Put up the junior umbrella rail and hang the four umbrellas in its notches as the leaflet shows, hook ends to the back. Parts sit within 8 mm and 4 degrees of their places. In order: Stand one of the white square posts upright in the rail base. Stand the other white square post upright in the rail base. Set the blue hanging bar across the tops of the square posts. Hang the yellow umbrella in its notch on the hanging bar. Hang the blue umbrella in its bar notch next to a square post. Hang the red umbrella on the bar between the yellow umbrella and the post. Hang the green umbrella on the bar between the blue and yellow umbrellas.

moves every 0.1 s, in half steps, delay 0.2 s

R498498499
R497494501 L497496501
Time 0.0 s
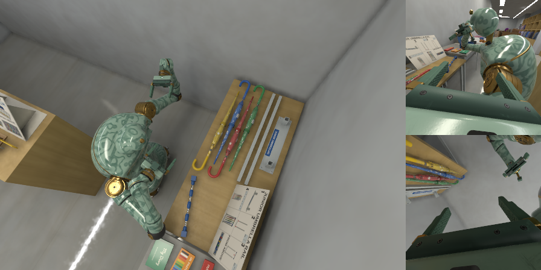C569 R439762324547530583424465555110e425798230 L422769410487507401403517514110e430837453

R497486501e489482494 L495486502e492488502
R495474502e477470492 L495474502499500497500e485476503
R493460501499500497500e470460493 L493462501e480464503
R495452502e471454495 L496454500e481456506
R497444501e474446497 L497446501e483446511
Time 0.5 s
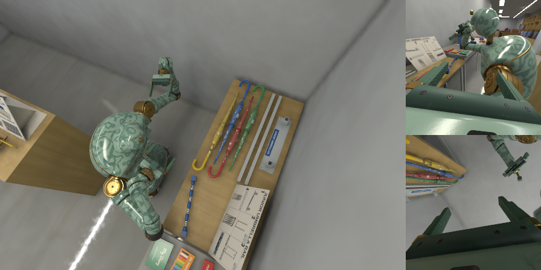C569 R438758324547529583424466555110e423794229 L421765410487507401403519515110e429834454

R498446499e476450498 L497446501e483448511
R498454499e475456500 L497452501e483454507
R497458501e475460500 L498458499e482458504
R497460501e475462500 L498462499e480462503
R498460499e475462500 L498460499e480460503
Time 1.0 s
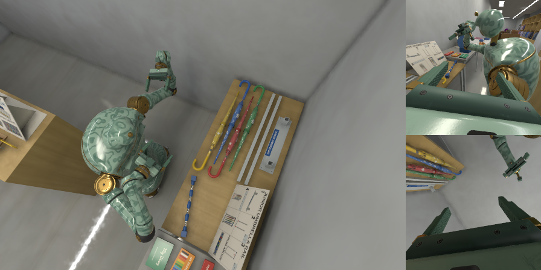C569 R437745325547530583424466555110e416781228 L420752410486507401403518515110e424821456

R500458500e475460500 L499458502e481456506
R500456500e477458501 L499456502e481454506
R500456500e477460501 L500458500e481456506
R498460499e477462501 L499458497e481456506
R500458500e477460501 L500458500e480454507
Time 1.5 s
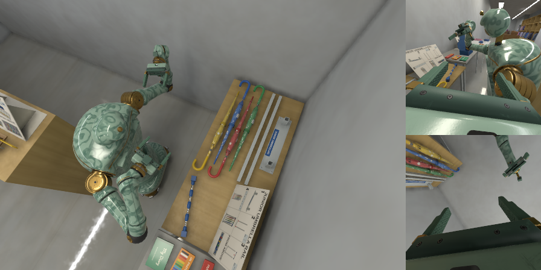C569 R437733325547529583424466555110e409770229 L420740410486507401403518515110e419810457

R501458498e477458501 L500458500e480454507
R501458498e479458500 L500458500e479454509
R501462498e479462500 L500462500e479458509
R503464499e479462500 L503464499e477458508
R503470499e478466499 L503470499e475462505
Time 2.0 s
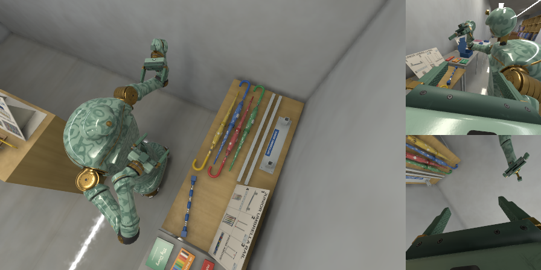C569 R438722324547530583424466555110e404759229 L421729410486507401403518515110e414798458

R503480499502502501500e480476498 L501480498502500501500e477472506
R503492499 L501492498e485486506
Le494496506
L502498501
hold
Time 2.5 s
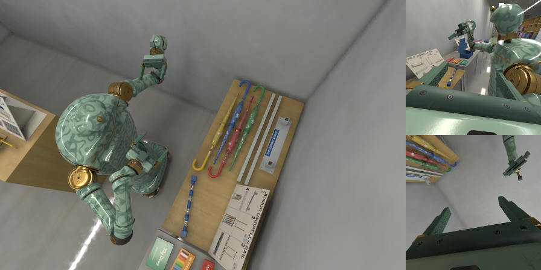C569 R438718324548529583424465556110e399752229 L421724410486507401403518515110e408790460

hold
hold
R497498501500498500500
R494498503502496501500
R488498505505494503500e496502498
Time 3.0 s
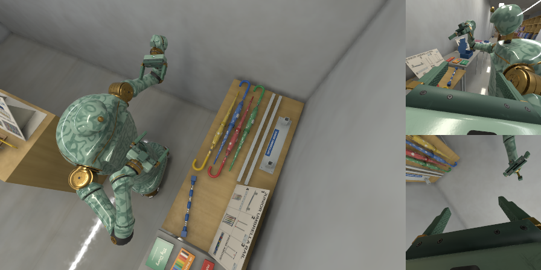C569 R439717324548529583424465556110e399752229 L422724410486507401403518515110e408790460

R485496508509490505500e492504493
R479492509512486507500e493504496
R475488509516484509500e493512496
R470486509520482509500e491514495
R467480510524480511500e489518492
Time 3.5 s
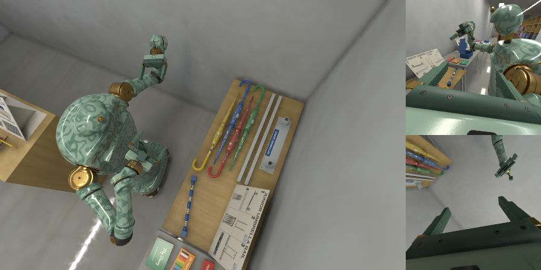C569 R435716326539525589422458546110e398753228 L422724410486507401403518515110e408789460

R467474507529478513500e488518493
R468466501534478516500e486520492
R470458493539480516500e485522494
R475450487543482521500e481522492
R483446477548484524500e480522491
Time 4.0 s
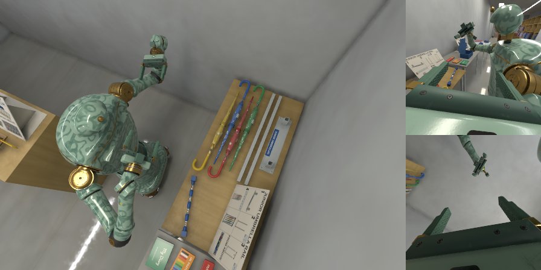C569 R426710327519504598422440518110e395757226 L422724410486507401403518515110e408790460

R496442466551488528500e478524490
R511442454554492531500e477524492
R526444444555496537500e477524492
R541452433557500542500e475526491
R560466423557506547500e473524492
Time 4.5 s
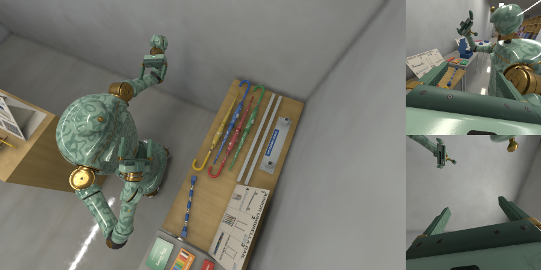C569 R425695319513465593441422478110e389762224 L422724410486507401403518515110e408789460

R574484417554510552500e473524492
R585504414551514557500e473522492
R594528414546516561500e472520494
R595556417540518565500e470518493
R592582422535518569500e470518493
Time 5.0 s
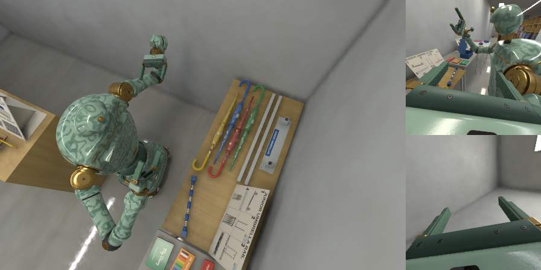C569 R444690298544439566477421443110e382768221 L422724410486507401403518515110e408790460

R584604432529518573500e472516494
R571620441524516574500e470512493
R552634453517512573500e470510493
R535644464513508573500e472508494
R518648476509504571500e473508495
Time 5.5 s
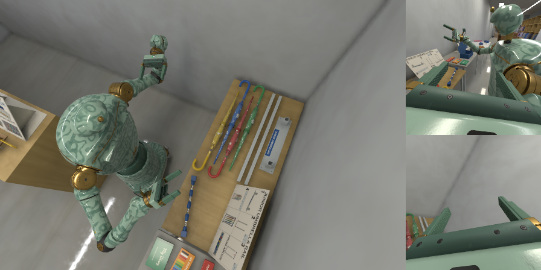C569 R467716280585467542514437424110e374772219 L422724410486507401403518515110e408789460

R499644486506500569500e474502493
R481636494503496565500e476502494
R465626502502492563500e478502495
R456612506501490557500e480500496
R451598510500488550500e481500497
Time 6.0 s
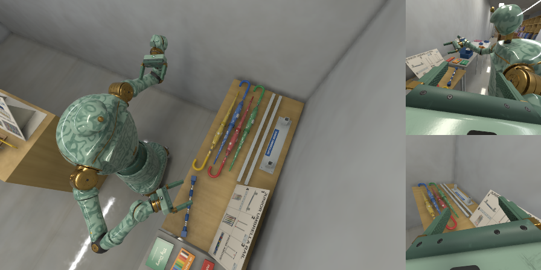C569 R468754275589522540546460421110e366775217 L422724410486507401403518515110e408789460

R449584511500486546500e484500496
R447572510500486541500e487496495
R449558511500486534500e488498496
R453546511500486530500e490498497
R459534508501488523500e493502501
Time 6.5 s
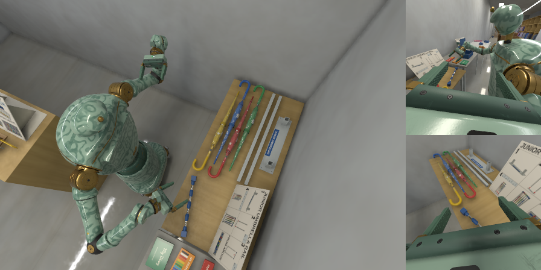C569 R455778277567556549567484427110e361775216 L422724410486507401403518515110e408790460

R469524506500490516500
R477516506501494512500
R487508502500496509500
R495502502
hold
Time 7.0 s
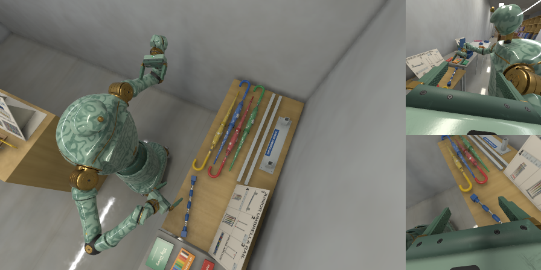C569 R446785279552566554574496433110e358775216 L422724410486507401403518515110e408789460

hold
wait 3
L498498499499502502500
L496496498495504504500
L497492496492508507500e497506496
L496488495489512512500e495506497
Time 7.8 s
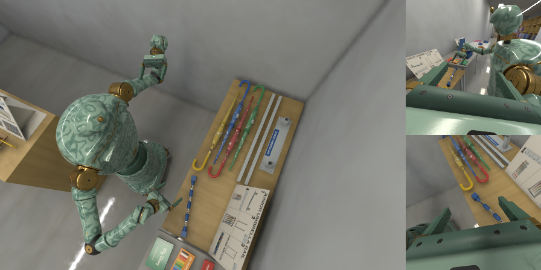C569 R446786279551567554575497434110e359774216 L421724410485507401403517516110e408789460

R498500499 L496484495484514517500e496508495
L496480495481518519500e498512492
L496474498478522524500e499514490
L499468502475524530500e497514489
L504466505471528537500e493516487
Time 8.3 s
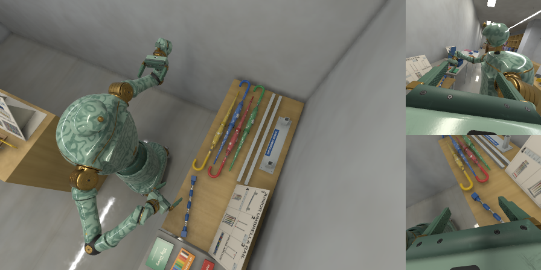C569 R446786279551567554575497434110e359774215 L421720408473491404404507527110e407792459

L513462509468530542500e491520486
L525460516464534549500e491522484
L540460524462536557500e491524484
L559462530460538565500e487526482
L579470534460542574500e485526481
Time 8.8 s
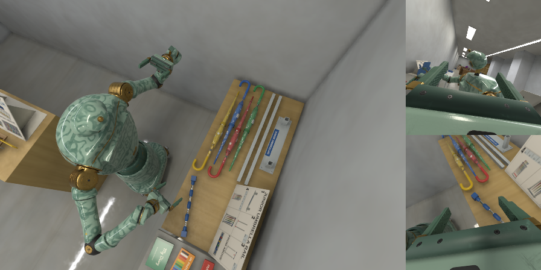C569 R446786279551567554575497434110e359774215 L425710411459452423418484554110e406796456

L602484535459546580500e483526477
L625506529460548587500e481528476
L650532522460550594500e481530476
L668564509459552601500e481530476
L682600487461550606500e482528474
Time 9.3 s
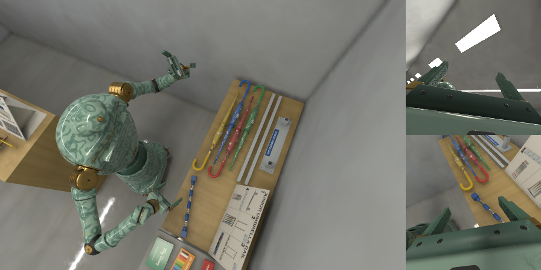C569 R446786279551567554575497434110e359774216 L451706420487408462468468589110e403802451

L686632462468548610500e487524473
L678658435478542608500e496520470
L657670412492536603500e507514470
L629668397507530592500e519508469
L603660390522526582500
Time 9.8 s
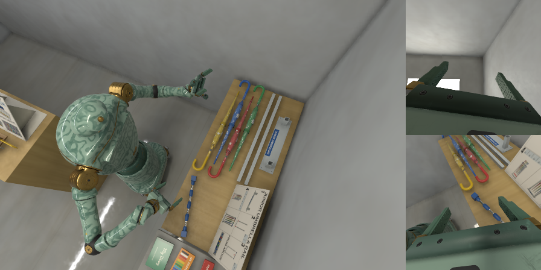C569 R446786279551567554575497434110e359774215 L499738412562424479529498596110e401808444

L575650386533528570500e537500470
L552640387539530562500e542494473
L529630391544534553500e545490472
L508618397547540548500e545486472
L487606407546544541500e546482475
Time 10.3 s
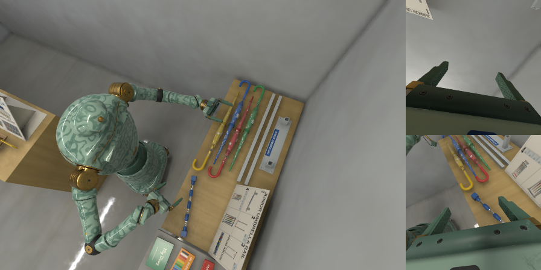C569 R446786279551567554575497434110e359774215 L522778382585484449552504585110e409808437

L472596417545546534500e545480476
L460584426546550529500e545476476
L453570440541550525500e544474478
L445558454540550519500e540474481
L443548467535552515500e539474482
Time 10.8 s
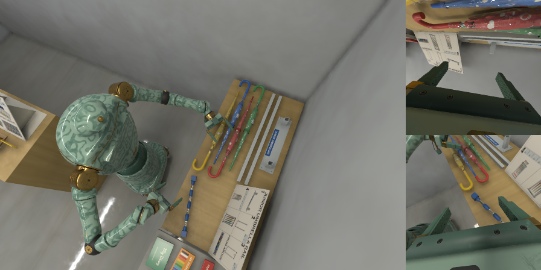C569 R446786279551567554575497434110e359774215 L516805359554534423582496557110e420804430

L446538478533550511500e537474481
L448530488529548509500e535474482
L450522496526548507500e530474482
L457516504523544503500e527474483
L464512508521540502500e525476486
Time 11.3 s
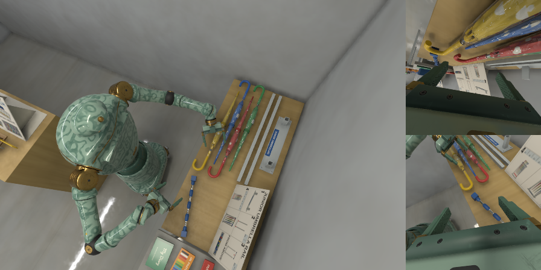C569 R446786279551567554575497434110e359774215 L502816352513561422599497514110e429798425

L469508511517536502500e523478487
L474504511515532501500e518482487
L478500511512528499500
L483502511509524500500
L487500511507518499500
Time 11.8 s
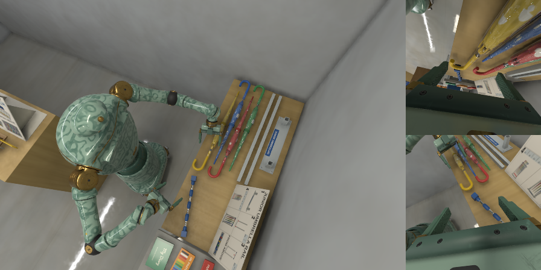C569 R446786279551567554575497434110e359774215 L493819354487573433598499480110e435792421

L491500509507514499500
L494498506504508500500
L496500503502504501500
hold
hold
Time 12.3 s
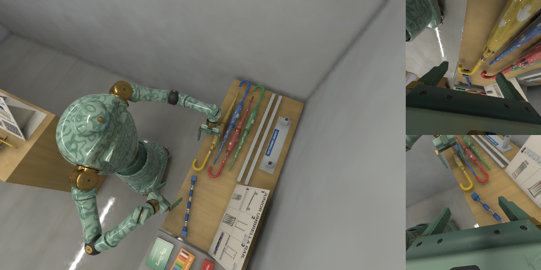C569 R446786279551567554575497434110e359774215 L490819356479577439594500467110e438789420

hold
hold
hold
L498496499
hold
L499498502
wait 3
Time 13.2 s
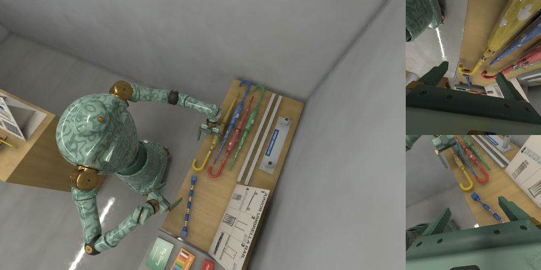C569 R446786279551567554575497434110e359774215 L490819356478577439594500467110e438789421

hold
B502502500
B505503499
B506504499
B508505499
B509506498
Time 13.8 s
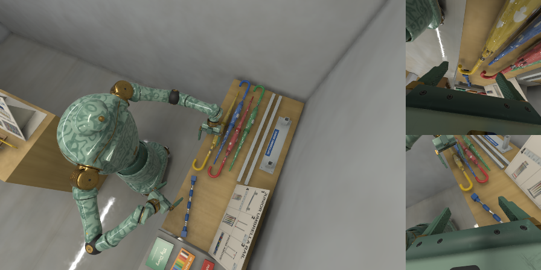C569 R447786279551567554575497434110e360774216 L492819356478577439594500467110e439789421

B511507498
B513508498
B514509498
B515511497
B517512497
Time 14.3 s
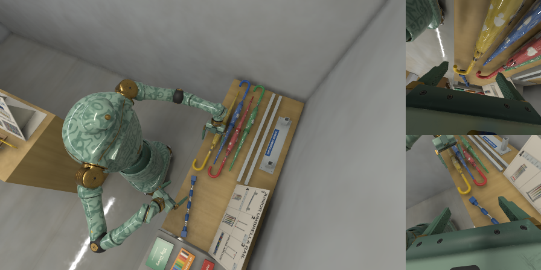C569 R453786281551567554574497433110e365774218 L498819357478577440594500466110e446789422

B518512497
B520512497
B521513496
B522515496
B522515496
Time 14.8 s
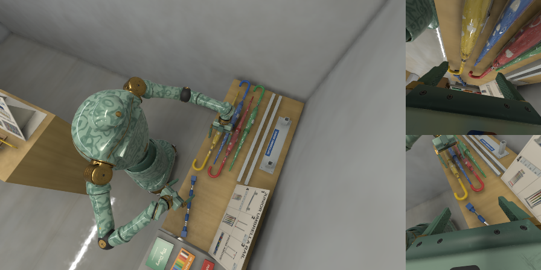C569 R463786283552567553573497432110e374774221 L509819359477577440594500465110e457789425

B523516496
B524516496
B525516496
B526517496
B526517496
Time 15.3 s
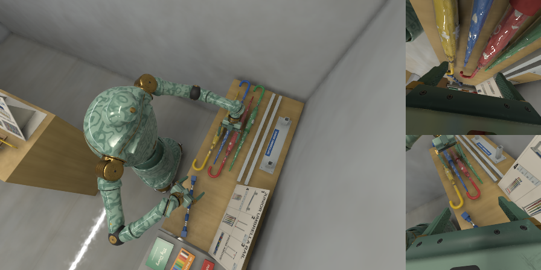C569 R476786286553567552572497431110e385774226 L523819362476577440593500463110e472789428

B526517496
B526517496
B526517496
B526517495
B526517495
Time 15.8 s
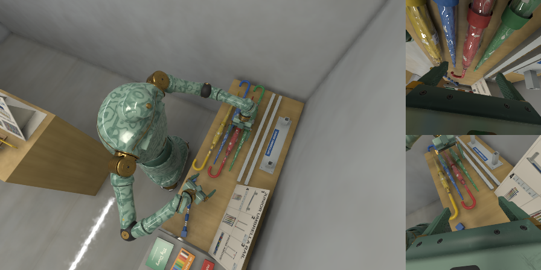C569 R490786290554567552571497430110e399774231 L539819365475577441593500462110e488789432

B526517496
B525517496
B525516496
B524516496
B523515496
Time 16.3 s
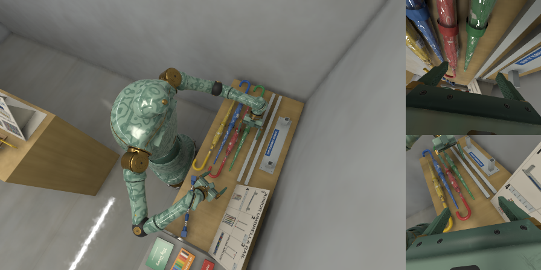C569 R505786293554567551570497429110e413774235 L555819367474577441592500460110e505789435

B522515496
B521514497
B520513497
B519512497
B517512497
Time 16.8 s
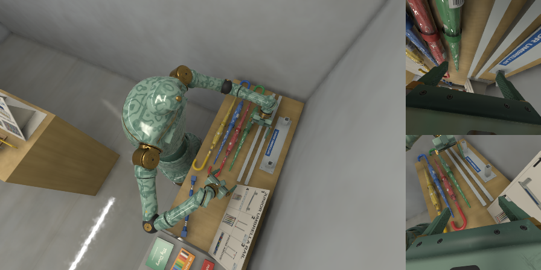C569 R518786296555567550569497428110e425774239 L568819369474577441591500459110e520789437

B516511497
B515509497
B513508498
B511508498
B510507498
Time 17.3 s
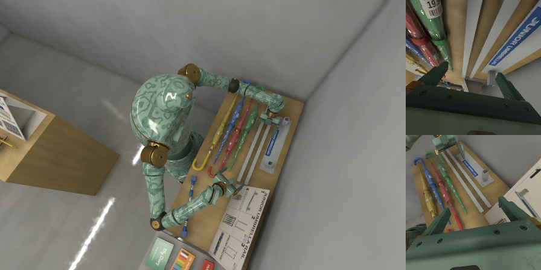C569 R527786297556567549568497427110e434774242 L578819370473577442591500458110e531789439

B509506499
B507504499
B504503499
B503502500
hold
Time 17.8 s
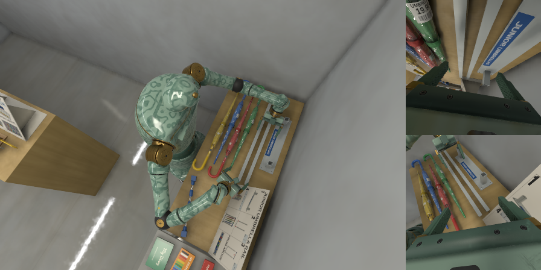C569 R532786298556567549568497427110e439774243 L584819370473577442591500458110e537789440

hold
hold
hold
hold
hold
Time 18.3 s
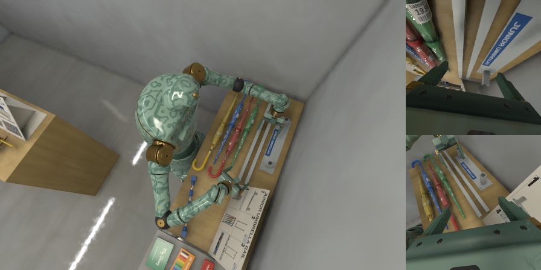C569 R532786298556567549568497427110e440774243 L584819370473577442591500458110e538789440

L500498500500500500460
L500498500500500500460
L497498501500500500460
L497500501500500500464
hold
hold
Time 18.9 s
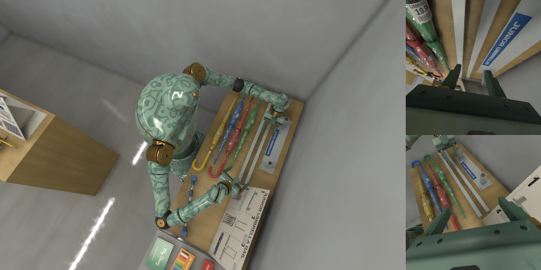C569 R532786298556567549568497427110e440774243 L584819370473577442591500458049e538789440

L499508497
L497530494498498499500
L494548490497498501500
L494554490
L495554493
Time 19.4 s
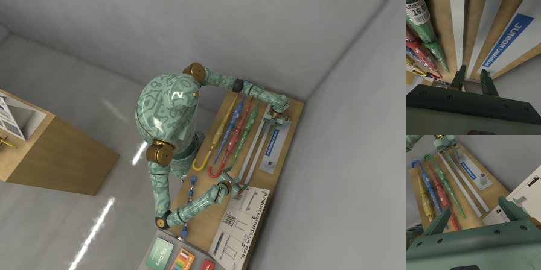C569 R532786298556567549568497427110e440774243 L584822370473576441591500458034e537791439

L497550494
L496542495
L496532495
L498520499
hold
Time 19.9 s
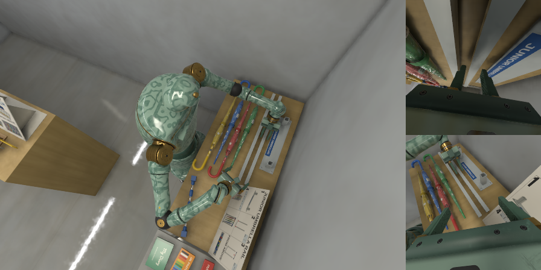C569 R532786298556567549568497427110e440774243 L583836368473576441591500458034e535795435

hold
L500500500500500500466
hold
hold
hold
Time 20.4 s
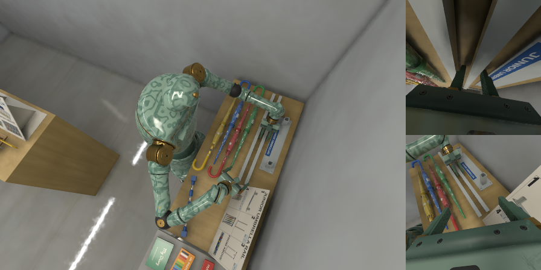C569 R532786298556567549568497427110e440774243 L583839367473576441591500459028e534796435

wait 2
L497474501
L495448502499502497500
L484426505499508493500
L472418510499514490500
L464416512498518483500
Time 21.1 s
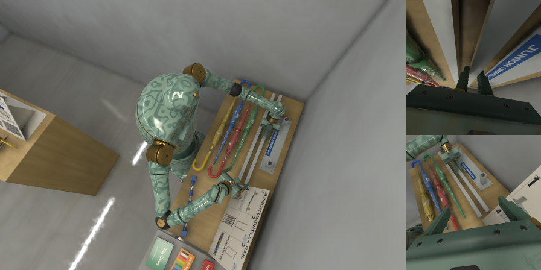C569 R533786298556567549568497427110e440774243 L582834367473576441591500459019e534795437

L459420512498524478500
L461424509499526477500
L469426503500526475500
L476428498501524473500e514480508
L484428496501524473500e516476500
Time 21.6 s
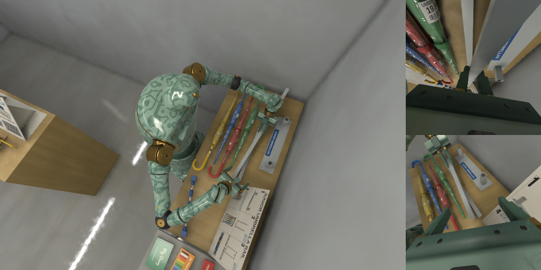C569 R532786298556567549568497427110e440774243 L573814370477581446581485443019e535791447

L493432492502522471500
L499432490503520470500
L504434488503520470500
L509434487503520470500
L513436484503520470500
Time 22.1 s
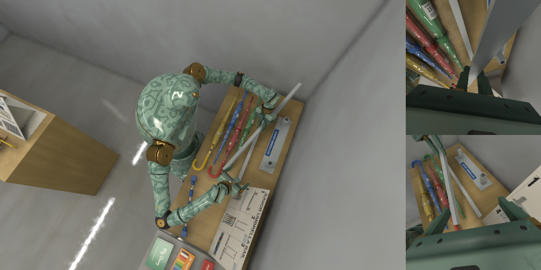C569 R532786298556567549568497427110e440774243 L570797369489588453561469427019e541784447

L517438484504518468500
L519438485504516468500
L521438486505516469500e516468470
L524440486507518470500
L526440485507518470500
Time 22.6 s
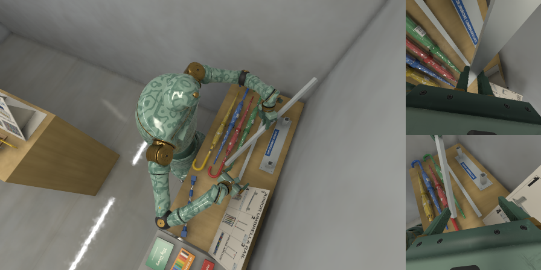C569 R532786298556567549568497427110e440774243 L574781365507591458535459416019e547773441

L525442486505516469500
L527440487506514467500
L529440488508516468500
L531442489508516468500
L530444491508516468500
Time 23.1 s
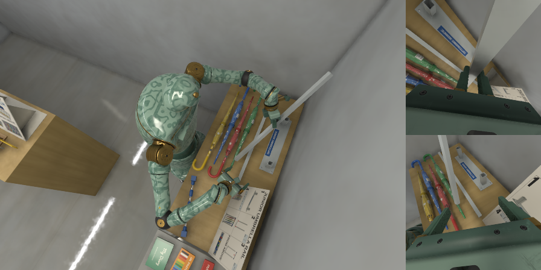C569 R532786298556567549568497427110e440774243 L581766361527589464509460409019e550764433

L529442493508516468500
L529442493510516469500e503474481
L531442494510516469500e502476483
L531444497510516469500
L530444498510516469500
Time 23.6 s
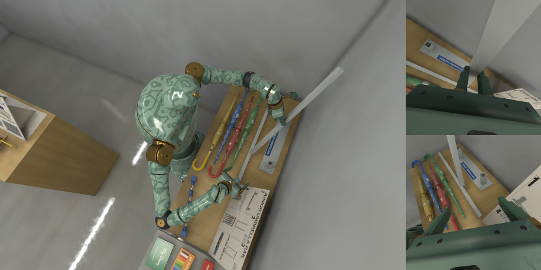C569 R532786298556567549568497427110e440774243 L590751359547582467484471406019e552757427

L529444497512514470500
L528444499511514472500
L524452502509514475500
L520462502506510481500
L511476501504506488500
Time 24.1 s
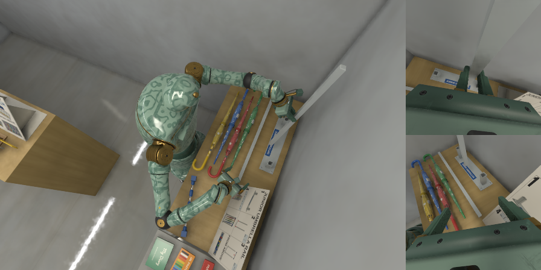C569 R532786298556567549568497427110e440774244 L599737358564570468464491407019e552752422

L502486501503504495500
L499494502
hold
L499498502498500499500
hold
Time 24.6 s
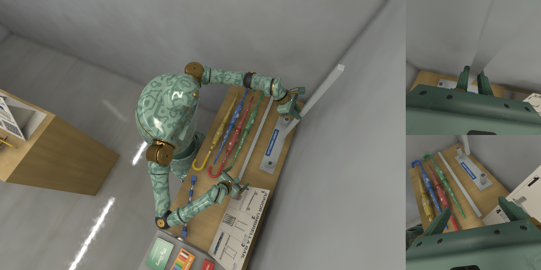C569 R532786298556567549568497427110e440774244 L602732358569565468458499409019e552751421

hold
L507500524501500498500e501510512
L519504549e502518530
L532508572e502520547
L537510583e501520557
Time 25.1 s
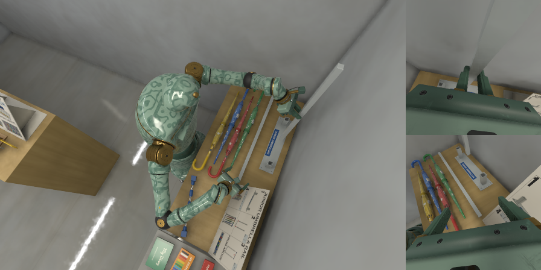C569 R532786298556567549568497427110e440774244 L603732359569564467458499409019e552752422

L538510586e498520558
L538510586e496520554
L534508580501500498500
L531508573
L526508557
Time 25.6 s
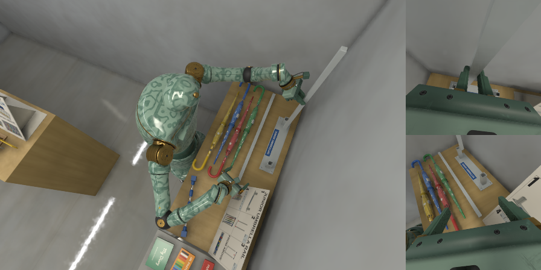C569 R532786298556567549568497427110e440774243 L612735381569564467458499409019e552758436

L518506542
L509502525
L502498513500500500500
hold
hold
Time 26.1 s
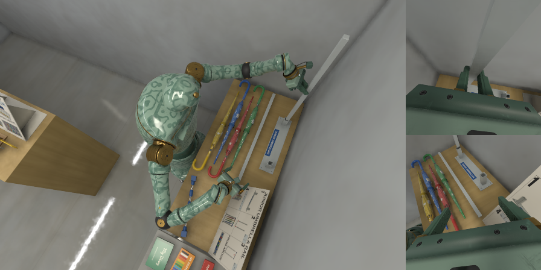C569 R532786298556567549568497427110e440774243 L619738394570564467458499409019e550760445

hold
L497500501
L497504501
L497506501
L496506500
L496508500
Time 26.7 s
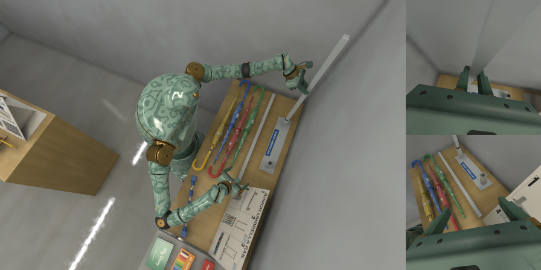C569 R532786298556567549568497427110e440774243 L619739395570564467458500409019e550761445

L497510501
L499510502
L497508501
L497506501
L497508501
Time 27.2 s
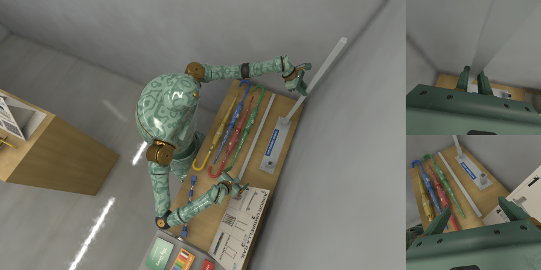C569 R532786298556567549568497427110e440774243 L619742395570564467458499409019e549763446

L497508501
L497508501
L497506501
L497508501
L499508502
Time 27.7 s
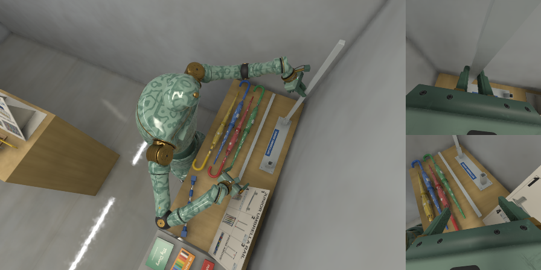C569 R532786298556567549568497427110e440774243 L619745395570564467458499409019e548765447

L500508500e497512496
L497508501
L498508499
L497508501
L497508501
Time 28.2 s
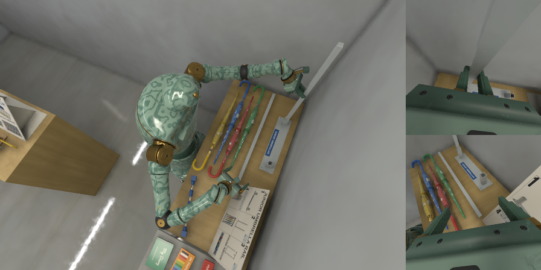C569 R532786298556567549568497427110e440774243 L619748395570564467458500409019e548768447

L497508501
L497508501500502500500
L497508501
L497508501
L497508501
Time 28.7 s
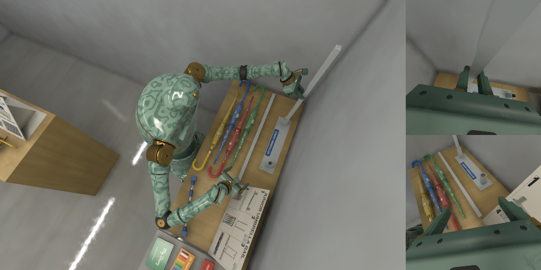C569 R532786298556567549568497427110e440774243 L619751395570564467458500409019e547770448

L497508501
L497508501
L497508501
L497508501
L497508501
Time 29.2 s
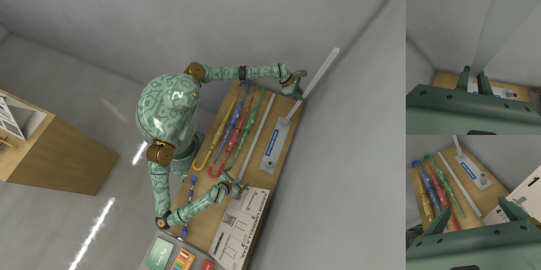C569 R532786298556567549568497427110e440774243 L619754395569564467457500410019e546772449

L497508501
L497508501
L497508501
L497504501
hold
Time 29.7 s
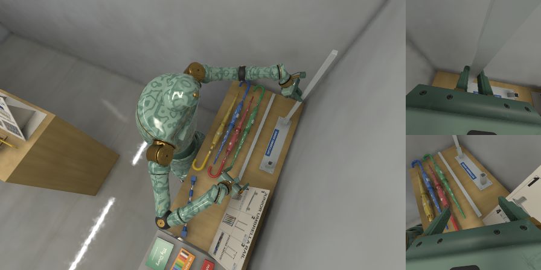C569 R532786298556567549568497427110e440774243 L619758395570564467457500410019e545774450

hold
L499498502500500500500
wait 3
L497496501
hold
hold
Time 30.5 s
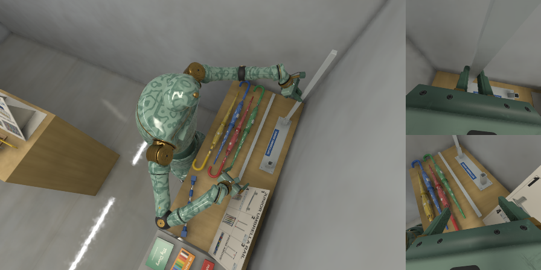C569 R532786298556567549568497427110e440774243 L619758395570564467458499409019e545774450

hold
L497498501500500500525
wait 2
L500500500
hold
L488492505
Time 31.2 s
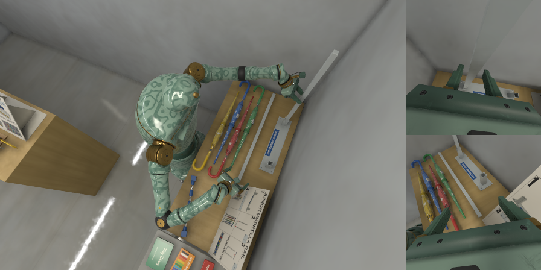C569 R532786298556567549568497427110e440774243 L618757395570564467458499409044e545774450

L471480512501500503500
L459476517500498504500
L456478519498494508500
L458498514494490515500
L468520505492484523500
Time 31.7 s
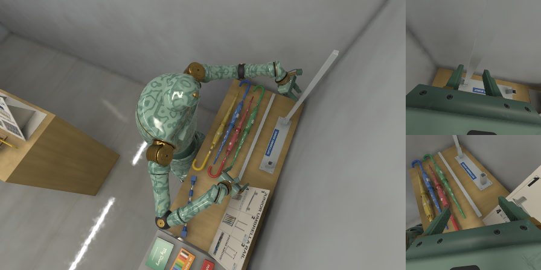C569 R532786298556567549568497427110e440774243 L613754397569565467458499409044e544772453

L474540497492480527500
L475548496491478529500
L476550494489480528500
L476550494488480530500
L477550492490478531500
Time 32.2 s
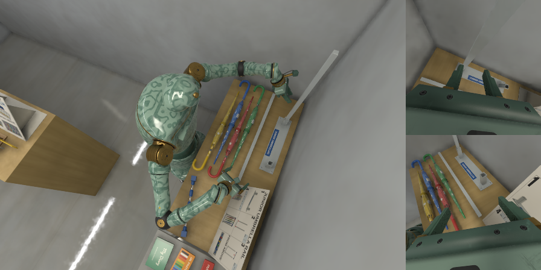C569 R532786298556567549568497427110e440774243 L604762398558576472476484404044e544770456

L475550491490478531489e499504497
L473548490490478531500
L473548490490478531500
L474546488489478528500
L474546488489480528500
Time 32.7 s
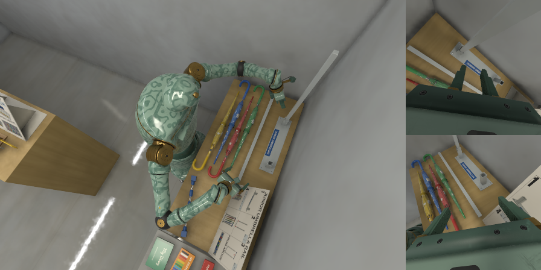C569 R532786298556567549568497427110e440774243 L598775395541588474503471404033e543771457

L473544487491480529500
L473542487490478531500
L474542486488478530500
L474542486488478530500
L473540483491480529500
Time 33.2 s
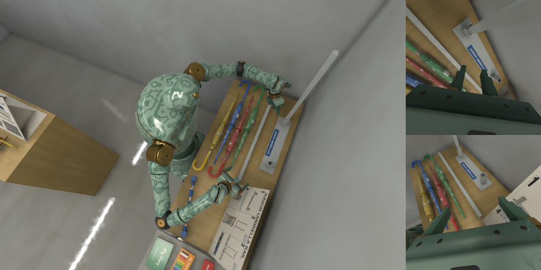C569 R532786298556567549568497427110e440774243 L591788392521593471530466411033e543773457

L473540483491480529500
L473538483489478528500
L475538484489478528500
L476536482488478530500e490524493
L475536480488478530500e490526493
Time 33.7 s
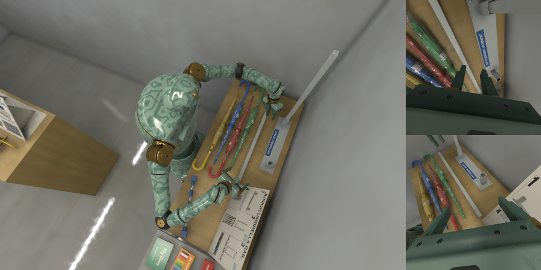C569 R532786298556567549568497427110e440774243 L585799387502593464556469423033e541776457

L475534480491478529500e489524494
L476534480491480529500
L478532481489480528500
L477532479489478528500
L477532479489478528500
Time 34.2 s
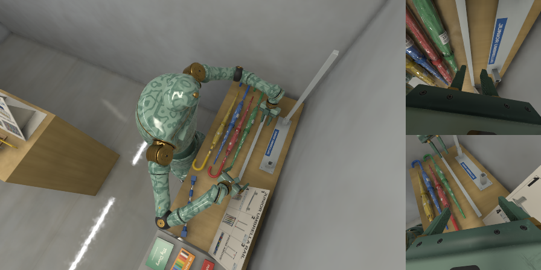C569 R532786298556567549568497427110e440774243 L579808382485588454577481439033e539782456

L481532481489480528500
L483538484491482525500
L487546486494486519500
L491548491496490512500
L496544495497496505500
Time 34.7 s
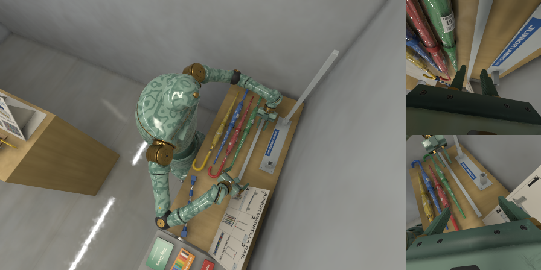C569 R532786298556567549568497427110e440774243 L574818376474578443590497456033e535789454

L496528498
L497510501500500500500
hold
hold
L498520495500498500500
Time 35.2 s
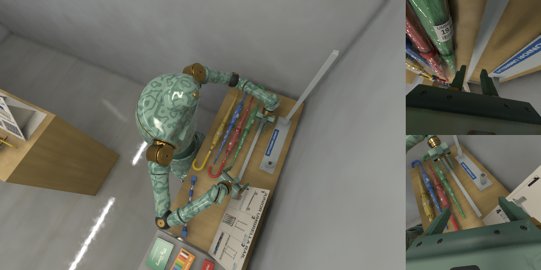C569 R532786298556567549568497427110e440774243 L573826375473575440591500458033e532793453

L497540489
L495550488
L495548493
L497538496501500498500
L497526496
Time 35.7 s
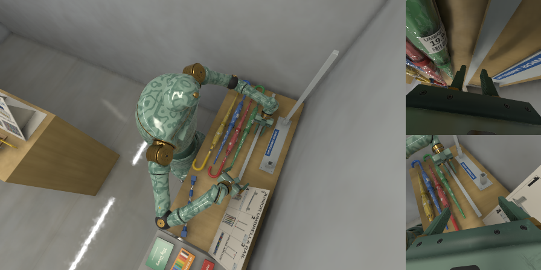C569 R532786298556567549568497427110e440774243 L573835373473575440591501459033e530796450

L498514499
hold
hold
L499500502500500500467
hold
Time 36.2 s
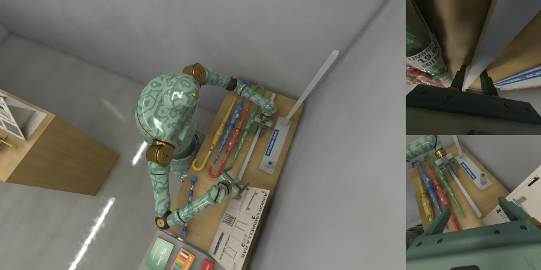C569 R532786298556567549568497427110e440774243 L572839373473576440591500459033e529798449

hold
hold
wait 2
L497478501501500498500
L493452501
L483428498500504491500
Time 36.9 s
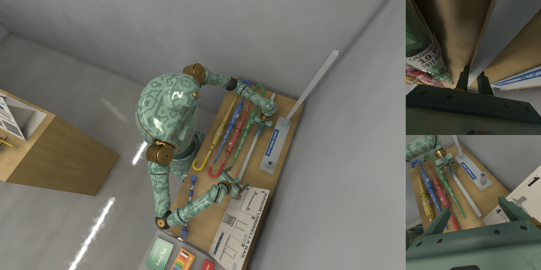C569 R532786298556567549568497427110e440774243 L572839373473576440591500459020e529798449

L469418499500506484500
L456416501501510478500e498486538
L451416503501512473500
L455414503505516471500
L461408504505516469500
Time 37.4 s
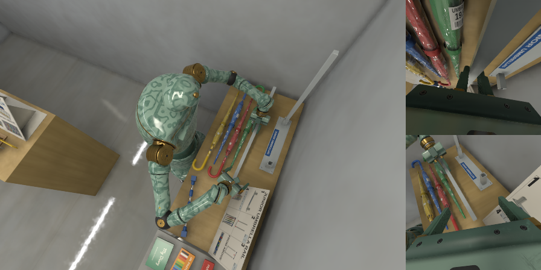C569 R532786298556567549568497427110e440774243 L565821373482581444589488455020e529795457

L473408504507518470500
L482406504510518469500
L490406501512518470500
L496408500509518471500e539442482
L499410497509518471500
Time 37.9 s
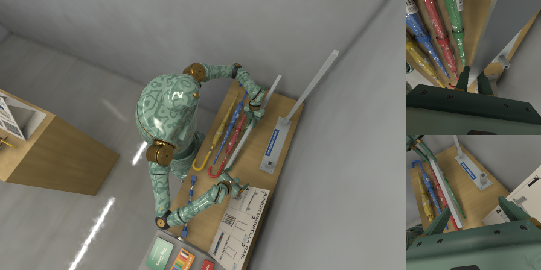C569 R532786298556567549568497427110e440774243 L557798374500589454575469441020e536783461

L506412494512518470500
L510416490513518471500
L512418486511520472500
L515422485511520472500
L518426483511520472500
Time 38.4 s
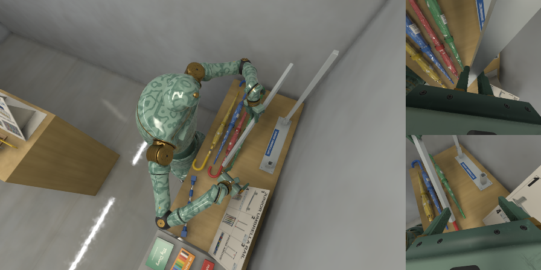C569 R532786298556567549568497427110e440774243 L558776373517592464553461425020e546765455

L520430479511520472500e516452458
L522434476511520472500
L524438472511520472500
L526440469511520472500
L527444467511520472500
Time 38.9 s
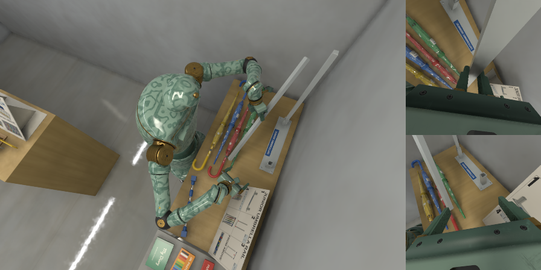C569 R532786298556567549568497427110e440775243 L564758368534589471526461412020e551750445

L529446463511520472500e502468458
L531450460513522473500e500474457
L530454457512522474500e499482456
L532460454510522473500e498490453
L534462450511522472500e498504449
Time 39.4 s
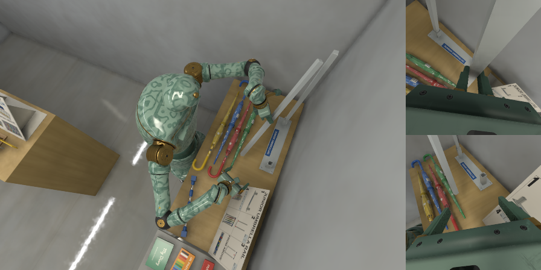C569 R532786298556567549568497427110e440774243 L573745358550583474499471404020e553740433

L533466447510524473500e496518441
L535468444510524473500
L536472442510522473500
L535476439512522474500
L531480446510520478500
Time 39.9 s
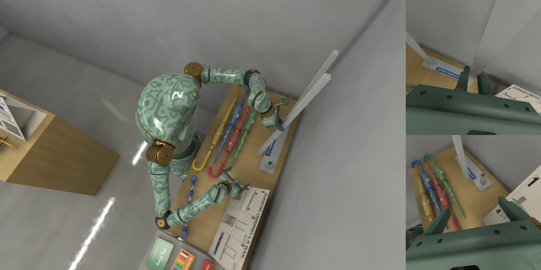C569 R532786298556567549568497427110e440774243 L583736344563572472473486405020e552741418

L525486459507516483500
L513490475503510490500
L506494489500506496500
hold
hold
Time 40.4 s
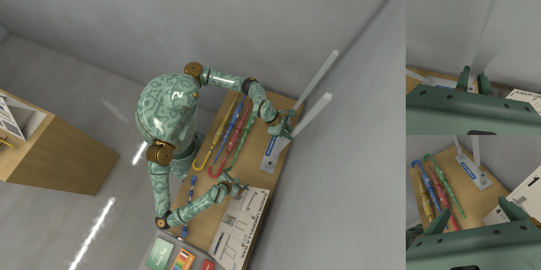C569 R532786298556567549568497427110e440774243 L590733333569565468459499409020e549743406

L497496501
hold
hold
hold
L491502479
L482508458
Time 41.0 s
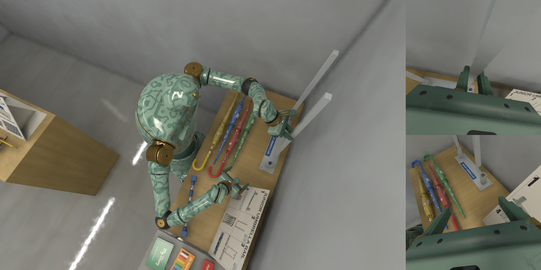C569 R532786298556567549568497427110e440774243 L590733333569564467458499409020e549744406

L478512452
L481512460
L487508477
L492502489
L496498498502500501500
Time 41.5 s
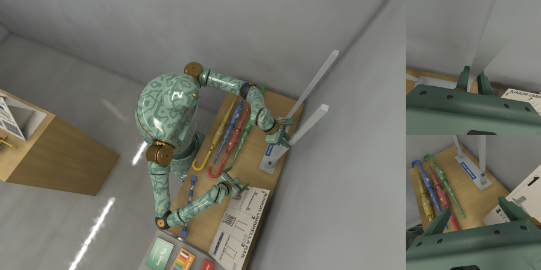C569 R532786298556567549568497427110e440774243 L587736323569564467458499409020e546743399

hold
hold
L497496501498500499500
L497498501
L496502503
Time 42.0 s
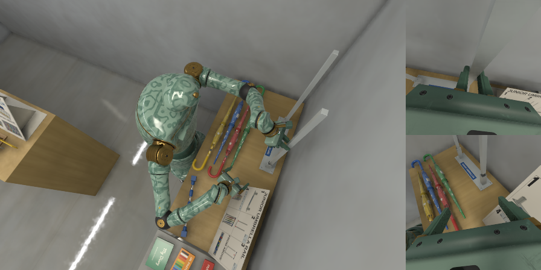C569 R532786298556567549568497427110e440774243 L586736322569565468458499409020e546743398

L495506504
L495506504
L496506503
L496508503
L497508501
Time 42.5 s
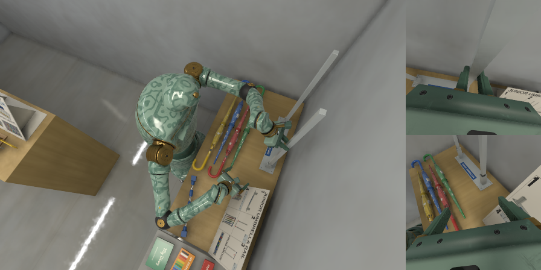C569 R532786298556567549568497427110e440774243 L586738322569565468458499409020e546744399

L497508501
L497508501
L497508501
L497508501
L497510501
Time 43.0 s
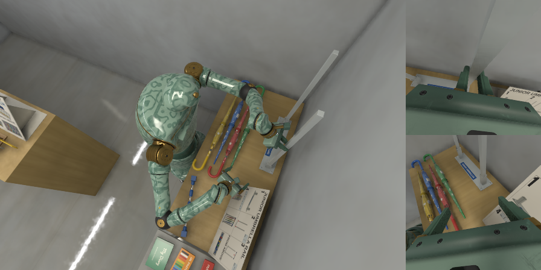C569 R532786298556567549568497427110e440774243 L585741322569565468458499409020e546746399

L497508501e500514500
L497508501499502502500
L497508501
L497508501
L497508501
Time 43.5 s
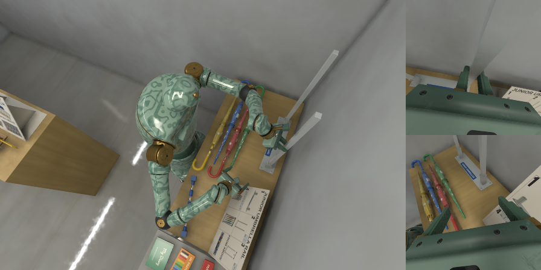C569 R532786298556567549568497427110e440774243 L586744322569565467458499409020e547749400

L497508501
L497510501498500504500
L497510501
L497508501
L496508500
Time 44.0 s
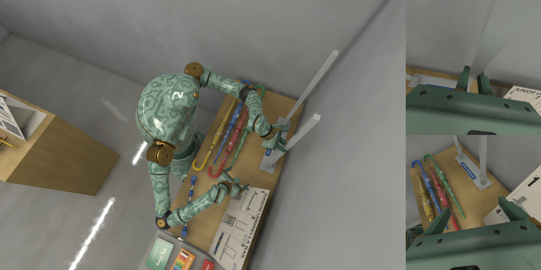C569 R532786298556567549568497427110e440774243 L586747322569565467458499409020e547751401

L496508500
L496508500
L497508501
L497510501
L497508501
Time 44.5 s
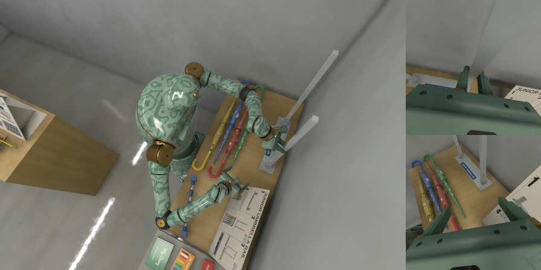C569 R532786298556567549568497427110e440774243 L586750322569565467458499409020e547753401

L496508500
L496508500
L496508500
L496508500
L496510500
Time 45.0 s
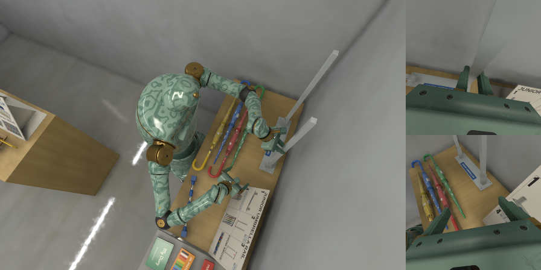C569 R532786298556567549568497427110e440774243 L586753322569565467458499409020e547755402

L497510501
L497508501
L496506500
hold
hold
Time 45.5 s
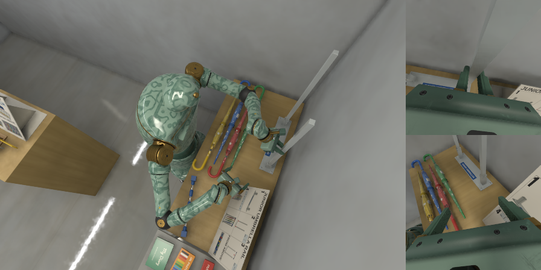C569 R532786298556567549568497427110e440774243 L586757322569565467458499409020e547757403

hold
L497498501499500502525
hold
hold
hold
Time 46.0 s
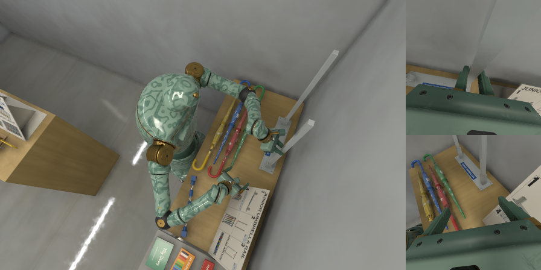C569 R532786298556567549568497427110e440774243 L585757322569565468458499409038e547758402

R491502495502496501500 L495496504
R467510482504490500500 L484484509
R440518468508482502500 L472472514
R419526461508476502500 L461462518
R419526461508476502460 L460462519
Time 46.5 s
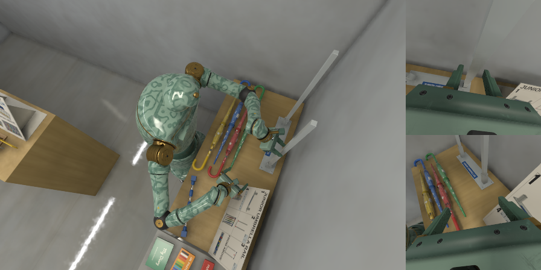C569 R530787296554566552571498429110e436773243 L584756323568565467458498409045e547757403

R438520471504482502460 L471472516
R459514480502488501463 L483482511
R466512484500490500500e479446498 L486486509
R465510485499490502500e480454498 L485484508
R465510488499490502500e481498506 L484484509
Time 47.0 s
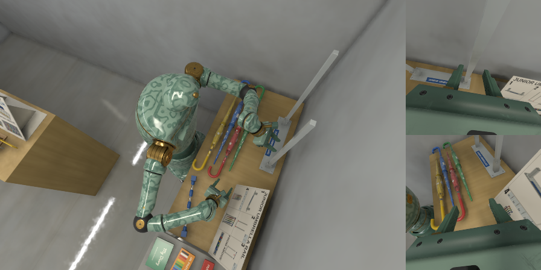C569 R513793288542564564582503443070e418759241 L576748327568565467458499409045e548754403

R456516485499486502500 L484484509
R431526472499480502500 L479480509
R407536461496478503500 L479480509
R398540457492476502500 L485488506e505480507
R398542457490474501500
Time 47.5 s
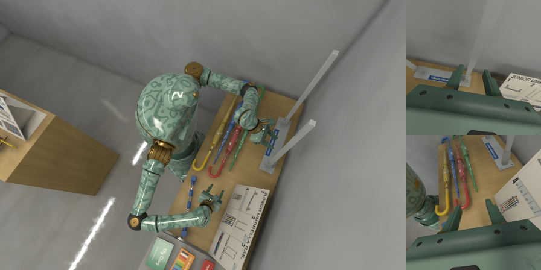C569 R501797283533565568588504453055e410763244 L572744329568565467458499409045e548750404

R403544457487474502500
R405546453485476503500
R408548452485478503500
R415552456486482504500
R432558466488484505500
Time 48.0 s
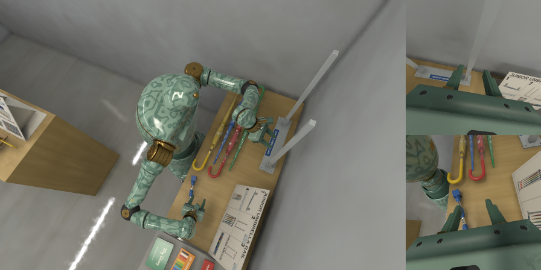C569 R476808270519572567596500473055e396773254 L570743330568565467458499409045e549747405

R452558474491488504500
R472554485495494502500
R488540493496498500500
R496520500497498501500
hold
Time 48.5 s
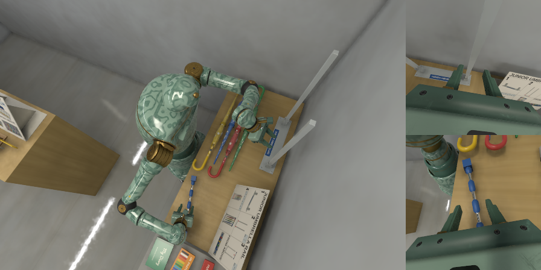C569 R460822261510577563599500484055e390776260 L570743330568565467458499409045e549747405

hold
hold
hold
R507518508
R511538517499500502500
R509550516
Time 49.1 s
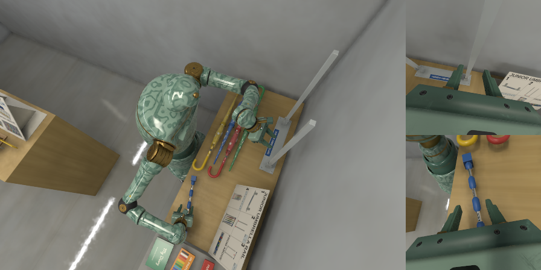C569 R460825261509578562599500485055e391778260 L570743330568565467458499409045e549747405

R505550512
R501542507500500500500
R500528504
R501514503
R499504502
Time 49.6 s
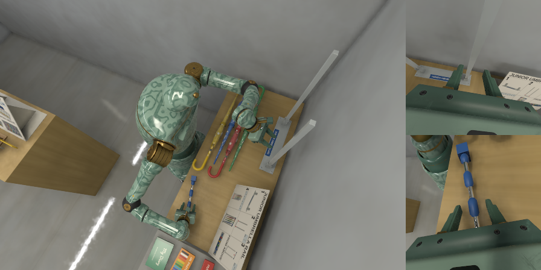C569 R462836264508578562599501485055e393784263 L570743330568565467458499409045e549747405

hold
hold
hold
R500498500500500500460
R500498500500500500460
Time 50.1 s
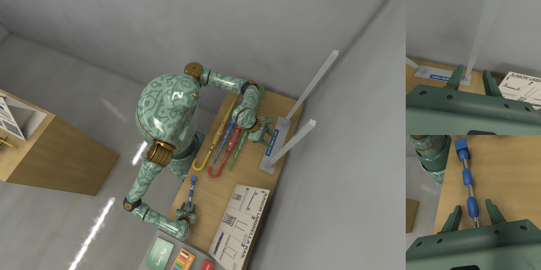C569 R462838264509578562599501485055e393786263 L570743330568565467458499409045e549747405

R499500502500500500460
R499500502
hold
hold
R500476500 L486486497493494501500e501474503
R504452502500502500500 L472474494484486500500e500448504
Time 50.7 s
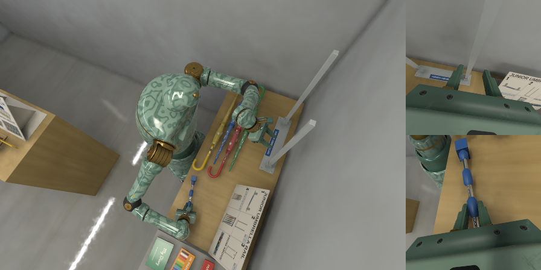C569 R462838264509578562599501485021e393785263 L570743330568565467458499409045e549747405

R515434506500504500500 L462464495477480501500e497440501
R529426513502506501500 L459464496473478504500
R549428522502512501500 L463466496472476505500
R566434529504516502500 L467468498472476505500e488428505
R574440535506520501500 L470472502473476504500e488432509
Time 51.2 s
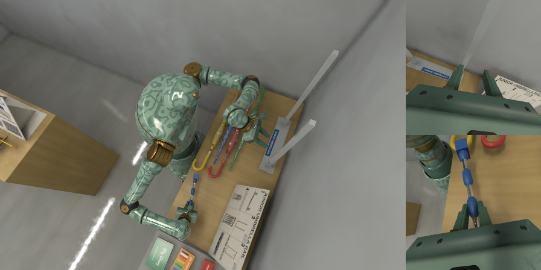C569 R466824266511578561598502481021e392779260 L562735328573560467473481406045e548736405

R580440541509522500500e539488469 L472476505472476505500e485444506
R583442545509522500500 L475478505472476505500
R583440545512522499500 L478480504470476504515
R578436545514522499500 L480482503471476503500
R575432547516522500500 L480484503473476504500
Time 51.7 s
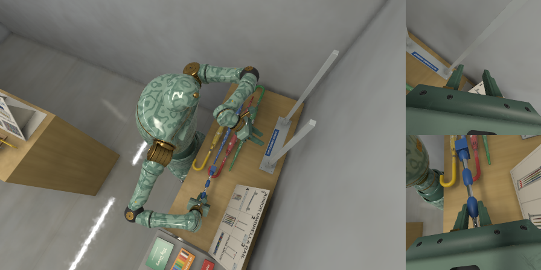C569 R486809277521575563593505463021e402773251 L554729328578555470495457410045e545720406

R573430546516520500500 L478484502472476505500
R571426545517518498500e548444469 L478486502473478504500
R567426541515518497500e547470480 L483490502478482502500
R559428539515516497500e549520493 L487494502485486503500
R558424540517514498500e560544498 L493496501489492503500
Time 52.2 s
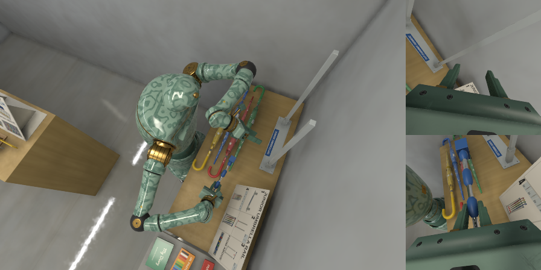C569 R505791290532566568584513448021e415760242 L549725328583549474515435425060e539709405

R560420541516514500500e573544499
R560414541516514500500e580530500 L499498502
R557414542517512498500 L499498502
R555412541517512498500
R554410538516512500500
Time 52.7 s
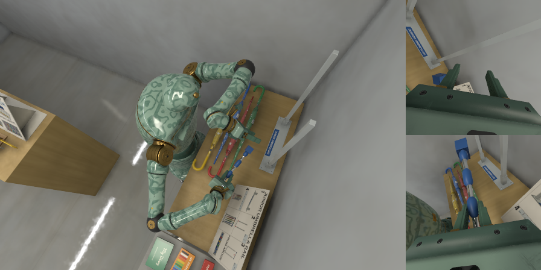C569 R520771300542557571576520439021e432767241 L548724328583549475520431430060e537706405

R553410537516512500500
R551410537516510500500
R544418533513508500500
R534436525510508499500
R521460516505506498500
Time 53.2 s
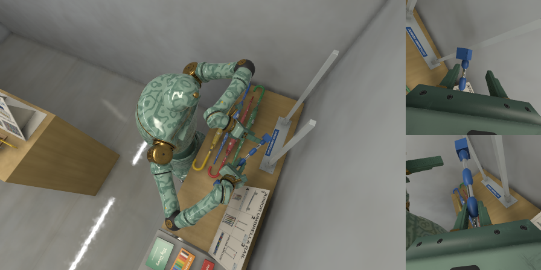C569 R534749310549547573569530435021e454766243 L548724328583549475520431430060e537706405

hold
R500494500503500499500
hold
hold
L499512488
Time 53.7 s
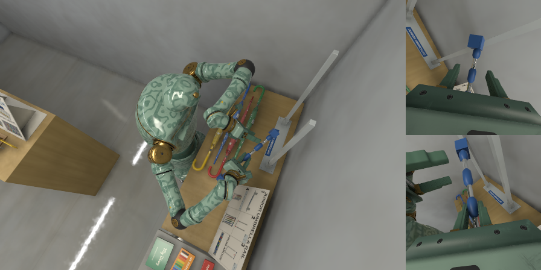C569 R538742313551544574567533434021e461763244 L548724328583549475520431430060e537706405

L501530469497500501500
L511540463
L524538468
L529530479499500502500e517550484
L526520489e515538492
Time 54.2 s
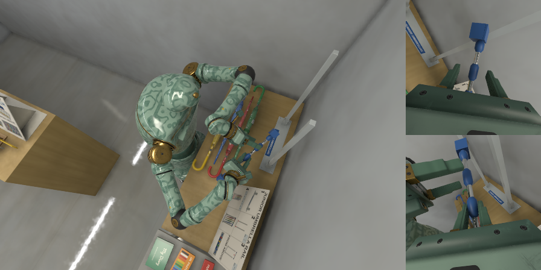C569 R538742313551544574567533434021e461763244 L550731322583549475520431431060e538710400

L516510495e508522498
L505502498
hold
hold
L499500502500500500460
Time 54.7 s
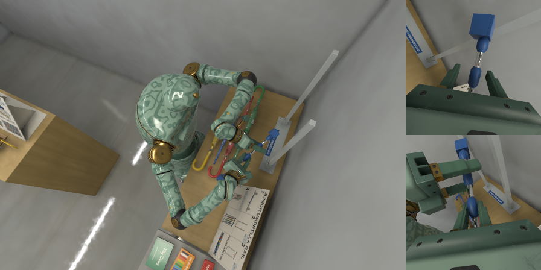C569 R538742313551544574567533434021e461763244 L555735320583550475521431431060e541718398

L499498502500500500460
L499498502500500500460
L499500502500500500490
L499500502500500500490
L497500501500500500490
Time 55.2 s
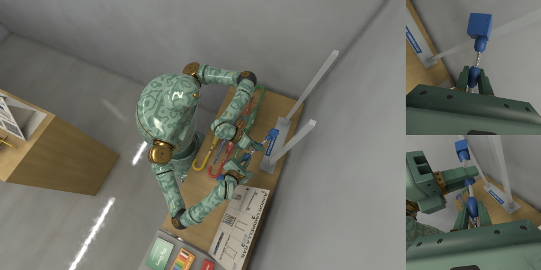C569 R538742313551544574568533434021e462763244 L555735320583550475521431431021e541718398

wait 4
R500498500501502498534
hold
R500498500500500500500 L499498502
hold
R495496497
R484488483
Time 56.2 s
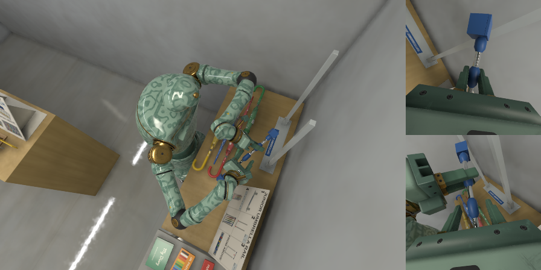C569 R538742313551544574568532434055e462763244 L555735320583550475521431431021e541718398

R473476465
R468466451499502497500
R469456447501502494500 L502492505498500499500
R485448451501504489500 L516476520494498499500
R502440462501506485500 L533458536488498498500
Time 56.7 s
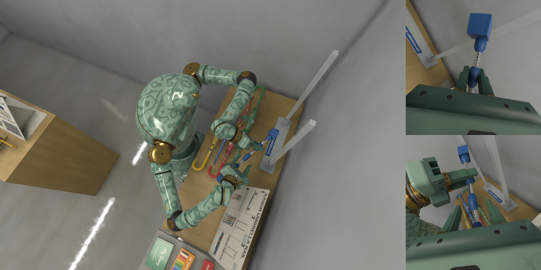C569 R534737306552544573567532433055e456760242 L555735320583550475521431431021e541718398

R512432474502510479500 L548442551486498497500
R510428485504512472500 L553432558484496496500
R498426495504514468500 L553424558484494496500
R486428501504514468500 L552422555484494496500
R477432506504514468500e489506499 L550420554485494499500
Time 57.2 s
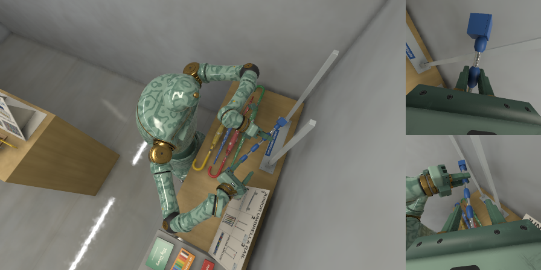C569 R534721297563533570567522429055e454757241 L565723330585545471520424438021e545717410

R473436508505514466500 L548420553485494499500e506496540
R471442507506514467500 L548420553485494499500e503496531
R475448505505514471500 L548420551485492499500
R482460504504512475500 L548416551485490499500
R489472503503508481500 L548416551487490500500
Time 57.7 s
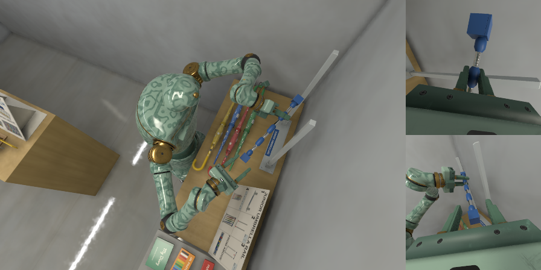C569 R528704298578509562562506422055e450758240 L578703345587540470521416450021e547716422

R496486500 L549416552487490500500
L550418550487488500500
L552420551487486500500
L553420549487486500500
L556424548486484501500
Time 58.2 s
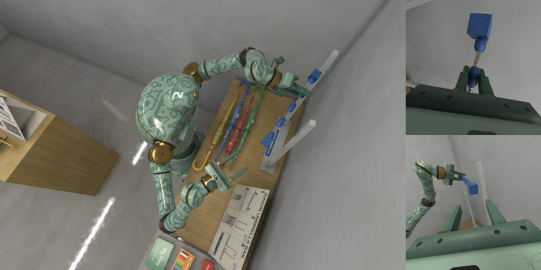C569 R526698298582497557557500418055e449759240 L592681358589536473525411463021e544710426

L560432548486480501500
R497498501 L562446545487480502500
L555464537488482501500
L541484529491484500500
L524498518496490500500
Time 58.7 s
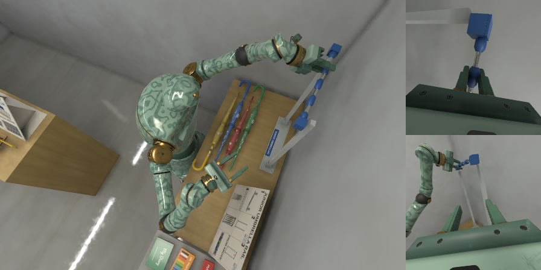C569 R526698298582497557557500418055e449759240 L608663371592536483533408478021e538700421

L510502507498496499500
L502500501498498499500
hold
hold
hold
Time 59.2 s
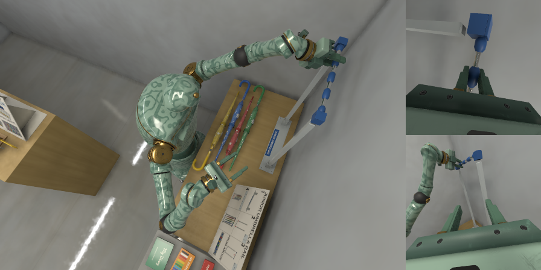C569 R526698298582497557557500418055e449759240 L614662376593536490534407485021e536698418

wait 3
L497498501497500501500
L496502498496502500500
L496506495496504498500
L496508495496504498500
L496508498
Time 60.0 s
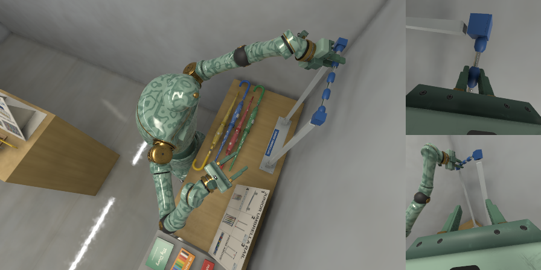C569 R526698298582497557557500418055e449759240 L614662375593535488534407486021e536699418

R496498503 L496510500498502499500
L496510500
L497510501
L500510500
L498510499
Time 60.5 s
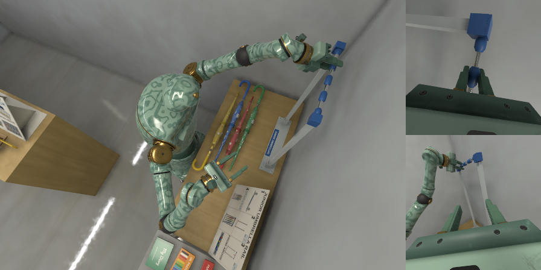C569 R526697298582497557557500418055e449758240 L613665375593534486532406486021e539702422

L497510501
L497510501
L499510502
L499510502
L497510501
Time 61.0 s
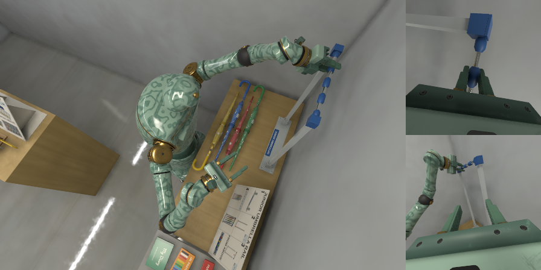C569 R526697298582497557557500418055e449758240 L613669374593534486532406486021e541705423

L497508501
L498508499
L498510499
L497510501
L497510501
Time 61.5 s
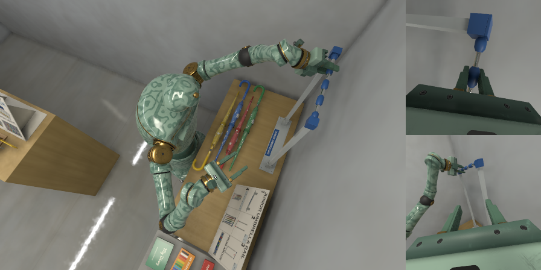C569 R526697298582497557557500418055e449758240 L614672374593534486532406486021e543707425

L497508501
L498508499499500502500
hold
L503500499
hold
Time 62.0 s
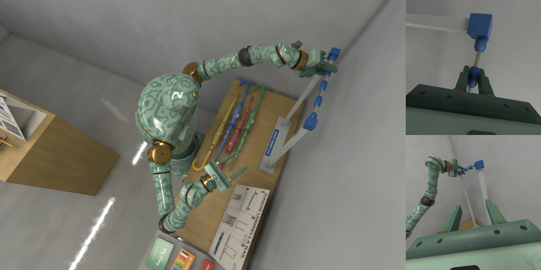C569 R525697298582497557557500418055e449758240 L613673375593534487532406486021e544709426

hold
hold
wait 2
L502500501500500500527
hold
hold
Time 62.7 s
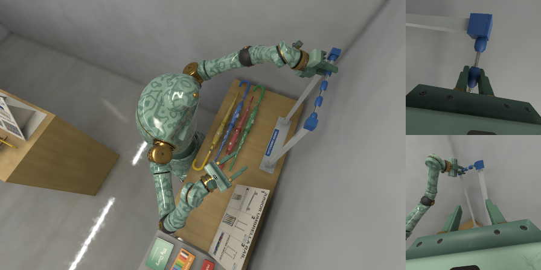C569 R526697298582497557557500418055e449758240 L613673374593534486532406486021e543708426

hold
R501512510496498503500 L487494502
R508538527491492509500 L473488504
R515566544486486517500 L459484508
R517584557480482524500 L447480510
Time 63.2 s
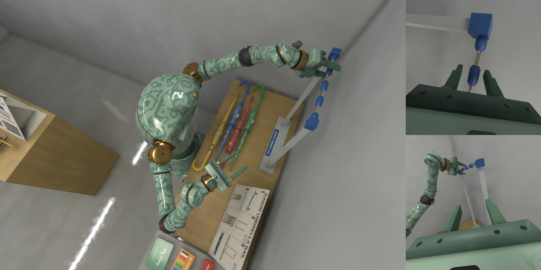C569 R526700300581499558558499419055e449759240 L612673375593534487532406486048e544708426

R516592563478482524497 L440476511
R510594565478480524500 L437476511499500502500
R507594563478480524500 L444478511
R504594564475480525500 L455482508
R497592564475480525500 L472490505500500500500
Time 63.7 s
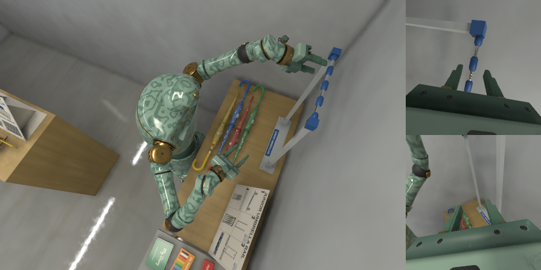C569 R530723315568526568571499430052e455760242 L597667377593534486532406486048e542706429

R493590564477480526500e549504519 L486494504
R489588562478480524500e551506523
R484588564476480523500
R476586565476480523500
R471586566476480523500
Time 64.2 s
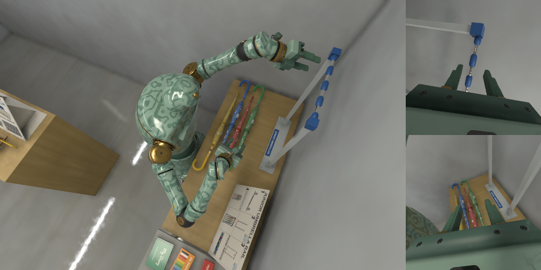C569 R529748332546554570583502444052e467761246 L593665378593534486532406486048e541703430

R466586568475480521500
R463584569476482519500
R459582567480484516500
R458580566482486513500e550522547
R458582566484488509500e547532552 L498500499
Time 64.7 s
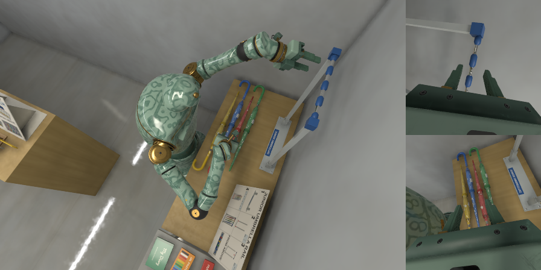C569 R520771349522575562590508458052e482761255 L593665378593534486532406486048e541703430

R460584565487492507500e539538553
R467586562490496501500e529546552
R472590560492500498500e518560555
R481590556497504494500e502572551
R490594552499506490500e485584549
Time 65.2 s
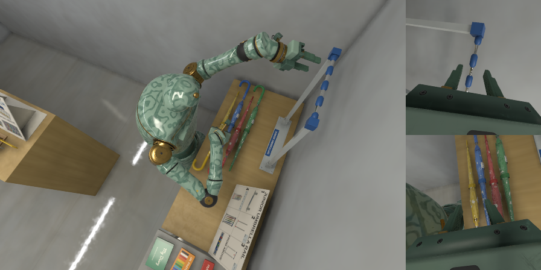C569 R510793366513583554593508464052e492771268 L593666377593534486532406486048e541703430

R498596542499508488500
R501596532501508489500
R500584521502506492500
R501564510
R504540502502502496500
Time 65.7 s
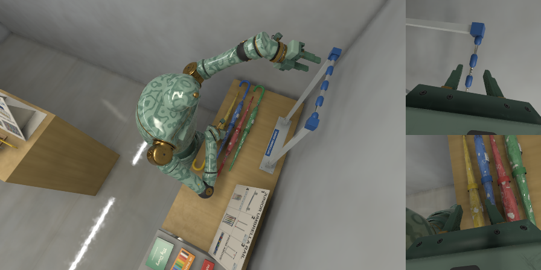C569 R508818378522582552591501459052e488791280 L593666377593534486532406486048e541703430

R501518498
hold
hold
hold
hold
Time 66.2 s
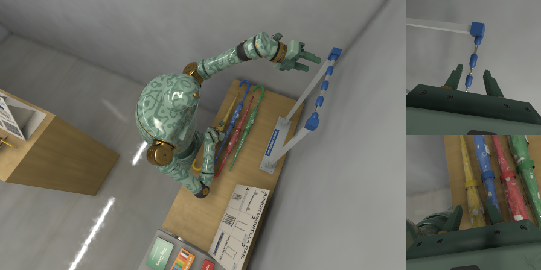C569 R508825379524581553591500458052e482798281 L593666377593534486532406486048e541703430

hold
R503500499
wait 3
R501518507
R502540513503502499500
R502550513
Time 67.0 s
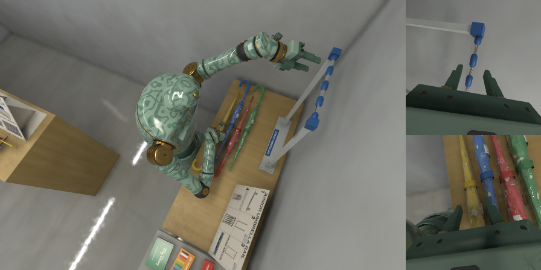C569 R509825378524581553591500458052e482798281 L593666377593534486532406486048e541703430

R502550508
R502540505
R501528503
hold
R498504499
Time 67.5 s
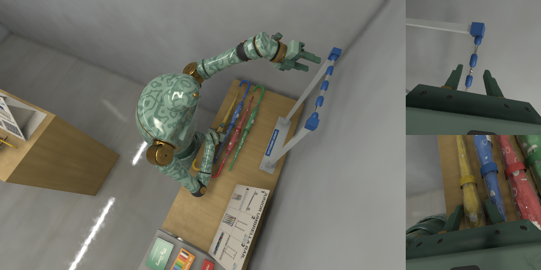C569 R510837381525580554590500457052e477803283 L593666377593534486532406486048e541703430

hold
R497500501500500500460
R499498502500500500460
R500498500500500500490
R500498500500500500490
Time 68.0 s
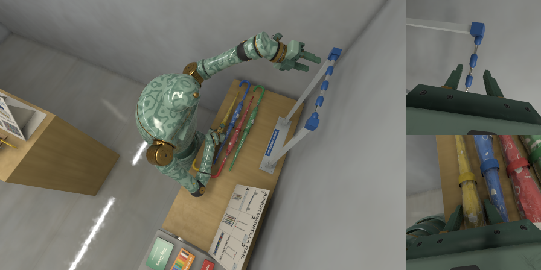C569 R510839381525580554590500457043e476804283 L593665377593534486532406486048e541703430

R500498500500500500490
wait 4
R500476500 L493498492504508497500
R500452500498498499500 L488498484510518494500
R504438497496494495500 L485498478515524492500
R507436495495488493500 L480498473518528492500
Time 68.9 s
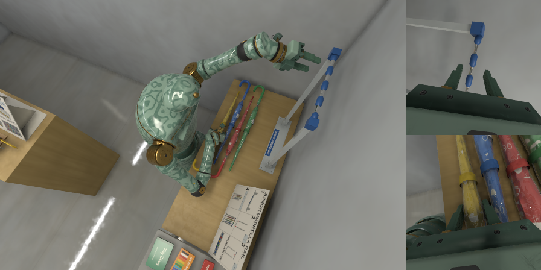C569 R510837381525580554590501457043e477803283 L592665377593534484531406484048e541704430

R514444491492482489500 L479498471519532490500
R519456490487478486500 L479500472519532490500
R523464487486476483500 L479500475517530489500
R525464486484474483500 L478500474517530489500
R525464486484474483500 L477500472519532490500
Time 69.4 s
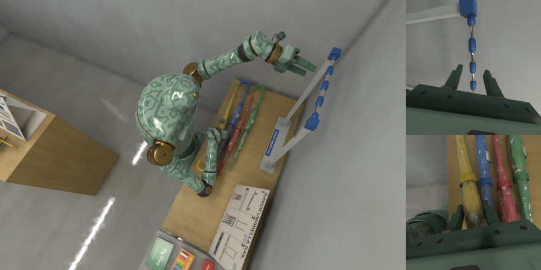C569 R513823379525582551595490470043e487794282 L588665370589530466517409463048e543707431

R527460487485474481500 L476500473519532490500
R527458487485474481500 L475502475519532490500
R529456488484474480500 L475502475519530490500
R530454487484474480500 L476502478519530490500
R530452487485474481500 L476502478519532490512
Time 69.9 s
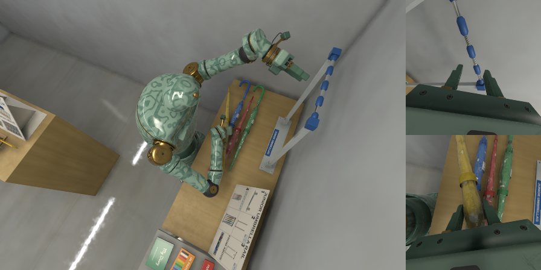C569 R520814376527585546596471497043e495782281 L582666363579529446494416446048e544710431

R531448489486474479500 L476504478519532490500
R531446489485476478500 L473504479519532490500
R529446488485476478500e517460502 L472504480519530490500
R528444490485476478500 L474504481519530490500
R531440489485476478500 L474506481519532490500
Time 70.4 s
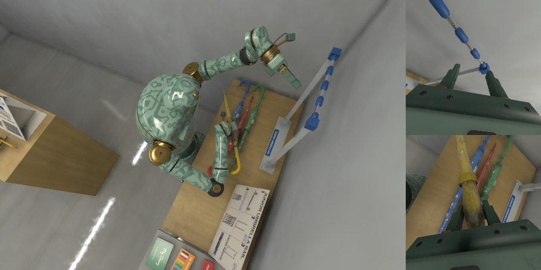C569 R528801373533585540586455525043e501769281 L576667356564533431470429437060e545711430

R530438491485476478500 L473506483519532490500
R528438490485476478500 L474506486519530490500
R526438489485476478500 L474504486519530490500
R525436488485476478500 L474506486519530490500
R524434490485476478500 L473508487519532490500
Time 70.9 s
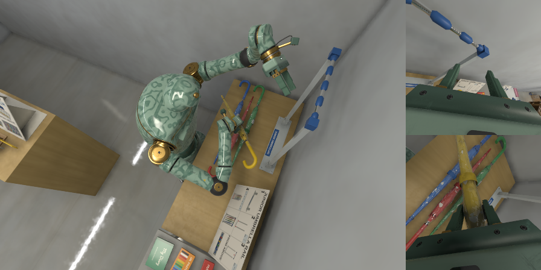C569 R536786370541584536567446551043e505757281 L569668352547541422445444438060e545711426

R524432490485478478500 L473508490519532490500
R522434489485478478500 L475506491519530490500
R517434489484478475500e500474500 L474506488519530490500
R516434488484478475500 L475508491519530490500
R513434489483478477500 L475508491519530490500
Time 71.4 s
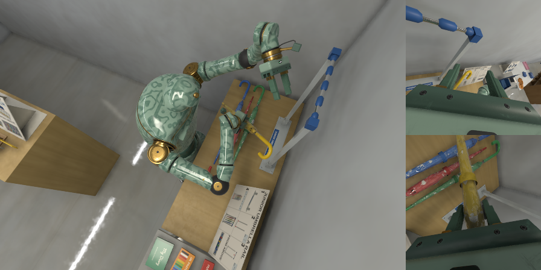C569 R543769367549580534542444572043e505746280 L563670348528552419424461448060e543708422

R511434488483478477500 L476506494519530490500
R505434487481478476500 L476508494521530491500
R501438485481480476500 L478508495519530490500
R496440486481480476500 L478508495519530490500
R493442487483482477500 L480508496519530490500
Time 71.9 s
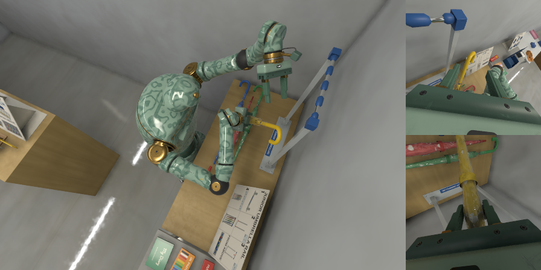C569 R547752364559574532513452587043e505738280 L557673346511564424409476467060e539703417

R491452488485484481500 L481506497516524491500
R491466491489488487500 L486504497512518495500
R496480495493494492500 L493500501506510497500
R498492499 L497500501
hold
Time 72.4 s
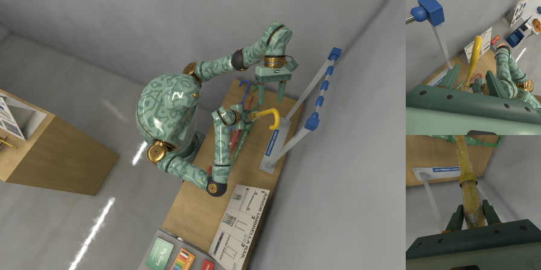C569 R545739360567567531491465593043e502732278 L552675344499575433402488487060e533697411

hold
L496518503501500503500
R497498501500498500500 L494540506501502503500
L495552504
L495550497499504502500
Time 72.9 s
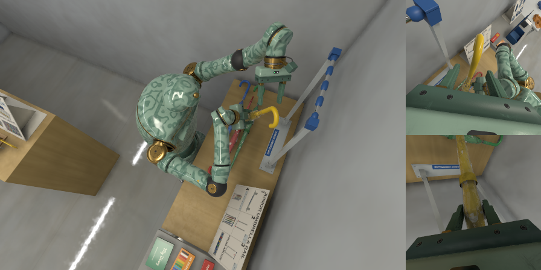C569 R545738360568566531490466594043e502731277 L551676345498575434401488489060e534698411

L491544486
L494538478
L495530479
L497520485
L498508492
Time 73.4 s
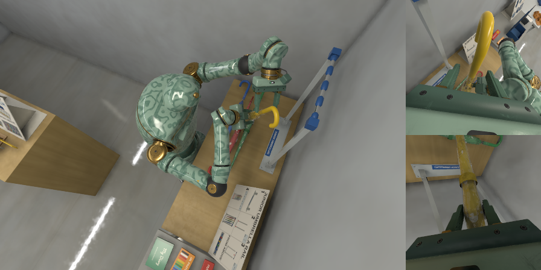C569 R545738360568566532489466594043e502731277 L551689342497575434401487491060e542710414

hold
hold
L497500501500500500460
L497500501500500500460
L497498501500500500460
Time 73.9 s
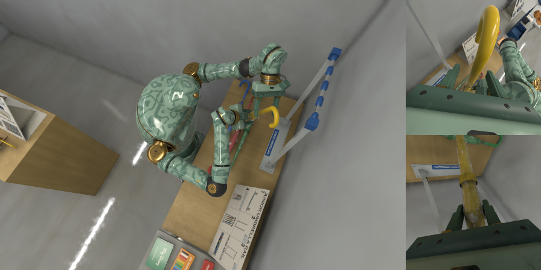C569 R545738360568566532489466594043e502731277 L551692340496575434401487491060e543712412

L497498501500500500476
hold
hold
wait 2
R500500500500500500538
hold
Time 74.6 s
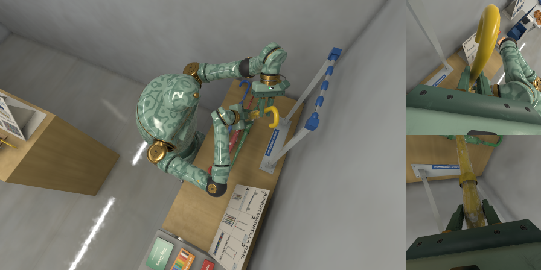C569 R545738360568566532489466594043e502731277 L550692340496575434401487491016e543712412

hold
R497498501
R488490496
R473474490
R458460484
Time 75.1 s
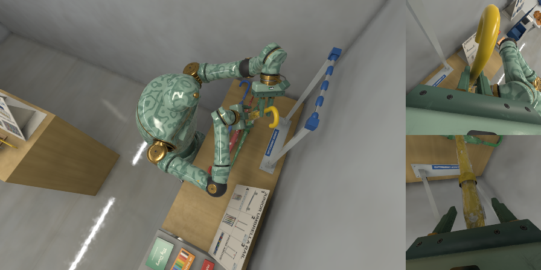C569 R545738360568566532489466594081e502732277 L550692340496575434401487491016e543713412

R450454480501502503500
R459468483505506507500 L504496505498496499500
R481494490509508512500e490492490 L515494510497488496500
R499524502517512516500e502514496 L526490519495478493500
R512548511519518519500e514528508 L534488525493472492500
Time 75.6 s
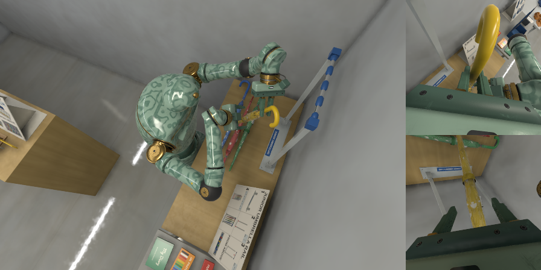C569 R536730355567567531493464593081e497722273 L551691341498574433401488489016e544713413

R515560519520520522500 L537486529491470491500
R513564527519522524500 L536486531492470489500
R508568532519522524500 L536484531493468487500
R506568535519524524500 L535484532492468489500
R503568536520524522472 L534484534492468489500e506510519
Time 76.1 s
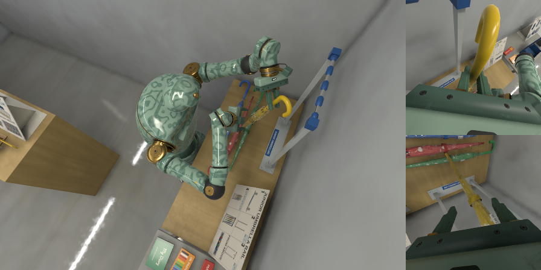C569 R539744360558574533517449584081e500729275 L561689347523568430407494464016e546715419

R500566538520524522500 L533486536491468491500e505506521
R497566539517524523500 L533486536491468491500
R495564538517524523500 L533484540491468488500
R494564540517526523500 L533482545491468488500
R494560540515526522500e518540530 L530482546492470489500
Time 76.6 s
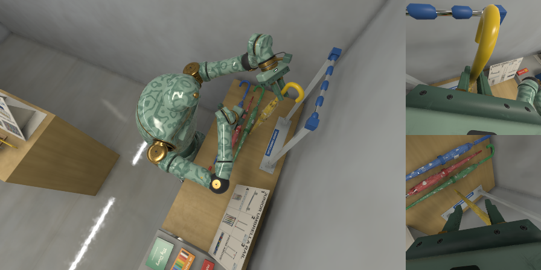C569 R539763370549580534547443568053e505736281 L570685357550558436421499438016e547717425

R493560542518524521500e515542531 L531482548492470489500
R494560540518526521500e512540529 L533482552492468489500
R493558537516526520500e510538528 L535480549491470491500
R492556539516526520500e509540530 L536480542493474492500
R492554539516526520500 L536486531494480494500
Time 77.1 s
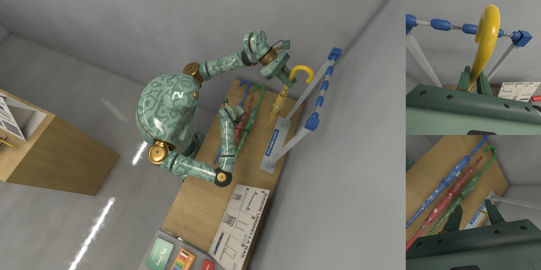C569 R538779381540584537572447544053e509746289 L579681370573547449443501418016e548717433

R494552536515526522500 L533490515496488495500
R495538527514520517500 L522494505497494496500
R495518513507510508500
L497496501500498500500
hold
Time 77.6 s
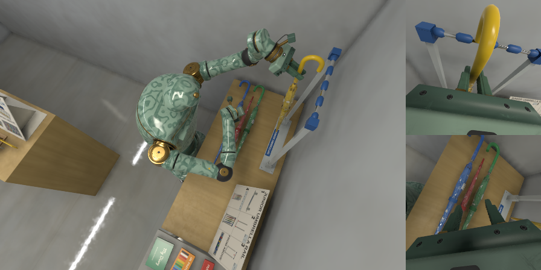C569 R537792389533586540588457521053e511756297 L588679375581541458454500411016e548718434

hold
R500498500
R499502502502502501500 L502498496
R499518515508512507500 L518496487500502500500
R496538528513522514500 L537496477
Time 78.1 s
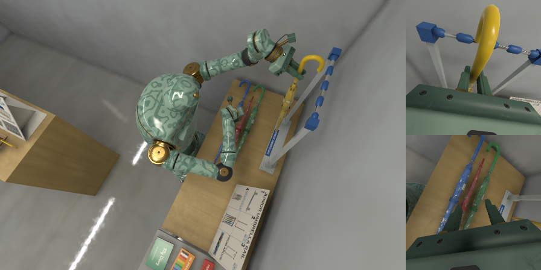C569 R536792389533586540588457520053e511756297 L588678375581542458454499411016e548718434

R498546533517526518500 L551504473
R498546533518528521500 L555512470
R499544531516528520500 L546528475
R497542530517528518500 L535542482e510536490
R500540530517528518500 L519548490499502502500e512542499
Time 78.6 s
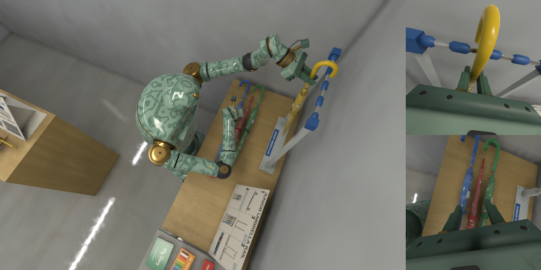C569 R536802397528585545595470496053e510764301 L600680369580542458454499411016e549720427

R501538528517528518500 L507546495e511540506
R502538526516528517500 L500534500
R504540522516526517500 L498522499
R504544518513522514500 L497508501
R501550514510516510500 L497502501500500500526
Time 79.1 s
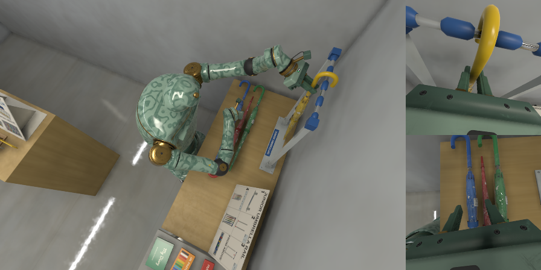C569 R537813404526583550594490468053e507775307 L604691367580542457453499412016e551730427

R500550509508510507500
R498542504
R498524499 L498500499
hold
hold
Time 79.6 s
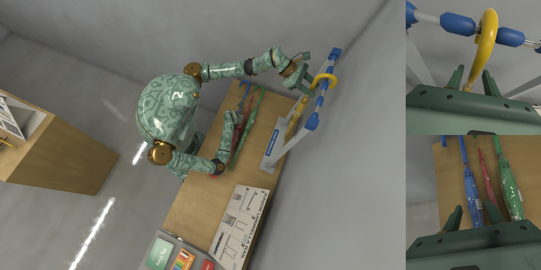C569 R537825407525581553591500458053e503785309 L604692367580542457453499412042e551731428

R500498500
R500502500500502500500 L496498503
R500520504502502501500 L484490509
R497540510 L467480519
R499548511 L452472526
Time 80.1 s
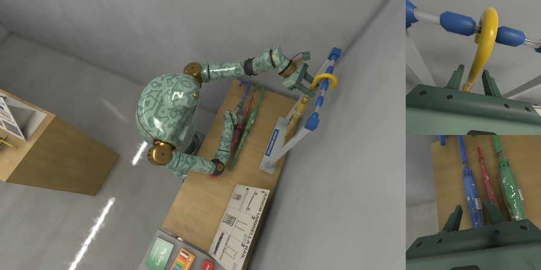C569 R537826407525581553590500457053e502785309 L603692367580542457453499412042e551731428

R501548507 L445470530
R501538503 L452474526
R499528502501500498500 L464480519
R499514502 L481488510
hold
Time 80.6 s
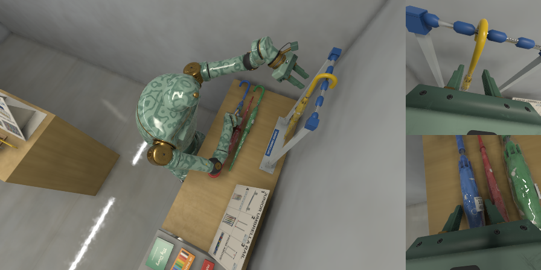C569 R537838409525580554590500457053e499791312 L591686374580542457453499412042e550726433

L497498501
hold
R500498500500500500460
R500498500500500500460
R500500500500500500460
R500500500500500500490
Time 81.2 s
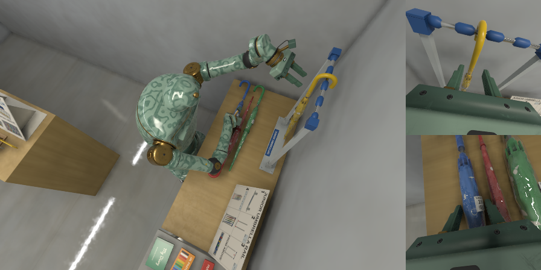C569 R537839409525580554590500457044e498792312 L590685374580542457453499412042e550724435

R500500500500500500490
R500500500500500500490
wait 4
R500476500 L493502505498494504500
R501452498499502497500 L485504510494490506500
R506434494497502494500 L478506515492486507500
R509430487495504488500 L473506520490484510500
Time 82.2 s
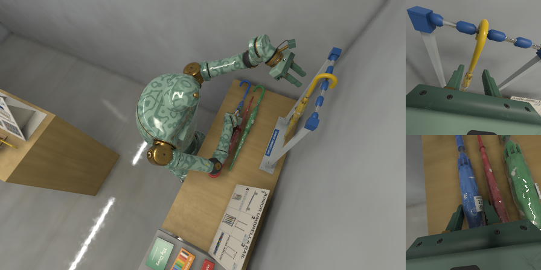C569 R538836409526580554590500457043e499791312 L589685375580543459456497410042e550724435

R518434476493508480500 L473508520489482512500
R523442467491510475500 L473508517491482513500
R526448460489510469500 L473508517492482511500
R526450457489512467500 L472508519490484510500
R522448455490514467500 L472508519489484512500
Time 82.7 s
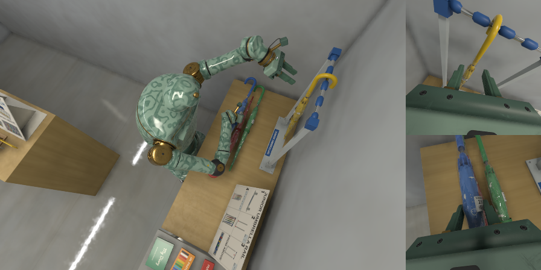C569 R542820403542578547586482452043e503784308 L582688380582547467471485406042e547718442

R520448454490512467500 L472508519491482513500
R521448452489512465500 L471510516491482513500
R518448453491514466500 L473510517489484512500
R517448457491514466500 L473510517489484512500
R516448458492514464500 L473508517491482513518
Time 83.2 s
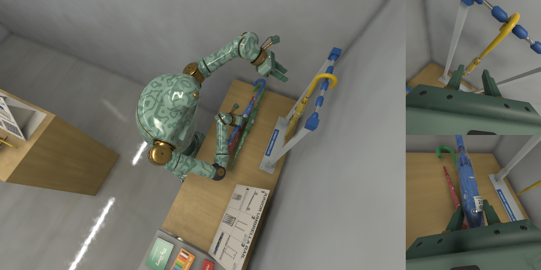C569 R548806391569564534570454445043e504781302 L575691384581553475488473404042e542711449

R514448457492514464500 L472508514492482511500
R512450457493514467500 L472508514492482511500
R512450461493514467500 L473508517491484513500e467466523
R510452465494516465500 L474508518491484513500
R507452465494516465500 L473508517489482512500
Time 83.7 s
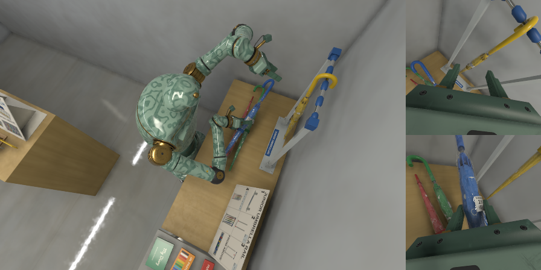C569 R552793379589540521544433441043e503781297 L568693388579559483507464407060e536703455

R506452467493514467500 L475508514489482512500
R505454469493514467500 L475508512492482511500
R505454471494516465500 L475508514492484511500
R504456472494516465500e502496501 L474506515491484513500
R502456476495516468500e505494503 L476506514491482513500
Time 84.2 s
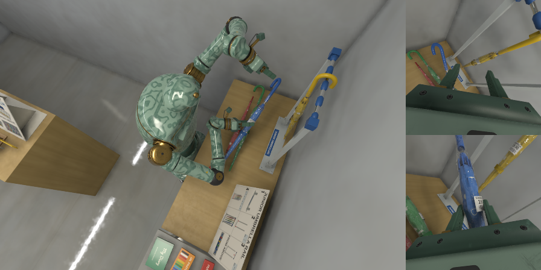C569 R555780371599510506512421440043e501783296 L562696392574566490526457413060e528696459

R503456477495516468500 L481504510493486510500
R502460479495516468500 L485504508494490506500
R501460482495516468500 L491502504495494504500
R498462483495516468500 L496500503
R497464485495516468500
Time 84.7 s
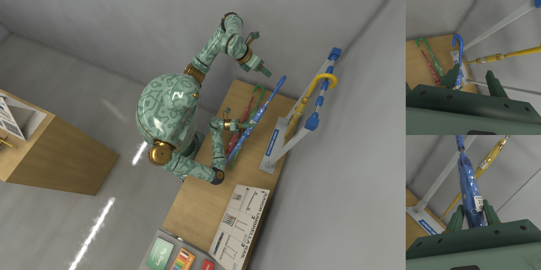C569 R556769364598480492479420444043e502782296 L557697395569572493540454421060e523692461

R498464487495516468500
R497464489496518466500e508494518
R496466491495518468500
R496468495495516468500
R495468497495516468500
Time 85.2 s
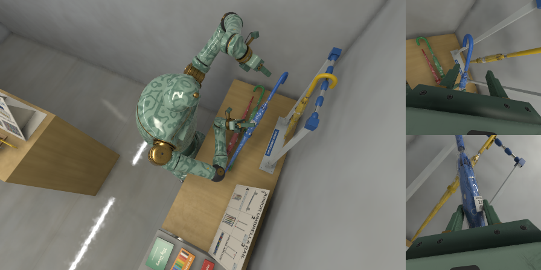C569 R555760360584450479447430452043e503782300 L557697395569572493541454421060e522692462

R494472499495518468500
R493472501495518468500
R492474502495516468500
R494476503496516470500
R494480503497514476500
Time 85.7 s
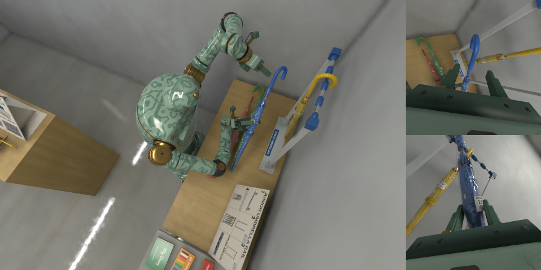C569 R554753360561427469421449465043e504782307 L557697395569572493541454421060e522692462

R495484504498512483500
R496490503499506490500
hold
hold
hold
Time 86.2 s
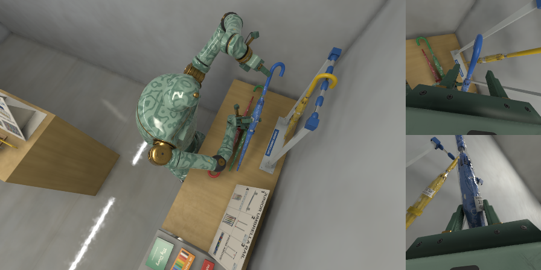C569 R553749361544417466411463474043e505782313 L557697395569572493541454421060e522692462

L503522490500502500500
L508544481500504500500
L514554478499506502500
L516552479
L521550482497504501500
L525542486
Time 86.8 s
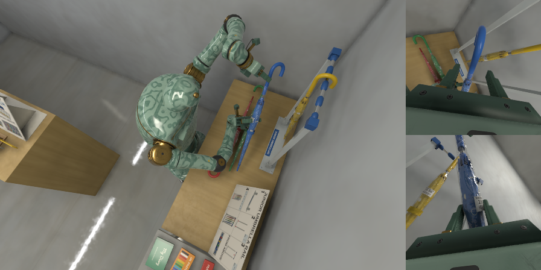C569 R553749361545417466411463474043e505782313 L559705392568573492539454420060e526696461

L524532493
L517522498
R498498499499500497500 L507510499
hold
hold
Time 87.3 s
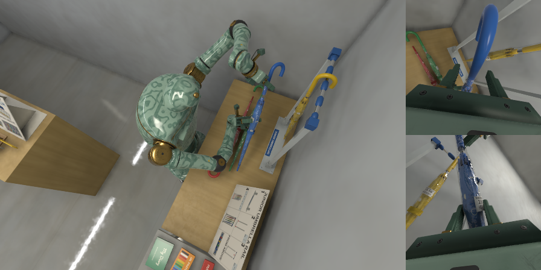C569 R553749361545417466411463474043e505782313 L565715389568573490538453420060e533703461

L498498499500500500460
L500498500500500500460
L499500502500500500460
L497500501500500500480
hold
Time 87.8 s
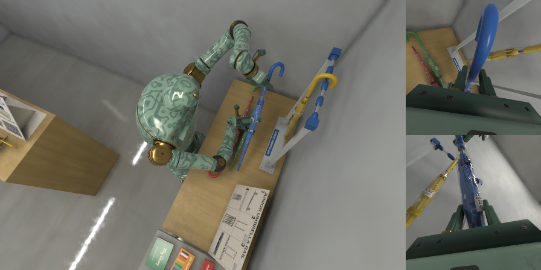C569 R553749361544417466411464474043e505782313 L565716389568573490538453420020e533703461

L498498499
hold
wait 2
R497498501500500500538
hold
hold
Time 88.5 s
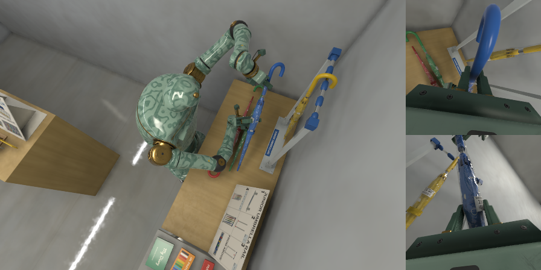C569 R553749361544417466411464474043e505782313 L565716389568573490538453420016e533703461

hold
R493510505
R483530514e491516513
R473548520499500502500e481534519
R467560523501500503500e468550521
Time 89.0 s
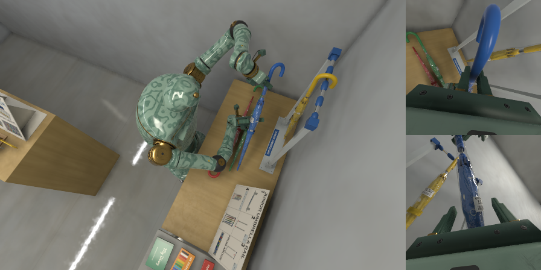C569 R553750361544417466411464474081e504783313 L565716389568573490538454420016e533703461

R470560518502496508500 L498492492501504498500
R478550506503492515500 L500478479505510491500
R488538493504488522500 L504466463509518487500
R495530484506486526500 L503456452511524483500
R502526483506482531500 L504450446512526482500e517498452
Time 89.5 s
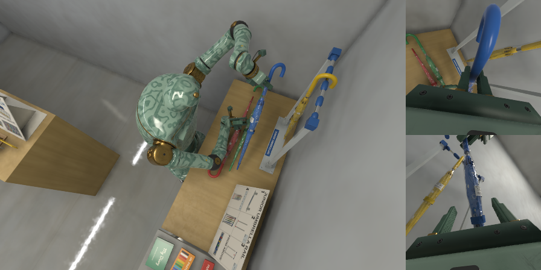C569 R546764365550420466414458471081e498793316 L566714387569571490534455418016e533702459

R506524485507482533500 L504450446513526480500e518502450
R508524489507484533470 L506452447515526481500
R508526493508484532500 L506452447513526480500
R509526496508482532500 L503452447513528480500
R509528496507482533500e498492470 L502452446513528480500
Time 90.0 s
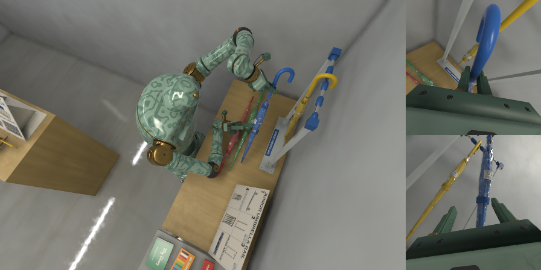C569 R547772362575440472435438457066e495795306 L568702374577562483507465407016e537701446

R508530498507484533500e500490470 L500452445513528480500
R507532499507484533500 L499452447513526480500
R505530503507482533500 L496454448515526481500
R505530503507482533500 L495454447514526483500
R503532504507484533500 L496456448512526482500
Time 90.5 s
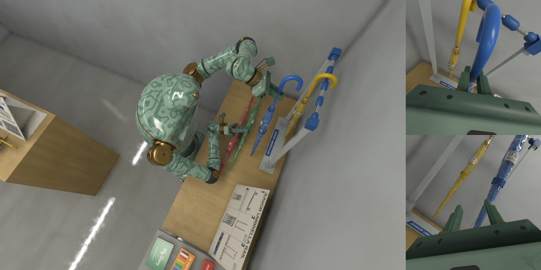C569 R549780361593468483464425444051e495794298 L569690359582550471478481404016e540703432

R502534505507484533500 L503460449511522483500
R502534505507484533500e501486473 L509468457509518487500
R499532506507482533500e503482474 L513478468505512491500
R496532507507482533500e501482473 L512490482
R495532509507484533500e500482475 L506496494501502498500e502510488
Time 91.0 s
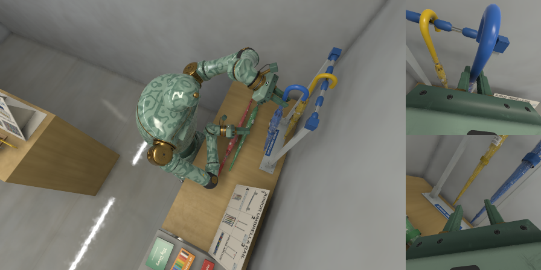C569 R550789362600499498497423437051e494792292 L571679346581543460457498410016e540705419

R493532508506484535500 L500496500
R491532509508482536500
R490532506509482534500
R487530507507482533500
R490522506506486526500e506476481 L497498501
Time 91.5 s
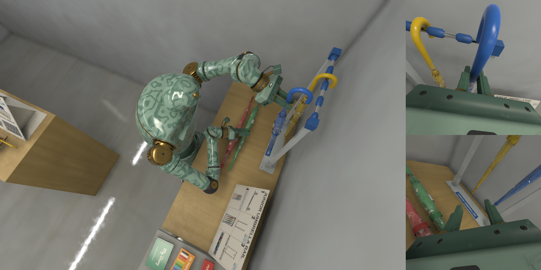C569 R549798364594530514531431435051e494787285 L573678343581541458454500411016e541706416

R494510503e506484489
Re503494499
R497498501499500502500
hold
hold
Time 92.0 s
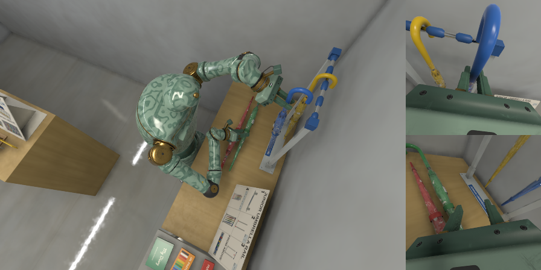C569 R547803365586545524549441436051e494783280 L573678343581541458454500411016e541706416

hold
R495512502502494513500 L519498490
R488524505506486526500 L541500479499498502500
R485526506510484533500 L555508470
R481526506509484534500 L555514470
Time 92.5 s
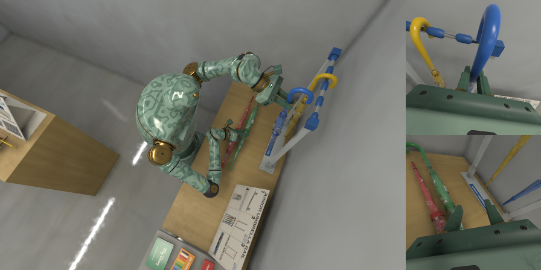C569 R546804365583549526553443437051e494782280 L574678343581541458455500411016e541707415

R478524506507482533500e502466476 L546528477
R477522506507482533500e502464476 L536540483
R475520505509482534500e502468480 L520548488
R474520502509482534500 L507546495
R473520504507482533500 L500534500
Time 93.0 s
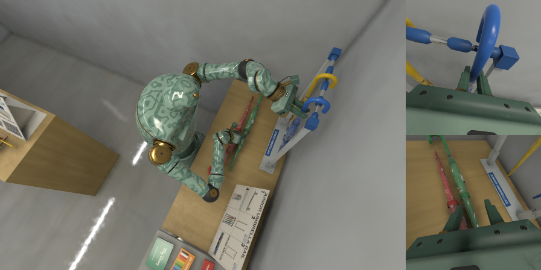C569 R542811367560569541576466444051e495775274 L588684336581542459455499411016e543713410

R474522502506484531500 L497520501
R477530501506488526500 L497508501
R482538499505490521500 L497502501500500500526
R488542501502494513500
R493538501502496505500
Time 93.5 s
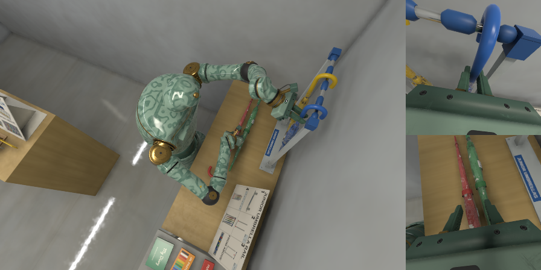C569 R535818367532579552589494455051e494770271 L589693335581542459455499411016e546718411

R497524501
hold
hold
R498498499
hold
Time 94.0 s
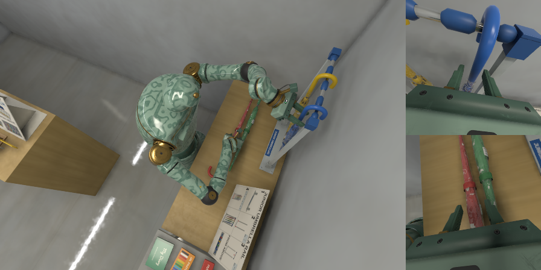C569 R534825367525580554591500458051e493774271 L589693335581542459455499411042e546718411

hold
hold
R495520509499502502500 L484490509
R494542515 L465480518
R495550513 L452472526
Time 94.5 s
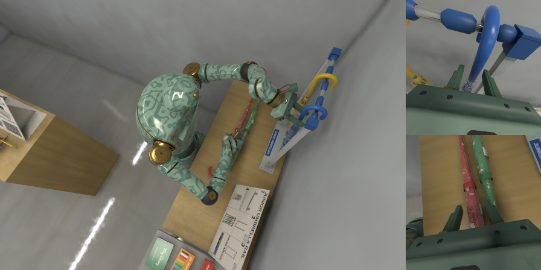C569 R534825367525580554591500458051e493774271 L589693335581542459455499411042e546718411

R498550508 L445470530
R500540504 L450474525
R501528503500500500500 L463480519
R501514503 L479490509
L492496502
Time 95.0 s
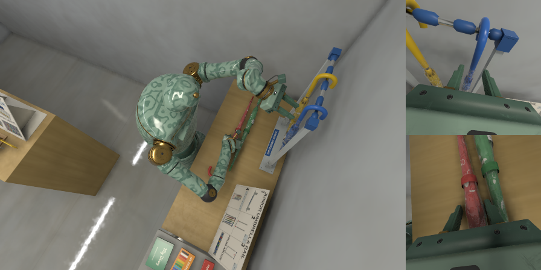C569 R533837370525581553591500457051e492781275 L577687341581542459455499411042e544713416

hold
hold
R498498499500500500460
R498498499500500500460
R500498500500500500460
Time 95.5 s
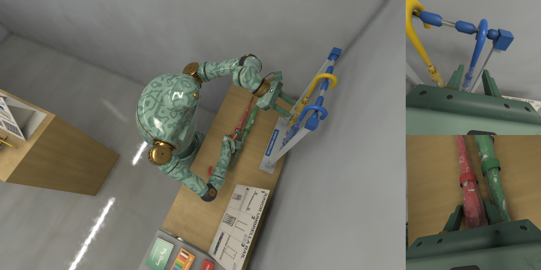C569 R533839370525581554590501457051e492782275 L575686342581542459455499411042e544711416

R500500500500500500490
R500500500500500500490
R500500500500500500490
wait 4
R500474500 L494496499504506502500
R499448497499498497500 L489494499504512505500
R498428495496494495500 L483492498506516506500
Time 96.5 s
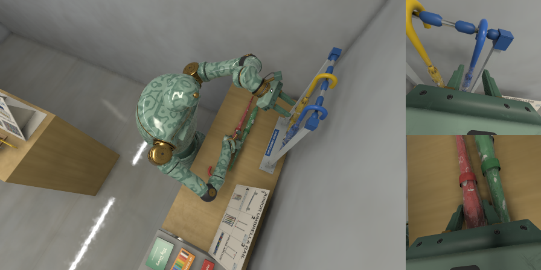C569 R533839370524581554591501458043e492782275 L575686342581542459455499411042e544711416

R497422489491490491500 L481494497508520507500
R499422481487484486500 L480492496510522507500
R500426475484480483500 L480492496509522509500
R500430475481476481500 L479492498507522508500
R501434478480474478500 L479492498508522507500
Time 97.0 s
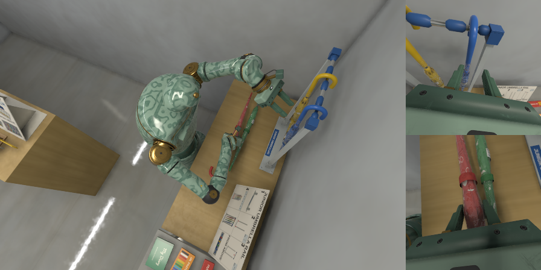C569 R533822367526582550593492464043e495771272 L571684342571549450442502419042e543710417

R503436481480474478500 L479492498508522507500
R505436482482476479500 L477492497510522507500
R505436487480476478500 L479490498510522507500
R506438489479476480500 L479490498507522508500
R507438492479474480500 L478492499507522508500
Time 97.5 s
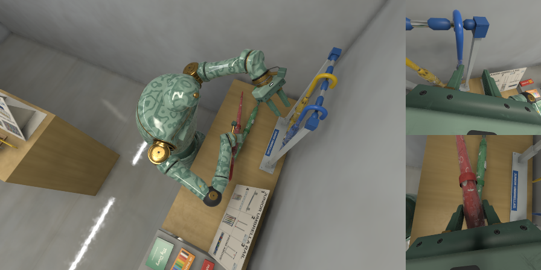C569 R534805361532585542595470490043e497755268 L566682340556558441426503433042e542708416

R507438495482474479500 L478492499508522507500
R507440495482476479500 L478490499508522507500
R506440497480476478500 L478490499510522507500
R507440499480476478500 L479492500510522507500
R507440499480476478500 L478492499508522507500
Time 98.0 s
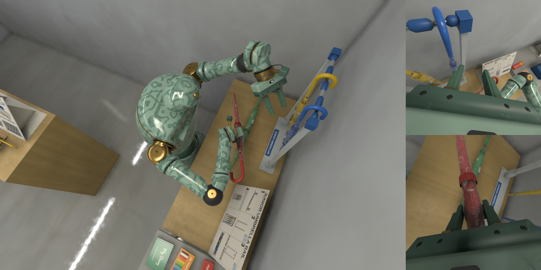C569 R536789358540585535586452518043e498741269 L560680340539565435414501450042e540705414

R507442499482474479500 L478492499507522508500
R509444500482474479500 L477490501507522508500
R509444500480476478500 L477490501510522507500
R508442502480476478500 L477490501510520507518
R508444502483476477500 L477490501508520507500
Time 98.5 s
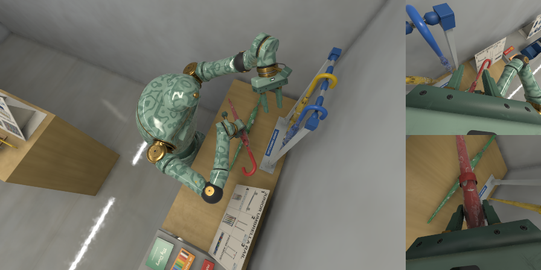C569 R538775358549582530567443547043e498730271 L555678340520572434405498469042e536700412

R508446502483476477500 L477490501508520507500
R506446501480474478500 L481492501506518506500
R505448503482474479500 L485494503504514505500
R505448503482476479500 L492496502
R507448499482476479500
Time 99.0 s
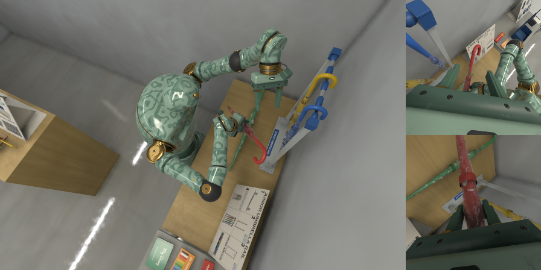C569 R541760358558576528541442571043e496722272 L549676340503578437401493487060e529694408

R505448498483476477500
R505450498483476477500
R503452499480476478500
R504452497482476479500
R504460497485480481500
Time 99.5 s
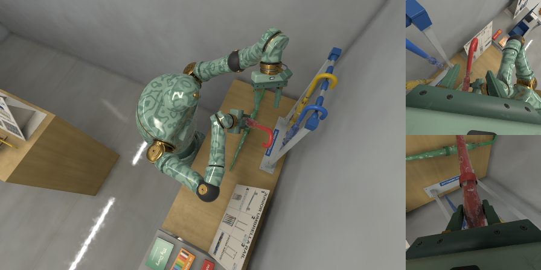C569 R543747358566569530512451586043e494718272 L548675340501578438401492490060e528693407

R501470498490484485500
R500484500
hold
R497498501500500500500
hold
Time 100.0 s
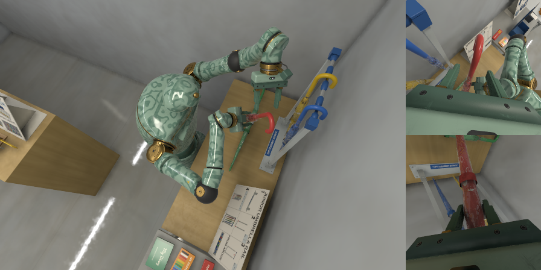C569 R544738358571563533491462592043e492717270 L548675340501578438401492490060e528693407

L497502501
L495520504500502500500
R500498500 L494540506501502503500
L495548504500502504500
L494550499
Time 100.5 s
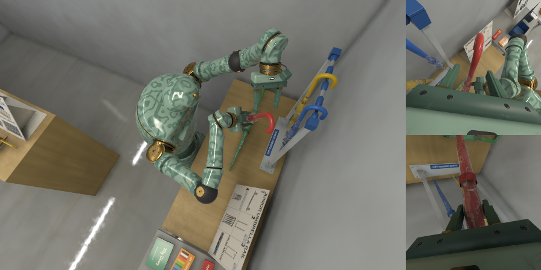C569 R543738358571563533491462592043e492717270 L548677340500578438401493490060e531695408

L492544489499502502500
L494538481
L497530480500502500500
L497522485
L497510494
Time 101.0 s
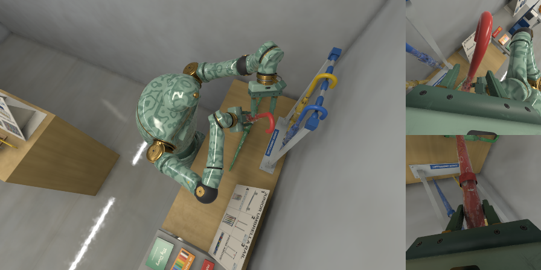C569 R544738358570563533491462592043e492717270 L547689338498578438401490491060e540707411

hold
hold
L500498500500500500460
L498498499500500500460
L497498501500500500460
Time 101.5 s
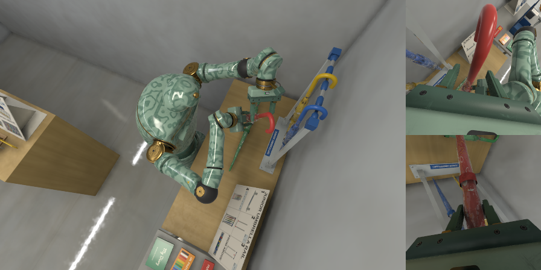C569 R544738358570563533491462592043e492717270 L547692336498578438401491491060e541710410

L497500501500500500480
hold
hold
hold
hold
R497498501500500500537
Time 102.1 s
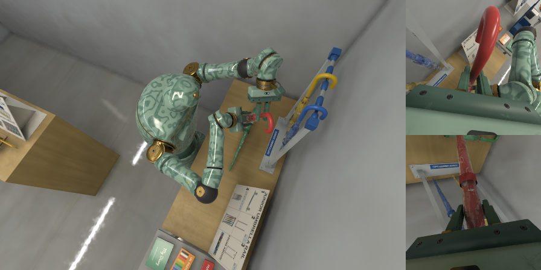C569 R544739358571563533491462592043e492717270 L547692336498578438401491491016e541710410

hold
hold
hold
R490490497
R473476490
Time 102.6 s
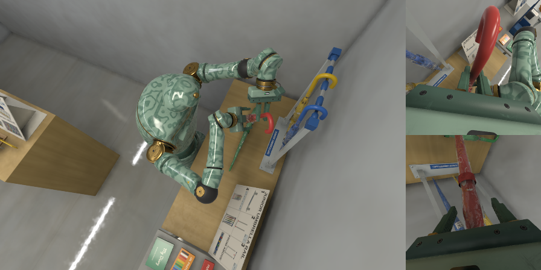C569 R544738358571563533491462592080e492717270 L547693336498578437401491491016e541710410

R457466483
R448462479502500501500
R453478482506504506500 L506494510499496497500
R472510489509508512500 L519490524496488495500
R493542501516512517500 L534484541495480493500
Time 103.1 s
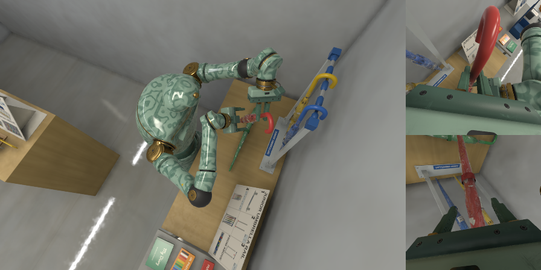C569 R535732354570563533491461592080e486712266 L547692336498578437401491491016e541710410

R509566512518516521500 L544482553491474491500
R516576517519518524500 L545478560491470488500
R518578521521520525500 L544480565491468488500
R519574524521520525500 L542480566492468489500
R518568526519522524500 L541482568491468488500
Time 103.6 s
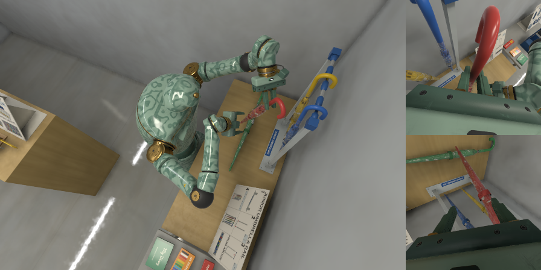C569 R535746355563570535512448584080e488716266 L557688349519572433405498470016e544711420

R519564528519522524474 L541484568491470488500e507514549
R518560530519522524500 L540484569491470488500e506514544
R518558530517522523500 L539486567490470490500
R516556529517524523500 L539484567488468489500
R517552532517524523500 L542484566488468489500
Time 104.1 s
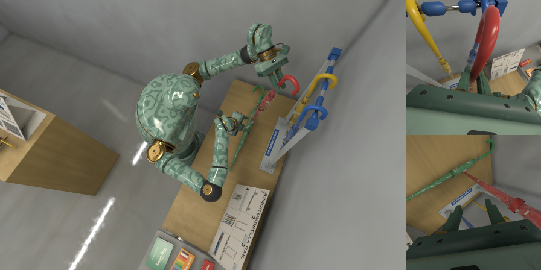C569 R540764363553577536541440569054e497725272 L568684367546562436417504444016e546714434

R515550531517524523500 L543484564490468490500
R516548529518524521500 L546486559489470492500
R515548531518524521500 L549484556489468492500
R517546532517524523500 L551484548489470492500
R516544529517524523500 L554486538490474493500
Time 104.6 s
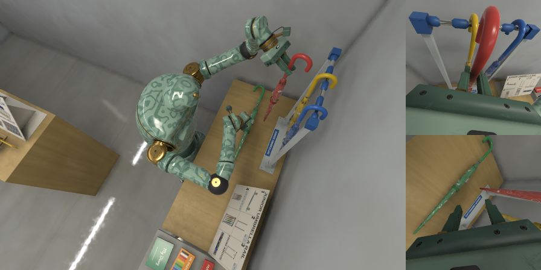C569 R545778371544582538567442547054e504733280 L580681384569549447437503422016e547718445

R516546529515526522500 L553488524493480496500e508514486
R516544529516526520500e510518519 L544492508495486497500e508510477
R511532522514520517500e509524521 L527494501
R503514511 L509496500
R498502504502502501500
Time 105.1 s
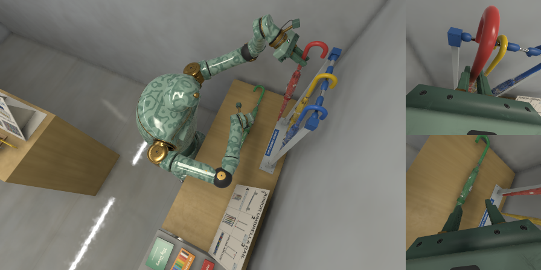C569 R550790379536584541586454521054e508741288 L594678391580542458454500411016e548721444

hold
hold
hold
L498498499498500499500
L496496498
hold
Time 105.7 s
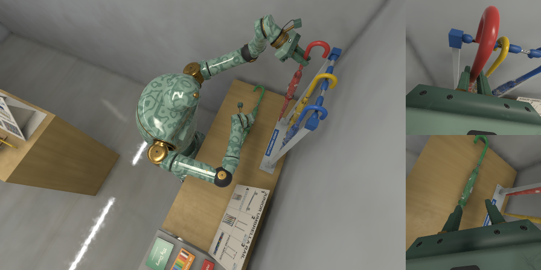C569 R550791380535584541587455518054e509743289 L595678391580542458454500411016e548722443

hold
hold
R506518510507512508500 L517498489
R515536522513524518500 L540498476498500499500
R519544528515526522500 L555504470
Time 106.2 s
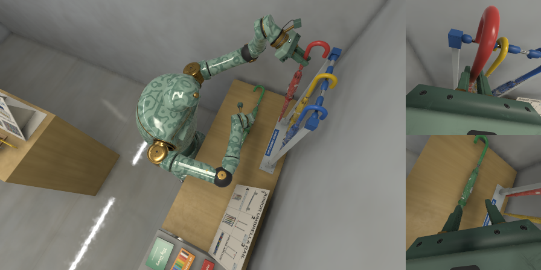C569 R550792380535584541588455517054e509743289 L595678391581541458454499411016e548722443

R517542527516526520500 L555512473499500502500
R515540526516528520500 L545526476
R516540525518528521500 L531540480
R516542525519528519500 L520548488
R518542521517528518500 L507546495
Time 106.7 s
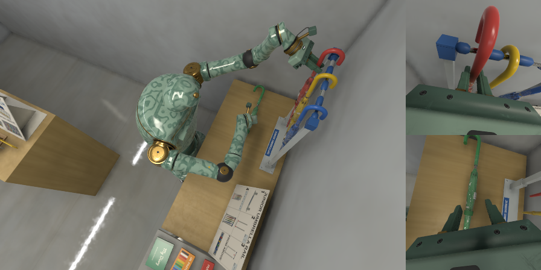C569 R555803388528584545596474489054e511752296 L608682384580541457454498411016e550724435

R515540522516526517500 L499536497
R516542520516526517500 L497522501
R514550517513522514500 L497508501
R510556510510516510500 L498502499500500500526
R504550505506510506500
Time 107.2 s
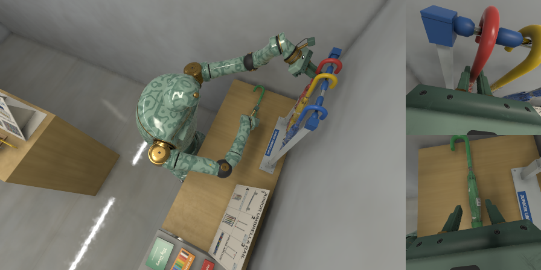C569 R560815393525582551593494463054e511762302 L611692383580541457454498411016e552733437

R501540503
R500522500502502501500
R500508500
R500500500500500500500
L497498501
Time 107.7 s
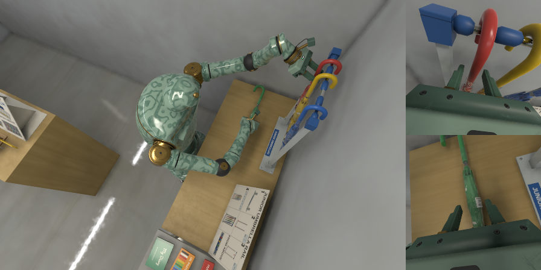C569 R561825395525581553590500457054e509770305 L611692383580541457454498411042e552733437

hold
R498498499
hold
hold
hold
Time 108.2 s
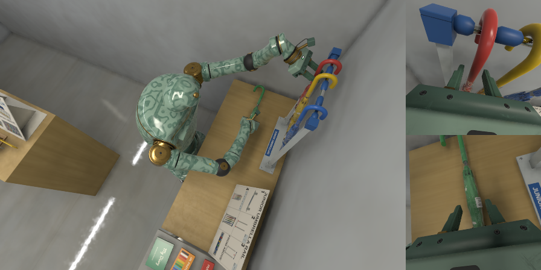C569 R561825395525581553590500457054e509771305 L611692383580541457454498411042e552733437

R503518511 L484490509
R505540521501498498500 L465482518
R503552520 L451474528
R501552510 L444470531
R500542504 L452472526
R501528503 L464480519
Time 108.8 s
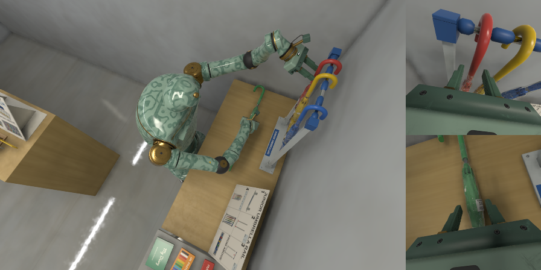C569 R562832398525581554591500458054e508775310 L605689386580541457454498411042e551731440

R501514503 L479488509
hold
L497498501
hold
R498498499500500500460
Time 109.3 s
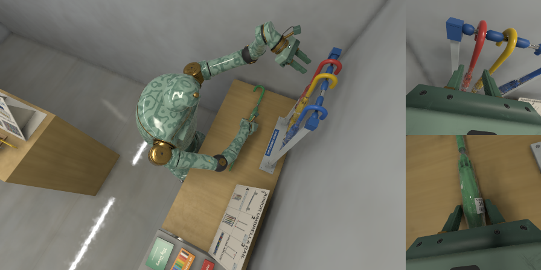C569 R562839399525581554591500458054e506779313 L597685390580541457454498411042e549727445

R498498499500500500460
R500498500500500500460
R500498500500500500490
R500498500500500500490
R500498500500500500490
hold
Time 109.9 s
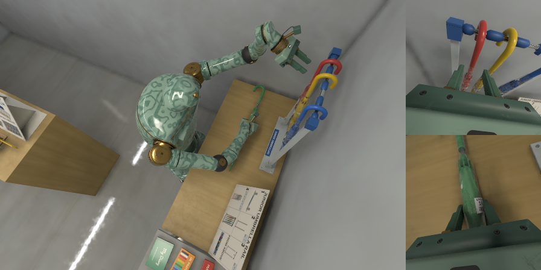C569 R562839399525581554591500458043e506779313 L597685390580541457454498411042e549727445

hold
R497498501
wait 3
R500474500 L487502502496496503500e500500500
R499450497501502498500 L476506503494490506500
R498432495499504493500 L466510504493486510500
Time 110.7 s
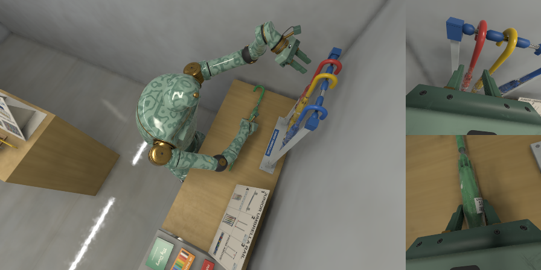C569 R562839399525581554591500458043e506779313 L597685390580541457454498411042e549727445

R496430491496506486500e515456467 L461512504489486512500
R495436484493510480500 L459514505488484514500
R494448478491512475500 L460514503491484513500
R493454476491514470500 L460512503491484513500
R494458474492516468500 L461512501489486512500
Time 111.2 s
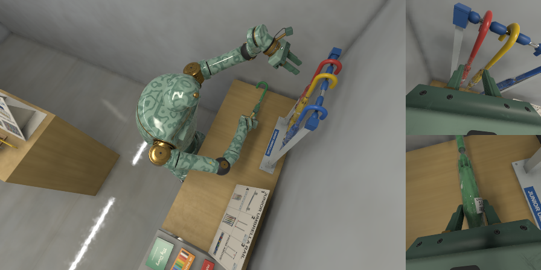C569 R562824396536579550588490453043e509769306 L588688391581545463465487407042e548724449

R494458474490516467500 L462514502488486514500
R494458474490516467500 L462516502490484515518
R495458475491518466500 L461514501491484513500
R494460477491518466500 L461514501491484513500
R493460476489518467500 L462514502488484514500
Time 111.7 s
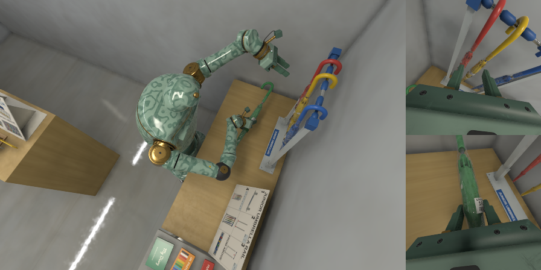C569 R560812389564568537573463443043e509768299 L578692391580551470482474405042e543717456

R493460476489516467500 L462514502488484514500
R492460477489516467500 L463514501491484513500
R492462477489518467500 L463514501491486513500
R492462477490518467500 L463514501489486512500
R494462478490518467500 L464514503488484514500
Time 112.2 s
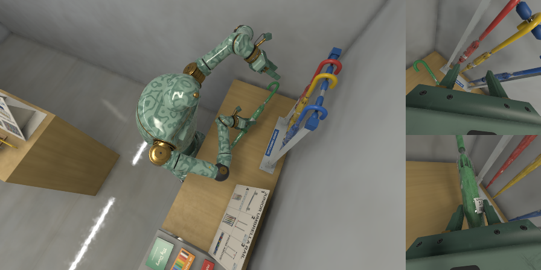C569 R559801383586546521548439437043e507772300 L569696392578558477500463407060e537709460

R492462477489518467500 L463512501490484515500
R492464477489518467500e493522517 L463512501490486515500
R492462477489518467500e493518517 L465512502491486513500
R491462479489518467500e493520517 L468512505491484513500
R491462479489518467500e493520517 L471510503492486511500
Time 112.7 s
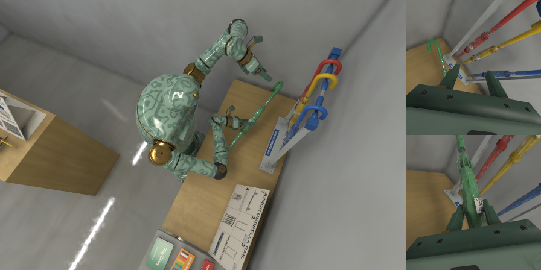C569 R557791377598518503516425436043e505779303 L559700392573565481517455412060e531702462

R491462479490518467500e494518515 L477508501493490508500
R490462481490518467500e494514515 L488504501495496504500
R490464481491518466500e495512513
R490462481491518466500
R490462481490518467500
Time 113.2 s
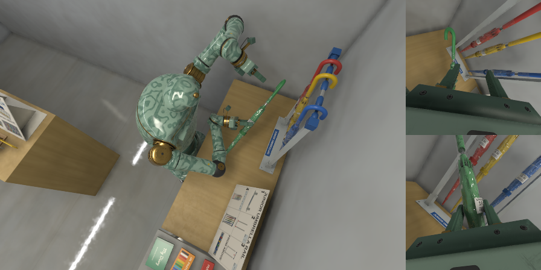C569 R555781371598487486482420443043e504783307 L553703392570570484530451418060e527698464

R489462483490518467500
R489462483490518467500
R489462483490516467500
R487462482490516467500e494512503
R487462482490518467500e491516504
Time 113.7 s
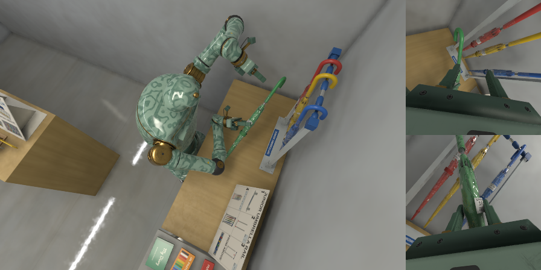C569 R553771366586456473449427455043e503785310 L553703392569570483530451418060e527698464

R489464483490518467500e493512505
R488462484491518466500e494508506
R488464484492518468500e494508506
R488464484492518468500
R488464484492516468500
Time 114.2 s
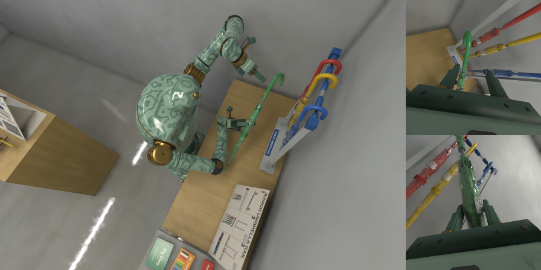C569 R550762361563430465422445470043e501788311 L553703392569570483530451418060e527698464

R489468487492514473500e502498501
R491478491494512481500
R494488494
R498494499499502497500
hold
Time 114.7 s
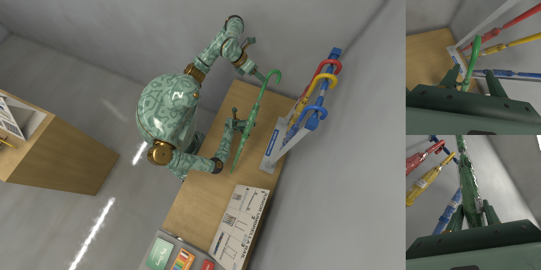C569 R547754357537415463407466485043e501788312 L553703392569570483530451418060e527698464

hold
L499520488499502497500
L502542479499506497500
R498498499 L507554474498508499500
L512554474496508498500
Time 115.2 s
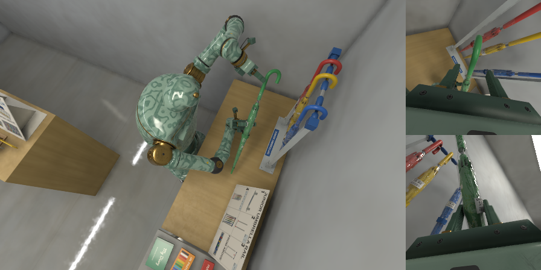C569 R547753357536414463407467486043e501788312 L553704391570569483529450418060e528699463

L518548480
L524540486e530538491
L523530487500502500500e525532491
L518522492
L508510498
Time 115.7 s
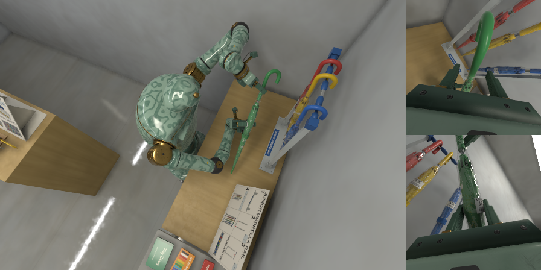C569 R547753357536415463407467486043e501788312 L558718385570568479525449418060e536708462

hold
hold
L498498499500500500460
L498498499500500500460
L497498501500500500460
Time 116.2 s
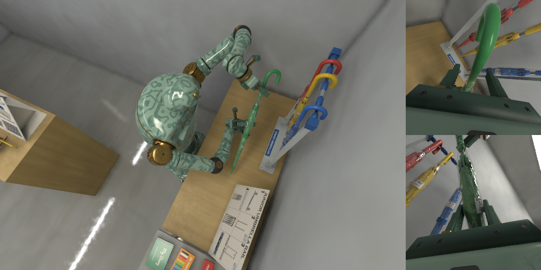C569 R547753357536415463407467486043e501788312 L561721384570568478524449418060e538711461

L497498501500500500480
hold
hold
R500498500500500500537
hold
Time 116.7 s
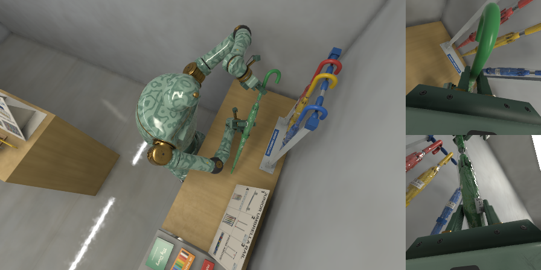C569 R547753357536414463407467486043e501788312 L560721384570568478524449418016e538710461

hold
R497500501
R494508503
R487524511
R482540517
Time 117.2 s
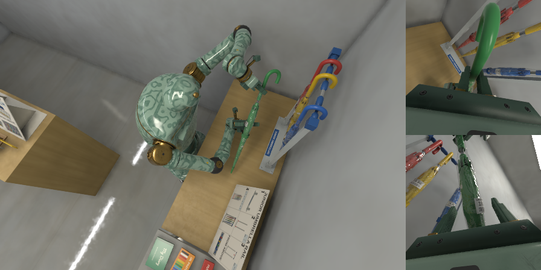C569 R547754357536415463407467486080e501788312 L561721384570568479524450417016e538710461

R477552522e471544525
R473554517500498500500e466546520 L502486492500504496500
R470550509e462544511 L508462477505510491500
R465540493500498500500e464536492 L515440465509516487500
R457532474 L519428456514520483500
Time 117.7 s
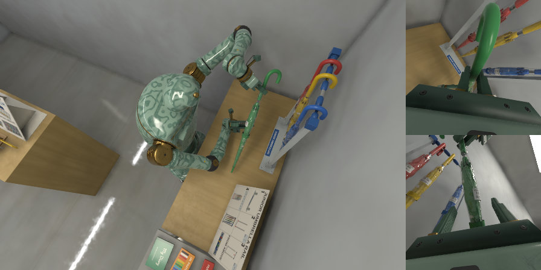C569 R541765362536415463407467485080e495797317 L561719383571567478521450416016e538710460

R455522465 L524426452514524478500
R461510467 L526428452515524476500
R474504477499502497500e481514472 L525434459515524476500
R486500488e486510488 L524438463515524476500
L523440467514524478500
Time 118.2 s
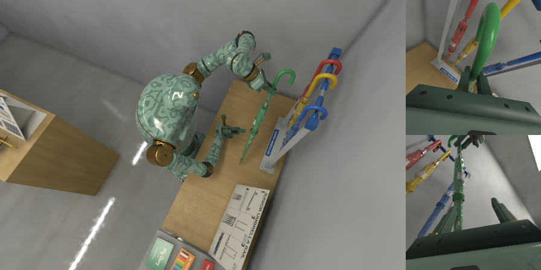C569 R531772355537415463407466484080e487804310 L568701372577559474496464407016e540706447

L518444471516524479500
L516446475516526479500
L514450478516524479500e512520461
L515454481516522479500
L517460482515520481500
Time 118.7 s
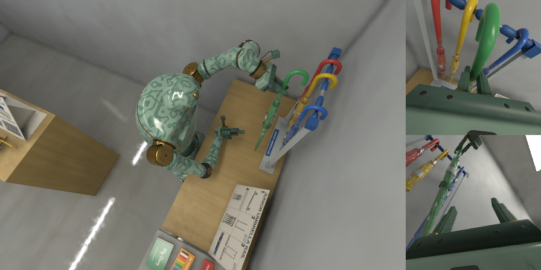C569 R530772354536414463407467485080e486805308 L574686364580548465469483406016e543708435

L518468483510516485500
L521480486507512492500
L517490489503506495500
hold
hold
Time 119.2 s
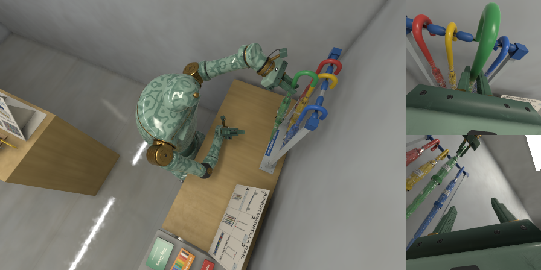C569 R530772354536414463407467485080e486805308 L580678360580542458454499411016e545712426

hold
hold
L520498488498502499500
L542500477
R500500500 L555506470
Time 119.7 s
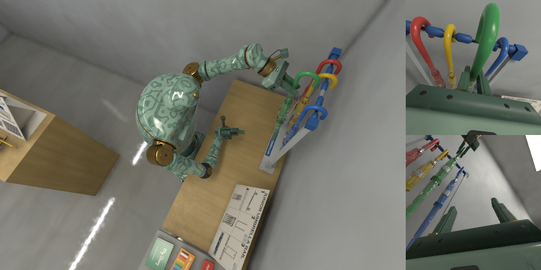C569 R530772354536414463407467485080e486805308 L580678359581541458454499411016e545712425

L554512472
L545528476499502497500
L535542482
L521548491500500500500
L507544495
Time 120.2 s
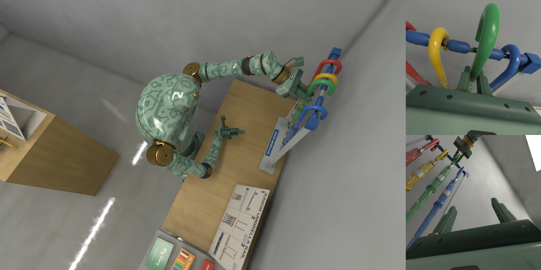C569 R530772354536414463407467485080e486805308 L594683352581539456453499412016e547718419

L499534497
L496522500
L497510501
L497502501500500500526
hold
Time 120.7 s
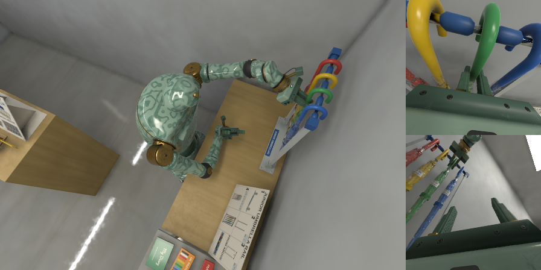C569 R531772354536414463407467485080e486805308 L596692351581540456453499412016e550726421

hold
hold
L500500500
hold
hold
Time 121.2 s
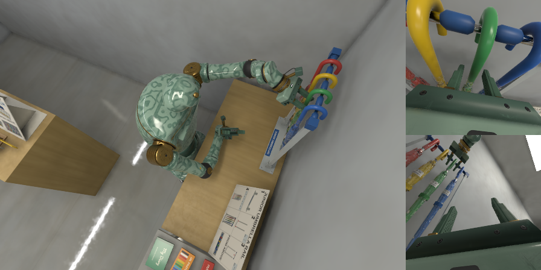C569 R531772354536414463407467485080e486805308 L596693351581540456453499412042e550726421

hold
hold
hold
L483490511
L464480519e498488508
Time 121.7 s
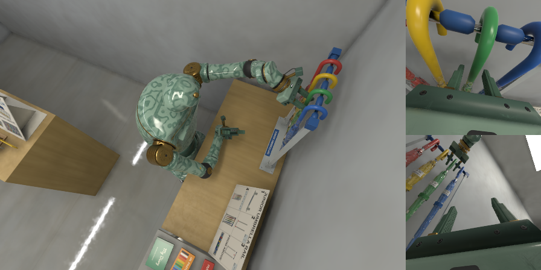C569 R530772354536414463407467485080e486805308 L596693351581540456453499412042e550726421

L451470528e496480512
L444464531
L444458536
L447450539501500503538
L450444539
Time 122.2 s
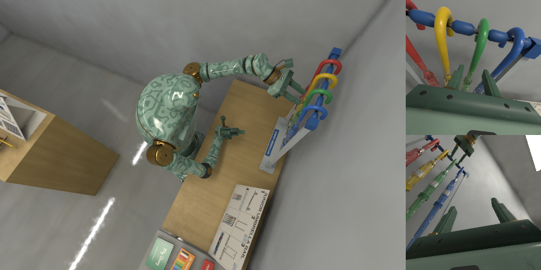C569 R531772354536414463407467485080e486805308 L585686357581539456453499412042e549722424

L453442536500500500500
L461452531
L472464523
L484480512
L494492503
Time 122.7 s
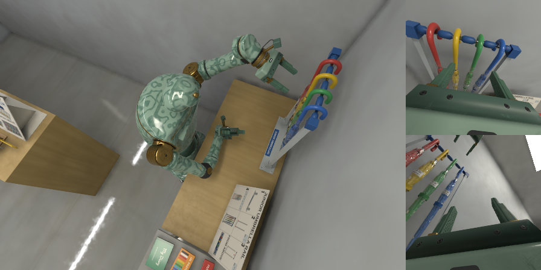C569 R530772354536414463407467485080e486805308 L573673366581540456453499412080e544710431

hold
hold
hold
hold
hold
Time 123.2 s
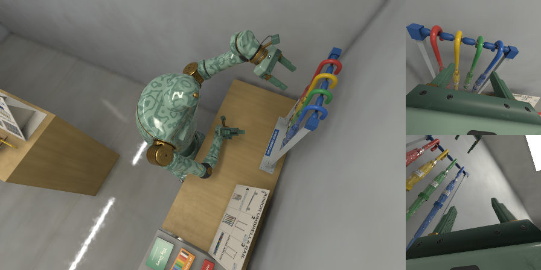C569 R530772354536414463407467485080e486805308 L572671367580540456453499412080e543707432

hold
hold
hold
hold
hold
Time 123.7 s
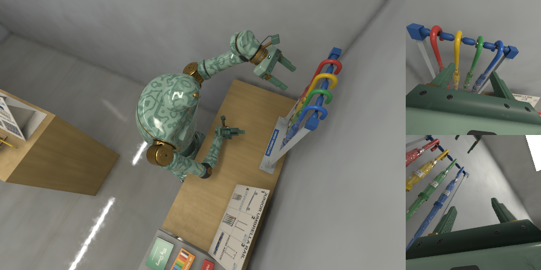C569 R530772354536414463407467485080e486805308 L572671367580540456453499412080e543707432

done
